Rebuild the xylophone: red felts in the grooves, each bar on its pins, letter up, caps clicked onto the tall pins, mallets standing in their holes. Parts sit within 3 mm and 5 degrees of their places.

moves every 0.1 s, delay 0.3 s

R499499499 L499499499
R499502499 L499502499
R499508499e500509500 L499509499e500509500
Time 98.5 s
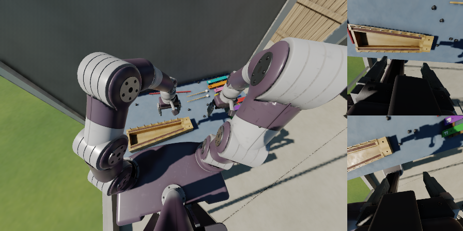C561 R557638332499600500598501518094e542530286 L492647338500600501598500518094e467541294

R499517499e500518499 L499517499e500518500
R499523499e500523500 L499523499e500523500
R499526499e501523503 L499526499e501524502
R499524499e501522502 L499525499e501523501
R499521499e500521500 L499522499e500522500
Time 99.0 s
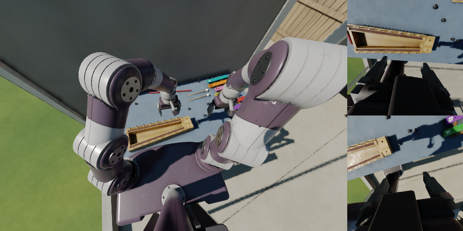C561 R557639332499600499598501518094e542529287 L492647338500600501598500518094e467540295

R499519499e499521498 L500518499e499520499
R499514498e498520495 L499514499e498518497
R499506499e498512495 Le498511497
hold
hold
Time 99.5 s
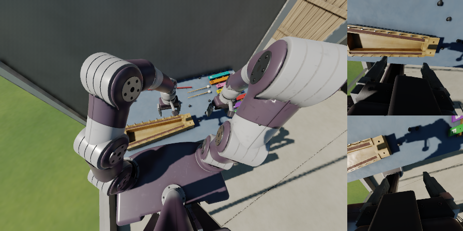C561 R557640332499600499598501518094e543529287 L492648338500600501598500518094e467541295

hold
hold
R503501504
R506505510
R508517515 L500500499
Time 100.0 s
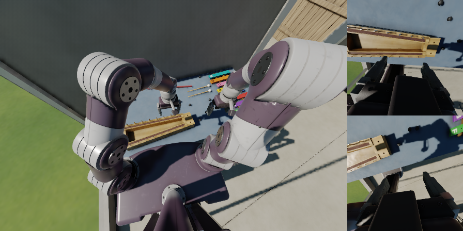C561 R557638332499600499598501518094e542530286 L491647338500600501598500518094e467541294

R508530517
R508537518
R508537517
R507529513
R505519509
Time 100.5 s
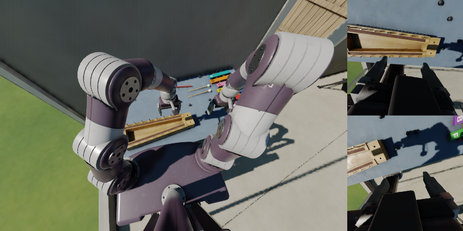C561 R560647339499600499598501518094e546533297 L492647338500600501598500518094e467541294

R502509504
R500502501
hold
hold
hold
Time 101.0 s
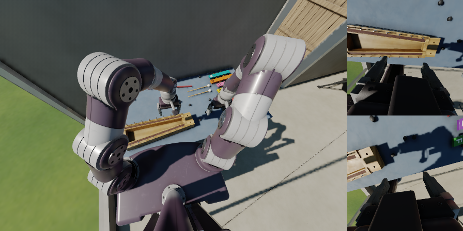C561 R563659344499600499598501518094e551541310 L492647338500600501598500518094e467541294

hold
R499498498
hold
R498498498
hold
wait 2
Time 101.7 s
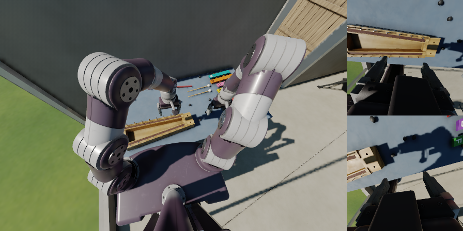C561 R563658344499600499598501518094e551541310 L492647338500600501598500518094e467541294

B500497503
B501490512
B504479524
B506467537
L503500501 B508457549
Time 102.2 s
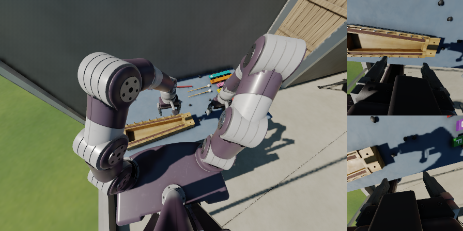C561 R563658344500600499598500518094e552541310 L492647338500600501598500518094e467541294

B509449559
B511442567
B513438572
B514435576
B514435576
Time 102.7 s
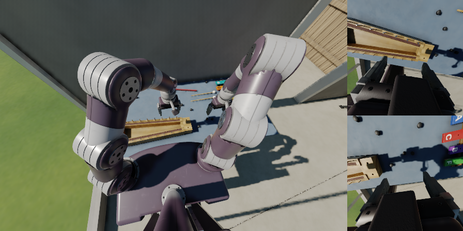C561 R563658344500600499598501518094e550541308 L492647338500600501598500518094e465541294

B513436575
B512440569
B511445563
B509453554
B507463544
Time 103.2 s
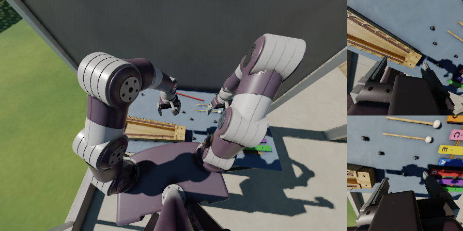C561 R562658344499600499598501518094e549541307 L491647338500600501598500518094e464541294

B504473532
B502484519
hold
hold
hold
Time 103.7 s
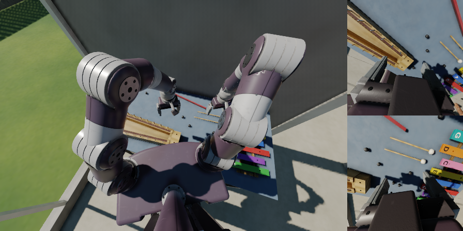C561 R562659343499600499598501518094e549541308 L491647338500600500598500518094e465541293

hold
hold
hold
hold
hold
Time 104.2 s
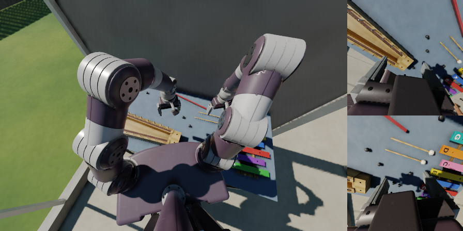C561 R563658344500600499598501518094e552541310 L492647338500600501598500518094e467541294

L490501500500501500460
L481503503500501500460
L467506507500502500460
L455508510500504500467
L444510511500506500500
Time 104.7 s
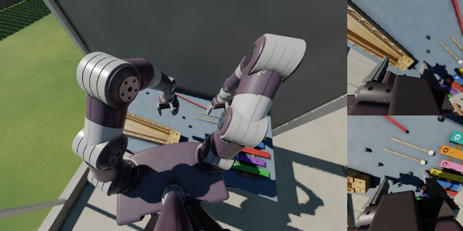C561 R563658344499600499598501518094e551541310 L489647339500600500598500517070e466541295

L438512512501507500500
L436512513501507500500
L436510513500508501500
L435508514500508501500
L434507514501508501500
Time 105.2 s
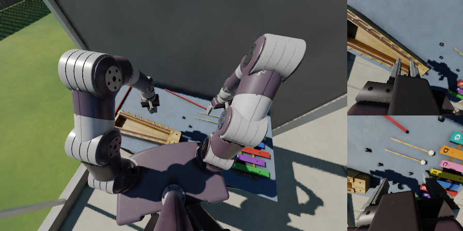C561 R563658344499600499598501518094e551541310 L463653345501600500600499508023e455542299

L434507514501509501500
L434508514501509501500
L435510514500508501500
L436512514500508501500
L437515514501508501500
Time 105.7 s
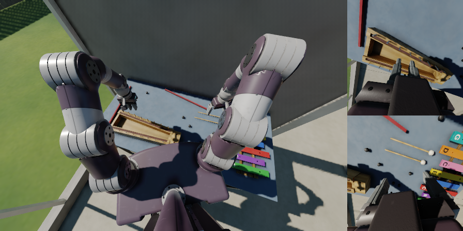C561 R563658344499600499598501518094e551541310 L430657352501600500600499493023e438547306

L438518513501507501500
L444523511501507501500
L452530510501506501500
L463538508501504501500
L473545506
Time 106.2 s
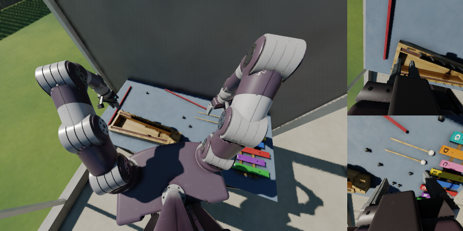C561 R563658344499600499598501518094e552541310 L397666359501600499598499480023e420559313

L483548504
L490546502
L496535500
L499521499
L500511500
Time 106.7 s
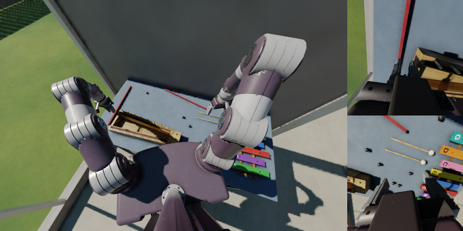C561 R563658344500600499598501518094e552541309 L382687363501600499597498475023e407580319

L501506500
L501502500
L500501499
L500500499
hold
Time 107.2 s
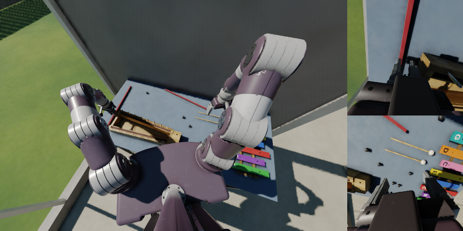C561 R563658344500600499598501518094e552541310 L381697363501600500597499475023e406589322

hold
hold
hold
L501498499
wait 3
L499500499
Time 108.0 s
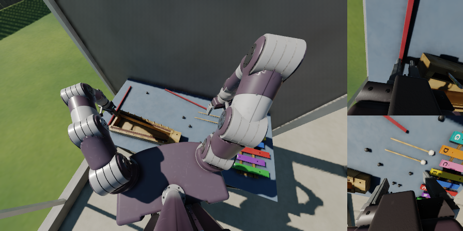C561 R563658344500600499598501518094e552541310 L381697363501600500597499475023e406589322

L497501500
L496501501
L496502502
L496502502500501500500
L496502501
L497502501
L498503500
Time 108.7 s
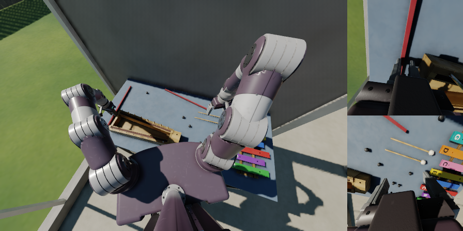C561 R563658344500600499598501518094e552541310 L380698364501600500597499475023e405591322

L499504500
L499504499
L500505499
L500505499
L501505499
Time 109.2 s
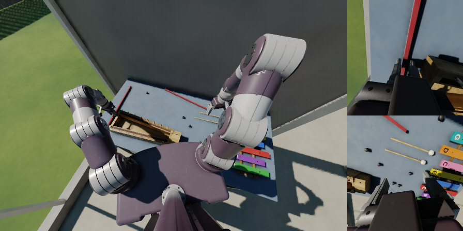C561 R563658344500600499598501518094e552541310 L378700365501600500597499474023e404594322

L500504499500500501500
L500505499
L501505500
L501505500
L500499499
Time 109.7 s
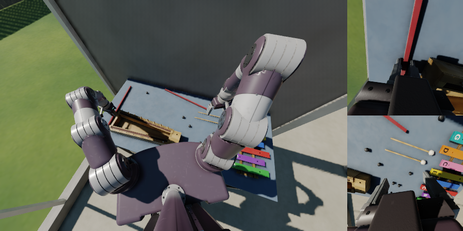C561 R563658344500600499598501518094e552541310 L378703365500600500597500474023e404596322

hold
L500499500
hold
hold
hold
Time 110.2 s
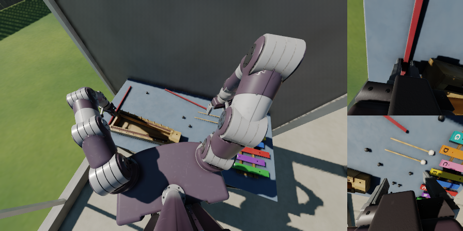C561 R563658344500600499598501518094e552541310 L378703365500600500597500474023e404597323

L501496499
L501493499
hold
L500497499
hold
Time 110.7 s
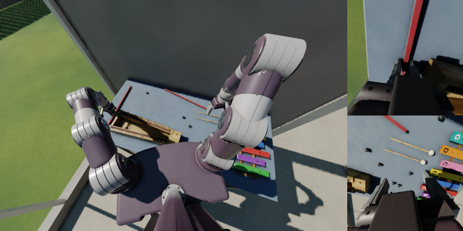C561 R563658344500600499598501518094e552541310 L378703365500600500597500474023e404597322

hold
L500499499500500500477
hold
hold
hold
hold
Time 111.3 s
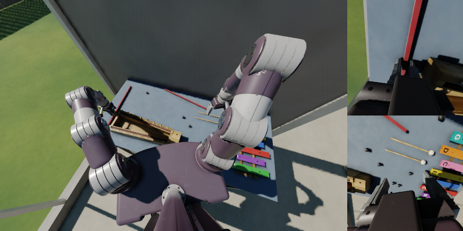C561 R563658344500600499598501518094e552541310 L378702365500600500597500474011e404596322

hold
L501489500
L501479499500502500500
L503466497500510499500
L506458493500519499500
L512452486500529499500
L519452478500537499500
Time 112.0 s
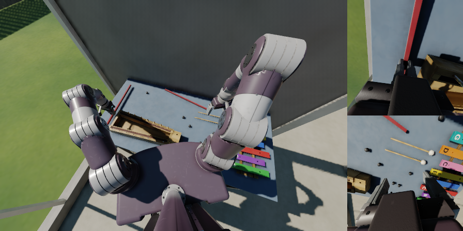C561 R563658344500600499598501518094e552541309 L379696364500600500596500472011e405592322

L526455470500542499500
L531459465500545499500
L535466461500546499500
L537474459500546499500
L538486456500544499500
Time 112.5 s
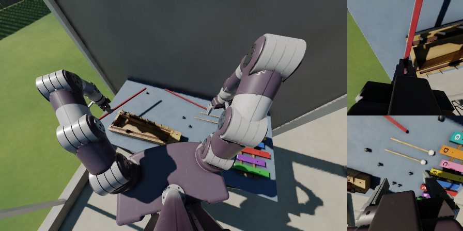C561 R563658344500600499598501518094e552541310 L387673354500600500562500422011e410568314

L538498456499539499500
L534510461499532499500
L527518469499523498500
L516521481500513499500
L507518491
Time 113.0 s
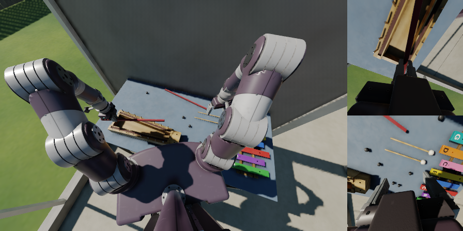C561 R563658344500600499598501518094e551541310 L406665334501600500491500400011e421549302

L502510496
L501503498
hold
hold
hold
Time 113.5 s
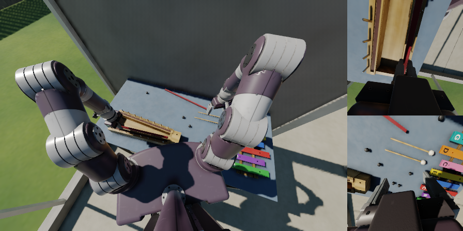C561 R563658344500600499598501518094e552541310 L412674327502600499475500403011e423552303

hold
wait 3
L497508498500500499500
L494516498500500498500
L495521498500500498500
L498520499
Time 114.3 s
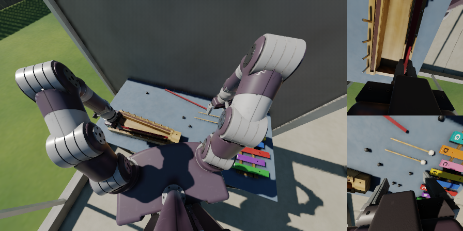C561 R563658344500600499598501518094e552541310 L412674327502600499475500403011e423552303

L500515499501500499500
L501509499
L500504498
hold
L499500498
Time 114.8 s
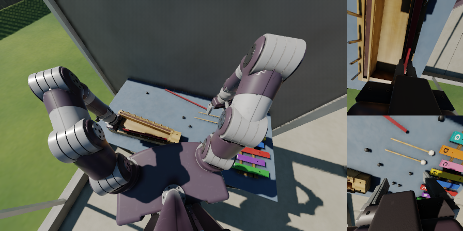C561 R563658344500600499598501518094e552541310 L411684326505600499474501403011e418560308

L500500499
L501500500
L501501502
L500501502
L499501500500500501500
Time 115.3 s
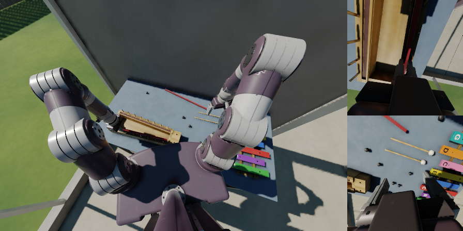C561 R563658344500600499598501518094e552541310 L411685326505600500474501403011e417561308

L498501500
L498502499501500502500
L498502499501500502500
L500502499501500502500
L500501499501500502500
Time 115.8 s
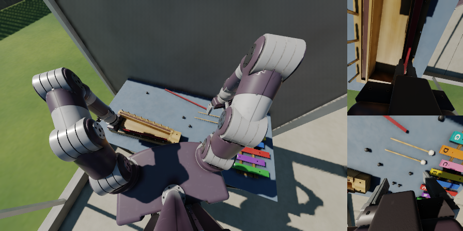C561 R563658344500600499598501518094e552541310 L410686327503600499475500403011e417562309

L500502499
hold
hold
L500500499500500500510
L500500499500500500507
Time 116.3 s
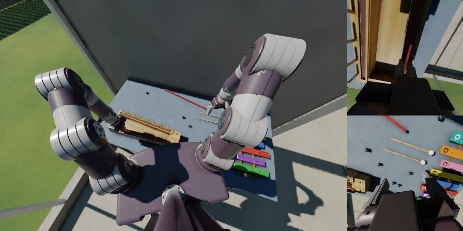C561 R563658344499600499598501518094e551541310 L410687327500600501474501403011e418562310

hold
hold
hold
hold
hold
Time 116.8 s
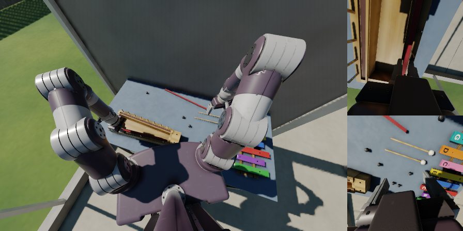C561 R563658344500600499598501518094e552541310 L410687327500600501475501403018e418562310

L500500499
L499500498
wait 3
R497501506500498500460 L500490499
R494503515500495500460 L500479499500499500500
R489507528500490500460 L499468499500495500500
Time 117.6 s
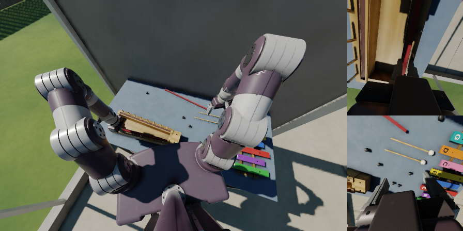C561 R563658344499600499598501518094e551541310 L410687327500600501475501403018e418562310

R486512538501485500465 L498464498500489500500
R483521545501479500500 L493469492499478500500
R482529547501474500500 L488479485499468500500
R482536547501472500500 L482489478500460499500
R483539546501471500500 L478494474500455499500
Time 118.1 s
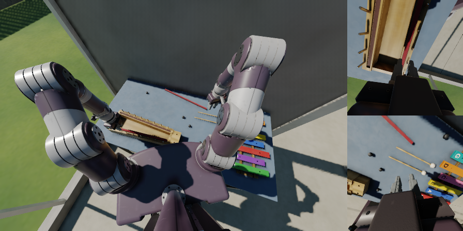C561 R558663357500600499594501535023e550546318 L409674326499600501486501401018e421553304

R482538546502472500500 L476496472499453500500
R483536546502474500500 L476497471499452500500
R485534540502480500500 L476497471499451500500
R488531532502486500500 L476497471499451500500
R493523519502492500500 L476497471499453500500
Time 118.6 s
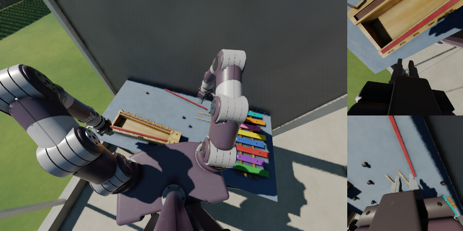C561 R549682381500600499566501575023e546566338 L399669314500600501558501419018e416548293

R497516508 L476498471499455500500
R500509503 L478498472499461500500
R500505500 L480498475499469500500
R501502500 L485498481499478500500
L489498487500486501500
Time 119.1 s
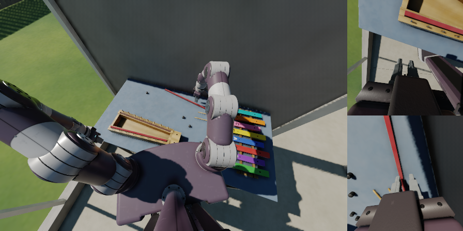C561 R544695393500600500551500586023e543584348 L386668299500600501599500490018e409547283

L495499493
hold
R500500499 L500499499499500500500
hold
hold
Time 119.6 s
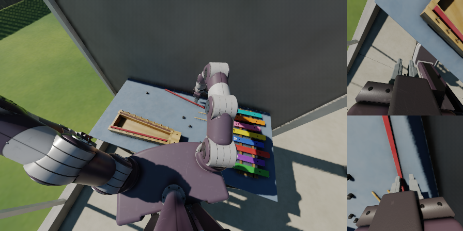C561 R544696393500600500551500586023e543585348 L380667292500600501598500519018e405546278

hold
hold
R502499499
hold
hold
hold
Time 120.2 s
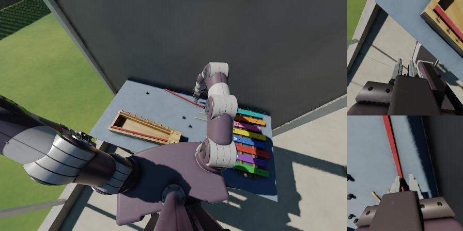C561 R544696393500600500551499586023e543585348 L380667292500600500598500519018e405546278

hold
R500500497
R500501495
R499502494500501500500
R499502494
R500502494
R500501494
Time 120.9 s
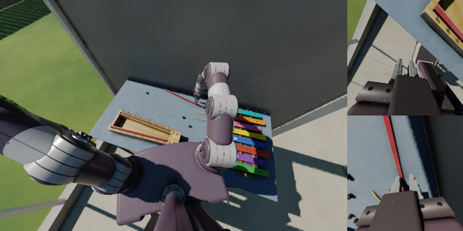C561 R544697393500600501551499586023e543585348 L380667292500600500598500519018e405546278

R500501495
R499502495
R500503496
R500504498
R500505499
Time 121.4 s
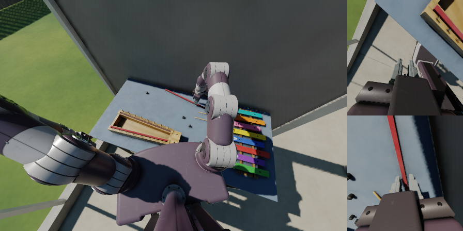C561 R544698390500600501552499585023e543584348 L380667292500600500598500519018e405546278

R500505499
R501505499
R501505499
R500505499
R500505499
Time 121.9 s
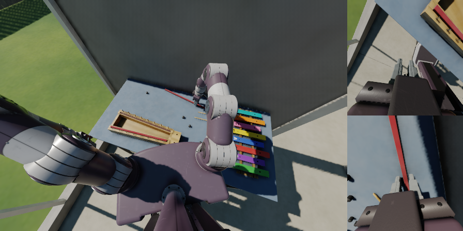C561 R544700389500600500552500585023e542586348 L380667292500600500598500519018e405546278

R501505499
R501505499
R500505499
R500505499
R500499499
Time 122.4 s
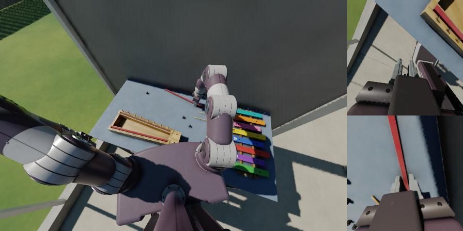C561 R544704389500600500552500585023e543589349 L380667292500600500598500519018e405546278

hold
hold
hold
hold
hold
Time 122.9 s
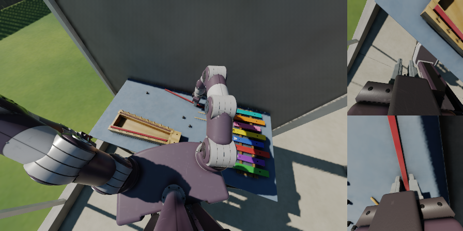C561 R544705389500600500552500585023e543590349 L380667293500600500598500519018e405547278

R501496500
R501493500
R501494499
hold
hold
R500499500
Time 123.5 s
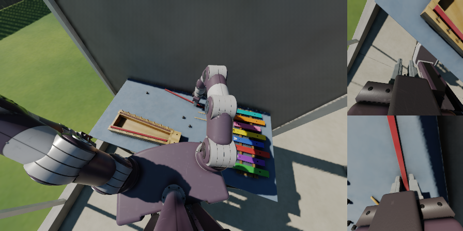C561 R544703389500600500552499585023e543589349 L380667292500600500598500519018e405546278

hold
hold
R500499499500501500477
hold
hold
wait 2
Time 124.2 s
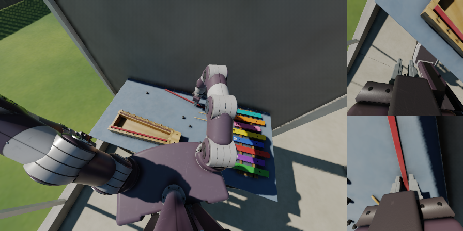C561 R544703389500600500553500585011e543588349 L380667292500600500598500519018e405546278

hold
R501490499
R499481498
R492473493500499500500
R482470485500498501500
R469472476500497501500
R457477468499497501500
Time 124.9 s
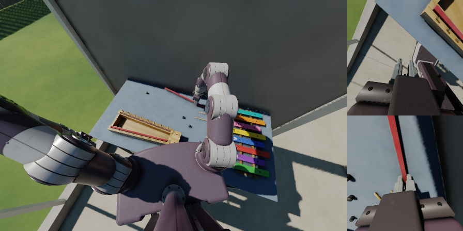C561 R543698389500600500553499585011e542585348 L380667292500600500598500519018e405546278

R450481463499497501500
R449482461499497501500
R448483461499497501500
R448483461499496501500
R448483461500496502500
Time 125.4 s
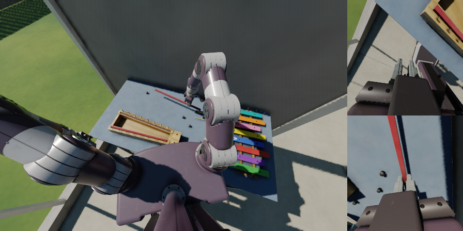C561 R524686374500600501549499587011e532569340 L380667292500600500598500519018e405546278

R449483460499496502500
R448483460499496501500
R448483460499497501500
R449484461500497502500
R451486462499497502500
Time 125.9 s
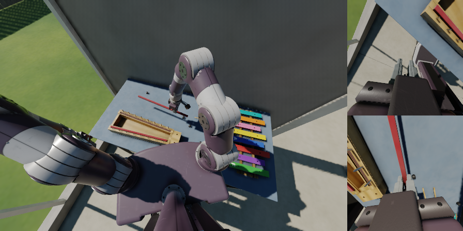C561 R498677355500600501543499590011e515558327 L380667293500600500598500519018e405546278

R457492467
R466499474499498501500
R479507483
R490511492
R497508497
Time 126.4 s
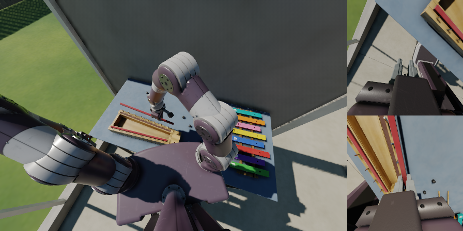C561 R474671337499600501539500592011e501553312 L380667293500600500598500519018e405546279

hold
hold
hold
hold
hold
hold
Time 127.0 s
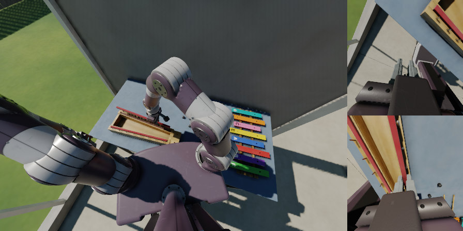C561 R469674333499600500538500593011e497556311 L380667293500600500598500519018e405546278

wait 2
R501509496501500502500
R502518493501500503500
R502522494
R501521498500500502500
R501515500
R502509499
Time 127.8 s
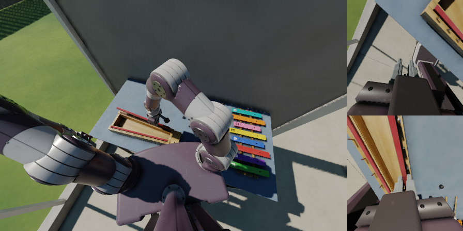C561 R469678332497600501538500593011e495558312 L380667293500600500598500519018e405546279

R501504500
R501502501
hold
hold
R501500498
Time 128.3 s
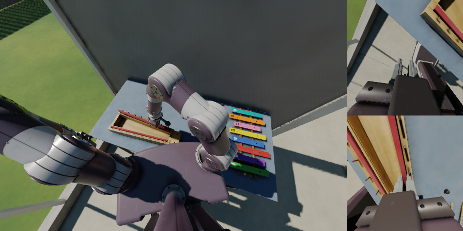C561 R470685332495600501538501593011e493563314 L380667293500600500598500519018e405546278

R500500496
R500501496
R501502498
R503502498499501499500
R504501499499501498500
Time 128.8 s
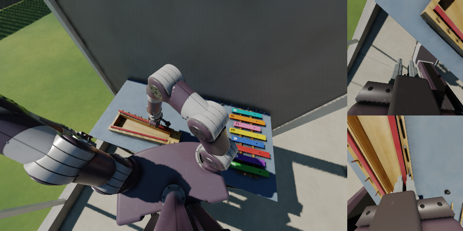C561 R470686331495600501538501593011e493564314 L380667293500600500598500519018e405546278

R503501499499500498500
R502502499499500498500
R501502499
R501502500500500499500
hold
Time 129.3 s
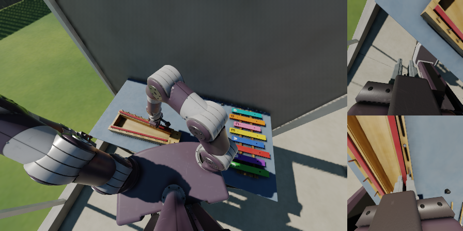C561 R470687331498600500538501593011e492565314 L380667293500600500598500519018e406546279

R501501499500500500500
hold
hold
R501499500
hold
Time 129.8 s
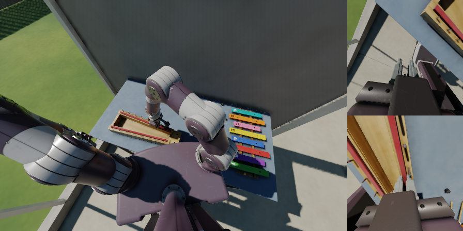C561 R470688331500600500538500593011e491566315 L380667293500600500598500519018e405546279

hold
hold
hold
R501499499500500500510
R501500499500500500507
hold
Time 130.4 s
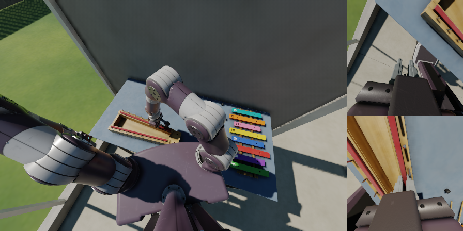C561 R470688331500600499538501593011e491566315 L380667293500600500598500519018e406546278

hold
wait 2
R501492499
R501484499
R501474499
R502469499
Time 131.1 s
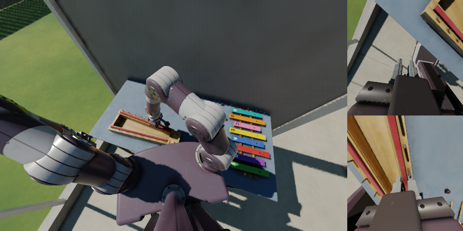C561 R470688331500600499538501593018e491566315 L380667293500600500598500519018e406546279

R501471499
R501479499
R501489499
R501496500
hold
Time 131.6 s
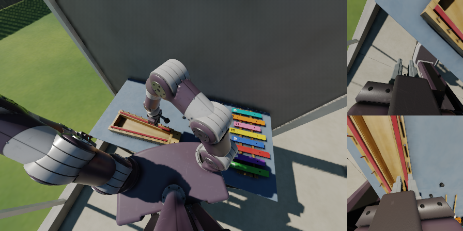C561 R470676331500600499538501593018e496556311 L380667293500600500598500519018e405546279

hold
R508497501500503500531
R516495502500506500500
R531496506500511500500
R545499509500516500500
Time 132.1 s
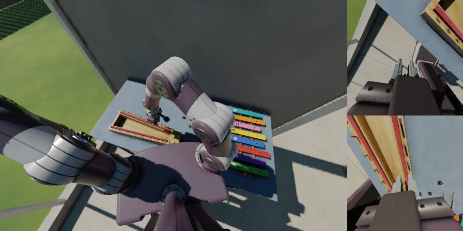C561 R470673331500600499538501593018e497555310 L380667293500600500598500519018e405546278

R557501512500521500500
R564503514501524500500
R568504514501527499500
R568504513500529499500
R568505510500530499500
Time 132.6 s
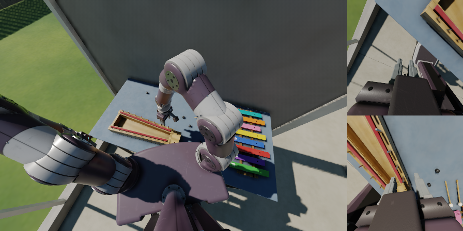C561 R488672335499600499558501582049e507551313 L380667293500600500598500519018e406546279

R569506507500531499500
R569506503501533499500
R568506500501534498500
R568507496500535498500
R568507491500536499500
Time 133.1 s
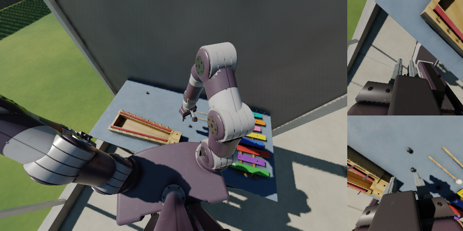C561 R522675342499600499591502542049e528551321 L380667293500600500598500519018e405547278

R567507486500536499500
R567508481500536498500
R563509475500536498500
R559508469500536499500
R554507463500536499500
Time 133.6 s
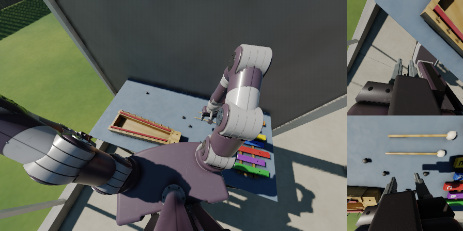C561 R556678339499600500598501481049e552553322 L380667293500600500598500519018e405547278

R550506458500536499500
R546506453500535499500
R542506449500533499500
R537507444499532499500
R533507441499532499500
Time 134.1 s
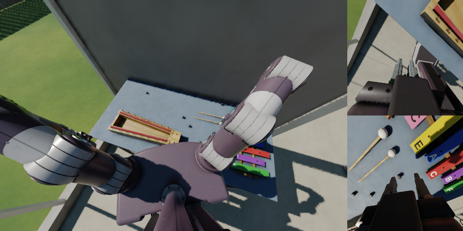C561 R585683323499600500566501425049e575557312 L380667293500600500598500519018e405547278

R531506439499530499500
R530506437499529499500
R528506437499527499500
R526508439500524499500
R523510446500520499500
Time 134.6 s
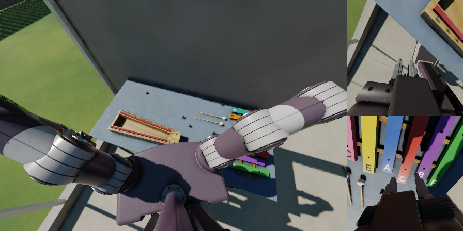C561 R604686296499600500515501401049e591560291 L380667293500600500598500519018e405547279

R519512455499516500500
R513512470498509500500
R507510484
R503507494
R501504498
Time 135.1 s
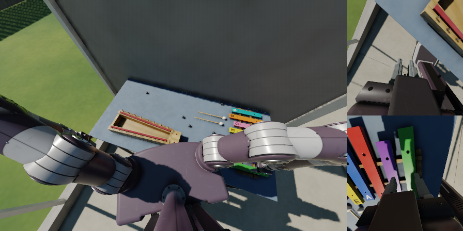C561 R616691268500600501475501403049e599566268 L380667293500600500598500519018e405547279

R500503500
hold
hold
hold
hold
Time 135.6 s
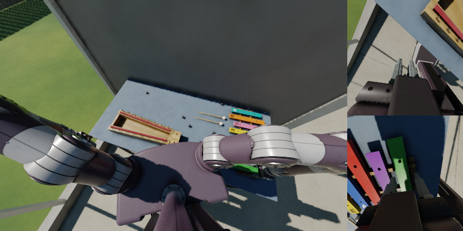C561 R618695264500600500473500404049e601569265 L380667293500600500598500519018e405547279

hold
R499500501
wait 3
R502504502
R504509503
R503512503
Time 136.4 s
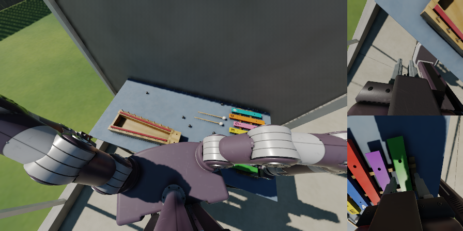C561 R618695264500600500473500404049e601570266 L380667293500600500598500519018e405547279

R501513501
R500508500
hold
hold
R500500500500500500460
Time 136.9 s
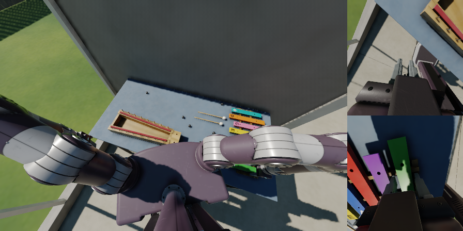C561 R619700265500600500473500404049e603574266 L380667293500600500598500519018e404547279

R500500500500500500460
R500500500500500500460
hold
hold
hold
R499490501
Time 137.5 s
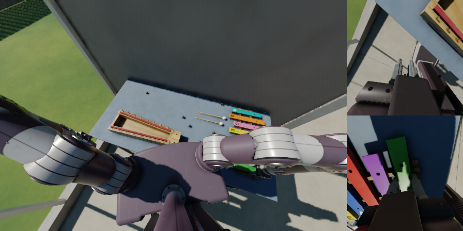C561 R619701265500600500473500404035e604575266 L380667293500600500598500519018e405547279

R498480503500499500500
R493476514500496500500
R485477529500494500500
R479481544501492500500
R474484553501491500500
R472487558501490501500
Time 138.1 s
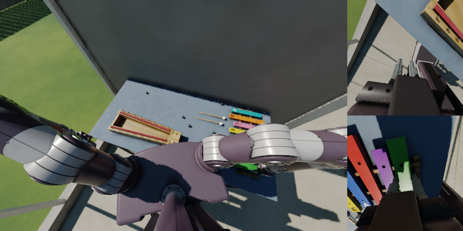C561 R618693269501600500476500403035e601569268 L380667293500600500598500519018e405546279

R470489561500488501500
R469490561500488501500
R468490560501487500500
R465491558501487500500
R463491555501486501500
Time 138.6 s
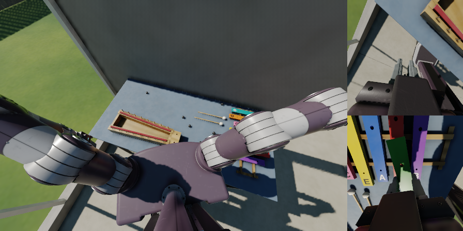C561 R603686296500600500494500400035e593560289 L380667293500600500598500519018e405546279

R460490550500486501500
R457490545500486501500
R453490540501485500500
R449491535501485501500
R445490530501485501500
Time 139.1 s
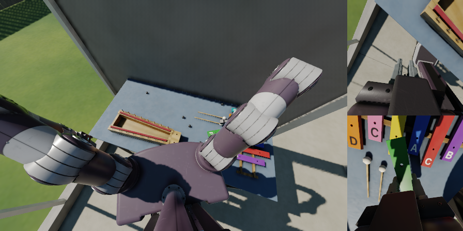C561 R585682324501600500518499402035e577556311 L380667293500600500598500519018e405547278

R442490524500485501500
R438490517500484501500
R434490513501484502500
R432491508501485502500
R431491505500485501500
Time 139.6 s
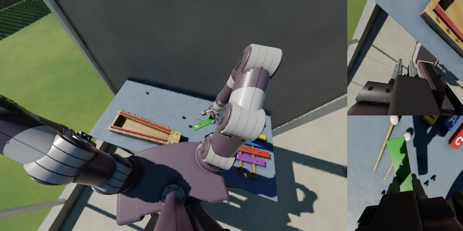C561 R558677339501600500543499410035e555552321 L380667293500600500598500519018e405547278

R430491503500485501500
R430491501500485502500
R430492500500485502500
R431493499499485502500
R431494498499486502500
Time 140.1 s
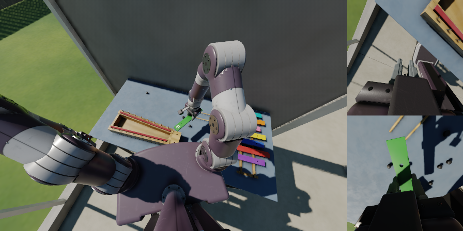C561 R523672343502600501566499425035e530549320 L380667293500600500598500519018e405547278

R430494496500487502500
R431494495500487501500
R431495494500487501500
R432496494500488502500
R433497493500489502500
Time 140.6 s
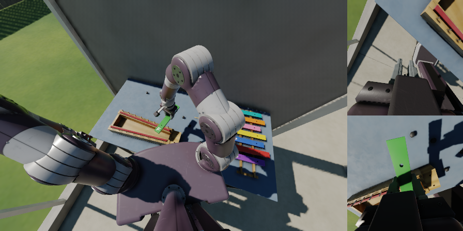C561 R487669342501600501583499444035e510550315 L380667293500600500598500519018e405547278

R435500493499490501500
R438503493500490501500
R447507494500492502500
R457511495500495502500
R473514497500497501500
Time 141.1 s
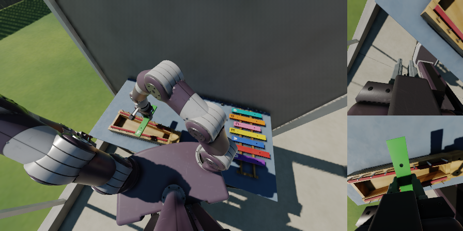C561 R453669339501600500592499461035e492558311 L380667293500600500598500519018e406546279

R487514499
R496509499
hold
hold
hold
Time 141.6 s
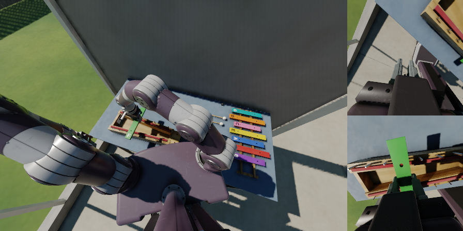C561 R437675337501600500595500468035e481570310 L381667293500600500598500519018e406546278

R501499500
hold
R502499500
R503499499
hold
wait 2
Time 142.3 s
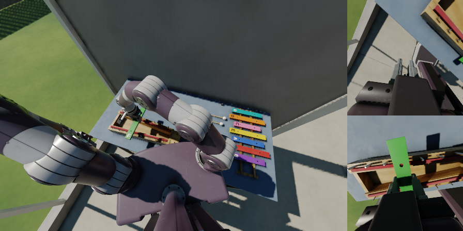C561 R437676337500600500595500468035e481570310 L380667293500600500598500519018e406546278

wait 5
R501503498499500501500
R501508497498501501500
R501510498
R501510499
R501512499
R501513499
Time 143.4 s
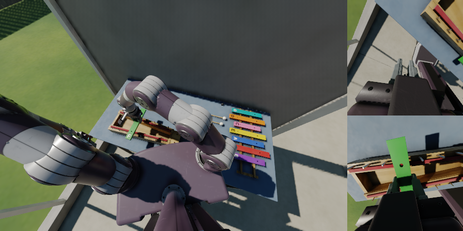C561 R437677336500600499595500467035e480571311 L380667293500600500598500519018e406546279

R501511499
R501508499
hold
R501500499
hold
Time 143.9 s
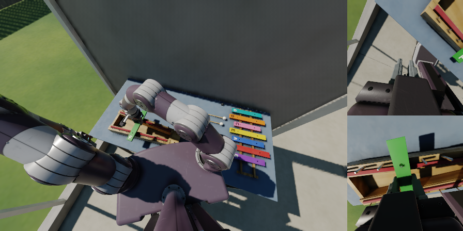C561 R437684336500600499594500467035e479576312 L380667293500600500598500519018e406546278

hold
hold
hold
R501499499
hold
hold
R501499499500500500510
R501499499500500500505
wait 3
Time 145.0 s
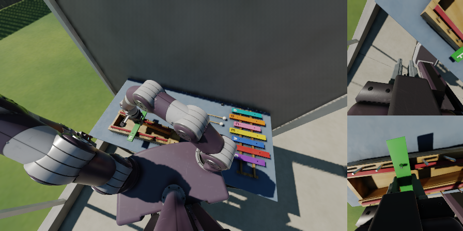C561 R437685336500600499594500467037e478577312 L380667293500600500598500519018e406546278

hold
R501489499
R503479499500499500500
R513474501500496500500
R526475503500493500500
R541480505500490500500
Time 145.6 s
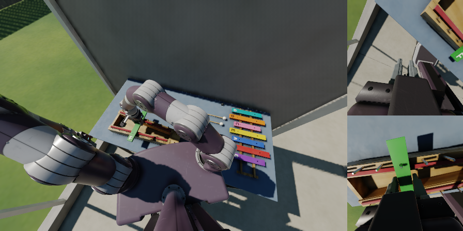C561 R437684336500600499594500467040e479576312 L380667293500600500598500519018e406546278

R554488507500489500500
R562495509500487500500
R566499510500486499500
R569501510500485499500
R570503510501485499500
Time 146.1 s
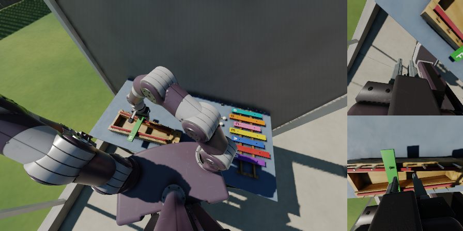C561 R452673338499600499598501480040e489562312 L380667293500600500598500519018e406546279

R571504509501484499500
R571504509500483499500
R571504510500483499500
R571505510501482499500
R571506510501482499500
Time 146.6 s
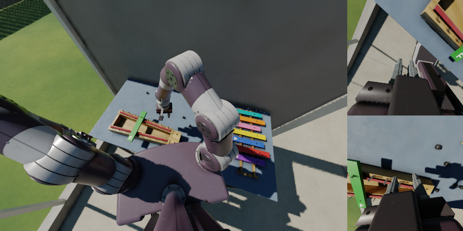C561 R487674344499600499600502507040e507555318 L380667293500600500598500519018e405547278

R571506510500482498500
R571506509500482498500
R571506509501482499500
R572507509501482499500
R572507510501481498500
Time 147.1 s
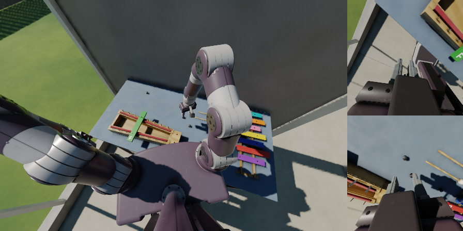C561 R522677350498600499592502538040e529554325 L380667293500600500598500519018e405547278

R571506510500482498500
R571505509500482498500
R571505509500483498500
R571505509501483498500
R571505509501484499500
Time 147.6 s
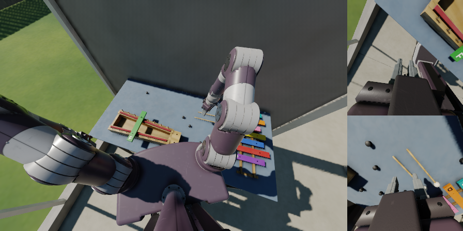C561 R558680356498600499575502566040e552559328 L380667293500600500598500519018e405547278

R571505509500484499500
R571505509500485498500
R570505509500486498500
R569505509501487498500
R566507509501488499500
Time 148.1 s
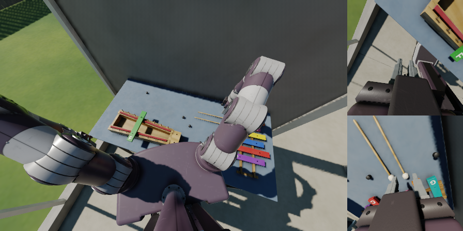C561 R593683361498600499552502586040e574568328 L380667293500600500598500519018e405547278

R558510507500490499500
R548512506500492499500
R533511504
R517510501
R507507500
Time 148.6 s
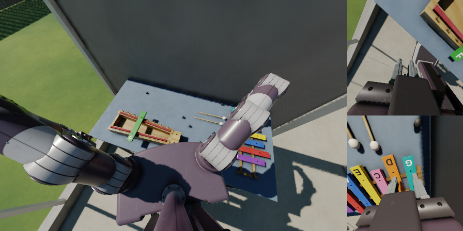C561 R627687366498600499531501595040e591586327 L380667293500600500598500519018e404547278

R502504500
R500502499
R500501499
hold
hold
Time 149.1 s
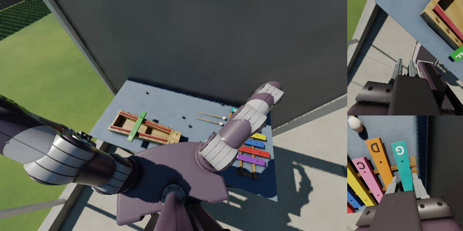C561 R636692368499600499528501596040e595597327 L380667293500600500598500519018e405547278

hold
hold
R499499499
R498499499
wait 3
R499507499500499500509
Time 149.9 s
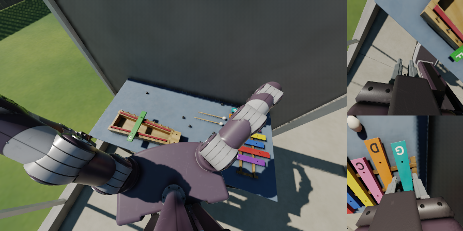C561 R636692368499600499528501596040e595597327 L380667293500600500598500519018e405547278

R498516499
R498520499
R499518499501500499500
R499511499
hold
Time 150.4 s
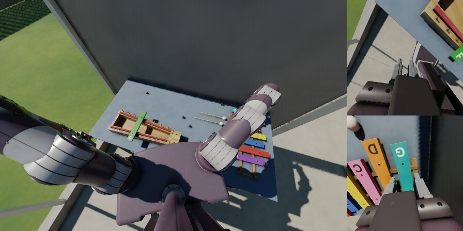C561 R635697368499600499527501596049e595599328 L380667293500600500598500519018e405547278

hold
hold
R500499499500500500460
R500499499500500500460
R500499499500500500465
hold
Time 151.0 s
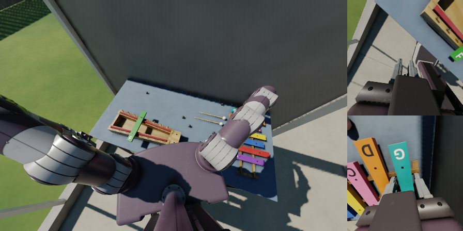C561 R635701368500600500527500596049e595603328 L380667293500600500598500519018e405547278

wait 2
R499489499
R497480498500499500500
R486474496500496500500
R471475492500493500500
R456478489500491500500
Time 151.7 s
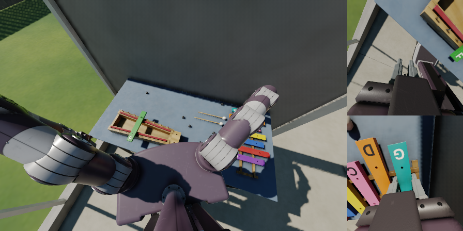C561 R635699368500600500527500596035e595602328 L380667293500600500598500519018e404547278

R444481487500489501500
R438485485499488501500
R436487484499487501500e470462502 Le501500500
R434488484499486501500
R434489485500485501500
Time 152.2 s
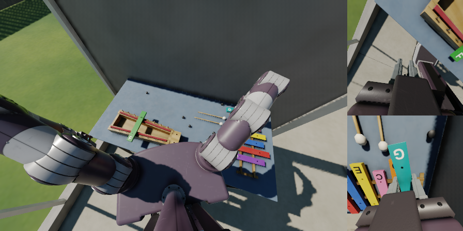C561 R616688363501600501512499599035e587581327 L380667293500600500598500519018e405547278

R433490484500484501500
R433490484499484501500
R433490484499484501500
R433490484500483502500
R434490483500482502500
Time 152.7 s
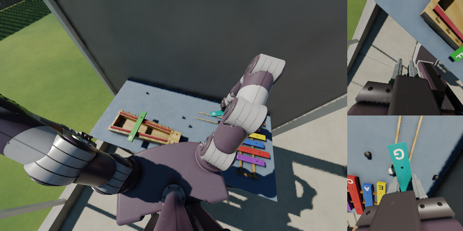C561 R582683355501600500486500599035e569564327 L380668293500600500598500519018e405547278

R434489483500482501500
R434490484500483501500
R433490484499483501500
R433491484499483501500
R433491484499482502500
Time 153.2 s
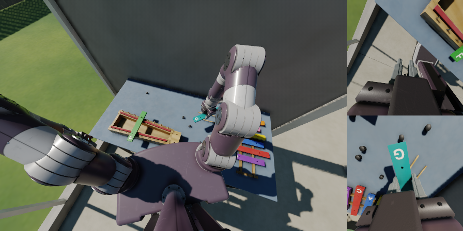C561 R548678347501600500457500590035e548554325 L380668293500600500598500519018e405547278

R434491483500482502500
R434492484500483502500
R434492484499484501500
R433493484499484501500
R433493483500485502500
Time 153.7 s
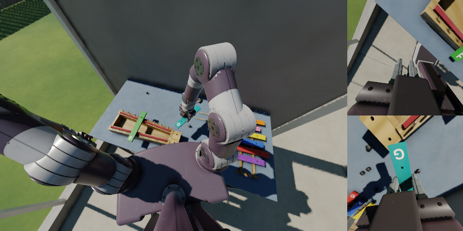C561 R515673339501600500431500572035e525550318 L380668293500600500598500519018e405547278

R434494483500485502500
R434494484499486501500
R435496484499487501500
R437498484499488502500
R440501485500489502500
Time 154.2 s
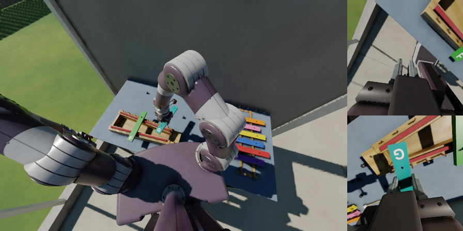C561 R481670331501600501414501551035e505550309 L380668293500600500598500519018e406547278

R449506487500491501500
R460510490500493501500
R475513493
R488514497
R496509498
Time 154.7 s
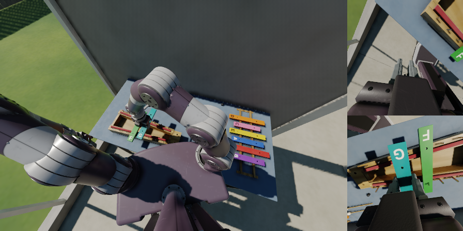C561 R451671324501600500406501534035e489557303 L380668293500600500598500519018e406547279

R499503499
hold
hold
hold
hold
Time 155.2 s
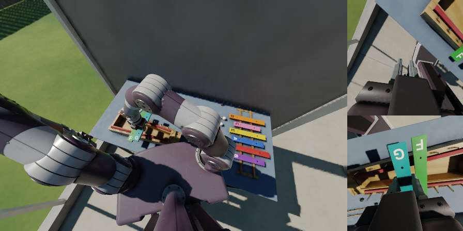C561 R446676322500600500405500532035e484563303 L380668293500600500598500519018e406547278

R502499500
R503499500
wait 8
R501503499
R502508498
R502510498
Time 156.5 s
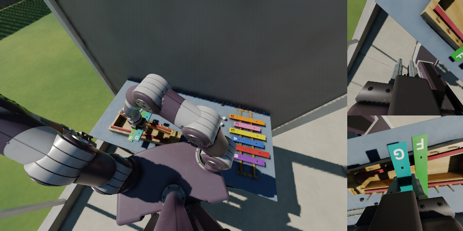C561 R446676323500600500405500532035e484563303 L380668293500600500598500519018e406547278

R501509499
R501511499
R501513499
R501511499
R501508499
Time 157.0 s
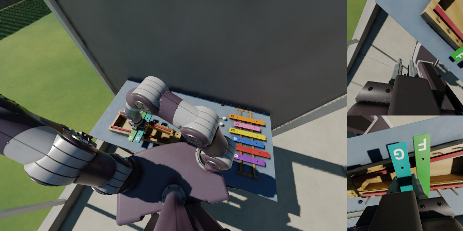C561 R446681322500600500405500532035e483566304 L380668293500600500598500519018e406547278

R501504499
hold
hold
R501499500500500500510
R501499500500500500505
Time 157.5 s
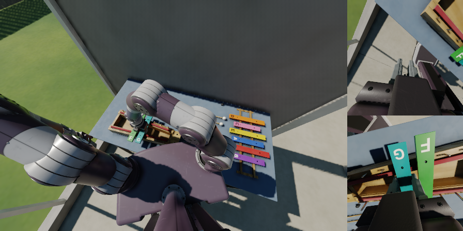C561 R446686322500600500405500532035e481569305 L380668293500600500598500519018e406547278

hold
hold
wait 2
R502490499
R503480500500503500500
R511474502500510500500
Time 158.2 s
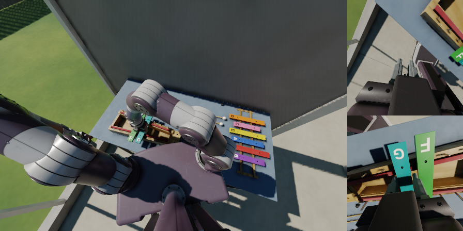C561 R446686322500600500405500532040e481569305 L380668293500600500598500519018e406547279

R522475506500518500500
R535481510500526500500
R545487514500531500500
R552493516500534500500
R557497517500536500500
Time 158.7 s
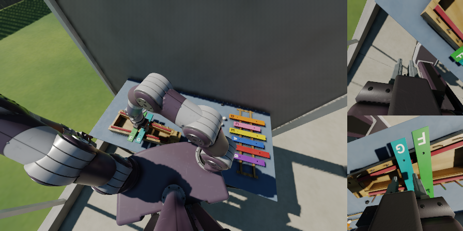C561 R451677324500600500410500545040e486562304 L380668293500600500598500519018e406547279

R560500518500539500500
R561501518500541499500
R561502517500543499500
R562502515500544499500
R563503512500545499500
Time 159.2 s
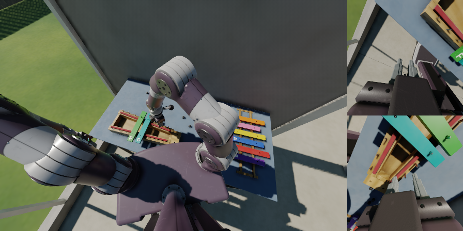C561 R477673332499600500454499589040e501553310 L380668293500600500598500519018e406547278

R563504510500547499500
R564505508500548499500
R564505506501548499500
R564505503500549499500
R564505501500549499500
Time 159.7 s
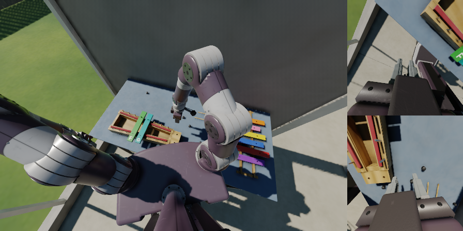C561 R508675340499600500531501595040e519552318 L380668293500600500598500519018e405547278

R564506498500550499500
R564507495500549499500
R564507492500549499500
R563506489500549499500
R562506486500548499500
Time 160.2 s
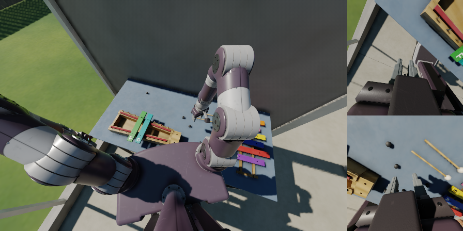C561 R540677342499600500593501536040e540553322 L380668293500600500598500519018e405547278

R561506483500547499500
R560506480500546499500
R560506477499545499500
R559506474499543499500
R558505472499541498500
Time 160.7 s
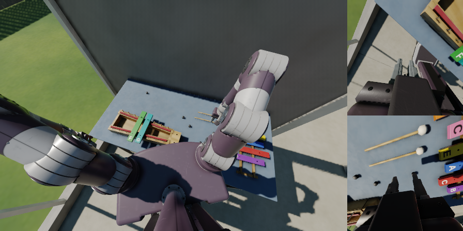C561 R571681336499600500588501452040e563556319 L380668293500600500598500519018e405547278

R557505470500539498500
R555506469500538499500
R554507468499536499500
R552509469499532499500
R547511473499527499500
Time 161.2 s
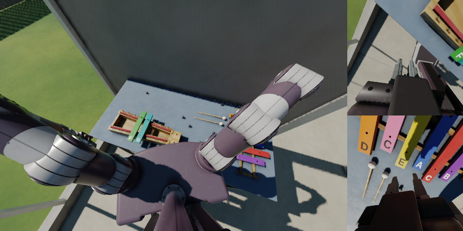C561 R601684324499600500530500405040e583561309 L380668293500600500598500519018e405547278

R539512477500521499500
R527511484500513499500
R514510491
R506507497
R502505499
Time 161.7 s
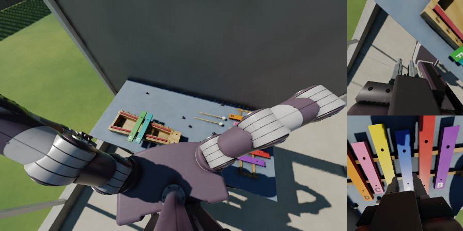C561 R625689310499600500477500403040e598569297 L380668293500600500598500519018e405547279

R500503500
hold
hold
hold
hold
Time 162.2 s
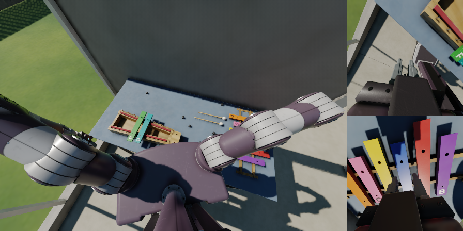C561 R629693308499600500473500404040e601573296 L380668293500600500598500519018e405547279

hold
R498500500
hold
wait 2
R502507499500500500509
R504515499
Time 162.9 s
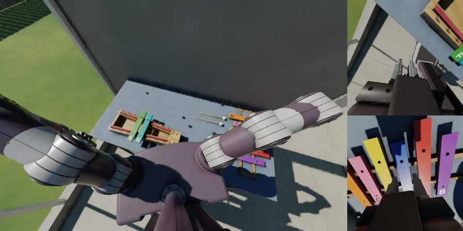C561 R629693308500600500473500404040e601573296 L380668293500600500598500519018e405547279

R504519500
R502517500
R500510500
R499503500500500499500
hold
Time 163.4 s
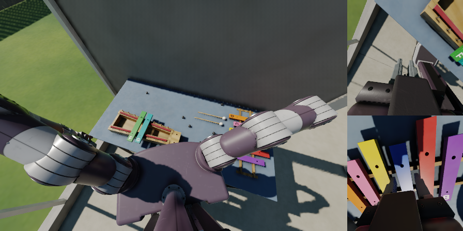C561 R630700308499600500473500404049e603578297 L380668293500600500598500519018e405547279

hold
R500499499500500500460
R500499499500500500460
R500499499500500500460
R499499500500500500490
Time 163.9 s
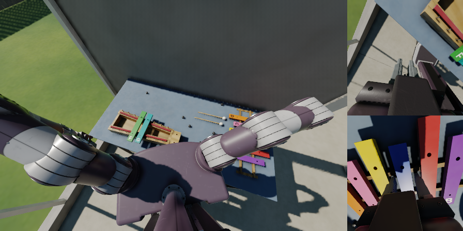C561 R630701308500600500473500404049e604580297 L380668293500600500598500519018e405547279

R499499500500500500490
R499499500500500500490
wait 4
R500490499
R498481500500499500500
R487475506500496500500
R475475514500493500500
R461479522500490500500
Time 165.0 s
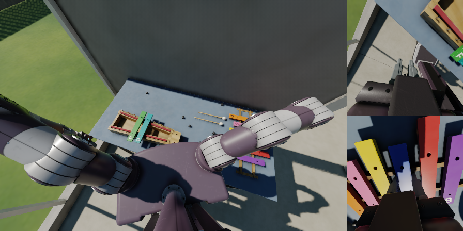C561 R630700308500600500473500404035e603579297 L380668293500600500598500519018e405547278

R451483528500488501500
R445487531500486501500
R443489532500485501500
R441490531500484501500
R440490529501484501500
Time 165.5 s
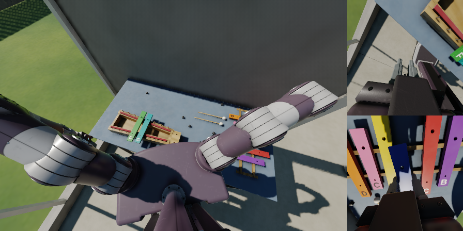C561 R616689316501600500486500401035e592567303 L380668293500600500598500519018e405547279

R438490527501483501500
R437489525500483501500e459487522 Le501500500
R437489522500482502500
R436490519500481502500
R435490516501481501500
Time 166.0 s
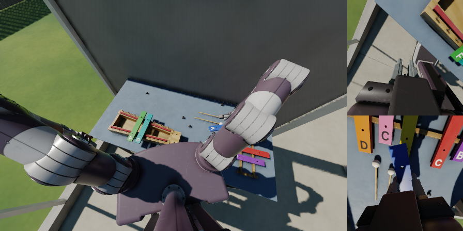C561 R585684331501600500515499401035e573559316 L380668293500600500598500519018e405547278

R434489514501481501500
R434488510500481502500
R434489507500481502500
R433490503500482501500
R433490499500482501500
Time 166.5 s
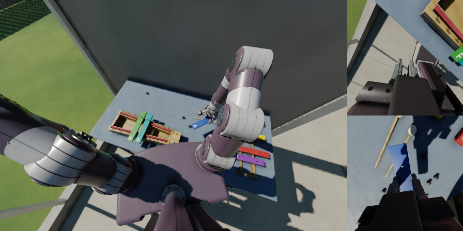C561 R553678341502600500546499411035e549553322 L380668293500600500598500519018e405547278

R434490495500482502500
R434491493499482502500
R434492490499483502500
R435493486500484501500
R435493483500485501500
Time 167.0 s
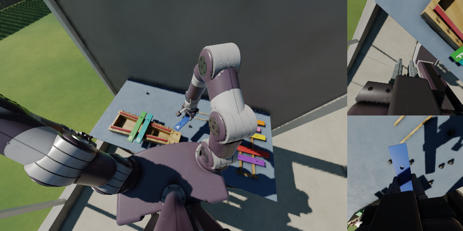C561 R519673342502600500572499431035e526550318 L380668293500600500598500519018e406547278

R436494482499486502500
R438497482499486502500
R442501482499487501500
R451506485500491501500
R461510488500494502500
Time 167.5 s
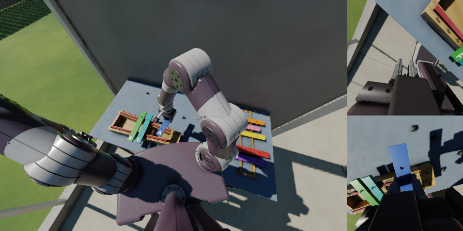C561 R486670335501600500589499454035e507550311 L380668293500600500598500519018e406548278

R477514492
R489515496
R497510498
hold
hold
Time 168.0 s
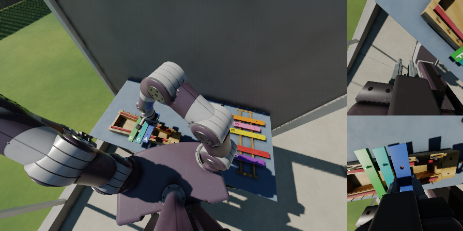C561 R463674328501600500595499468035e493557307 L380668293500600500598500519018e406547278

hold
R501499500
hold
R502499500
hold
hold
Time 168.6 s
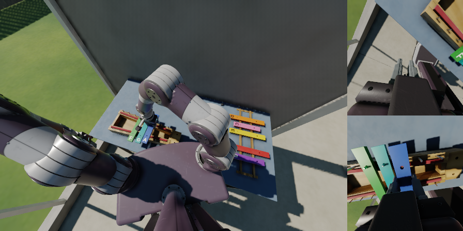C561 R462677328500600500595500468035e492559307 L380668293500600500598500519018e406547278

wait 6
R500504500499500500500
R500508500
R500510500
R501510500
R501511500
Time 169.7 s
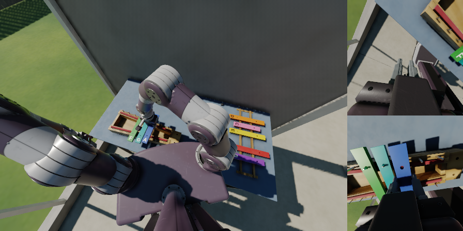C561 R462678328500600499595499468035e491560308 L380668293500600500598500519018e406547278

R501513499
R501512499
R501508499
R501504499
hold
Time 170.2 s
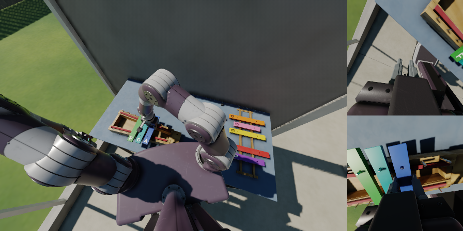C561 R462685328500600499595499468035e489564310 L380668293500600500598500519018e406547278

hold
R501500499500500500510
R501500499500500500505
hold
hold
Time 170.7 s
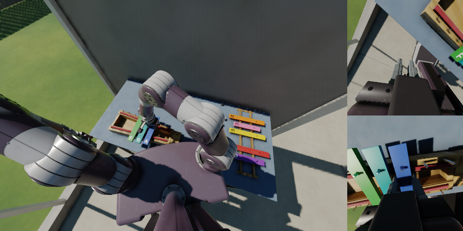C561 R462686328500600500595500468038e488566311 L380668293500600500598500519018e406547278

hold
hold
R501490500
R502480500
R511474502500503500500
R522474504500506500500
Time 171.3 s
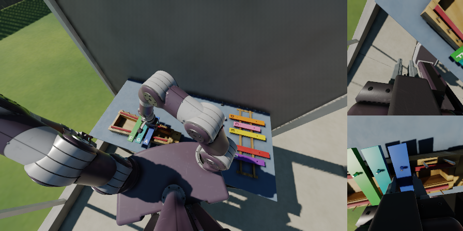C561 R462686328500600499595499468040e488566311 L380668293500600500598500519018e406547278

R536479509500509500500
R548486513500511500500
R557493516500512499500
R562498517500513499500
R564501516500514499500
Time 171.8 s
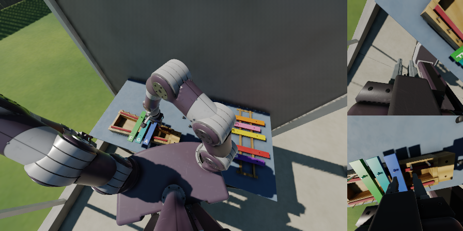C561 R473674331500600500591500459040e497556310 L380668293500600500598500519018e406547279

R566503515500515499500
R567503513500515499500
R567504510500516499500
R567505507501516499500
R567506503500517498500
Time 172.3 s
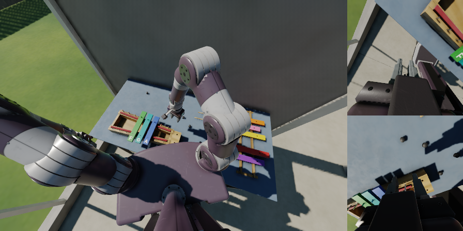C561 R504674340499600499578500438040e515552317 L380668293500600500598500519018e406548278

R567506499500517498500
R567507495500517499500
R568508490501517499500
R567508486500517498500
R565508481500517498500
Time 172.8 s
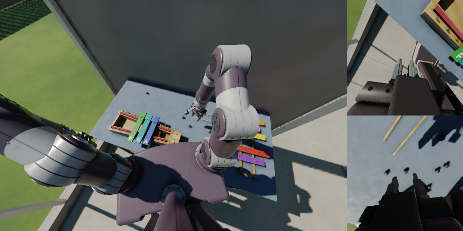C561 R537677342499600499557500418040e536552322 L380668293500600500598500519018e405548278

R563508476500518499500
R559508470500517499500
R556507466500516498500
R553506462500516498500
R551506458499516499500
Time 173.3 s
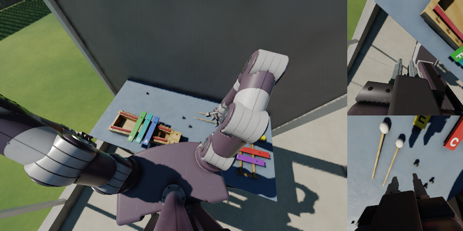C561 R570681334499600500528500404040e561555320 L380668293500600500598500519018e405548278

R549506454499516499500
R546505450500515499500
R544505448500514499500
R542505447499513499500
R540507446499513499500
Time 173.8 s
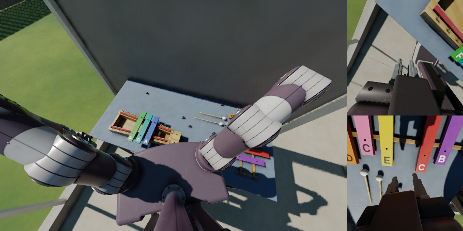C561 R596685313499600500500500400040e582559306 L380668293500600500598500519018e405548278

R538508448499512499500
R534511454499509499500
R528513462499507499500
R518512475
R510509486
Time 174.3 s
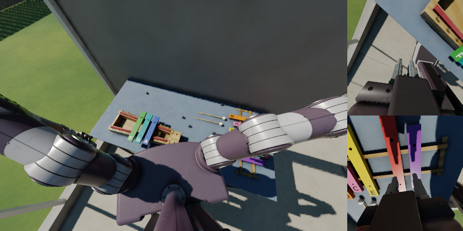C561 R616688288499600501478501402040e596563285 L380668293500600500598500519018e405548279

R504506495
R501505499
R500503500
hold
hold
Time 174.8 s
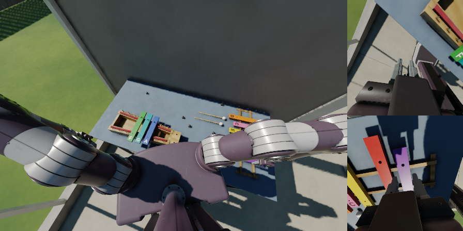C561 R623693279500600500473500404040e601569277 L380668293500600500598500519018e405548279

R500500500
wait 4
R498499500
hold
hold
hold
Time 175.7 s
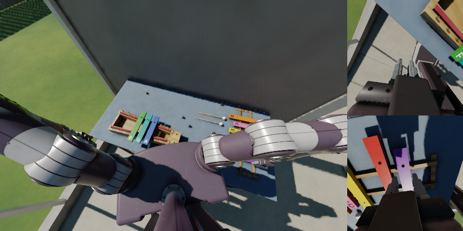C561 R623694279500600500474500404040e602570277 L380668293500600500598500519018e405548279

R499507500500500500509
R498514500
R498517500
R500515500
R500509500
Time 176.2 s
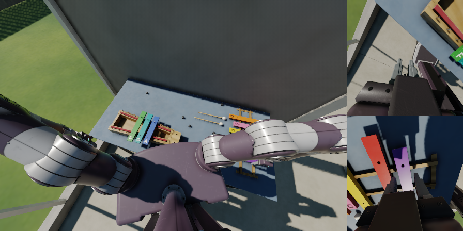C561 R623696279500600500474500404049e602571277 L380668293500600500598500519018e405548279

hold
hold
R499499500500500500460
R499499500500500500460
R500499500500500500465
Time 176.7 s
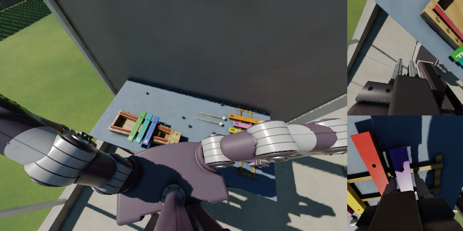C561 R623701279500600500474500404049e605576277 L380668293500600500598500519018e405548279

hold
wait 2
R499490500
R498481502500499500500
R491476512500496500500
R482477523500493501500
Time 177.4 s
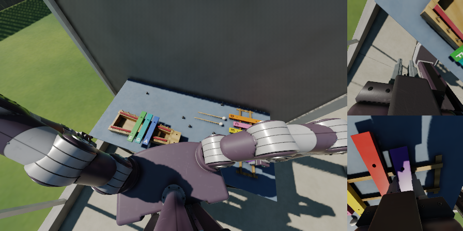C561 R623701279500600500474500404035e605576277 L380668293500600500598500519018e405548279

R473481536500490501500
R467485546500488500500
R462488552500487500500
R460490553501486501500
R458492553501485501500
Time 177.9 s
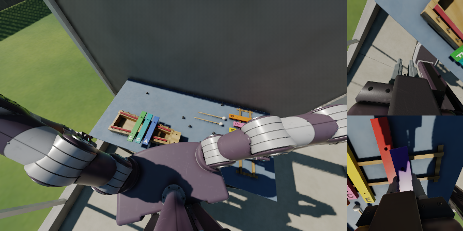C561 R616691288500600500482500402035e598566284 L380668293500600500598500519018e405548279

R457493551501484501500
R455492548500483501500
R451491545500482501500
R449491541501482501500
R446491537501482501500
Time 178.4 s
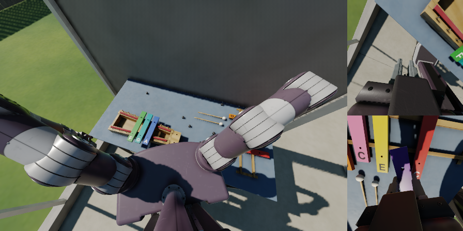C561 R596686314501600500508500400035e584560305 L380668293500600500598500519018e405548278

R443491533501482501500
R441490529500481501500
R438490522500481501500
R436490516500481501500
R435490509501481502500
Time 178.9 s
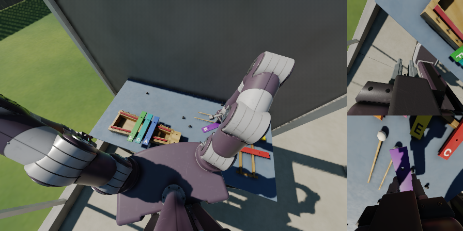C561 R570681334501600500539499408035e562556319 L380668293500600500598500519018e405547278

R435490504500482502500
R436491498500483502500
R435492494500482501500
R436492488500483501500
R436492484499484502500
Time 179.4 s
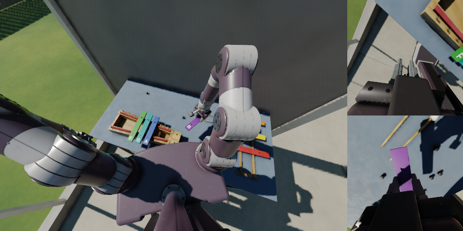C561 R538676342501600500567499426035e538552322 L380668293500600500598500519018e405548278

R436493480499485502500
R437494478499485502500
R439495477500486502500
R442498478499488501500
R450502481499490501500
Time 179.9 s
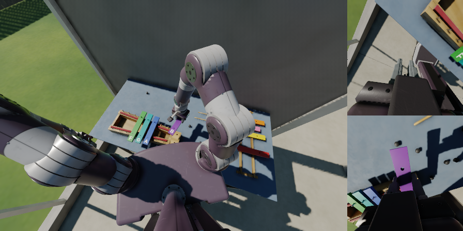C561 R505673335501600500586499449035e516550314 L380668293500600500598500519018e406548278

R459507484499492501500
R474510490
R487512495
R496508498
R500503499
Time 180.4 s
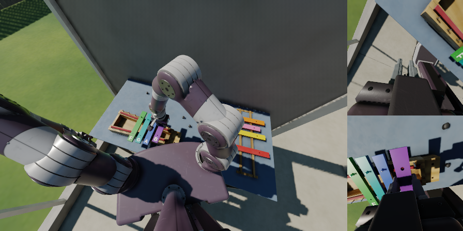C561 R477673326501600500594499467035e500552307 L380668293500600500598500519018e406547278

hold
hold
hold
hold
R502499499
hold
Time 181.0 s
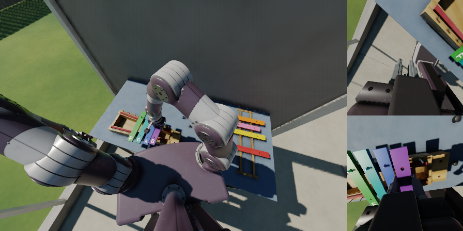C561 R474677324501600500595499468035e497555307 L380668293500600500598500519018e406547278

hold
hold
R501499499
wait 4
R501503499500499501500
R501508499
R502510500
R501510500
R501511499
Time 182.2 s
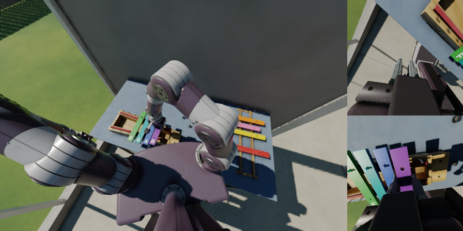C561 R474677324500600500595500468035e497556307 L380668293500600500598500519018e406547278

R501513499
R501511499
R501508499
R501504500
hold
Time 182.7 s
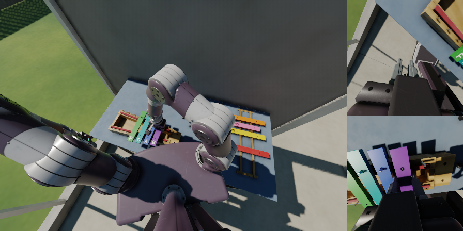C561 R474683324500600499595500469035e494560309 L380668293500600500598500519018e406547278

hold
R501499499
R501499499500500500510
R501499499500500500505
hold
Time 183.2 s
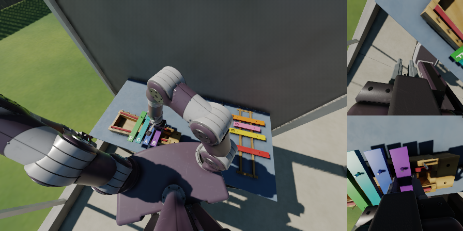C561 R474686324500600500595500469035e493562310 L380668293500600500598500519018e406547278

hold
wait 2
R501490499
R503481500500501500500
R511475503500504500500
R522475507500507500500
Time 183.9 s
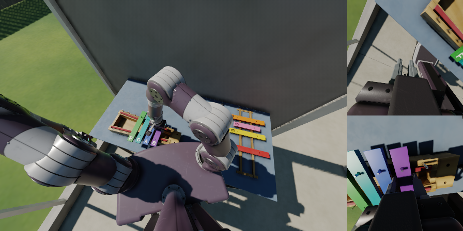C561 R474686324500600500595500469040e493562310 L380668293500600500598500519018e406547278

R537481512500511500500
R550489517500513500500
R558497520500515499500
R562501522500516499500
R564503520500517499500
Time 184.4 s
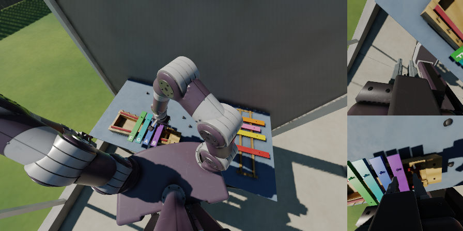C561 R482675327499600500591500460040e503553309 L380668293500600500598500519018e406548279

R566504518501517499500
R568506515501518499500
R568506513500519499500
R569506508500520498500
R569507505500520498500
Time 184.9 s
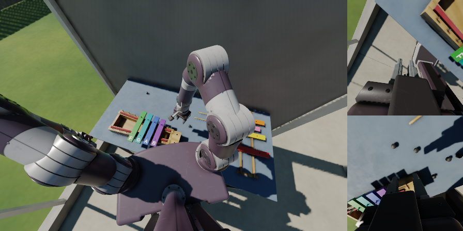C561 R513675338499600500576501435040e522551318 L380668293500600500598500519018e406548278

R569507501500520498500
R569507499500520499500
R570507496501521499500
R570508494500520498500
R570507494500520498500
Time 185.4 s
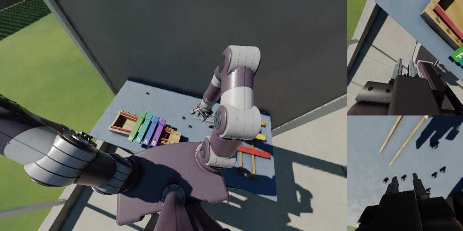C561 R547678343499600499550500413040e546554323 L380668293500600500598500519018e405548278

R570506494500519498500
R570506493500519499500
R570506493500518499500
R570505493500517498500
R569505492499516498500
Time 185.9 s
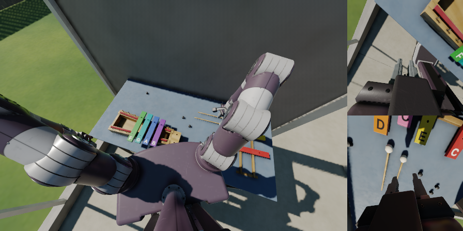C561 R582682341499600500516500401040e570559320 L380668293500600500598500519018e405548278

R567506492499515499500
R564508493500514499500
R557511494500512498500
R546513495500509498500
R530512496500505499500
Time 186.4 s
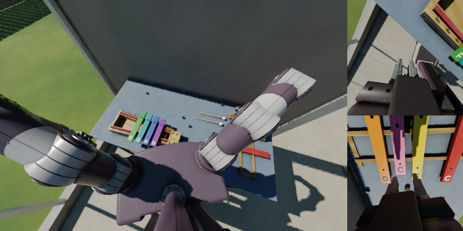C561 R617685338499600500486500401040e589569314 L380668293500600500598500519018e405548278

R516510498
R506507499
R501505499
hold
R499501500
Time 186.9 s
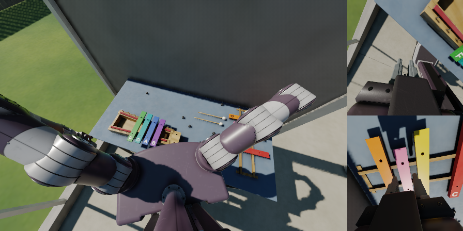C561 R637691337499600500473500404040e599581312 L380668293500600500598500519018e405548278

hold
hold
R500499499
hold
hold
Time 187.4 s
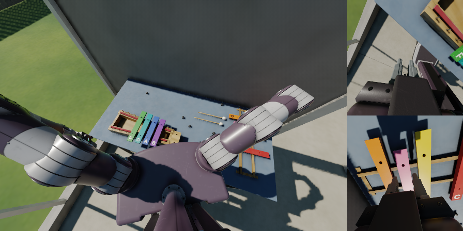C561 R638693337500600500473500404040e600582312 L380668293500600500598500519018e405548278

hold
R498499499
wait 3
R499508500500500500509
R500517499
R500520499
R500518500
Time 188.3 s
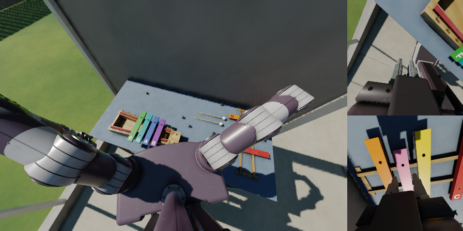C561 R638693336500600500473500404040e600582312 L380668293500600500598500519018e405548278

R500511500
hold
hold
hold
R499499499500500500460
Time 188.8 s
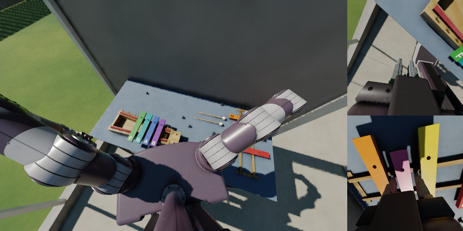C561 R638702336500600500473500404049e602589313 L380668293500600500598500519018e405548278

R499499499500500500460
R499499499500500500465
hold
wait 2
R500489500
R497479500500499500500
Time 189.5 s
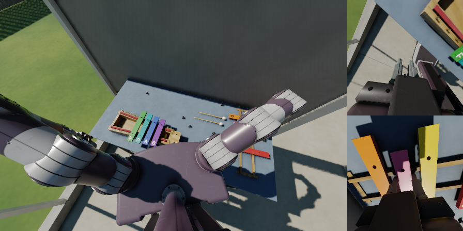C561 R638702336500600500473500404035e602589313 L380668293500600500598500519018e405548278

R484474500500495500500
R468475500500491500500
R451478502500488500500
R440483503500486500500
R433487503500484501500
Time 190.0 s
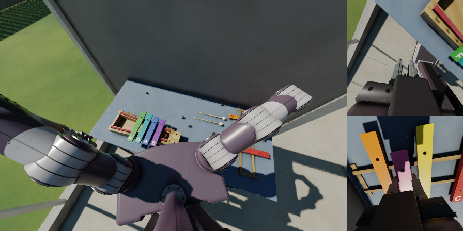C561 R633694337500600500478500403035e599583313 L380668293500600500598500519018e405548278

R431489503500482502500
R430490505500481501500
R429491506500481501500
R429491508500480501500
R429491509500479502500
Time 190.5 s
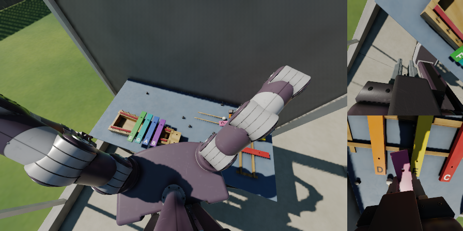C561 R602686338501600500505500400035e584566316 L380668293500600500598500519018e405548278

R430491511500479502500
R431491511500479501500
R431491511500478501500
R431491509500478501500
R432491504500479502500
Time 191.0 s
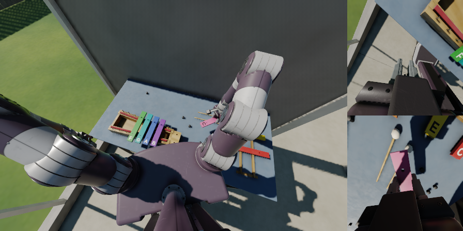C561 R566682343501600500541500409035e561558322 L380668293500600500598500519018e405548278

R434490497500479502500
R436490490500479501500
R437490484500480501500
R438491476499481502500
R439491469499482502500
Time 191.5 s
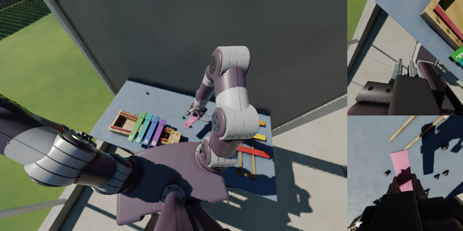C561 R532677345501600501572500431035e537554323 L380668293500600500598500519018e405548278

R442492464499484501500
R445493463499485501500
R451498466499487502500
R459503472499490502500
R474509481
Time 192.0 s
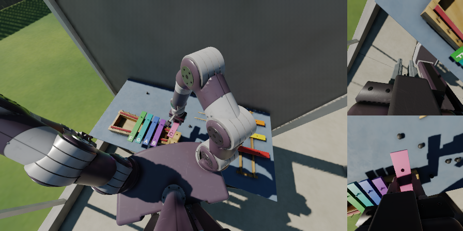C561 R501673330501600501590499457035e516550312 L380668293500600500598500519018e406548278

R487511490499498501500
R495508496
hold
hold
hold
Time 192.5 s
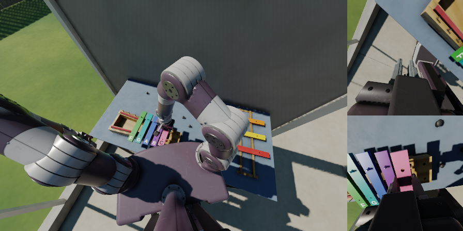C561 R487676320500600500595500468035e504552306 L380668293500600500598500519018e406547278

hold
hold
R502499500
hold
hold
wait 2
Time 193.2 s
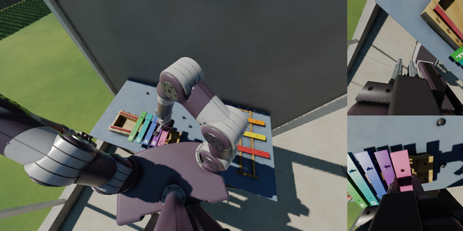C561 R486676320500600500595500468035e503552306 L380668293500600500598500519018e406547278

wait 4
R501504499
R501508499
R501510500
R502510500
R502512499
R501513499
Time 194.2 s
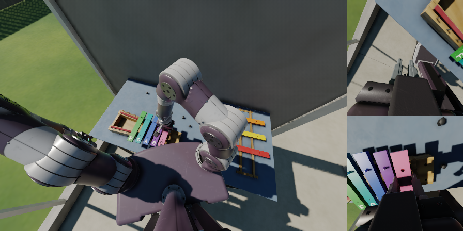C561 R486679320500600500595500468035e502554307 L380668293500600500598500519018e406547278

R500511499
R501508499
R501504499
R501501500
hold
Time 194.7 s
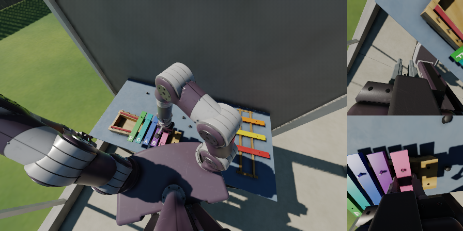C561 R486685320500600500595500468035e499559310 L380668293500600500598500519018e406547278

hold
R501499499500500500510
R501499499500500500505
hold
hold
hold
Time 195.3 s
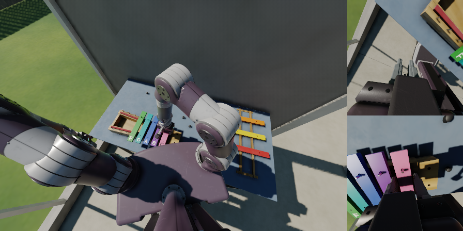C561 R486686320500600500595500468045e499560310 L380668293500600500598500519018e406547278

hold
R501491499
R503481500
R510475505500504500500
R519475512500508500500
R532481521500511500500
R543490528500513500500
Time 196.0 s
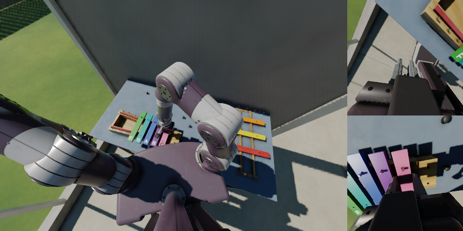C561 R487682320500600500595500468040e501557309 L380668293500600500598500519018e406548278

R550498533500514499500
R555502535501515499500
R558504534501517499500
R560505530501518499500
R562506524500518499500
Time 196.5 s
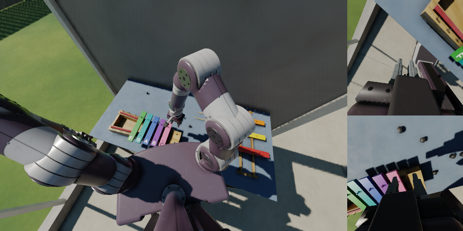C561 R503674332499600499587500450040e516551313 L380668293500600500598500519018e406548278

R563506518501519499500
R564506512501520498500
R565506507500520498500
R567507501500520499500
R568507496500520499500
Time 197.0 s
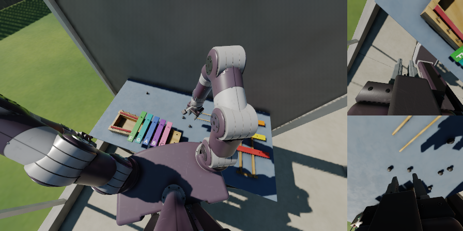C561 R533677346499600500566501425040e536554323 L380668293500600500598500519018e405548278

R569507494500520498500
R569506494500520498500
R569506494500520499500
R569506496500519499500
R568506498500518498500
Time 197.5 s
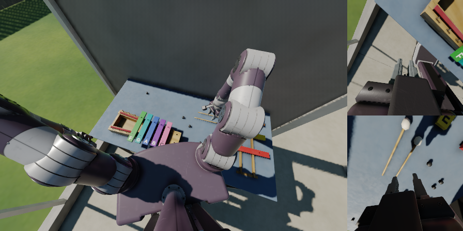C561 R566681348499600500536500407040e558558324 L380668293500600500598500519018e405548278

R568506500500518498500
R568505501500517498500
R568505503500516499500
R567506504500515499500
R564508505500514499500
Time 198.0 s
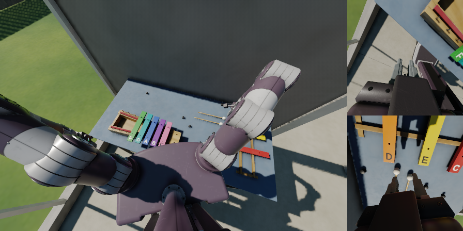C561 R601684347499600500503500400040e579566320 L380668293500600500598500519018e405548278

R556511504500512498500
R545513503500509498500
R530512502
R515509501
R506507500
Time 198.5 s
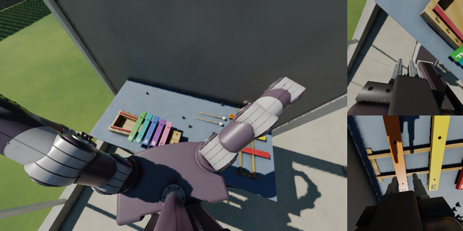C561 R634688350499600500477500403040e595582318 L380668293500600500598500519018e405548278

R501505500
R500503500
hold
hold
hold
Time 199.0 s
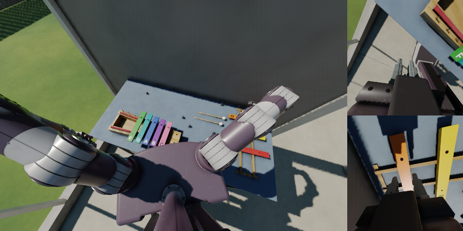C561 R642693351500600500474500404040e600591318 L380668293500600500598500519018e405548278

R499499499
hold
R499499499
R498499499
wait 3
R499507499500501500509
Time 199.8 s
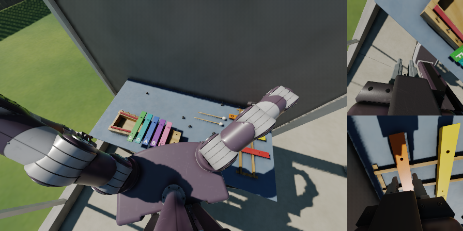C561 R642694351501600500474500404040e599591319 L380668293500600500598500519018e405548278

R499515499
R499519499
R499517500
R500510500
hold
hold
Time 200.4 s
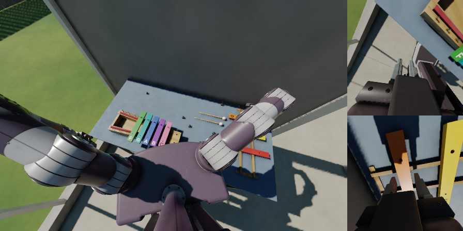C561 R641699351500600500473500404049e600595319 L380668293500600500598500519018e405548278

hold
R499499499500499500460
R499499499500499500460
R499499499500500500465
hold
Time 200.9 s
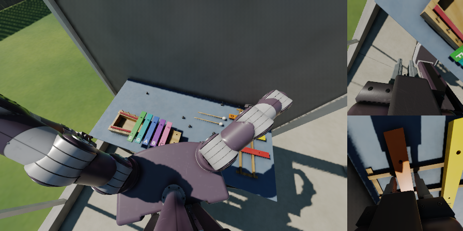C561 R642702351501600500473500404047e600598319 L380668293500600500598500519018e405548278

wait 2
R499489499
R497478499
R487467497
R473461494
R456459491500500501500
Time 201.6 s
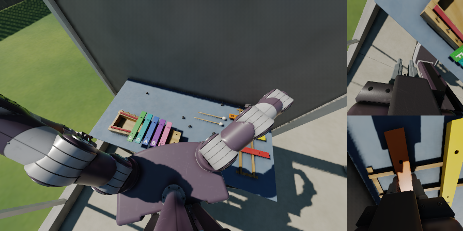C561 R641699351501600500473500404035e600596319 L380668293500600500598500519018e405548278

R444461489
R440462488
R440462488
R442468487
R445476488
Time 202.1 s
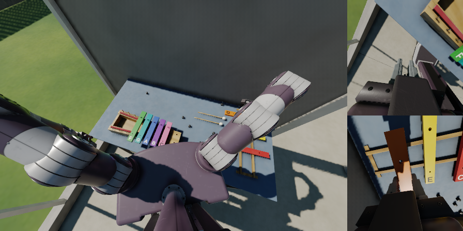C561 R622680347501600501473501404035e590572317 L380668293500600500598500519018e405548278

R456484491
R470491494
R485496497
R495499498
hold
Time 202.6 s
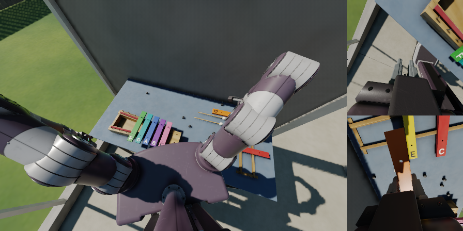C561 R596667342501600500473500404035e572553312 L380668293500600500598500519018e405548278

hold
hold
hold
B502503500
B510511500
B520523501
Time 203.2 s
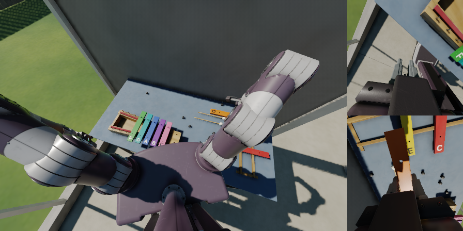C561 R594667341500600500473500404035e570551311 L380668293500600500598500519018e405548278

B529534501
B535541502
B538545502
B537544502
B533539501
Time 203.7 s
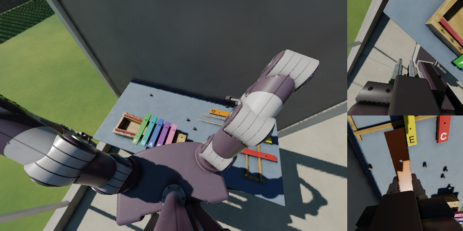C561 R593667342500600500473500404035e570551311 L379668293500600500598500519018e406548278

B526530501
B516518501
hold
R504500497501500501500
hold
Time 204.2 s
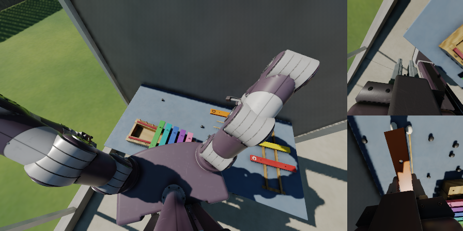C561 R595667341501600500473500404035e573551309 L381669292500600500598500519018e408547277

hold
hold
hold
hold
R501499499
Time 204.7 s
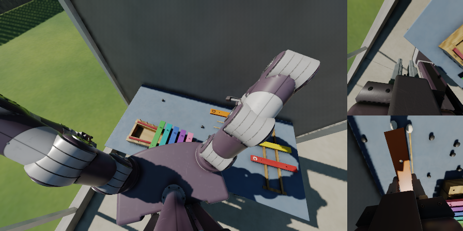C561 R593667341500600500473500404035e569551312 L380668293500600500598500519018e404547279

hold
hold
R491499500500498500500 L497499494
R481499501500496500500 L495499487
R466499501500493500500 L491500479
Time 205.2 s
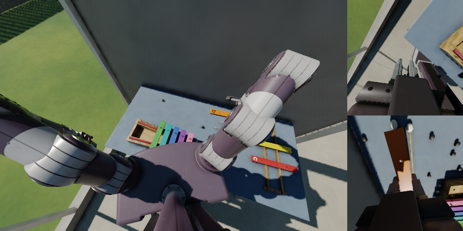C561 R594667341500600500473500404035e570551311 L380668293500600500598500519018e405548278

R454499502500490500500 L489500475
R443500503500487501500 L490500477
R437500503500484501500 L493500482
R434501503501482501500 L496500490
R434501501501480501500
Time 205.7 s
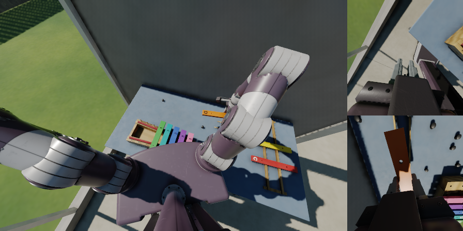C561 R578667342501600500485500401035e563549312 L376668284500600500598500519018e403547274

R434501499500479502500
R434501497499478502500
R434501496500478502500
R434501494500477502500
R435501491500477501500
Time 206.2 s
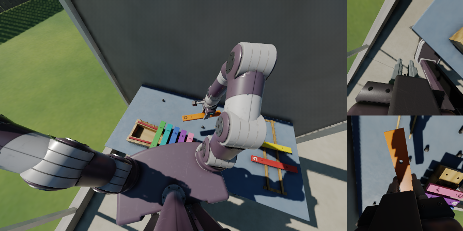C561 R545668342501600500519500402035e544547314 L375668281500600500598500519018e402548271

R435500490500477501500
R434500489500477502500
R434500488499477502500
R435501487499478502500
R435501487499479502500
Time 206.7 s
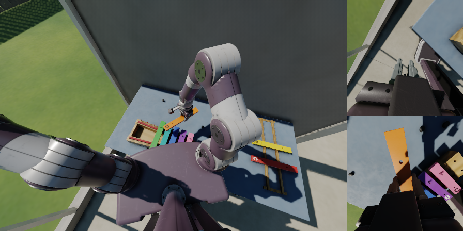C561 R511669339502600501557500418035e524547312 L375668281500600500598500519018e402548271

R435501487499480501500
R436501486500481501500
R437502486500482502500
R440503486499483502500
R448506488499487501500
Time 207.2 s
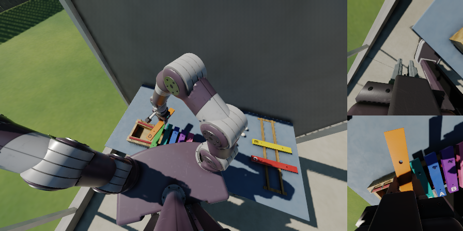C561 R477670332502600500583499445035e505551308 L375668281500600500598500519018e403548271

R458510490500490501500
R473512494
R487512497
R496508499
hold
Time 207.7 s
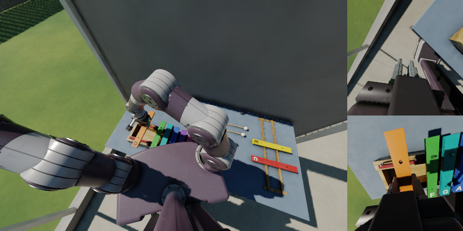C561 R451674326501600500594499466035e489560305 L375668281500600500598500519018e403547271

hold
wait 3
R502499500 L502498500
hold
hold
hold
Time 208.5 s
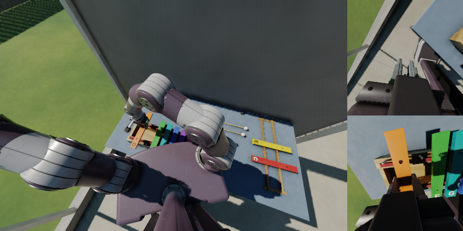C561 R449677326500600500594500467035e486564305 L375668281500600500598500519018e403547271

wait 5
R501503497
R500507495500499501500
R500509495
R500509498
R501511499
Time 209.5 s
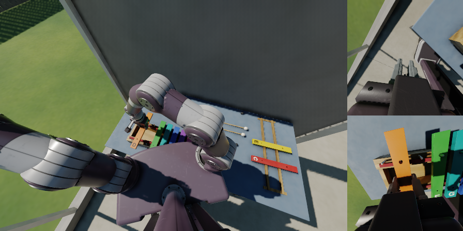C561 R449678325500600500594500467035e486564305 L375668281500600500598500519018e403547271

R501513500
R501512499
R501509499
R501504499
hold
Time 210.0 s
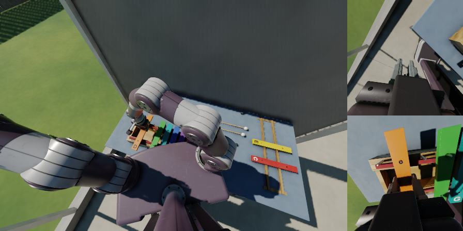C561 R448684325500600500595500467035e484568306 L375668281500600500598500519018e403547271

hold
R501499500500500500510
R501499500500500500505
hold
hold
hold
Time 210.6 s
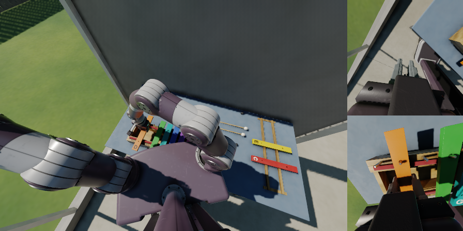C561 R448686325500600500595500467040e483570306 L375668281500600500598500519018e403547271

hold
R501490499
R503480500500501500500
R514475503500503500500
R527476507500505500500
R541481511499507500500
R552487515499509500500
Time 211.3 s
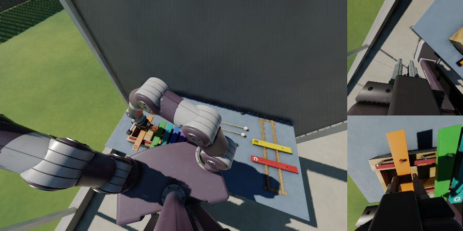C561 R449682325500600500594500467040e484567305 L375668281500600500598500519018e403547271

R560492517500510499500
R562495518500510499500
R565497518500511499500
R566498519500511499500
R567499517500512499500
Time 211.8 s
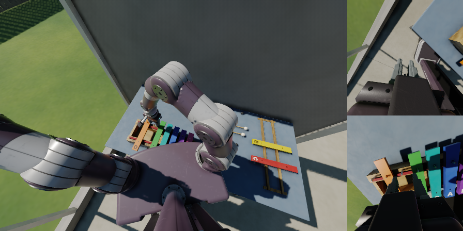C561 R470673331499600500589501455040e498556309 L375668281500600500598500519018e403547271

R567500515501513499500
R567501512501513498500
R567501509500513498500
R567501505500513499500
R568502500500514499500
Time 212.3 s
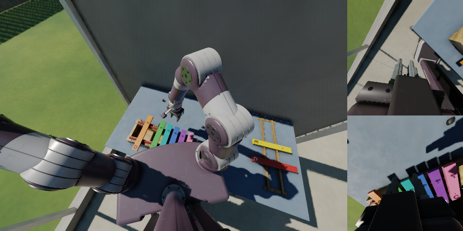C561 R503673341498600500578501437040e518551315 L375668281500600500598500519018e403547271

R568503496500514498500
R567504492500514498500
R567504488500514499500
R566504484500514499500
R566505479500514498500
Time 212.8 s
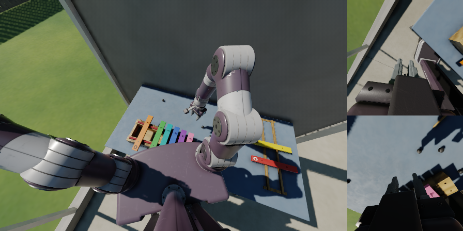C561 R536674343498600499560501420040e538551319 L375668281500600500598500519018e402547271

R566506475500515498500
R564506472500515498500
R563506469499514498500
R562506467499514498500
R561507466499514499500
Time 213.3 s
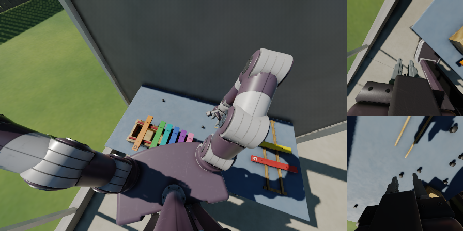C561 R570676335498600500538501408040e561552314 L375668281500600500598500519018e402547271

R560507464499513499500
R559506462499513499500
R558506461499513498500
R557507459499513498500
R555507458499512499500
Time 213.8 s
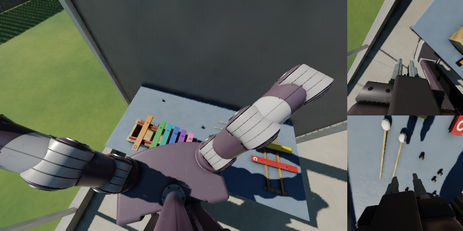C561 R601680319498600500514501401040e581557303 L375668281500600500598500519018e402547271

R554507456499512499500
R553507456499511499500
R552508456499510499500 L500500500
R551509457499510499500
R549511458499509498500
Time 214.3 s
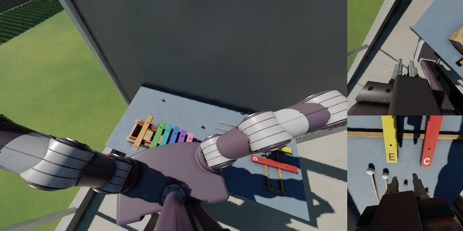C561 R630683299498600501491500400040e597565289 L375668281500600500598500519018e402547271

R544513462499508498500
R536514469499506499500
R524512479
R513510489500501499500
R506507496
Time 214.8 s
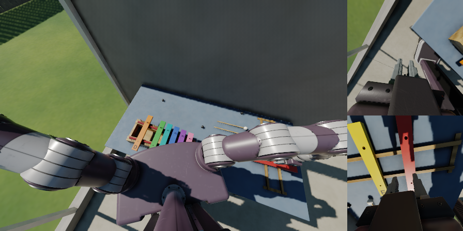C561 R655689278499600500475500403040e609579276 L375668281500600500598500519018e402547272

R501504499
R500502500
R500501500
hold
hold
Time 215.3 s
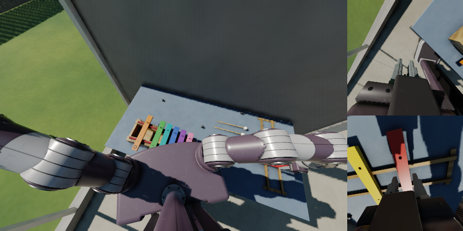C561 R662694272499600500472500404040e613588272 L375668281500600500598500519018e402547271

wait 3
R498499501
hold
R498499501
hold
hold
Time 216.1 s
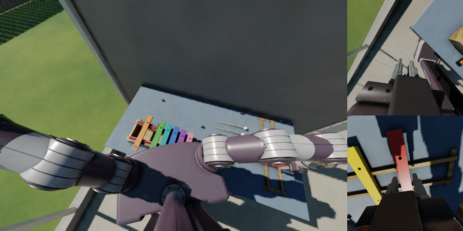C561 R662694272500600500472500404040e613588272 L375668281500600500598500519018e402547272

R500507501500500500509
R501514503
R501517503
R500515501
R499509500
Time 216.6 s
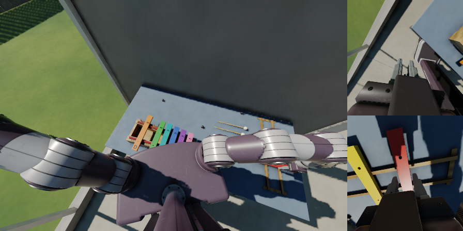C561 R662695272500600500472500404040e613589272 L375668281500600500598500519018e402547272

hold
hold
hold
hold
hold
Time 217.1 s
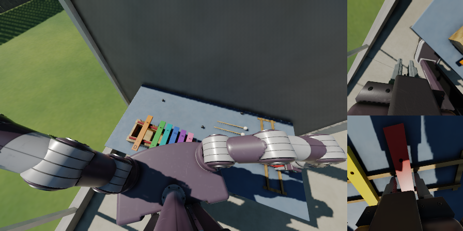C561 R662702273499600500472500404049e614594273 L375668281500600500598500519018e402547272

R500499500500500500460
R500499500500500500460
R499499500500500500460
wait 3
R499490500
R498481502500499499500
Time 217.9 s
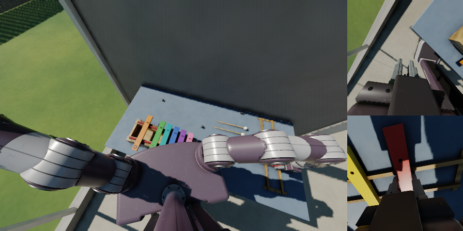C561 R662701273499600500472500404035e614594273 L375668281500600500598500519018e402547271

R490474509500497499500
R479472518500495500500
R467474528500493501500
R458478535500492501500
R453483539500491501500
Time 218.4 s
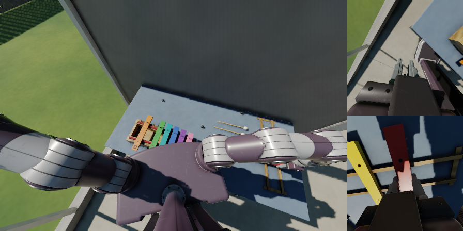C561 R660694275501600500475500403035e612587274 L375668281500600500598500519018e402547272

R451485541500490501500
R450486543500490501500
R449487544500489501500
R447488543501489501500
R447489541501489501500
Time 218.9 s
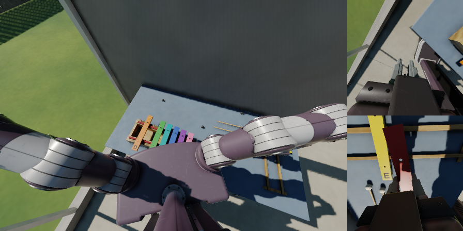C561 R638684293501600500490500400035e602569284 L375668281500600500598500519018e402547271

R446489540501488501500
R444490538500487502500
R443491536500487502500
R442491534501487501500
R442492532501487501500
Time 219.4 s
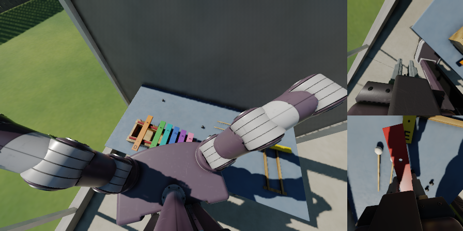C561 R611678315501600500511500401035e586558298 L375668281500600500598500519018e402547271

R440492530501487501500
R439493528500487502500
R437493526500486502500
R436494524501486501500
R435495521501486501500
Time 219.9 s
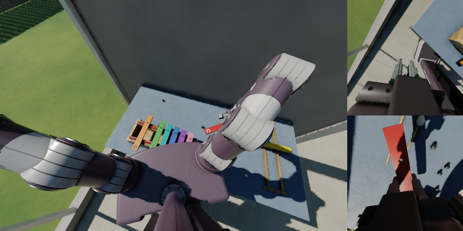C561 R581674331502600500533499406035e567552309 L375668281500600500598500519018e402547271

R434495518500486502500
R434495515500487502500
R434496511500487502500
R434497508500486502500
R434497504500486502500
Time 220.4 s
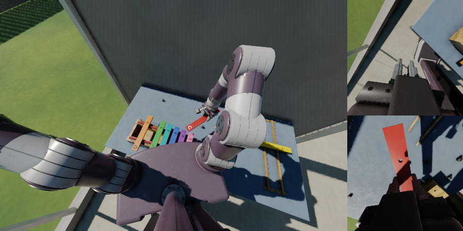C561 R548672342502600500555499417035e546549316 L375668281500600500598500519018e402547271

R433497502500487502500
R433497499500488501500
R433498495500488501500
R433498492500488502500
R434498490500488502500
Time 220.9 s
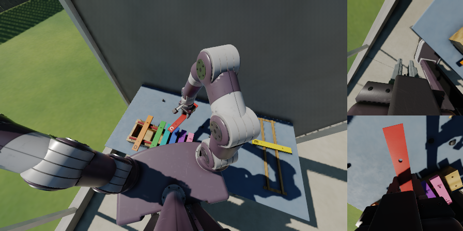C561 R514670344501600500573499432035e526550316 L375668281500600500598500519018e403547271

R434499488499488502500
R434499486499489501500
R434500484500490501500
R435501484500490501500
R437502484500491502500
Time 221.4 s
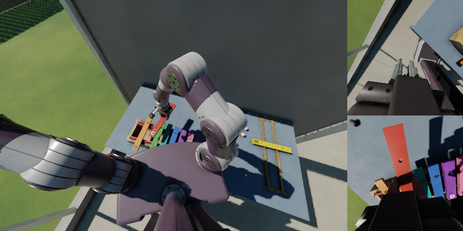C561 R480670340501600500586499449035e507553312 L375668281500600500598500519018e403547271

R439504484500491502500
R446506486500493501500
R455508488500495501500
R470510492500497501500
R484511496
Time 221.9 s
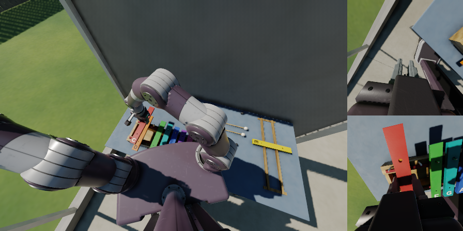C561 R447672332501600501593499464035e489562307 L375668281500600500598500519018e403547271

R494507498
hold
R500499499
hold
hold
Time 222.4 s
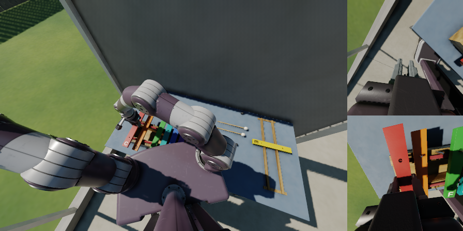C561 R436677329501600500594499467035e480570306 L376668281500600500598500519018e403547271

hold
R502499499
R503499499
hold
hold
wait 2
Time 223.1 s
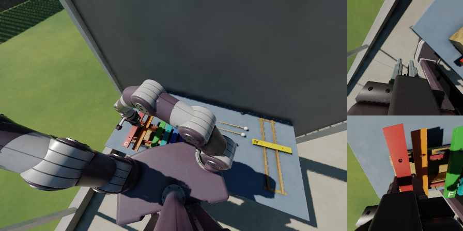C561 R436677329501600501594500467035e480570306 L376668281500600500598500519018e403547271

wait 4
R501503498499500501500
R500507497
R500509498
R500509499
R501511499
R501512499
R501510499
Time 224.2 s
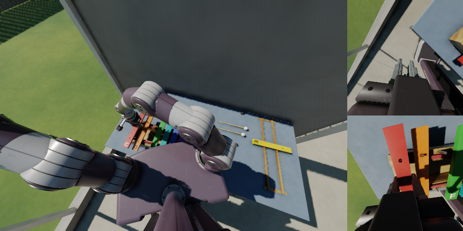C561 R436680329500600500594500467035e480572306 L376668281500600500598500519018e403547271

R501508499
R501504500
hold
hold
hold
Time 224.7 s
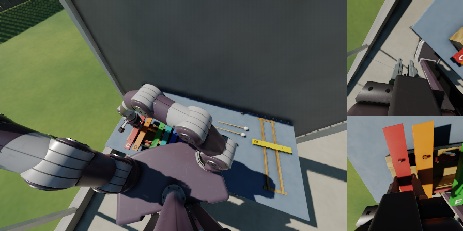C561 R436686328500600500594500467035e478576307 L376668281500600500598500519018e403547271

R501499499500500500510
R501499499500500500505
hold
hold
hold
hold
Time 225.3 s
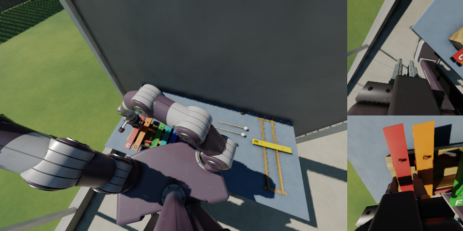C561 R436686329500600500594500467040e478577307 L376668281500600500598500519018e403547271

R501489499
R503480500
R513474502500503500500
R527476504500506500500
R542481508500507500500
R554487511500508500500
R561492513500510499500
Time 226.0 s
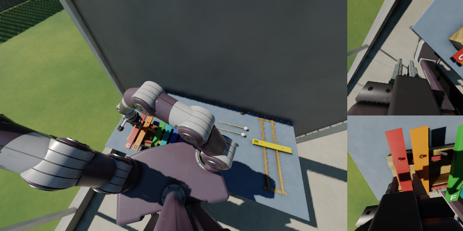C561 R438679329500600500594500466040e481571307 L376668281500600500598500519018e403547271

R565496513500511499500
R567498513500511499500
R569500514500511499500
R570501513500512499500
R570501511500512499500
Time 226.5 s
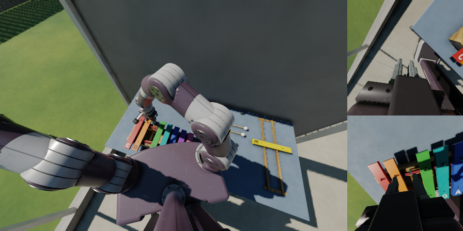C561 R464673335499600500587501451040e496558310 L375668281500600500598500519018e403547271

R570501508500513499500
R570502506501513499500
R570503504501513498500
R570503502500514498500
R570504499500514499500
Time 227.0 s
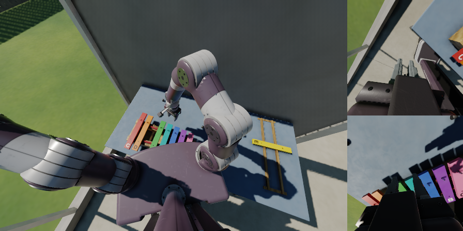C561 R499673342499600500575501434040e515553316 L375668281500600500598500519018e403547271

R570504497500514499500
R571504493500514498500
R570505491500514498500
R570505488500514499500
R570505486500514499500
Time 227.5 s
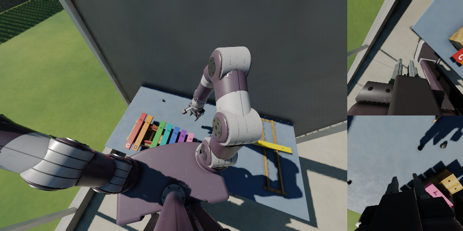C561 R534675343499600500556501417040e537552319 L375668281500600500598500519018e402547271

R570505484500515498500
R570506482499515498500
R569506481499514498500
R569506480499514498500
R568505479500513498500
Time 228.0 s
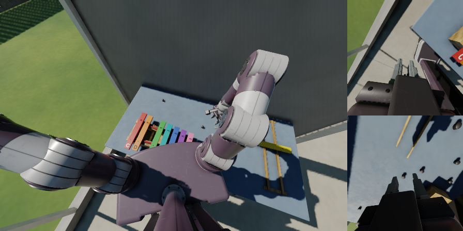C561 R569678337499600501533501406040e560554316 L375668281500600500598500519018e402547271

R567505477500513499500
R566505476499513499500
R566505475499513499500
R565505473499512498500
R565506472499512498500
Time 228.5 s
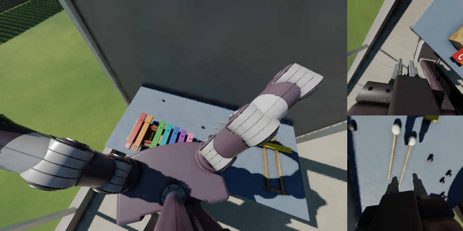C561 R604681328499600501510501400040e582560308 L375668281500600500598500519018e402547271

R564506472500511499500
R563506472500510499500
R562508472499510499500
R559510473499509499500
R553512476500508498500
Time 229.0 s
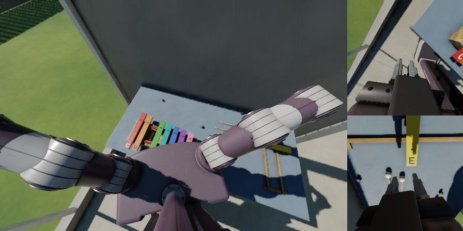C561 R637684315499600501488500401040e599571298 L375668281500600500598500519018e402547271

R544512479500506498500
R529511486
R515509492
R506507497
R502505499500501499500
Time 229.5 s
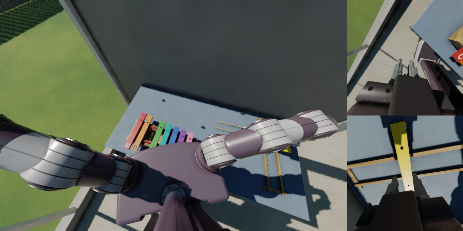C561 R665689303499600501473500404040e612590290 L375668281500600500598500519018e402547271

hold
R500501500
hold
hold
hold
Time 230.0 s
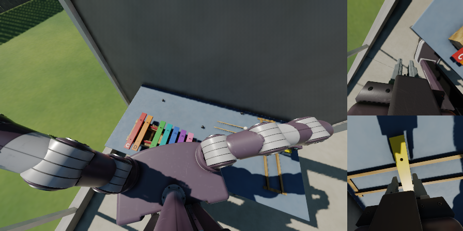C561 R670693301500600500472500404040e614596289 L375668281500600500598500519018e402547271

hold
hold
R497499500
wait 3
R500508500500499500509
R500516500
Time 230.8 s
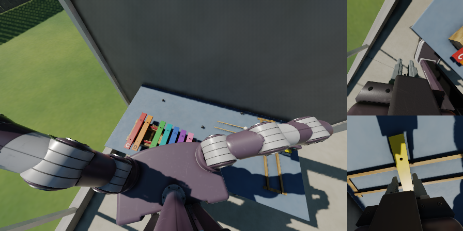C561 R669693301500600500472500404040e614596289 L375668281500600500598500519018e402547271

R500520500
R500518500
R499512500
hold
hold
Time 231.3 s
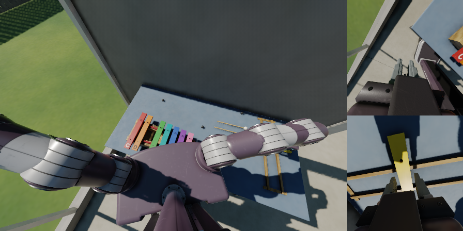C561 R670699301500600500473500404049e614601289 L375668281500600500598500519018e402547271

hold
R499499500500500500460
R499499500500500500460
R499499500500500500465
hold
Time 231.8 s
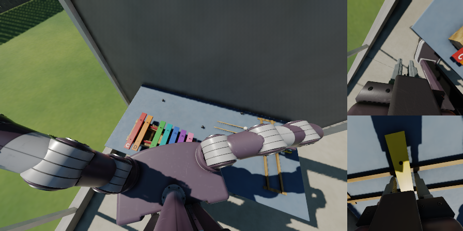C561 R670702301500600500473500404048e615604289 L375668281500600500598500519018e402547271

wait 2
R499490500
R497480501
R487474505500497500500
R473474511500494500500
R458476517500492500500
R448479521500491501500
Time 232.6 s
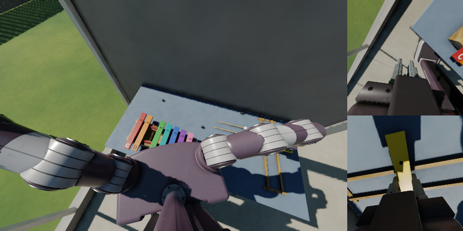C561 R669698301500600500473500404035e614600289 L375668281500600500598500519018e402547271

R442482523499490501500
R440484524500489501500
R439486525500488501500
R438487525500487501500
R437488524500486501500
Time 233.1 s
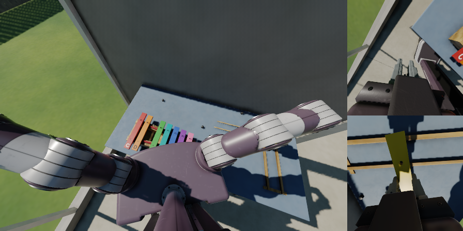C561 R648687310501600500486500401035e604577295 L375668281500600500598500519018e402547271

R436488524500486502500
R436488523500486502500
R437489523500486501500
R437490522501486501500
R436490521501485501500
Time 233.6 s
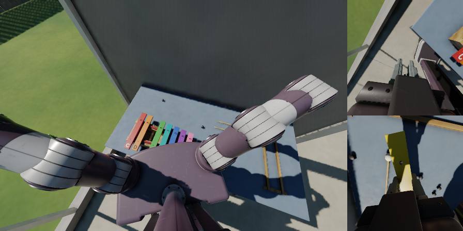C561 R616681322501600500510500400035e587562304 L375668281500600500598500519018e402547271

R435490520500484502500
R435491520500485502500
R435492519500485501500
R435492518500484501500
R435492515500484502500
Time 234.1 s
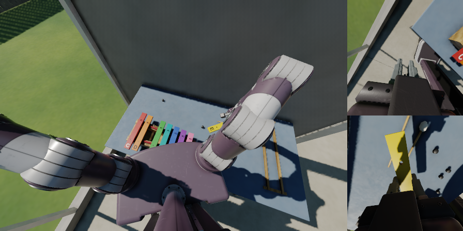C561 R584675333501600500535499406035e567553311 L375668281500600500598500519018e402547271

R434493511501485502500
R434494506501485502500
R435494502500485502500
R435495499500485502500
R435496495500486502500
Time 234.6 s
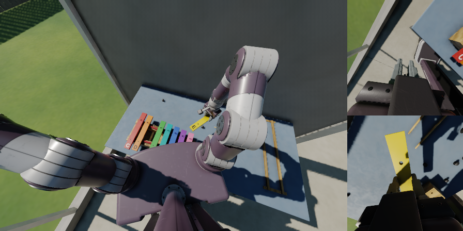C561 R550672341502600500559499419035e546549315 L375668281500600500598500519018e402547271

R436497491500486501500
R436497487499486501500
R435497483499487502500
R436498480499487502500
R436499478500488502500
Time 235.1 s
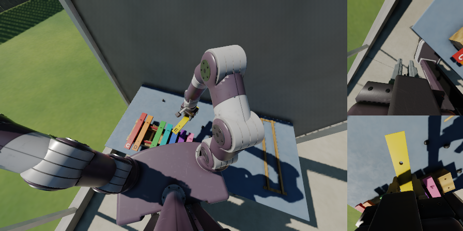C561 R517670339502600501578499437035e526548312 L375668281500600500598500519018e403547271

R438501477500489502500
R439502477499489502500
R443504478499490501500
R450508481499492501500
R459511484500494502500
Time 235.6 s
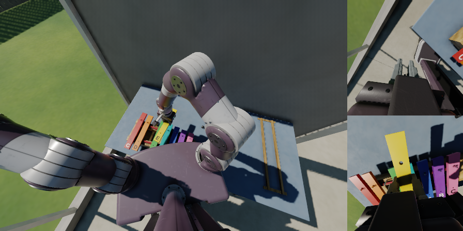C561 R485669329501600501590499455035e507550306 L375668281500600500598500519018e403547271

R473513490
R486513495500499501500
R495508498
hold
hold
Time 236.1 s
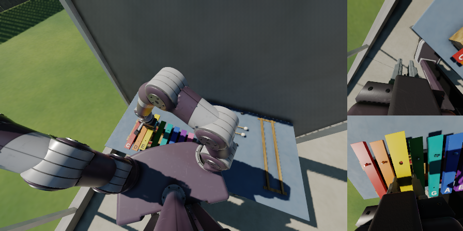C561 R462674321501600501594500467035e493557302 L376668281500600500598500519018e403547271

R501499499
hold
hold
R502500500
R503500499
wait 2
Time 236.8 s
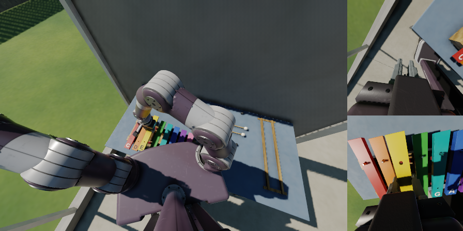C561 R460676320500600500594500467035e492559302 L375668281500600500598500519018e403547271

hold
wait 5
R501503500
R501508500499500501500
R501510500
R501510500
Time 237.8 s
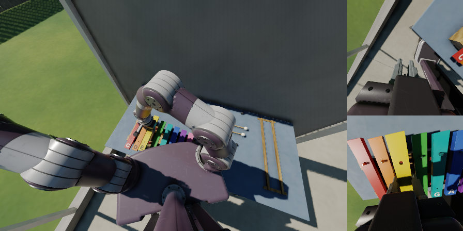C561 R461677320500600500594500467035e492559302 L375668281500600500598500519018e403547271

R501511500
R501512499
R501511499
R501509500
R501504500
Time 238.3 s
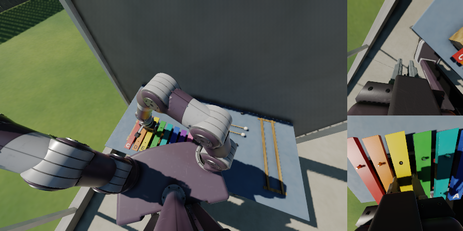C561 R461683320500600499594500467035e490563304 L375668281500600500598500519018e403547271

hold
hold
R501500499500500500510
R501500499500500500505
hold
hold
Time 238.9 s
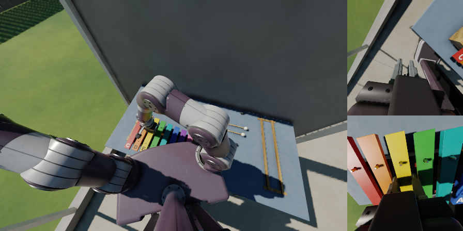C561 R461686320500600500594500467035e488566305 L375668281500600500598500519018e403547271

hold
hold
R501493500
R501487500
R501485499
R501486499
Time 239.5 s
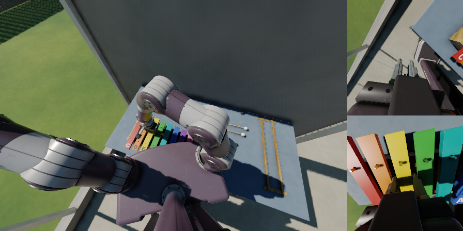C561 R461686320500600500594500467040e488566305 L375668281500600500598500519018e403547271

R501491499
hold
hold
hold
R502493502501499500494
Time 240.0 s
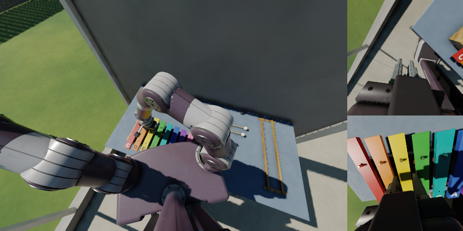C561 R461680320500600500594500467040e490561304 L375668281500600500598500519018e403547271

R503486506501498500500
R504483519502496500500
R507486533503494500500
R509492549505491501500
R512499560506490500500
R512505565507489500500
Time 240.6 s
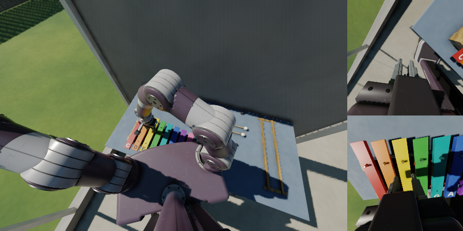C561 R461676324500600501595501470034e493559304 L375668281500600500598500519018e403547271

R512510565507488500500
R512514565508488500500
R513516565509488499500
R513517565509488499500
R512516564508488499500
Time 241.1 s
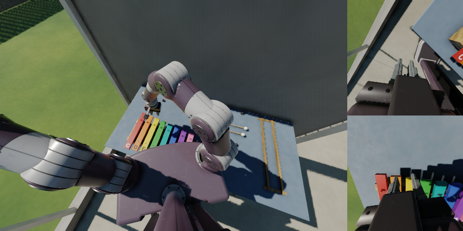C561 R466676353498599510599504488034e497563317 L375668281500600500598500519018e403547271

R512515565508489499500
R512514563507490499500
R511516554506492499500
R509517543505494499500
R506516526
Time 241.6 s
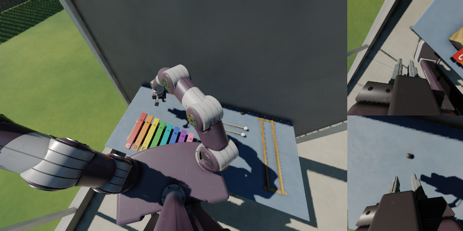C561 R471685387496598521599502510034e501579334 L375668281500600500598500519018e403547271

R503512512
R501508504
R500505501
R500503499
R501501499
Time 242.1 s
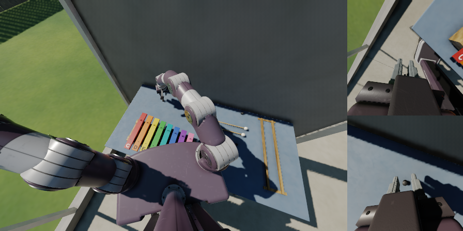C561 R475693406495596526598500519034e504595342 L375668281500600500598500519018e403547270

R501500499
hold
hold
R501498498500504500500
R501497496500509500500
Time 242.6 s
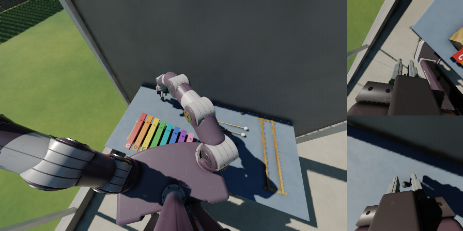C561 R475695407495596527598500519034e504597342 L375668281500600500598500519018e403547271

R502496492500518500500
R503496489500527500500
R503497488500530500500
R502498490501528500500
R502502493501518500500
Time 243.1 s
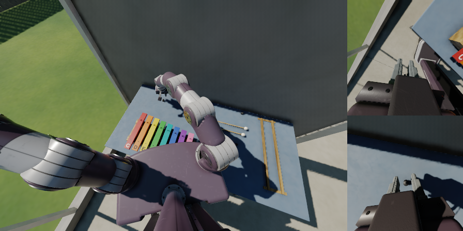C561 R475694405500596527600500500034e503596341 L375668281500600500598500519018e403547271

R502505495500508500500
R502506498
R501504499
R501502499
R501501499
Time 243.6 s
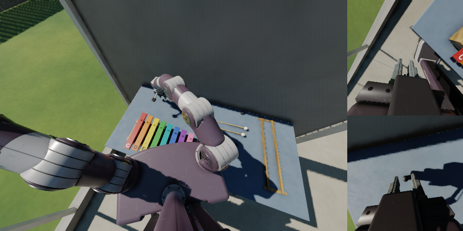C561 R476695401509596526594500467034e500597339 L375668281500600500598500519018e403547271

hold
hold
hold
R499507498
R498516497
R499518497
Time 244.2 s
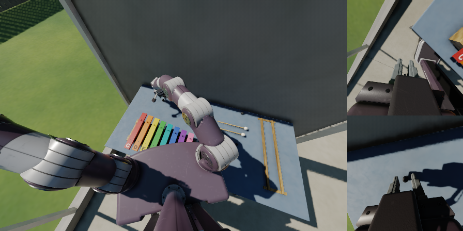C561 R476697401509596526594500467034e499598339 L375668281500600500598500519018e403547271

R500515499
R501508499
hold
hold
hold
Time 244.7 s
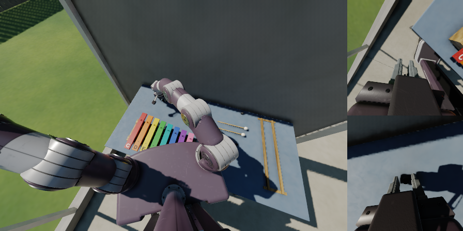C561 R475704400510596526594499467034e499604340 L375668281500600500598500519018e403547271

hold
R501499500500500500466
hold
hold
R501499499
hold
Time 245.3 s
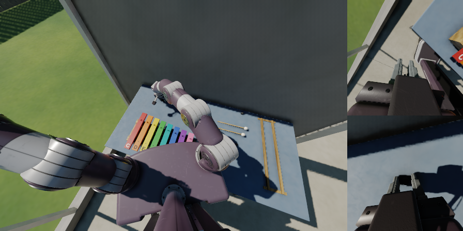C561 R475704400509596526594500467029e499605340 L375668281500600500598500519018e403547271

hold
R501490499
R500481498
R495472490
R489469479
R480469465
R474472454
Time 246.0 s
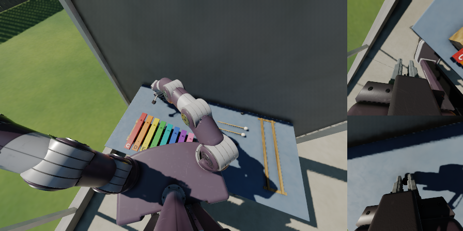C561 R475701400509596526594500467017e499601339 L375668281500600500598500519018e403547271

R471472449
R470471448
R470472448499501501500
R471472447
R470475447
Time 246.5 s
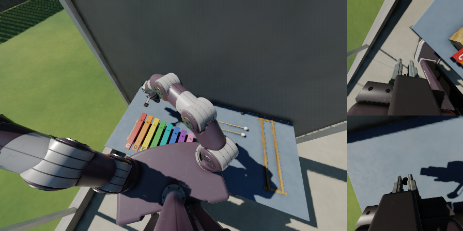C561 R464686382509596527594500467017e493583328 L375668281500600500598500519018e403547271

R470480447
R473489454
R479499463
R488508477
R495512489
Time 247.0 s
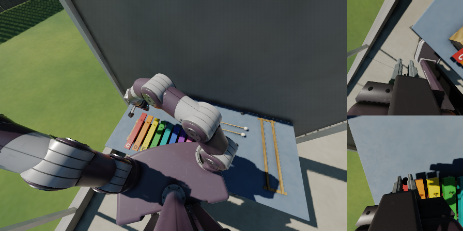C561 R448673356509596527594500467017e486570311 L375668281500600500598500519018e403547271

R499508497
R500502499
hold
hold
hold
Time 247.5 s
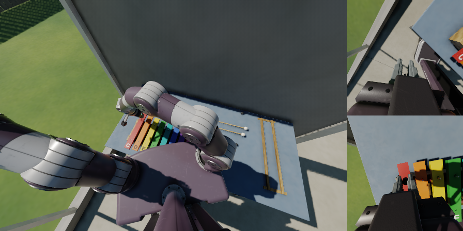C561 R442675345509596526594500466017e482572306 L376668281500600500598500519018e403547271

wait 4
R499503495
R497507491
R498508492
R499507496
R500507498
R501507499
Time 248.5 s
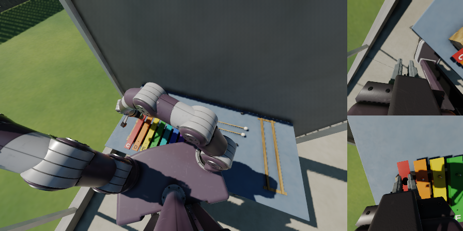C561 R441677344509596526594500466017e480573305 L375668281500600500598500519018e403547271

hold
R501501499
hold
hold
R501502500
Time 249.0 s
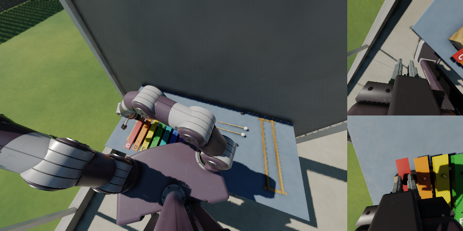C561 R441681343509596526594500466017e479576305 L375668281500600500598500519018e403547271

R501504500
R501505499500499501500
R501507499
hold
R501507499
hold
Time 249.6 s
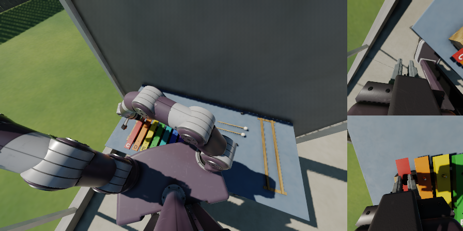C561 R440682343509596526594500467017e479576306 L375668281500600500598500519018e403547272

R501507499499500500500
hold
hold
R501503499499500500513
R501500499
R501499500
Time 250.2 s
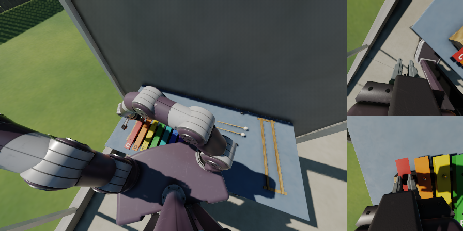C561 R440682343509596526594500467017e478577306 L375668281500600500598500519018e402547272

R501497500
hold
hold
hold
hold
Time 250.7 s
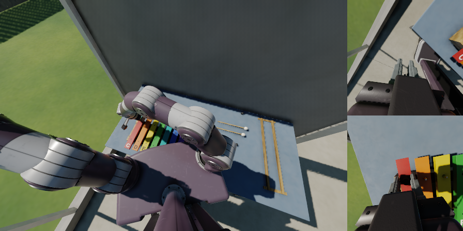C561 R441682343509596525594500467030e479577306 L376668281500600500598500519018e403547271

R501490499501500500504
R504480500
R515477501
R530482504
R546489506
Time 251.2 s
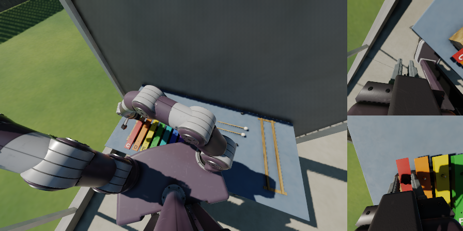C561 R441679343509596526594500467034e480576305 L376668281500600500598500519018e403547271

R557496508
R564501509
R566503509
R568505509
R569506510
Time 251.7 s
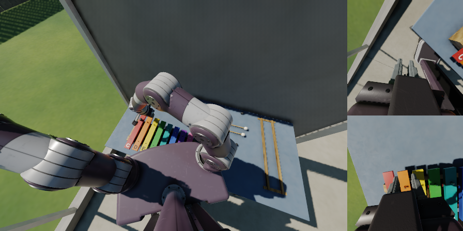C561 R461673346508596526594501467034e491564306 L376668281500600500598500519018e403547271

R570506510
R570506510
R569506509
R569506509
R570505510
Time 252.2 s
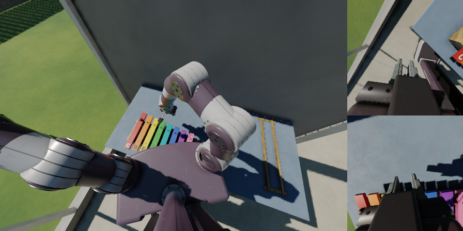C561 R496676351508596526594501467034e509559311 L375668281500600500598500519018e403547271

R570505510
R570505510
R570505510
R570506510500500498500
R570506510
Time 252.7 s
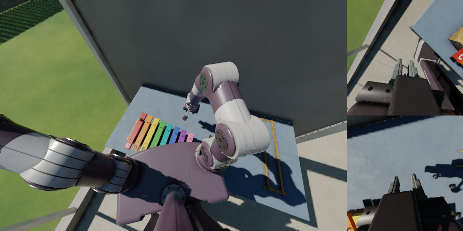C561 R530679357507596526595502467034e530560314 L375668281500600500598500519018e402547271

R570506510
R570505510
R570505510
R570505510
R565505510
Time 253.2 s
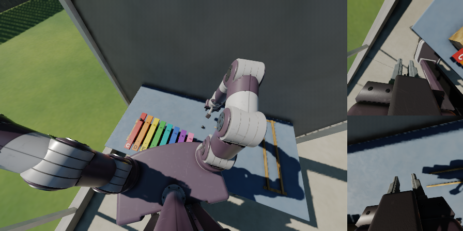C561 R565682362507596526595501468034e551562320 L375668281500600500598500519018e402547271

R560504510
R557504509
R557504509e530518496 Le500500500
R559503510
R566506508499501498500
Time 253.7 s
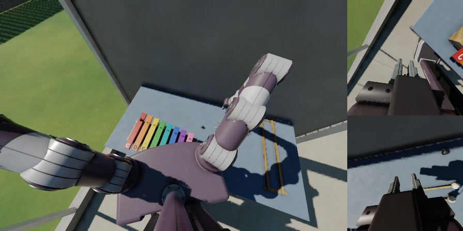C561 R597686367508596526595501468034e576565329 L375668281500600500598500519018e402548271

R567506507
R556512507
R545513506
R529511504
R515509502
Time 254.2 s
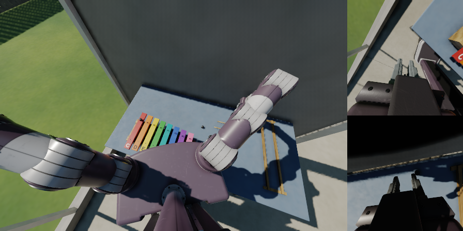C561 R628689372508596526594501467034e591578326 L375668281500600500598500519018e402548271

R505506501
R500504500
R499503500
hold
hold
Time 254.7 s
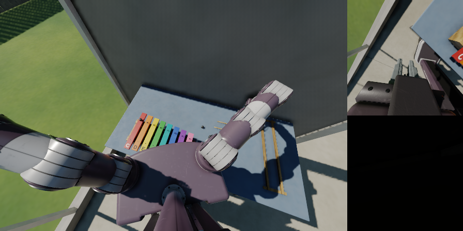C561 R639695374509596526594500467034e597590325 L375668281500600500598500519018e402548271

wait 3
R499499499
R498499499
hold
hold
R499499498
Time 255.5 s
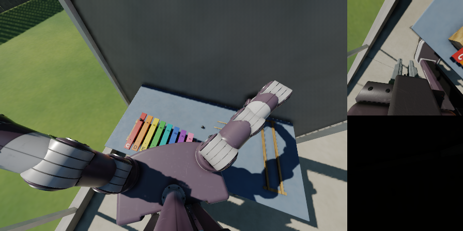C561 R638695374509596526594500467034e597591325 L375668281500600500598500519018e402548271

R495502494
R492506489
R491511487
R492514489
R495514493
R497512497
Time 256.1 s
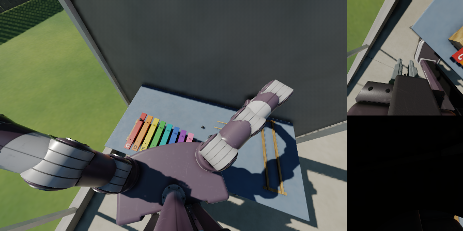C561 R637697372509596526594500467034e597590325 L375668281500600500598500519018e402548271

R499507499
hold
hold
hold
R500498500500500500466
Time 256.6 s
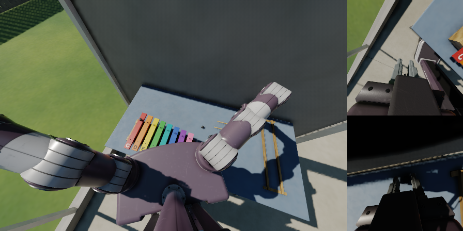C561 R634703369509596526594500467034e598593325 L375668281500600500598500519018e402548271

hold
hold
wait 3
R499490499
R497481499
R484476497
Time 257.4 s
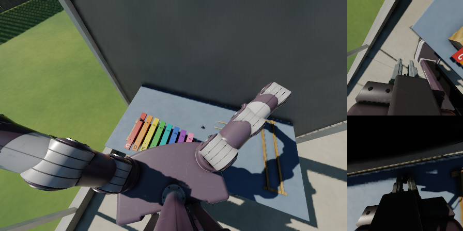C561 R634703369509596526594500467017e598593325 L375668281500600500598500519018e402548271

R469477496
R453480495
R443485494500500501500
R440488493
R441491492
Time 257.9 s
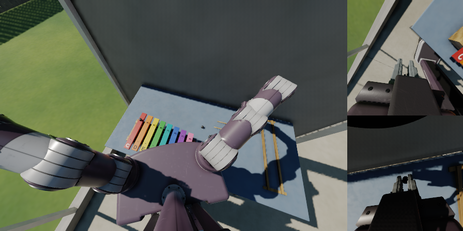C561 R628695369509596526594500467017e594582325 L375668281500600500598500519018e402548271

R438492491
R434492490
R431492489
R430492490
R431492490
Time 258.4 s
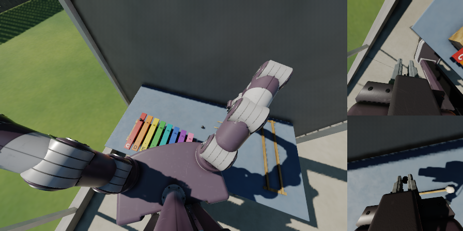C561 R599688366510596527594500467017e577569327 L375668281500600500598500519018e402548271

R432492491
R432492491
R432492490
R432492490
R432492490
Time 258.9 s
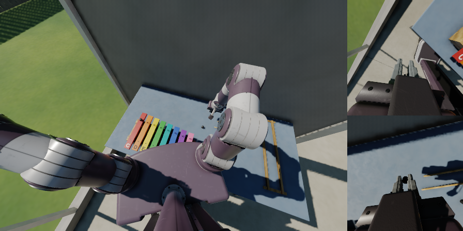C561 R564684361510596526594499467017e551565318 L375668281500600500598500519018e402548271

R432492489
R433492489500500502500
R433492488
R432492487
R433492486
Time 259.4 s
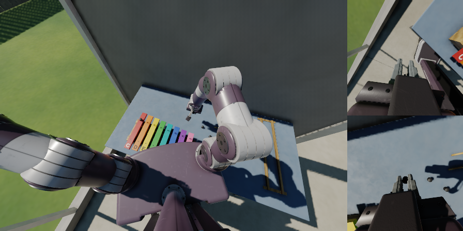C561 R530679356511596526594499467017e530561312 L375668281500600500598500519018e403548271

R433492486
R434491486
R434491485499499502500
R435493484
R437495485
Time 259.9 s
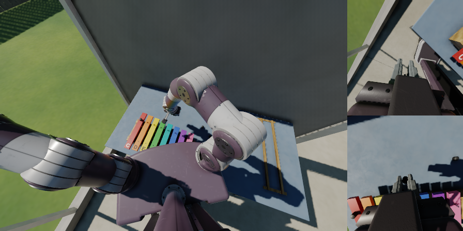C561 R495675349511596527594499466017e512560307 L375668281500600500598500519018e403548271

R443498487
R452502488
R466507492
R481511495
R492509498
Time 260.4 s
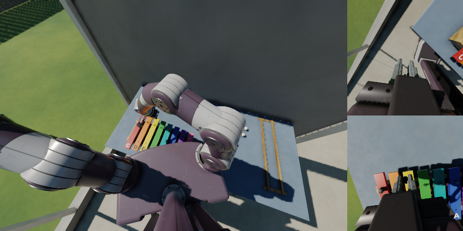C561 R463672342510596526594499467017e495563303 L375668281500600500598500519018e403547271

hold
hold
hold
hold
hold
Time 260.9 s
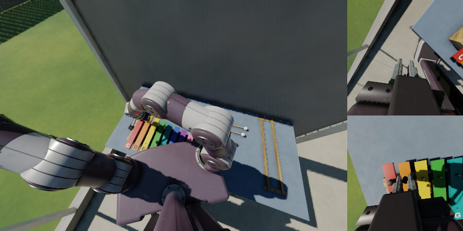C561 R453676340509596526594500467017e489569302 L375668281500600500598500519018e403547271

R502500500
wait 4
R501499499
hold
hold
hold
R500501495
R499503491
R499505492
R500505496
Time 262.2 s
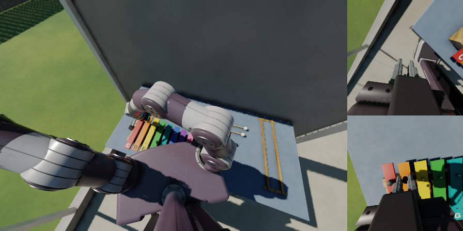C561 R453676340509596526594500467017e489569302 L375668281500600500598500519018e403547271

R501506499
R501506500
R501504499
R501501499
hold
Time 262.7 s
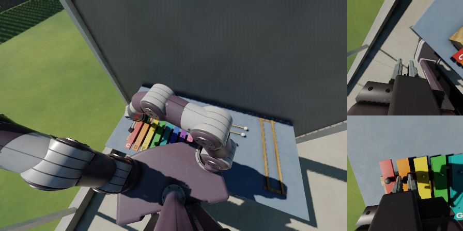C561 R453679337509596526594500467017e488570301 L375668281500600500598500519018e403547271

hold
R501501500
R501504500
R501506500
R501507499
hold
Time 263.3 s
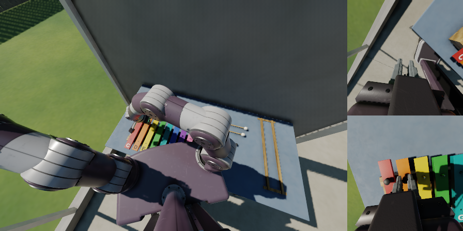C561 R453680337509596526594500467017e487571302 L375668281500600500598500519018e403547271

hold
R502503499499500501511
R502498499
R501491501498500501500
R501489500495500502500
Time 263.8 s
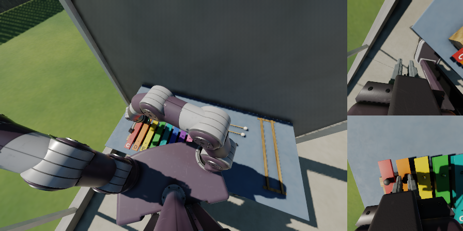C561 R452681338509596527594500467017e486572302 L375668281500600500598500519018e402548272

R502492498488500504500
R501494497482500506500
R500496498483500506500
R500497499488500505500
R500498499494500503500
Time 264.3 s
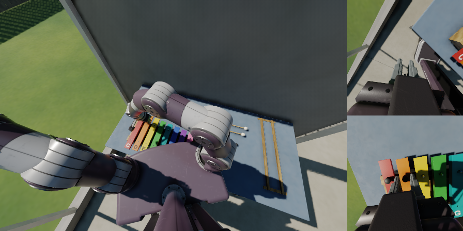C561 R453678337506598518594500467028e489569304 L375668281500600500598500519018e403547271

R501498499
hold
hold
R501499500500500500472
hold
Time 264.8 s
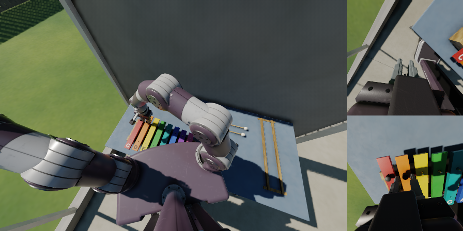C561 R452677337499600500594501467028e491568309 L375668281500600500598500519018e403547271

hold
hold
R501500499
R501503499
R502506499
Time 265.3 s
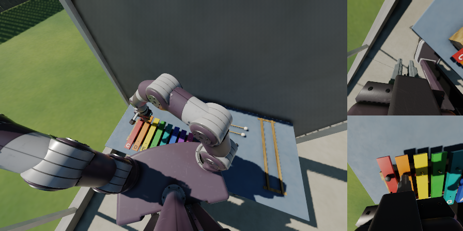C561 R452677337500600500594500467000e491568309 L375668281500600500598500519018e403547271

R502507499
R501506499
R501506499
R501508499
hold
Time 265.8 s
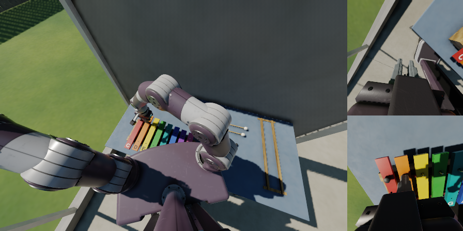C561 R453679337500600500594501467000e491569310 L375668281500600500598500519018e403547271

hold
R501510500
R501511500
hold
hold
hold
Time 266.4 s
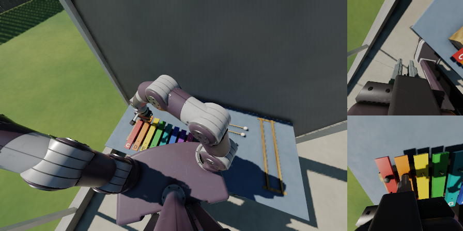C561 R452679337499600501594501467000e490569310 L375668281500600500598500519018e402548272

R501501500499500500534
R503491500
R512483501499500501500
R528480500498500501500
R547490500497500501500
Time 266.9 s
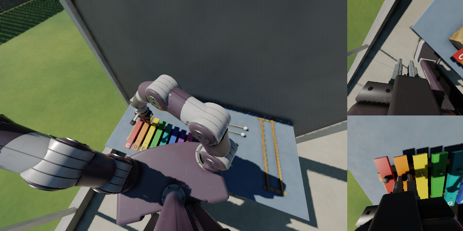C561 R453679337500600500594500467030e490569310 L375668281500600500598500519018e402548271

R560501500496500501500
R567509501495500501500
R569511501495500501500
R570512501494500501500
R570512500494500501500
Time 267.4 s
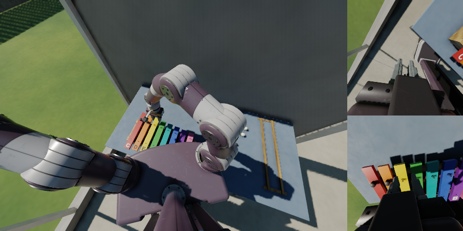C561 R473674337498600495594501467034e502561311 L375668281500600500598500519018e403547271

R570512500495500501500
R570512500495500501500
R571513501494500501500
R571513501494500500500
R571513501495500500500
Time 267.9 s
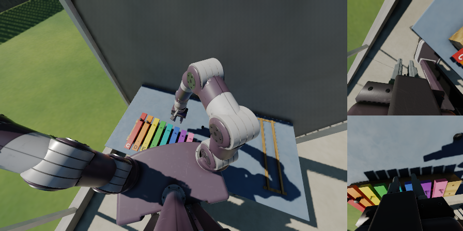C561 R508680338494599485594501467034e521560318 L375668281500600500598500519018e403548271

R569513500496500500500
R560516500497499500500
R549518500498499499500
R533517501
R517513500
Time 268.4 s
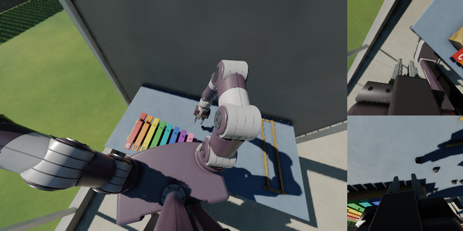C561 R543687339490596476594501466034e544566326 L375668281500600500598500519018e402548271

R506509500500500499500
R502505500500500499500
R501503500
hold
hold
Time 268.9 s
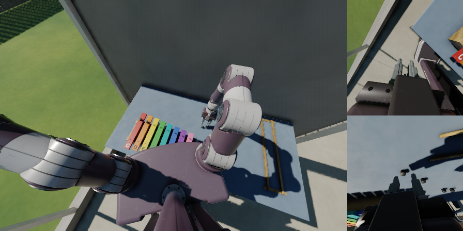C561 R554695339490596474594501467034e554574329 L375668281500600500598500519018e402548271

hold
R497504496
R494510492
R494514492
R495515494
R498514496
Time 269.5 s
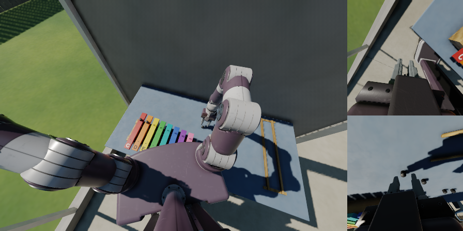C561 R554696338491596474594500467034e554575330 L375668281500600500598500519018e402548271

R500511499
hold
R500501499
R500500499
hold
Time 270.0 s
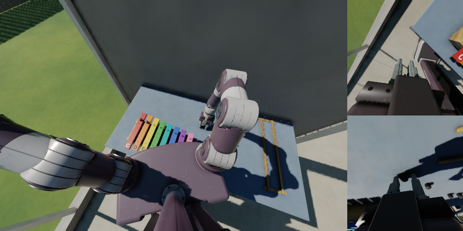C561 R552703336491596474594500467034e553581332 L375668281500600500598500519018e402548271

R501499499500500500466
R501499499
hold
hold
hold
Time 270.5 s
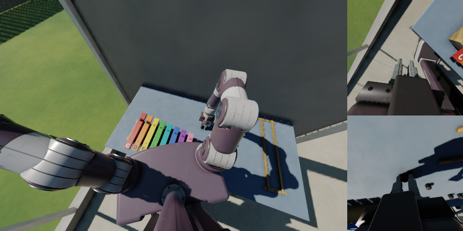C561 R552704336491596474594500467017e553581332 L375668281500600500598500519018e402548271

hold
R500490500
R497480499
R485473499
R471471498
R453473497
R441477497
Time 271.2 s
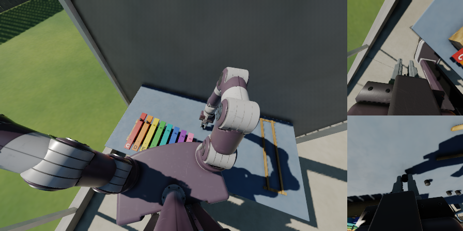C561 R551698336491596474594500467017e552578331 L375668281500600500598500519018e402548271

R434479497
R433480496
R433480496
R433480497
R432480497
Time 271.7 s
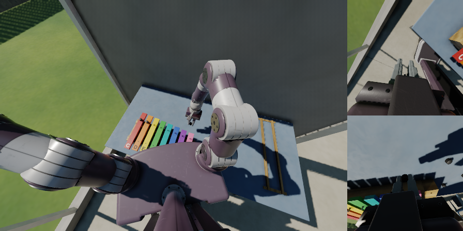C561 R524686335493596474594498467017e534566326 L375668281500600500598500519018e403548271

R432480496
R433481496
R435483496
R442490497
R453498497
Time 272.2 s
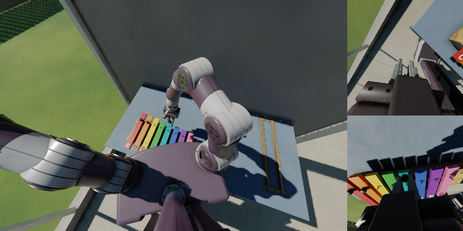C561 R489676334493596474594498467017e514561319 L375668281500600500598500519018e403548271

R471506498
R486511499500500502500
R495508500
hold
R501500499
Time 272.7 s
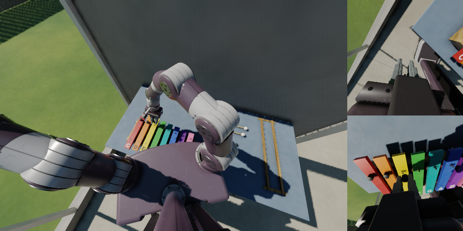C561 R466674332492596474594499467017e501564316 L375668281500600500598500519018e403547271

hold
hold
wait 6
R500502497500501500500
R499505495
R499507495
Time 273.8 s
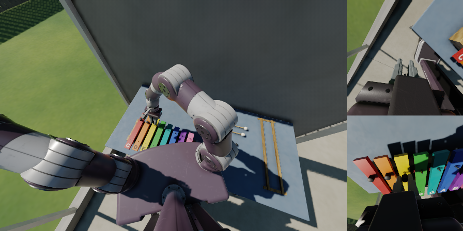C561 R465676332491596474594500467017e500566317 L375668281500600500598500519018e403547271

R500506497
R501506499
R501506499
hold
R501500500500500500500
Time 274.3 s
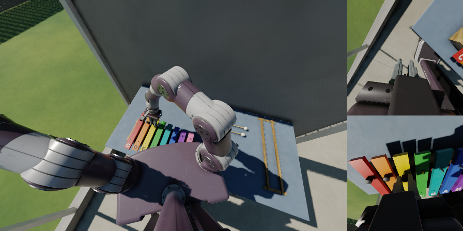C561 R464679331491596474594500466017e498567317 L375668281500600500598500519018e403547271

R501499500
hold
R501500499
R501502499
R501504499
R501505499
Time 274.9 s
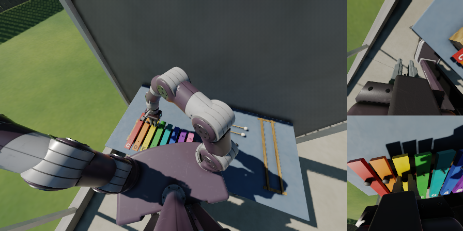C561 R464680331491596474594499466017e498568317 L375668281500600500598500519018e403547271

R501507499
hold
hold
R501503499500500500513
R501500499
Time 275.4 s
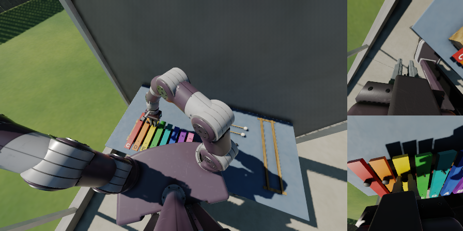C561 R464681331491596474594500466017e497569318 L375668281500600500598500519018e402548272

R500497500
R501496500e503500497 Le499500500
hold
hold
hold
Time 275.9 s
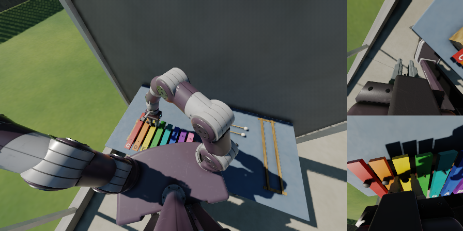C561 R464681331491596474594499466030e498569317 L375668281500600500598500519018e403547271

hold
R501490499500500500504
R504480499
R515476499
R529478499
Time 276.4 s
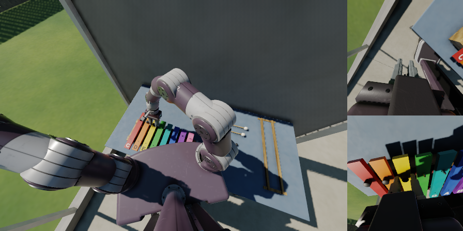C561 R464681331491596474594499466030e498569317 L375668281500600500598500519018e403547271

R545487499
R558496498
R567503498
R570506497
R571508496
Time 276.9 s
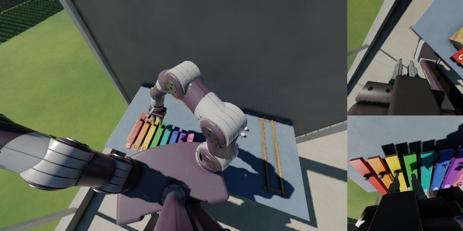C561 R475671331491596474594500466034e507560314 L375668281500600500598500519018e403547271

R571509495
R571510494
R571510492
R572511490
R571511489
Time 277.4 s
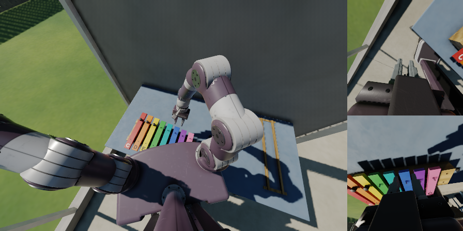C561 R509674330490596474594501466034e525557316 L375668281500600500598500519018e402547271

R570511487500499498500
R569511484
R569511481
R568511478
R567510475
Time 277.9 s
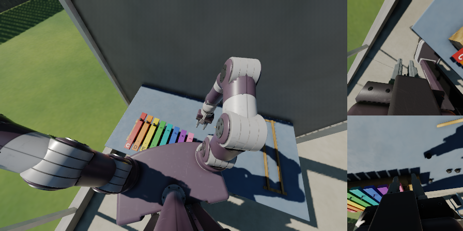C561 R545680326489596474594501466034e547559317 L375668281500600500598500519018e402547271

R565511472
R564511471e538515479 Le499500500
R561512471
R554515473
R544517477
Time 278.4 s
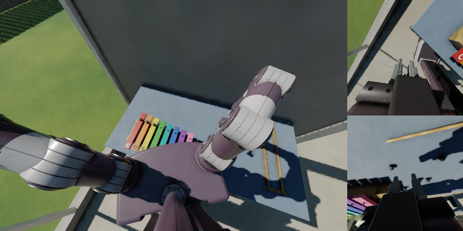C561 R579685315489596475594502466034e571564312 L375668281500600500598500519018e402547271

R529515485
R516512492
R506508497
R502505499
R500503500
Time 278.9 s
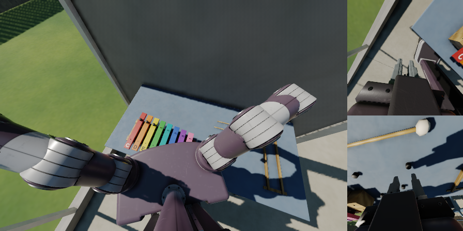C561 R603693303489596475594502466034e587573304 L375667281500600500598500519018e401547271

hold
hold
hold
hold
hold
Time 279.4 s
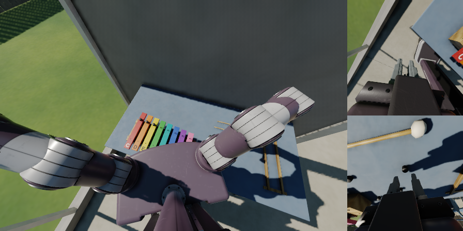C561 R605696302490596474594500467034e588576304 L375668281500600500598500519018e402547271

R499500500
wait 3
R502508502
R504516504
R503518503
R502515501
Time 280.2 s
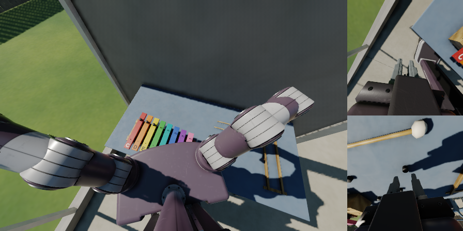C561 R605696303491596474594500467034e588576304 L375668281500600500598500519018e402547271

R500509500
hold
hold
hold
R500500499500500500466
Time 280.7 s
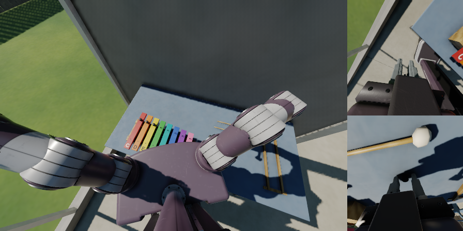C561 R606703304490596474594500467034e591583306 L375667281500600500598500519018e402547271

hold
hold
R500499500
hold
hold
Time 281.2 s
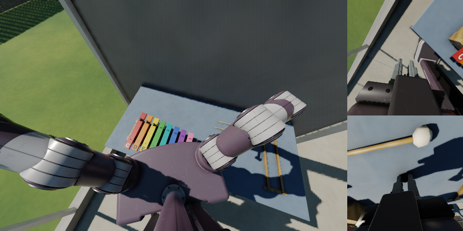C561 R606703304491596474594500467017e591583306 L375668281500600500598500519018e402547271

R499490500
R497480501
R485474506
R470474513
R454477521
R444480526
R438483527
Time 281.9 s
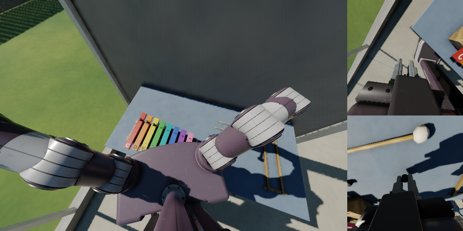C561 R603697305491596474594500467017e587576306 L375667281500600500598500519018e401547271

R436485526
R435486524
R434487522
R432487520
R431486518
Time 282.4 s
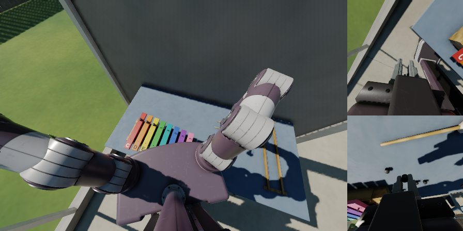C561 R576686317492596473594498467017e568565314 L375668281500600500598500519018e402547271

R431486514
R431487511
R431487509
R430487506
R429487503
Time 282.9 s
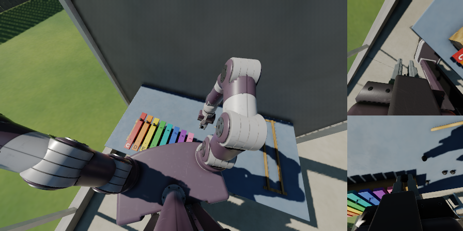C561 R541680326493596473594498467017e543559318 L375668281500600500598500519018e402547271

R430488501
R430489499
R433491497
R440496497
R451502497
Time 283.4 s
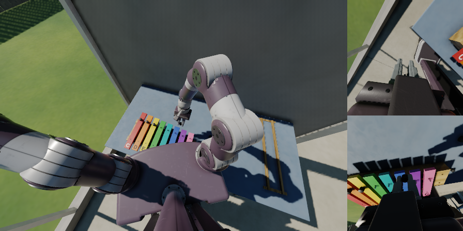C561 R505673329493596474594498467017e522556315 L375668281500600500598500519018e402547271

R468508498500501502500
R484512499
R495509500
hold
hold
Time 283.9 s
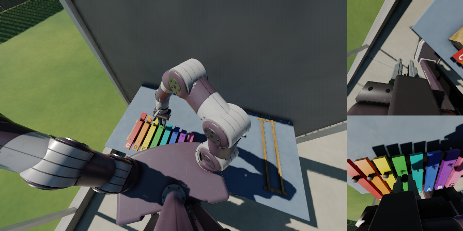C561 R478673328492596474594499467017e507559314 L375668281500600500598500519018e403547271

hold
hold
R501499499
R502499499
hold
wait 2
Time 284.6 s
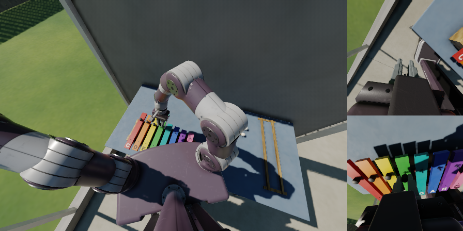C561 R476675328491596474594500466017e506561315 L375668281500600500598500519018e402547271

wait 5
R500503496
R499507493
R499508494
R500507497
R501506499
R501506499
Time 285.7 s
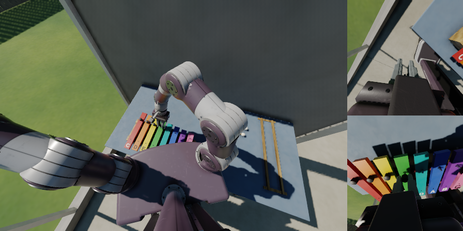C561 R476677327491596474594499466017e505562314 L375668281500600500598500519018e402547271

R501504499
hold
hold
hold
R501502500
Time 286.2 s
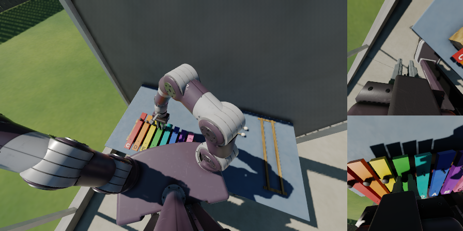C561 R476680326491596474594499466017e504564315 L375668281500600500598500519018e402547271

R501504500
R501505499
R501507499
hold
hold
hold
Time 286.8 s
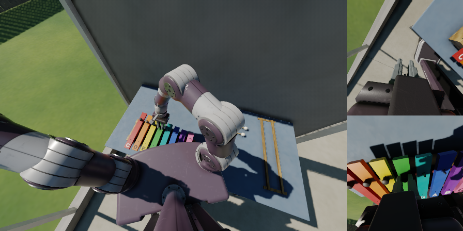C561 R476681326491596474594500466017e504565316 L375668281500600500598500519018e402547272

hold
R501503499500500500511
R501498499
R501494499501500500500
R501489500504500499500
R503490501512500496500
R503492502519500493500
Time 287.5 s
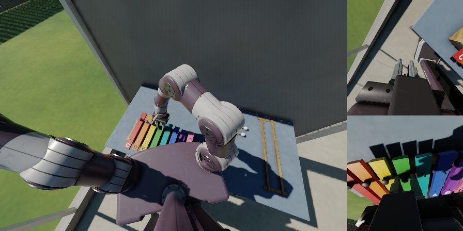C561 R476681326491596474594499466028e504565316 L375668281500600500598500519018e402547271

R501494502517500494500
R500495501512500496500
R501497501506500498500
hold
hold
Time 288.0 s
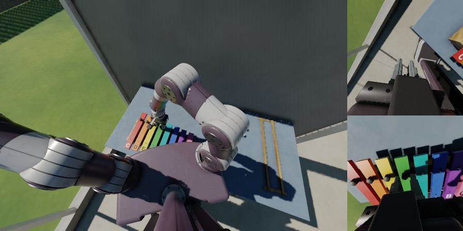C561 R476677327498600494594500466028e502558308 L375668281500600500598500519018e402547272

hold
R501499499500500500472
hold
hold
R501500500
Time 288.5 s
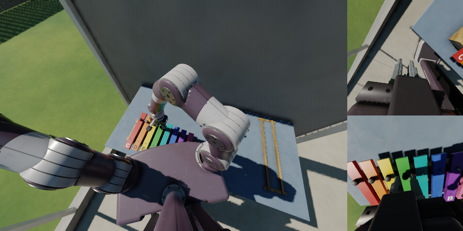C561 R476676327500600500594500466028e502557306 L375668281500600500598500519018e402547271

hold
R501503500
R501506500
R501507499
R501505499
R501506499
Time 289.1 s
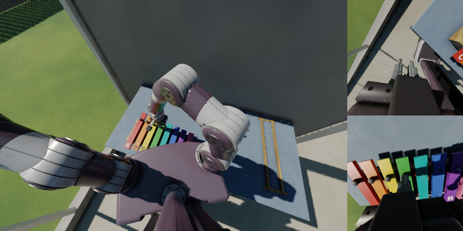C561 R476677327500600500594500466000e502557306 L375668281500600500598500519018e402547271

R501508499e500507500 Le499500500
R501510499
R501511499
R501511499
hold
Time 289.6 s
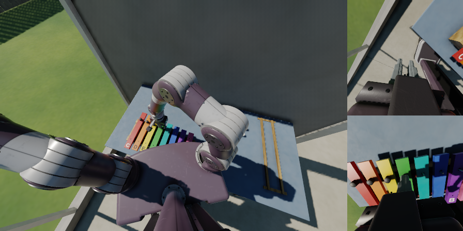C561 R476678328500600500594500466000e501559307 L375668281500600500598500519018e402547272

hold
R501503499500500500534
R502495500500499500500
R505482501500494501500
R511471504500487501500
R528476509500479500500
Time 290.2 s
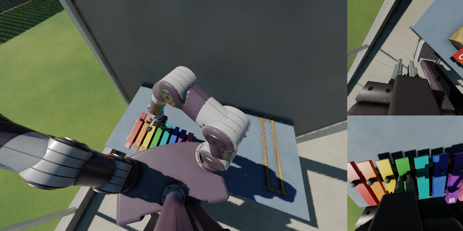C561 R476678327501600500594500466025e501559306 L375667281500600500598500519018e402547272

R543486516500473499500
R547493519500473499500
R542496517500478499500
R531497513500485499500
R522498508500491499500
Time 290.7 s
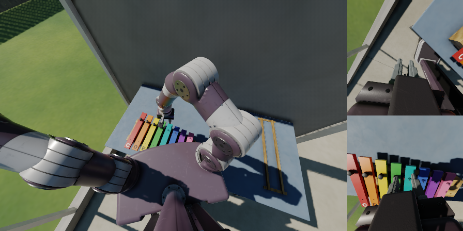C561 R489668333500600500600500499034e511551305 L375667281500600500598500519018e402546272

R512499504
hold
hold
R501500500500499500500
hold
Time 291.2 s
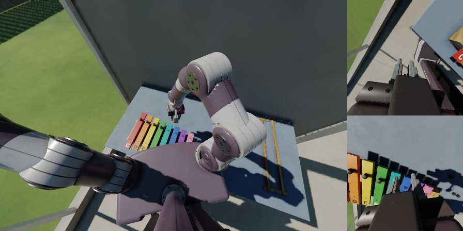C561 R500668337500600500598500518034e519550308 L375667281500600500598500519018e402547271

hold
R501499499
B497497500
B492491500
B485484500
B479478500
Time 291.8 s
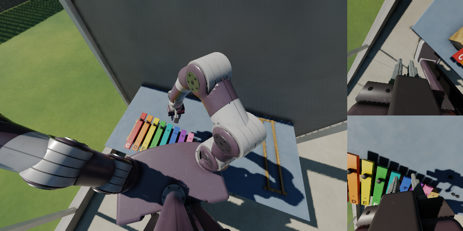C561 R500668337500600500598500519034e519550308 L375667281500600500598500519018e402547271

B474473500
B469467500
B464462499
B460458499
B456454500
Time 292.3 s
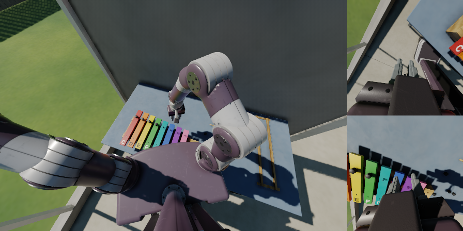C561 R501668337500600500598500519034e520550307 L376667281500600500598500519018e403546271

B453451500
B452449500
B451448499
B449447499
B450447500
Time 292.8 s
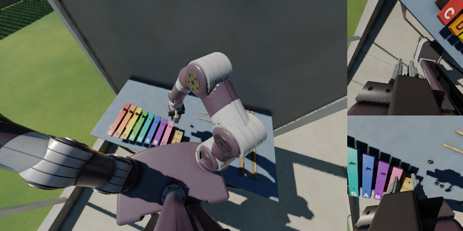C561 R501668337500600499598500519034e520550307 L376667281500600500598500519018e403546271

B451448500
B453451500
B455454499
B459457500
B463460500
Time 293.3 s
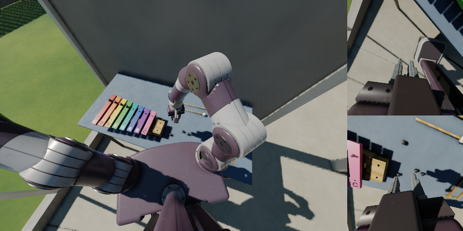C561 R500667338500600500598500519034e519550308 L375667281500600500598500519018e402547272

B468465500
B472471499
R500500501 B478477499
B484482500
B490489500
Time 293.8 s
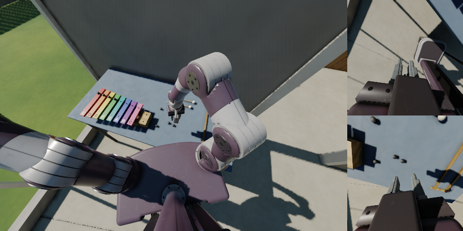C561 R500667338500600500598500519034e518550308 L375667281500600500598500519018e401547272

hold
hold
hold
R510499502 L505500507500501500516 B500500500
R524499503 L514499515501501500500
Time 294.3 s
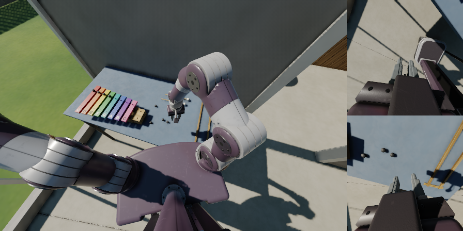C561 R500667338500600500598500519034e518550308 L375667281500600500598500519018e401547272

R542499507 L524499526502503500500
R555500510 L531500537502504500500
R565500512 L536502546503505499500
R569500513 L540503551504506499500
R568500513 L542504553504507499500
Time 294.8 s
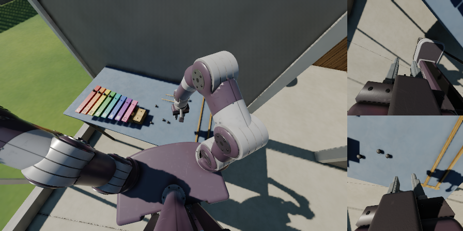C561 R509667339499600500598501519034e524549309 L380668287500600501599500516034e405546275

R563500511 L542504553505508498500
R549500508 L542504553505509498500
R533500504 L541504554506509499500
R517499502 L541505554506509499500
R506499500 L541505554506509498500
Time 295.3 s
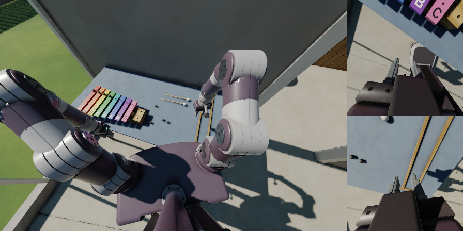C561 R542668346498600500598502519034e541549312 L400670313502600506600498505034e415548291

L541507554506509498500
L541508554506508499500
L541509554506508499500
L541511554506509499500
L541513554506508500500
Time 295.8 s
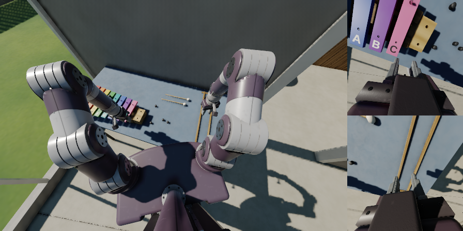C561 R550668347499600500598501519034e545550313 L422674341505599514599497489034e428554306

L540514553506507500500
L539516551506507499500
L537519548505506499500
L531522541504505500500
L524523532503504500500
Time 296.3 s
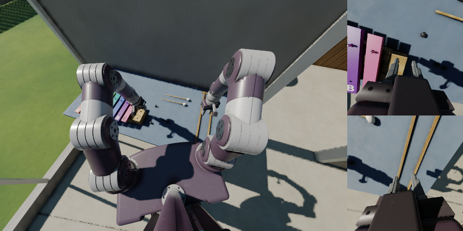C561 R550668347500600500598501519034e545550312 L443681369507598521597499475034e441565320

L515520519
L507514508
L502508502
L500505500
L499503500
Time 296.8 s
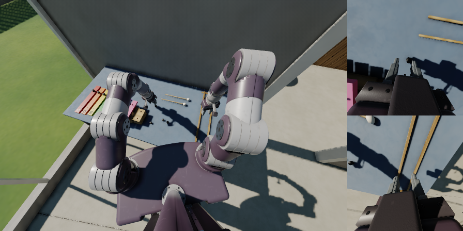C561 R550668347499600500598501519034e545550312 L457692387508597525595500467034e449582329

hold
hold
hold
hold
hold
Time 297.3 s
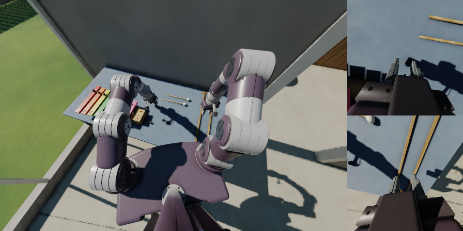C561 R550668347499600500598501519034e545550312 L458695388509596526595500467034e450585330

R499499499 L499499498
hold
R499499498
L499499499
hold
L500500499
L505506498
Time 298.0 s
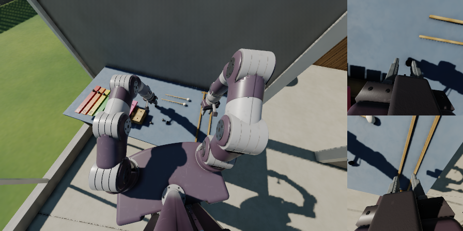C561 R550668347499600500598501519034e545550312 L458695388509596526595500467034e450585330

L510513497
L508516498
L502515499
L500509499
hold
hold
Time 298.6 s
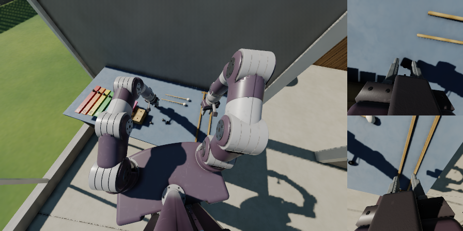C561 R550668347499600500598501519034e545550312 L460700387509596525595500467034e451589331

hold
L499499499501500500466
hold
L499499499500500500500
hold
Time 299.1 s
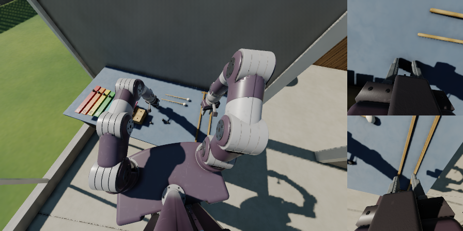C561 R550668347499600500598501519034e545550312 L461702387509596526595500467034e452591332

hold
hold
L500491499
L498481499500499500500
L490472499500497500500
L479467500500494500500
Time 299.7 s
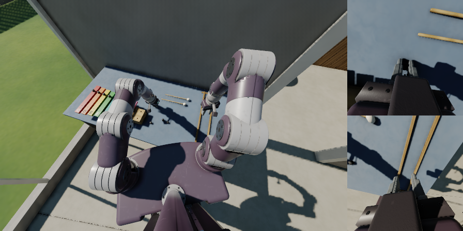C561 R550668347499600500598501519034e545550312 L460703387509596526595500467017e452591331

L464466501499492500500
L451468502499490500500
L443472501499489500500
L440474502500488500500
L439475502500487500500
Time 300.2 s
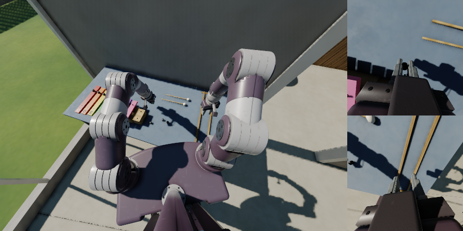C561 R550668347499600500598501519034e545550312 L452689388507596527597500475017e447579329

L438476502500486501500
L437480502500487501500
L436483503500487501500
L436487502500488501500
L438492502501490501500
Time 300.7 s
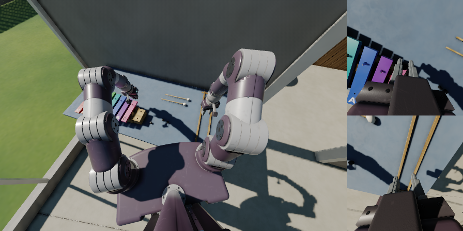C561 R550668347499600500598501519034e545550312 L422675389502596527600499496017e431572324

L446500501501492500500
R500499499 L458506501501494500500
L476511501
L489513500500499501500
L497509499
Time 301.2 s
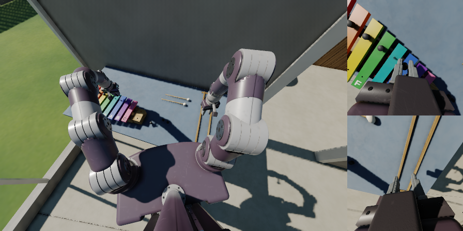C561 R550668347499600500598501519034e545550312 L390670391496596527599499516017e416576322

hold
hold
hold
hold
hold
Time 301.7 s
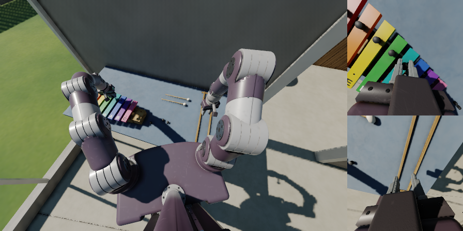C561 R550668347499600500598501519034e545550312 L383675391495596527598500518017e412582323

L501499500
hold
L501499499
L501499499
hold
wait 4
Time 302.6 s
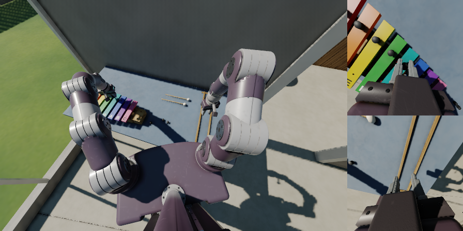C561 R550668347499600500598501519034e545550312 L384675391495596527598500518017e412582323

hold
hold
L501503498500499501500
L501507497
L501509498500499501500
L501508498
L501504499
L500501499
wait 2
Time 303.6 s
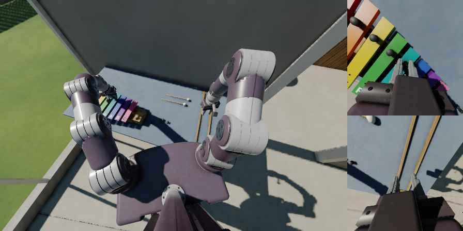C561 R550668347499600500598501519034e545550312 L384679391494596527598501520017e412584323

L500501499
L500503499
L500505499
L501507499
hold
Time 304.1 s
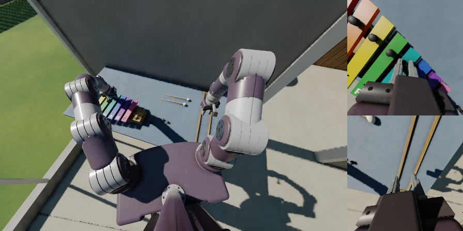C561 R550668347499600500598501519034e545550312 L384680391493596527598501520017e412585324

hold
L500503498499500500511
L501498498
L500491500499500499500
L501487499496500498500
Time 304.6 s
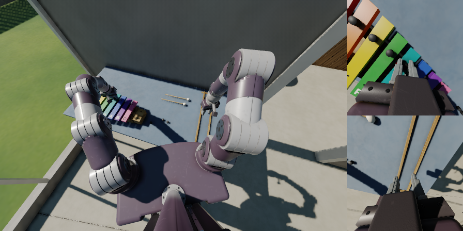C561 R550668347499600500598501519034e545550313 L383680391493596527598502520019e412585325

L501489497489501497500
L501492496484501496500
L501496497489500498500
hold
hold
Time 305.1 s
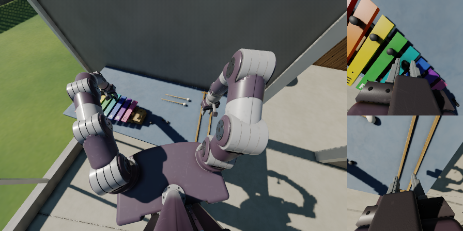C561 R550668347499600500598501519034e545550312 L384676390496599516598501519028e412586325

L500498498500500500500
hold
hold
L500500499500500500472
hold
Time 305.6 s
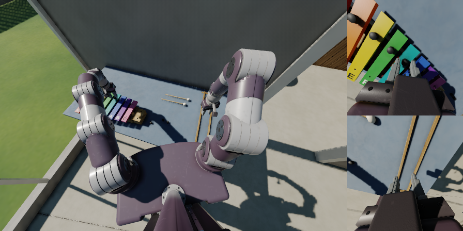C561 R550668347499600500598501519034e545550312 L384676390497600509598501519028e412591326

hold
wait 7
L500500499
L501501499
L501501498
L501501497
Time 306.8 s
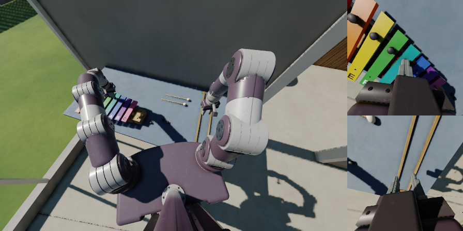C561 R550668347499600500598501519034e545550312 L384676390497600509598501519000e412592326

hold
L501501498499500499500
hold
L500500499500500500500
hold
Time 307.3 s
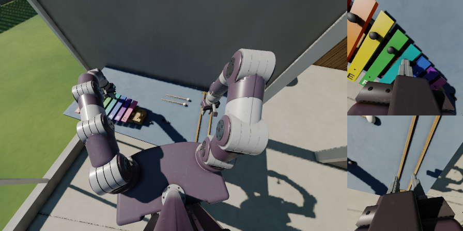C561 R550668347499600500598501519034e545550312 L384676389497600510598501519000e412591326

hold
L500500499503500500500
L500501499505500501500
L500502499504500501500
L500505498
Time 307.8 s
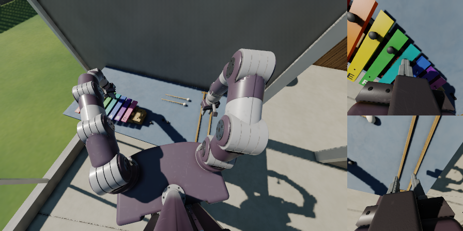C561 R550668347499600500598501519034e545550312 L384676389498600509598501519000e412592326

L500507499
L500509499
L500511499
L500513499
hold
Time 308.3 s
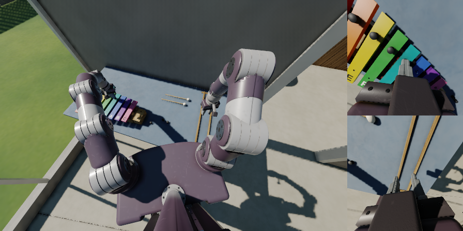C561 R550668347499600500598501519034e545550313 L383676390497599514598501519000e412589326

hold
L500503499499500499534
L501493499
L508482497501498500500
L519472492502496501500
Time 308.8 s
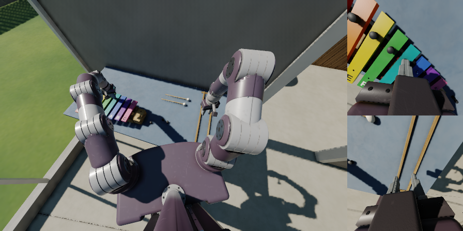C561 R550668348499600500598501519034e544550314 L383677390496599514598501519000e411590327

L536479483501494501500
L549490478501493501500
L557501476501492501500
L560506476501491501500
L561509475501490501500
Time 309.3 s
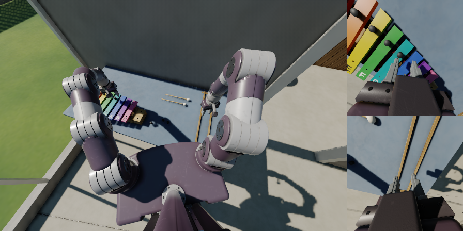C561 R550667347500600500598500519034e545550312 L392670386496599515597501524034e417576323

L560510474501490501500
L561511474502490501500
L561513474502490501500
L560514475502490501500
L559515475502490501500
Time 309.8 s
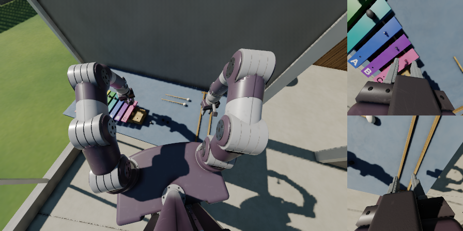C561 R550668347500600500598501519034e545550312 L422673374490598517592502540034e435564319

L560516475502491501500
L560517475502491500500
L558517476503492500500
L556518477503493500500
L549520479502494500500
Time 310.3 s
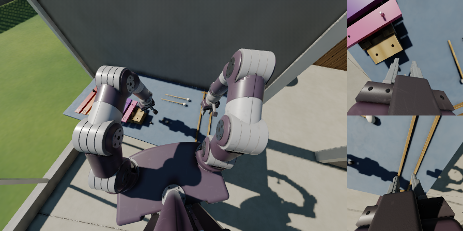C561 R550668347499600500598501519034e545550312 L454680361485597519583502555034e456565315

L539521483501495500500
L525519489
L512514495
L504509498
L500505499
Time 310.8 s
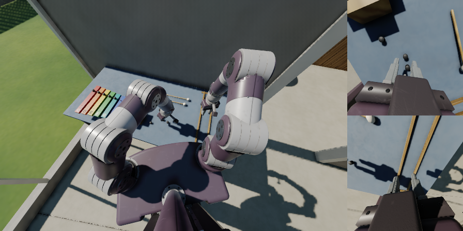C561 R550668347499600500598501519034e545550313 L480690351481596521576501565034e475574310

L500502500
L500501500
hold
hold
hold
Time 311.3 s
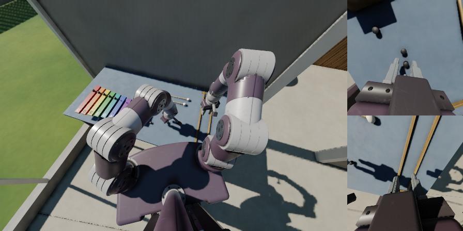C561 R550668347499600500598501519034e545550312 L484695349482596521575500566034e478578310

hold
hold
L498499498
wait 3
L501507499
L503514499
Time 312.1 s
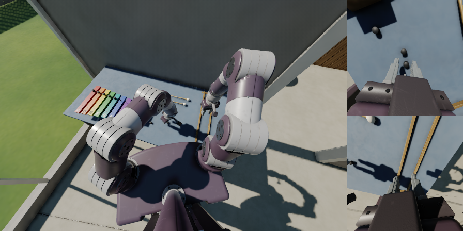C561 R550668347499600500598501519034e545550312 L484695349482596521575500566034e478579310

L502517499
L501514499
L500508499
hold
hold
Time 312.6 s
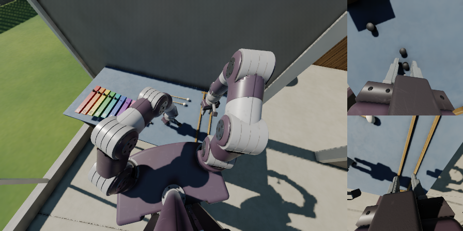C561 R550668347499600500598501519034e545550312 L485701349481596520575501566034e479583311

hold
L500499499500500500466
hold
hold
hold
hold
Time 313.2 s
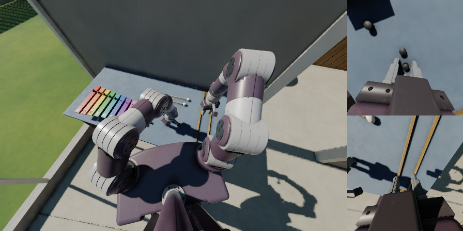C561 R550668347499600500598501519034e545550312 L485702349482596521575500566029e479585311

hold
L499490499
L497480500500502500500
L486472504500506500500
L473470510499510499500
L458472517498513499500
L448475522498516499500
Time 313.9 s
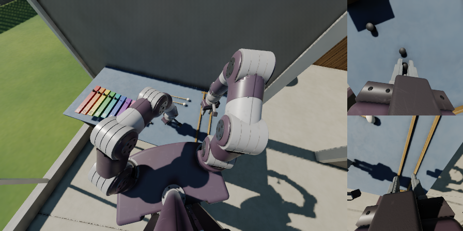C561 R550668347499600500598501519034e545550312 L485699349482596521576500565017e478581310

L443477524499519500500
L442478524500521500500
L448480521500519500500
L455483519500516500500
L460484518500515500500
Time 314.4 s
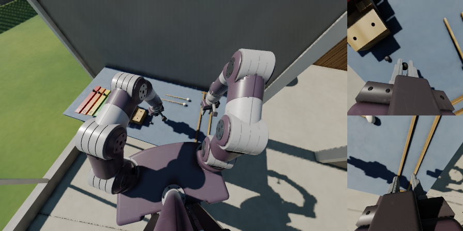C561 R550668347499600500598501519034e545550312 L463685359490597522590500543017e461568314

L458484519500517500500
L455484519501518500500
L452484520501518500500
L446483523502520500500
L442485525502520500500
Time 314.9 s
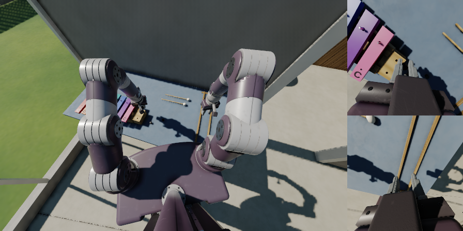C561 R550668347499600500598501519034e545550312 L439676369497597524599499513017e442560320

L441487525503519500500
L446493523503516501500
L456503518502512501500
L470511512501507501500
L484516506501503501500
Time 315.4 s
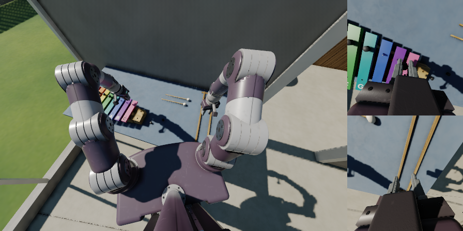C561 R550668347499600500598501519034e545550312 L411668382507597525598499480017e423565319

L495515502
hold
L501501499
hold
hold
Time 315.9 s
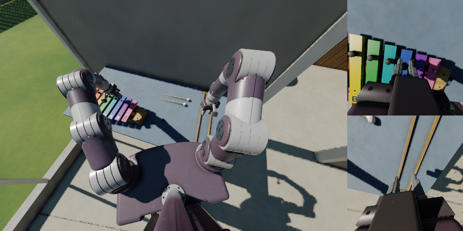C561 R550668347499600500598501519034e545550312 L397673387509596526595500468017e414576322

hold
hold
L502499499
hold
hold
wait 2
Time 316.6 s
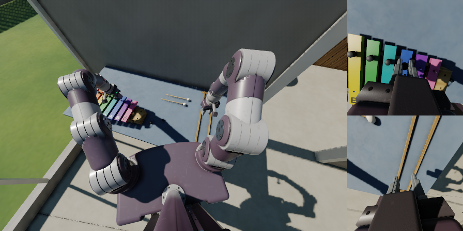C561 R550668347499600500598501519034e545550312 L397674388509596526595500468017e414576322

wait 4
L500503496
L500506493500501501500
L500507494
L500506496
L500507498
L500506499
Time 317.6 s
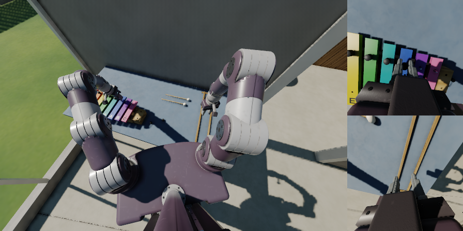C561 R550668347499600500598501519034e545550312 L397676386508596526595501467017e414576322

L500504499
hold
hold
hold
L500499499500500500511
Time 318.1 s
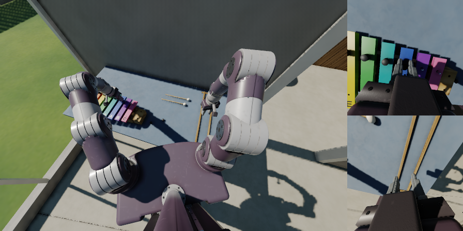C561 R550668347499600500598501519034e545550312 L397679386508596526594501467017e414578323

hold
L500496499499499501500
L501492498497500501500
L501490497491500502500
L500491496486500504500
L499493497486500504500
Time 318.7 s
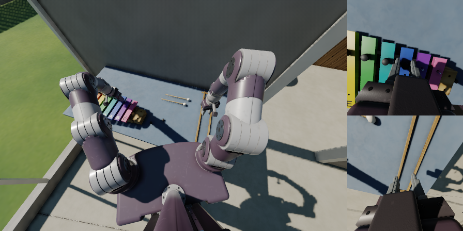C561 R550668347499600500598501519034e545550312 L397679386508596525595501468028e414578323

L499496497490500503500
L499498498495500502500
hold
hold
hold
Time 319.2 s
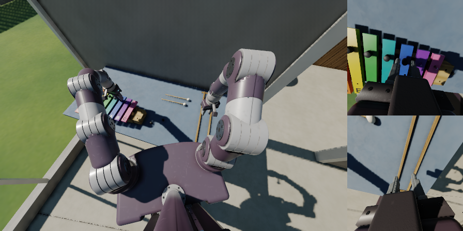C561 R550668347499600500598501519034e545550312 L396675385503600507595500468028e417581326

L501499499500500500472
hold
hold
hold
hold
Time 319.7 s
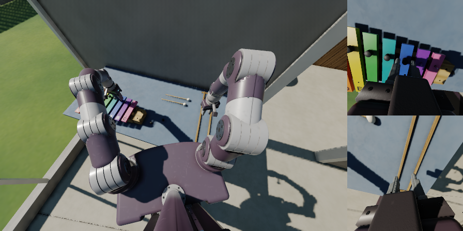C561 R550668347499600500598501519034e545550312 L396675385502600505595500468016e417582326

L500502499
L500506498
L500506498
L500505499
L500506499
L500508499
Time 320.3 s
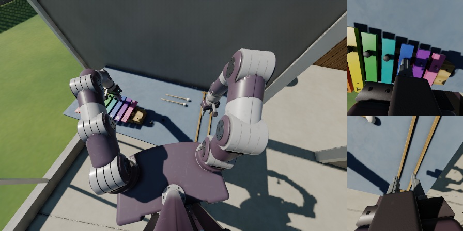C561 R550668347499600500598501519034e545550312 L396676384502600505595500468000e417583326

L500510499
L501512499
hold
hold
hold
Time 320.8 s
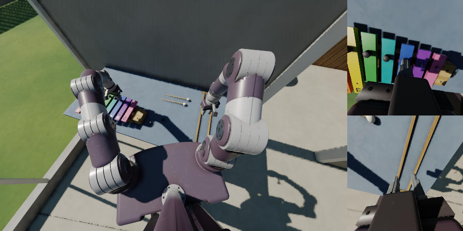C561 R550668348499600500598501519034e545550313 L396677385501600506595501468000e416584327

L501501499499501499534
L502491498
L509480496500506499500
L523473491501511498500
L541481483502516497500
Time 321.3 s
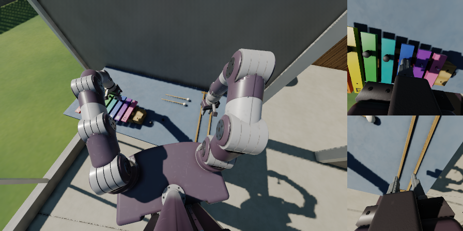C561 R550668348499600500598501519034e545550313 L396677385502600505595500467015e417584327

L555494477502520496500
L563504475501523495500
L565510475502524495500
L566514475503525494500
L565515474503526494500
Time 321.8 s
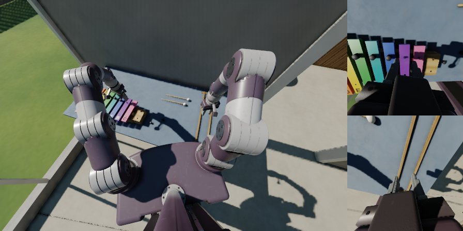C561 R550667347499600500598501519034e545550312 L412669379507600506585498447034e424570323

L564517474504525494500
L563519475505524495500
L563521475505523495500
L561522475504521495500
L553524479504517496500
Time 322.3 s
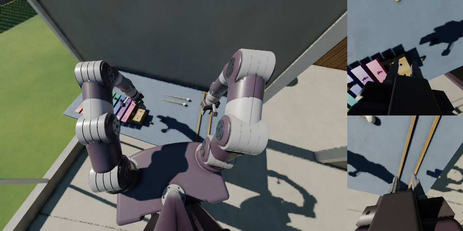C561 R550668347500600500598501519034e545550312 L445677366518598505553495415034e439564322

L543525483504513497500
L527521489502508498500
L513515494501503498500
L505510498
L501506499
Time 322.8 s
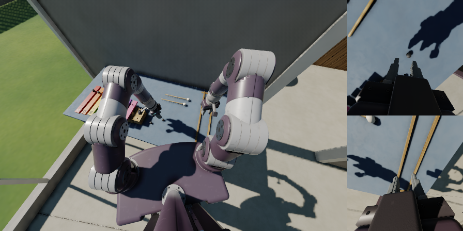C561 R550668347499600500598501519034e545550312 L474689355526597505521499402034e455571323

L500503499
hold
L499500499
L499500499
hold
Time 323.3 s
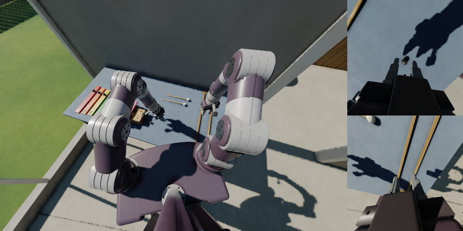C561 R550668347499600500598501519034e545550312 L478694354527596505519500402034e457575324

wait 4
L499499498
hold
hold
hold
L500508499
L501516498
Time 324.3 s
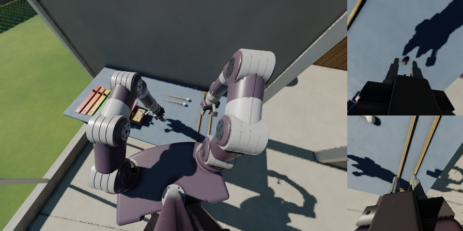C561 R550668347499600500598501519034e545550312 L478695353527596505519500402034e457575324

L501518498
L500514499
L499508499
hold
hold
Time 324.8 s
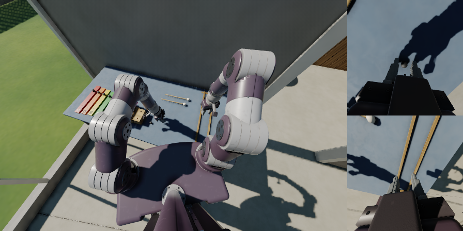C561 R550668347499600500598501519034e545550312 L478701353527596505519499402034e457580325

hold
L500499499500500500466
hold
hold
hold
hold
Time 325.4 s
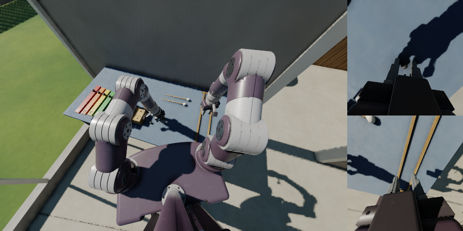C561 R550668347499600500598501519034e545550312 L478702353527596505519500402017e457582325

hold
L499491499500499500500
L498482500500498500500
L490473503500494501500
L480471507499489501500
L465471514499484502500
L453474519499480502500
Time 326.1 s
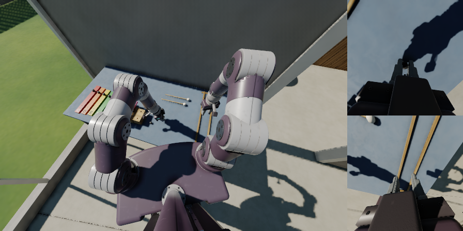C561 R550668347499600500598501519034e545550312 L478697353527596506521500402017e457579324

L446475522499476502500
L444476522499474502500
L445475522500474502500
L445475522501473501500
L444476523501473500500
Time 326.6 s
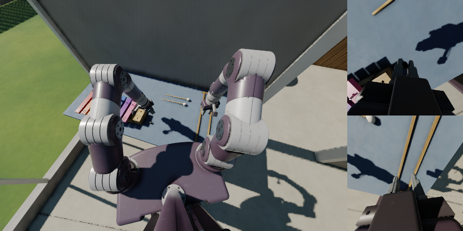C561 R550668347499600500598501519034e545550312 L457683363522597513553499415017e446567322

L443478524501474500500
L443481524501476500500
L444486523502479500500
L453496519502484500500
L466505513501489500500
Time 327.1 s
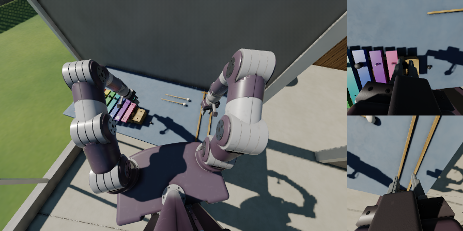C561 R550668347499600500598501519034e545550312 L428671375513597522585500448017e431562319

L480511508501494500500
L491513503
L498509500
L500503499
hold
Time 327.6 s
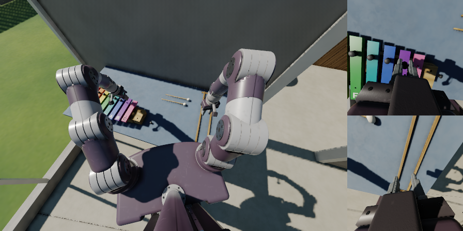C561 R550668347499600500598501519034e545550312 L409672383509596526595500467017e422568320

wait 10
L500503495
L500506492500499501500
L499507493
L500506496
L500506498
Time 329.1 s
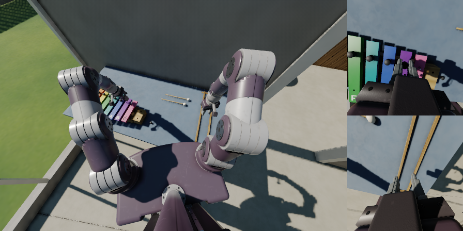C561 R550668347499600500598501519034e545550312 L409674382509596526595500467017e421570321

L500506499
L500504499501500500500
hold
hold
hold
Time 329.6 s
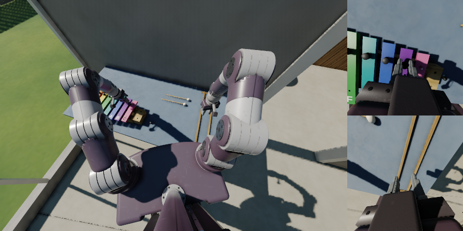C561 R550668347499600500598501519034e545550312 L409678381508596526595501468017e420571322

L500499499500500500511
hold
L500496499498501500500
L501492499496501501500
L501491498489501503500
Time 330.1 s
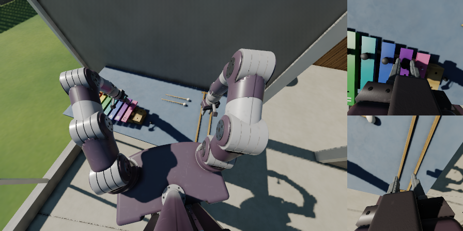C561 R550668347499600500598501519034e545550312 L409679381508596526595501468028e420571322

L500493497482500506500
L499494497482500506500
L499496498487500505500
L499497498
hold
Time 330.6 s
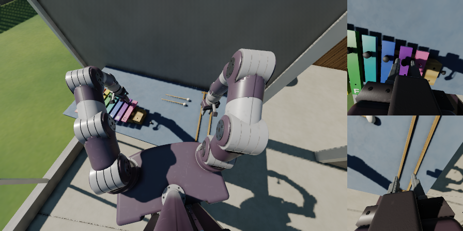C561 R550668347499600500598501519034e545550312 L409676380503600508595500467028e423573324

hold
R500499499
L501500499500500500472
hold
L500499499
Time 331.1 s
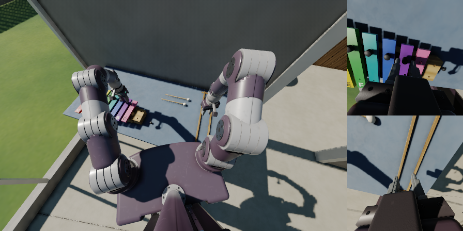C561 R550668347499600500598501519034e545550312 L408675380500600500594501467028e424576326

hold
L500499499
L500503499
L501506499
L500507500
L500505500
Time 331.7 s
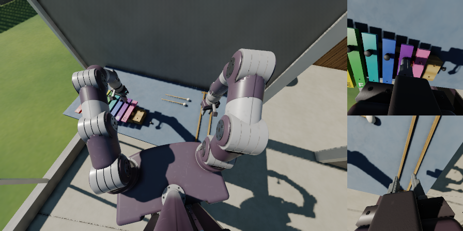C561 R550668347499600500598501519034e545550312 L408675380500600500594501467000e424576326

L500506499
L500508499
L500510499
L500511499
L500511499499500499500
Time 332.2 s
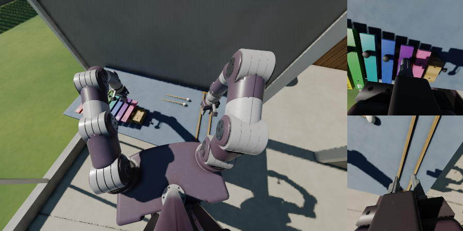C561 R550668347499600500598501519034e545550313 L408677380499600501595501467000e424578327

hold
hold
L500501499500500500534
L501491498
L508480493
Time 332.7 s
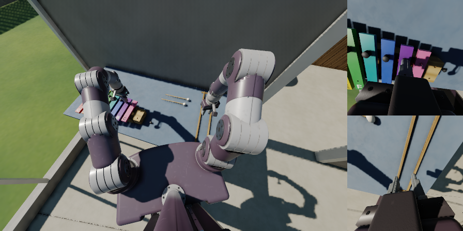C561 R550668348499600500598501519034e545550314 L408677381500600500595500467000e423578328

L519474486
L535486473
L547503464
L552517462
L552525462
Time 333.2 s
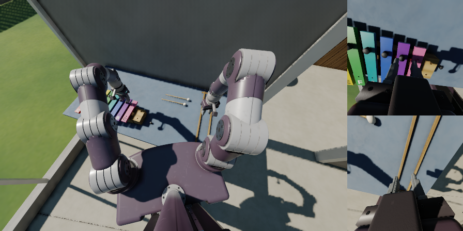C561 R550668347500600499598501519034e546550312 L412671377500600500594500467034e427571324

L552529462
L550529462
L545529466499499500500
L537528472
L523524483
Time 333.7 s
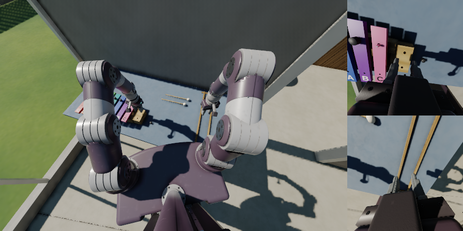C561 R550668347499600500598501519034e545550312 L438680359499600501594501467034e441564321

L510518491
L503511497
L500506498
L500503499
L500501499
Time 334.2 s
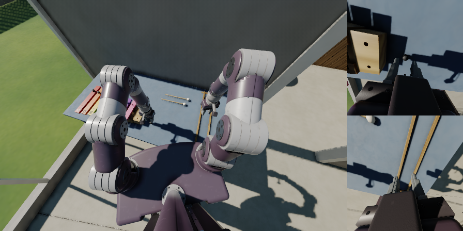C561 R550668347499600500598501519034e545550312 L454693348499600500595501468034e451570324

hold
hold
L499509499
L499517499
L500519499
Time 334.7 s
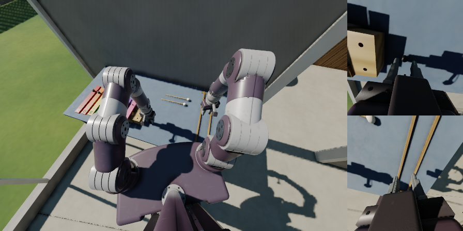C561 R550668347499600500598501519034e545550312 L454695347500600500595500468034e452572325

L500515499
L500509498
hold
hold
hold
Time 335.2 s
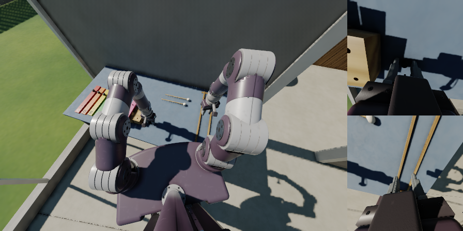C561 R550668347499600500598501519034e545550312 L454703347500600499595500468034e452578327

L499499500501500500466
hold
hold
hold
hold
hold
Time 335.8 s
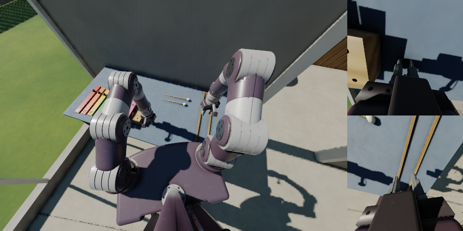C561 R550668347499600500598501519034e545550312 L454703347500600500595500468017e452579328

L500491499
L499481500
L495471503
L489464509
L478462519
L468463528499500499500
L462462533
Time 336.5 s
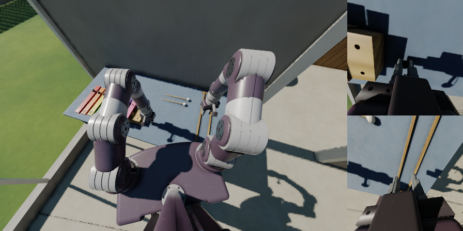C561 R550668347499600500598501519034e545550312 L453696348500600501595501468017e451573325

L461463534
L460467535
L460474535
L464488531
L471501525
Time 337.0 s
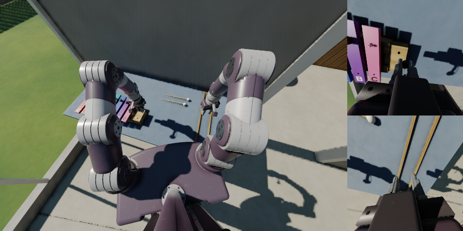C561 R550668347499600500598501519034e545550312 L438676362501600500595499468017e440563321

L483510515
L493513506
L498509501
L500504499
hold
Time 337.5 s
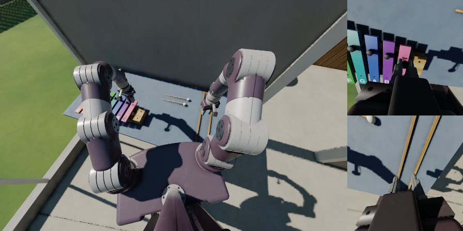C561 R550668347499600500598501519034e545550312 L421672376501600499595499468017e432570324

hold
hold
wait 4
L499502495501501500500
L498506491501501501500
L498507492
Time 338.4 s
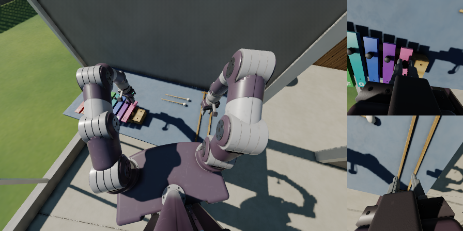C561 R550668347499600500598501519034e545550312 L421674377500600500595500468017e431572325

L499506496
L500507498
L500507499
hold
hold
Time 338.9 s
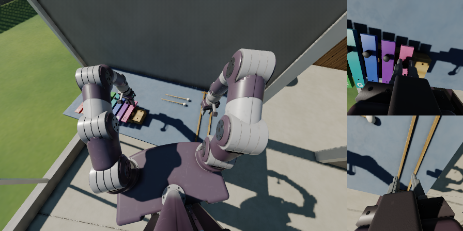C561 R550668347499600500598501519034e545550312 L420677375499600501594501467017e431572325

L500499499
hold
L500499499500500500511
hold
hold
L500496499
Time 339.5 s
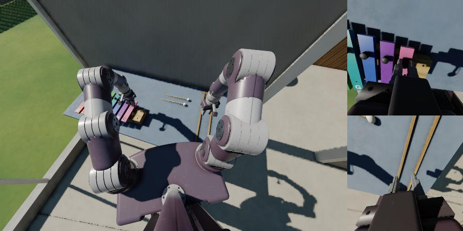C561 R550668347499600500598501519034e545550312 L420679375499600501594501467017e431573326

L500491499
L500488499
L500489499500500499500
L500493499
hold
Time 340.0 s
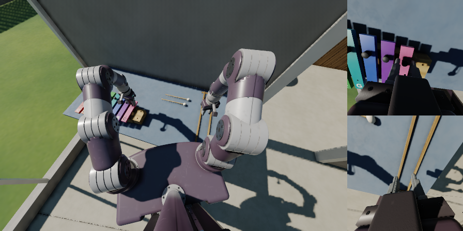C561 R550668347499600500598501519034e545550312 L420677375499600501594501467028e431572325

hold
hold
L500499499500500500472
hold
hold
hold
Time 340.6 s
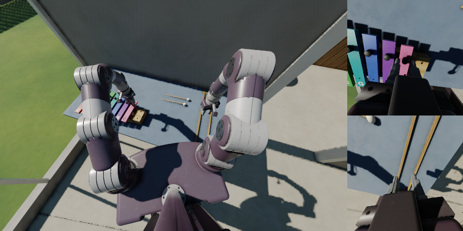C561 R550668347499600500598501519034e545550312 L420675375500600500594500467028e431570324

L500501499
L500505499
L500506499
L500506499
L500505499
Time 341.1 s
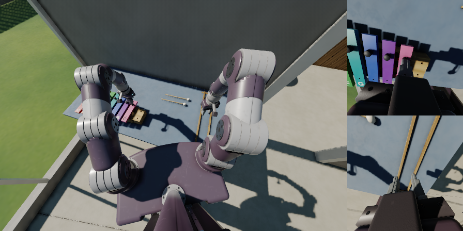C561 R550668347499600500598501519034e545550312 L420675375500600500594500467000e431571325

L500507499
L500509499
L499511499
L499512499
hold
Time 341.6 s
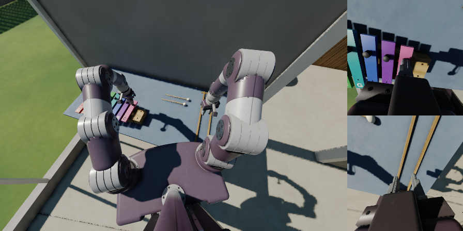C561 R550668348499600500598501519034e545550313 L420677376500600501594500467000e430572326

L500511499
hold
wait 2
R494501505500503500492 L500503499499499500534
R489502511500507502500 L499493498
R481504518501514504500 L494482494
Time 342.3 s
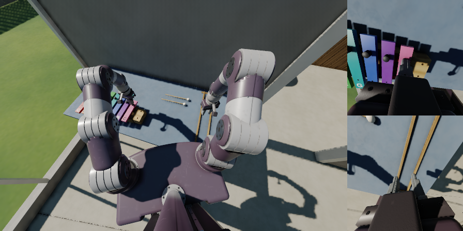C561 R550668348499600500598501519034e545550314 L420677376500600501594501467000e430573327

R475506522502521507500 L486473486
R469508526501528509500 L474478472
R465510530500533511500 L462488462
R462512532499537514500 L455496457
R461513533498540515500 L453498456
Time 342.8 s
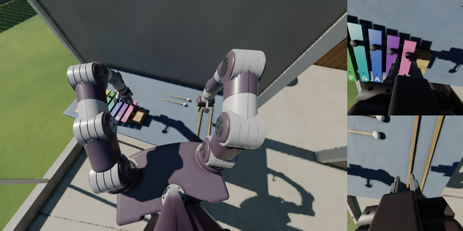C561 R542670355493600501600507495026e543552316 L416670371500600500595500468034e429567322

R463513534496542516500 L454498455
R463513533494542517500 L454498455
R464514533492541518500 L458498458
R464514533490540519500 L463498463
R464513533489539519500 L472499473
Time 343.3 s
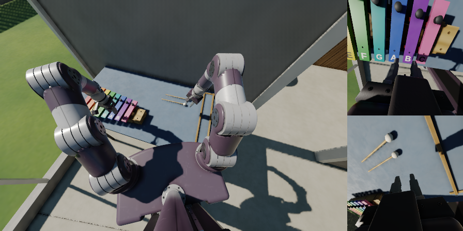C561 R523677372473596507569525432026e539562328 L393668349500600500595500468034e417558310

R464512533488537519500 L481499481
R465513533487533518500 L491499490500500500500
R467513532487529516500 L497499496
R471515527489522513500
R478517521493516510500
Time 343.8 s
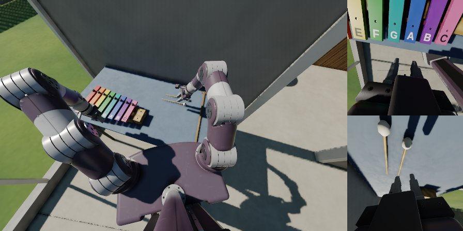C561 R504685389452586515501517401026e536577339 L378668335500600500595500468034e407556301

R486515513497509506500
R494511506499504503500
R499507502
R501505500
R501503500
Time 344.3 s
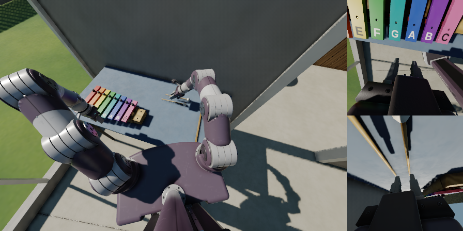C561 R491693400442580518470500405026e531592346 L377668334500600500595500468034e406556300

hold
hold
L501499499
hold
hold
hold
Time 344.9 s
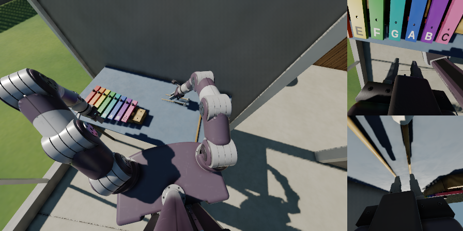C561 R491695401442579518470499405026e531595347 L377668334500600500595500468034e406556301

hold
R502500499
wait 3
R500500498
R500501496
R499502494
R499502494501501500500
R499502495
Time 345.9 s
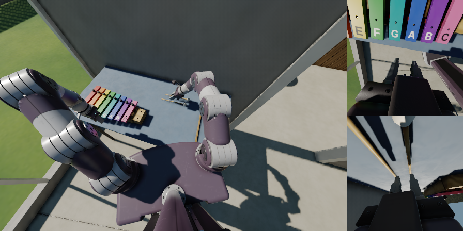C561 R492696401442579518470499405026e531596347 L377668334500600500595500468034e406556301

R500502495
R499503495
R499503495
R500503496500501500500
R500503497
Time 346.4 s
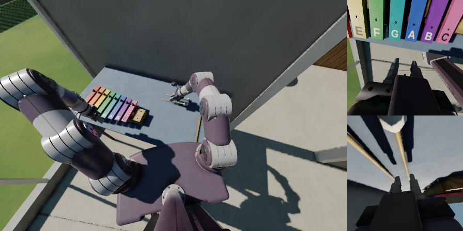C561 R491697398442579519469500405026e531596346 L377668334500600500595500468034e406556301

R500504498
R500505499
R501505499
R501505499
R501505499
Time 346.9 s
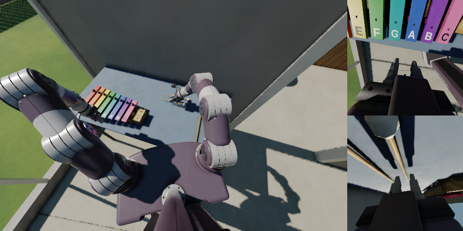C561 R491700397443579520468500405026e530597346 L377668334500600500595500468034e406556301

R500505499
R500505499
R501504499
R501499499
hold
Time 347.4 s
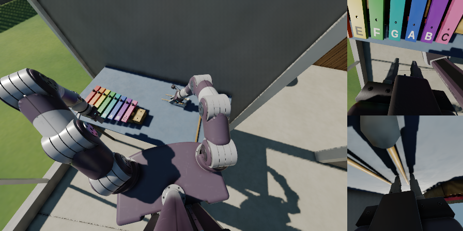C561 R490703397443579519468500405026e530600346 L377668334500600500595500468034e406556301

hold
hold
hold
hold
R501499499500500500474
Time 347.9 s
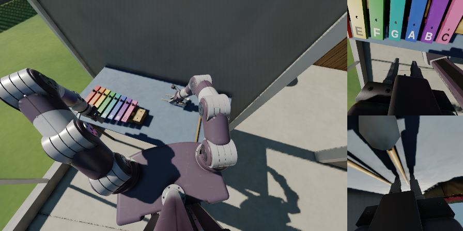C561 R491703397442579519468500405026e530600346 L378668334500600500595500468034e406556301

hold
hold
R501498500
hold
hold
hold
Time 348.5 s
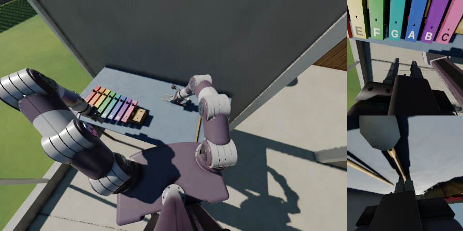C561 R491703397443580519468500405006e530600346 L377668334500600500595500468034e406556301

R500490499
R500481498501499500500
R498476497504493499500
R496476494508486498500
R490477490512479497500
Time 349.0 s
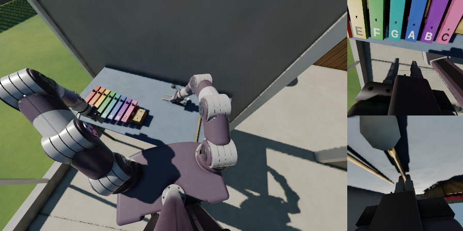C561 R491700397443579520468500405006e530598346 L377668334500600500595500468034e406556300

R485479487515475497500
R481482484517471497500
R478483482519469497500
R476485481520467497500
R476485480522466498500
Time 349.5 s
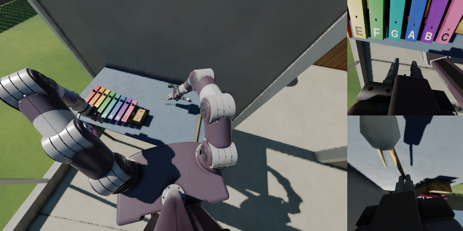C561 R486689393440578516500521402006e529589342 L377668334500600500595500468034e406556301

R476485480523465498500
R477484480525464499500
R477483480526463500500
R477483480526462500500
R477482481527462501500
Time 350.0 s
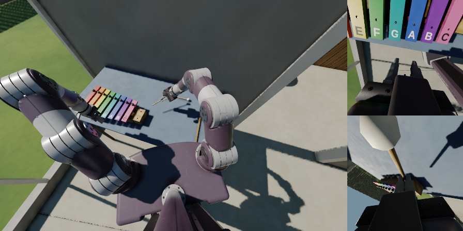C561 R473681383436576509554553435006e523583336 L378668334500600500595500468034e406556301

R478482481528462502500
R478482481529463503500
R477482481529464504500
R477482481528465504500
R477484481528466504500
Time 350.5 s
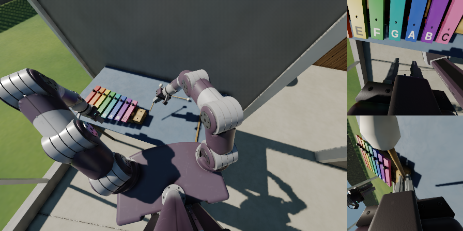C561 R461672373431573500572568513006e519580330 L378668334500600500595500468034e406556301

R477485480528467505500
R477486480527468506500
R476487480526470506500
R476489480524472507500
R476492479523475507500
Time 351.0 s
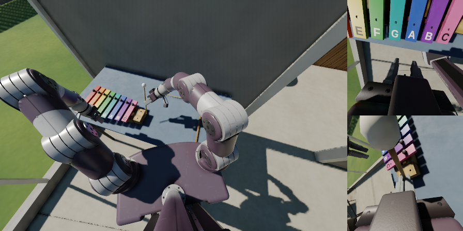C561 R448664364428569493537547581006e515578323 L378668334500600500595500468034e406556301

R477494480521477506500
R480498483517481505500
R484503486513486504500
R491509491507493503500
R496510496
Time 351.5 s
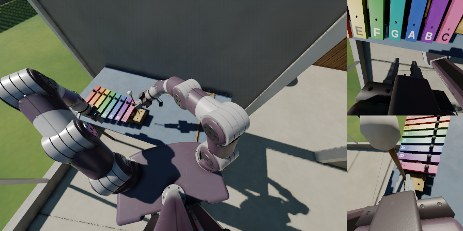C561 R435660354426565486489509599006e510580317 L378668335500600500595500468034e406556301

R500507498
R501502499500500500500
R501499499
hold
hold
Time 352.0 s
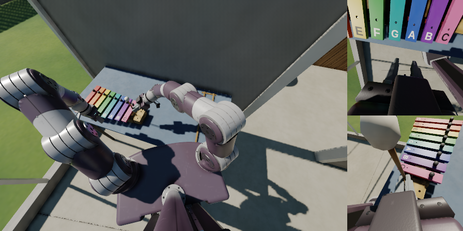C561 R431665350425564485480500598006e508584316 L378668335500600500595500468034e407556301

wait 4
R502504496
R502509494499501500500
R502510494
R502509496
R502508497
R502506498500501500500
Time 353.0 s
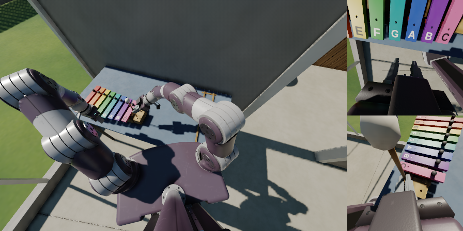C561 R431667349425564485481501598006e508585316 L378668335500600500595500468034e406556301

R501503499
hold
hold
hold
hold
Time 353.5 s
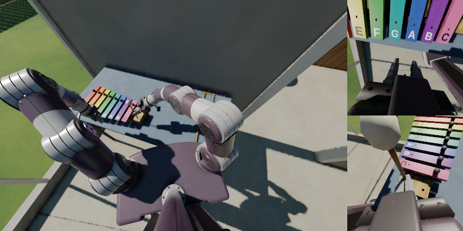C561 R431671348425564485481501598006e507588316 L378668335500600500595500468034e406556301

hold
R501499500
hold
R502499500
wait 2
R501506499500500500509
R501513498
R501518498
R501518499500500500509
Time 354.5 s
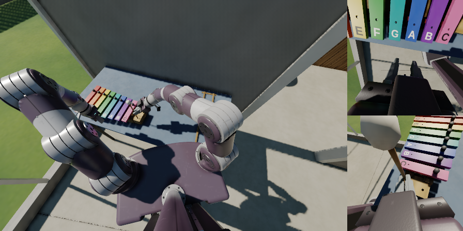C561 R432671349425564485481501598006e507588316 L378668335500600500595500468034e406556301

R501515499
R502511499
R502506499
hold
R501499499
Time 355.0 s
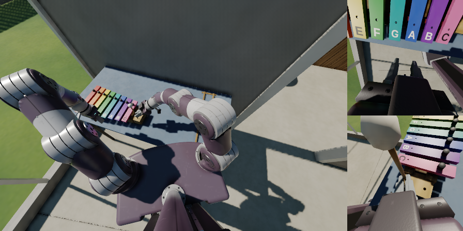C561 R432680348425564484481502598007e506594318 L378668335500600500595500468034e407556301

hold
R501498499500500500521
hold
hold
hold
hold
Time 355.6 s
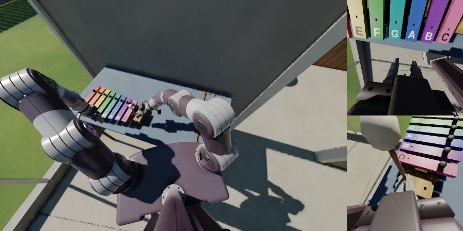C561 R432681348425564485481502598022e506595318 L378668335500600500595500468034e407556301

hold
hold
hold
R510497501500500500497
R520493503
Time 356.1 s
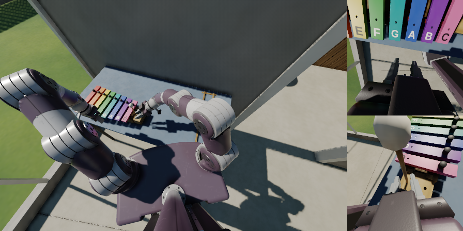C561 R432681348425564485481502598028e506595318 L378668335500600500595500468034e407556301

R529487505499502500500
R534483507496504499500
R528483510489511497500
R520487514483518495500
R517493517479522494500
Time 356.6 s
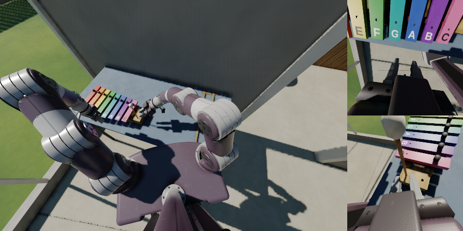C561 R440677350425564486483503599025e510592318 L378668335500600500595500468034e407556301

R520499521476525493500
R523504524475528493500
R525506525474530494500
R525506526473532495500
R525507526472533495500
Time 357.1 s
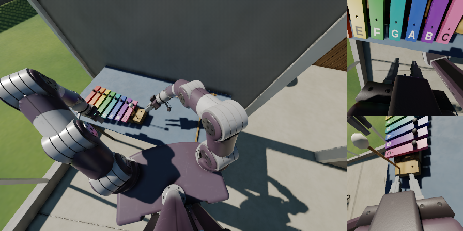C561 R451674359427568490521536591025e516585321 L378668335500600500595500468034e406556301

R525508526471535495500
R525508526471536496500
R525507526471537496500
R525507526471538497500
R526507526471539498500
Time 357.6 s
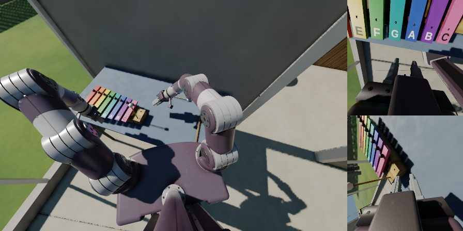C561 R464678373430571497566566535025e520585330 L378668334500600500595500468034e406556301

R526507525472539499500
R525507526473538500500
R525507526474538501500
R525507526475538501500
R525507526476536501500
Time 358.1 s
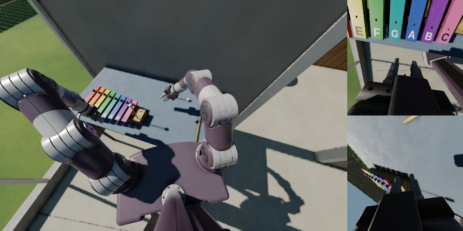C561 R476682387434575506564560452025e525586338 L377668334500600500595500468034e406556301

R525507526477535502500
R526507526479534503500
R524508525481531503500
R523510524483529503500
R521512521486524503500
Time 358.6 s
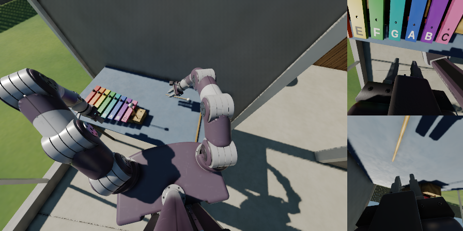C561 R489686401439578513514526405025e531591345 L377668334500600500595500468034e406556301

R517514516490518502500
R511512510495510501500
R506510505499504500500
R502507502
R501504500
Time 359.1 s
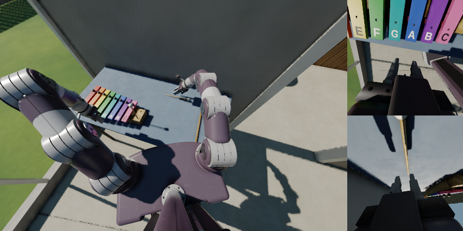C561 R499693412442580518471500404025e536600350 L377668334500600500595500468034e406556300

R500502499
R500501499
hold
hold
hold
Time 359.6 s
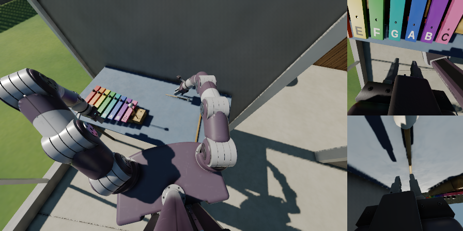C561 R500696413442580518470500405025e537604350 L377668334500600500595500468034e406556301

hold
hold
hold
R500499498
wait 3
R500499498
R499500497
R498502496
R498502495
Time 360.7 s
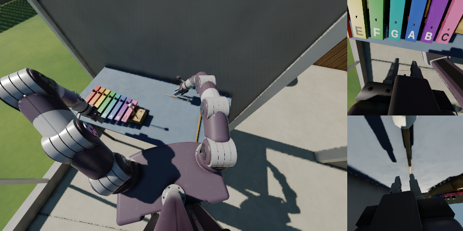C561 R500696413442580519470500405025e537604350 L377668334500600500595500468034e406556301

R499502495500501500500
R499502495
R498502495
R498501495
R499502495
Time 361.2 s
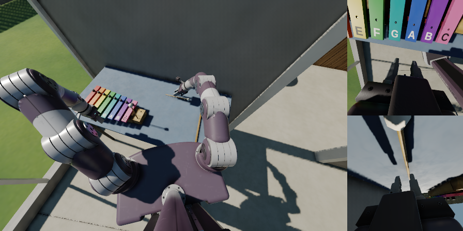C561 R499698411443580519469500405025e536604350 L377668334500600500595500468034e406556301

R499503496500501501500
R499503497
R500503497
R500504498
R500504499
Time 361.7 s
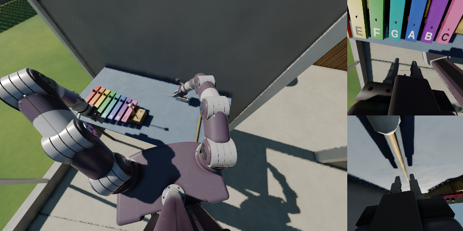C561 R498699410442579519468500405025e535604349 L377668334500600500595500468034e406556301

R500504499
R501504499
R501505499
R501505499
R500505499
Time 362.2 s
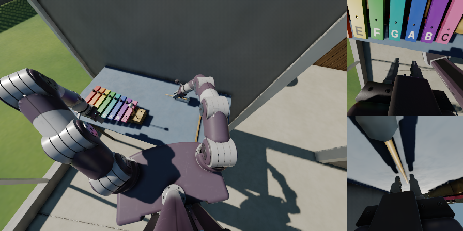C561 R498702409442579519468500405025e535606349 L377668334500600500595500468034e406556301

R501499499
hold
hold
R500499499
hold
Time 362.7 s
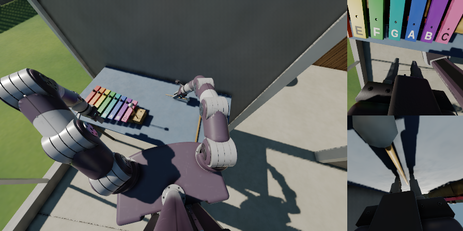C561 R498703409442579519468500405025e535607350 L377668335500600500595500468034e406556301

hold
R500499499500500500475
hold
hold
R501498499
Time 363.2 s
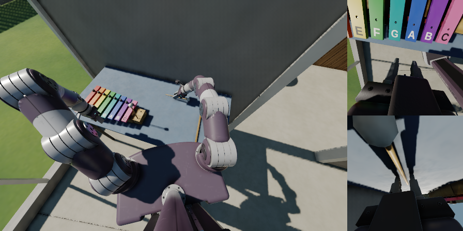C561 R498703409442579519468500405025e535607350 L377668334500600500595500468034e406556301

hold
hold
R500498499
R500490499
R500481499501499500500
R499476497504493499500
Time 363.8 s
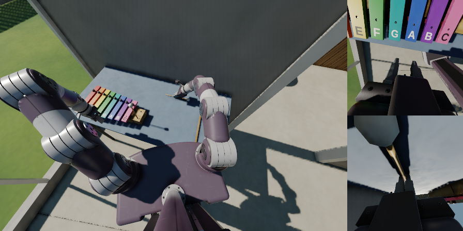C561 R498703409442579519468500405006e535607349 L377668334500600500595500468034e406556301

R496476494508486498500
R490477491512479497500
R484480487515475497500
R479483484517472497500
R477485481519469497500
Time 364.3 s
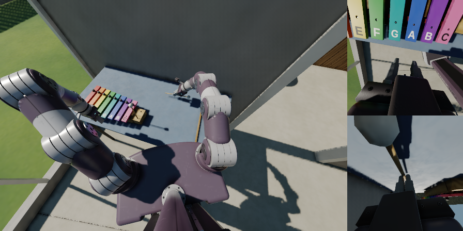C561 R497694408442579519478507403006e535599348 L377668334500600500595500468034e406556301

R476486480521467497500
R476486480522466498500
R475486480523465498500
R475486480525463499500
R475485480526462500500
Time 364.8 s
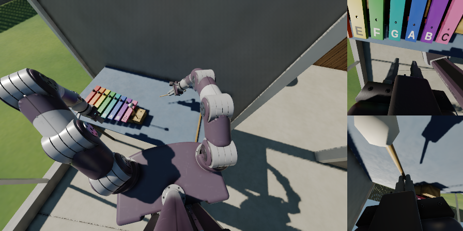C561 R486686400438577513529538412006e530591344 L378668334500600500595500468034e406556301

R476485480526463500500
R476484480527463501500
R476484480528462502500
R477484480528463503500
R476484480529464503500
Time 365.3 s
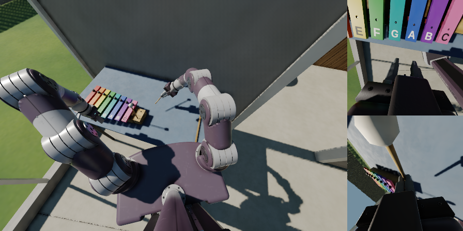C561 R473679390433574505570565471006e524587339 L378668334500600500595500468034e406556301

R476485480529465504500
R476486480528465505500
R476487480527467505500
R476487480527469505500
R476488480526470506500
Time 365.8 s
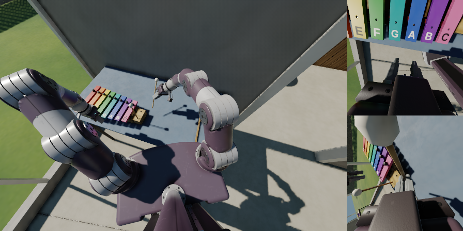C561 R460671380429571497559562552006e519584333 L378668334500600500595500468034e406556301

R475490479524472507500
R475492479523474507500
R477494480521477506500
R480498483518481505500
R484503486513486504500
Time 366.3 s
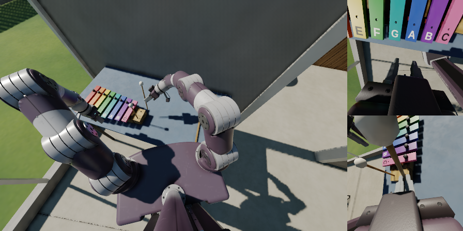C561 R447665370427567489511528595006e514584327 L378668334500600500595500468034e406556301

R490508491507493503500
R496510496
R500507498
R501502498500500500500
R501499499
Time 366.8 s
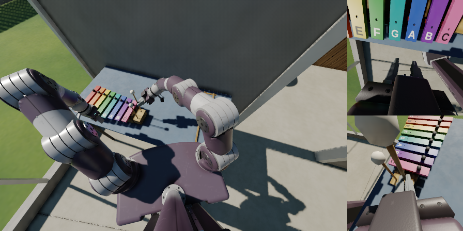C561 R437666362425565484480500598006e510587324 L378668335500600500595500468034e407556301

hold
hold
hold
hold
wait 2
R501502500499501500500
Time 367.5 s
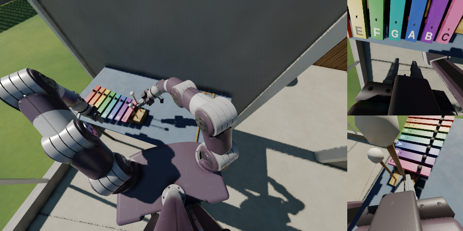C561 R436668362425564485480500598006e509588324 L378668334500600500595500468034e406556301

R500505501
R500506501499501500500
R501505500
R501504500
R501504500
hold
R501500499
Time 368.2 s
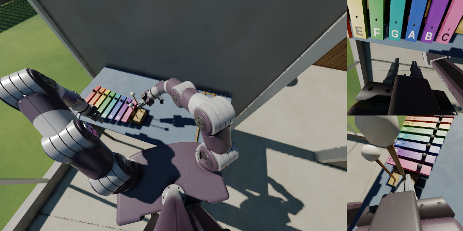C561 R436670362425564484481502598006e509590325 L378668334500600500595500468034e407556301

hold
hold
R501506499500500500509
R501514500
R501518501
R502518500500500500509
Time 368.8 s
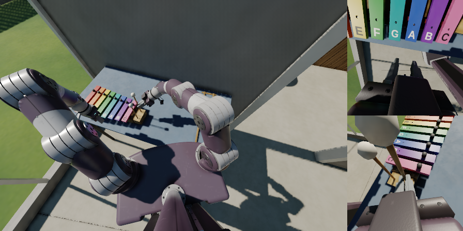C561 R436672362425564485481502598006e508592325 L378668334500600500595500468034e406556301

R502516499
R501511499
R501505499
hold
hold
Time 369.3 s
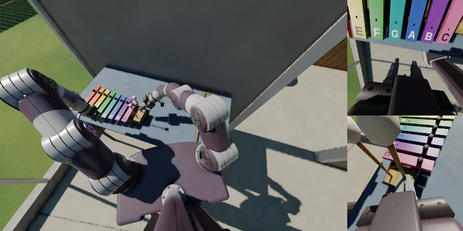C561 R436680363425564484481502598007e508598327 L378668334500600500595500468034e406556301

R501499499500500500521
hold
hold
hold
hold
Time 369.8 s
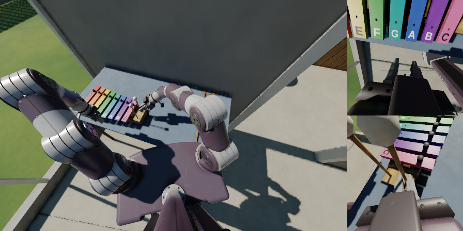C561 R436682363425565484481502598026e507599327 L378668334500600500595500468034e406556301

hold
hold
R509497501500500501506
R519493503
R533488506
R543483507
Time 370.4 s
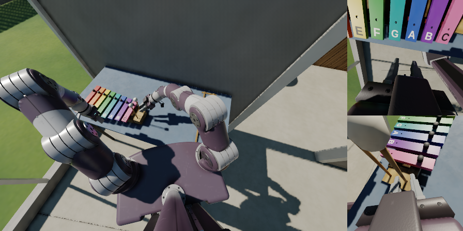C561 R436682363425565484481502598028e507599327 L378668334500600500595500468034e406556301

R546479508e523474506 Le500502501
R544477508e518462516 Le500502500
R535481506e513463520 Le500502500
R524486503e508472516 Le500502500
R512493501e504486509 Le500502500
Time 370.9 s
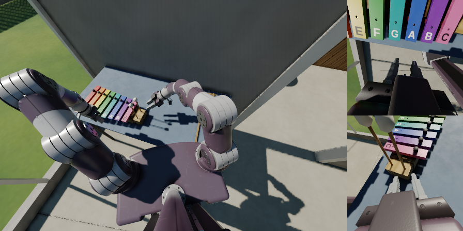C561 R452675366424564485481502598034e517592328 L378668334500600500595500468034e406556301

hold
hold
hold
hold
hold
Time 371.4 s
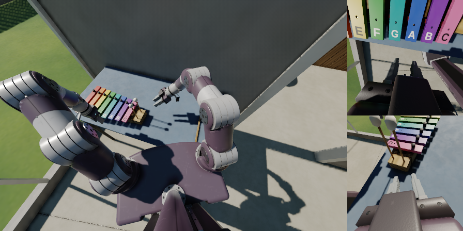C561 R463670368425564484481502598034e521581334 L377668334500600500595500468034e407558300

hold
hold
hold
hold
hold
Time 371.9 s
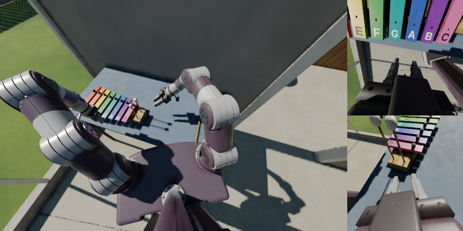C561 R463670368425564484481502598034e521581335 L377668334500600500595500468034e407558300

hold
hold
hold
hold
hold
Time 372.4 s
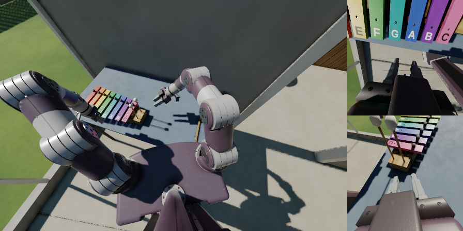C561 R463670368425564484481502598034e521581335 L377668334500600500595500468034e407558300

done
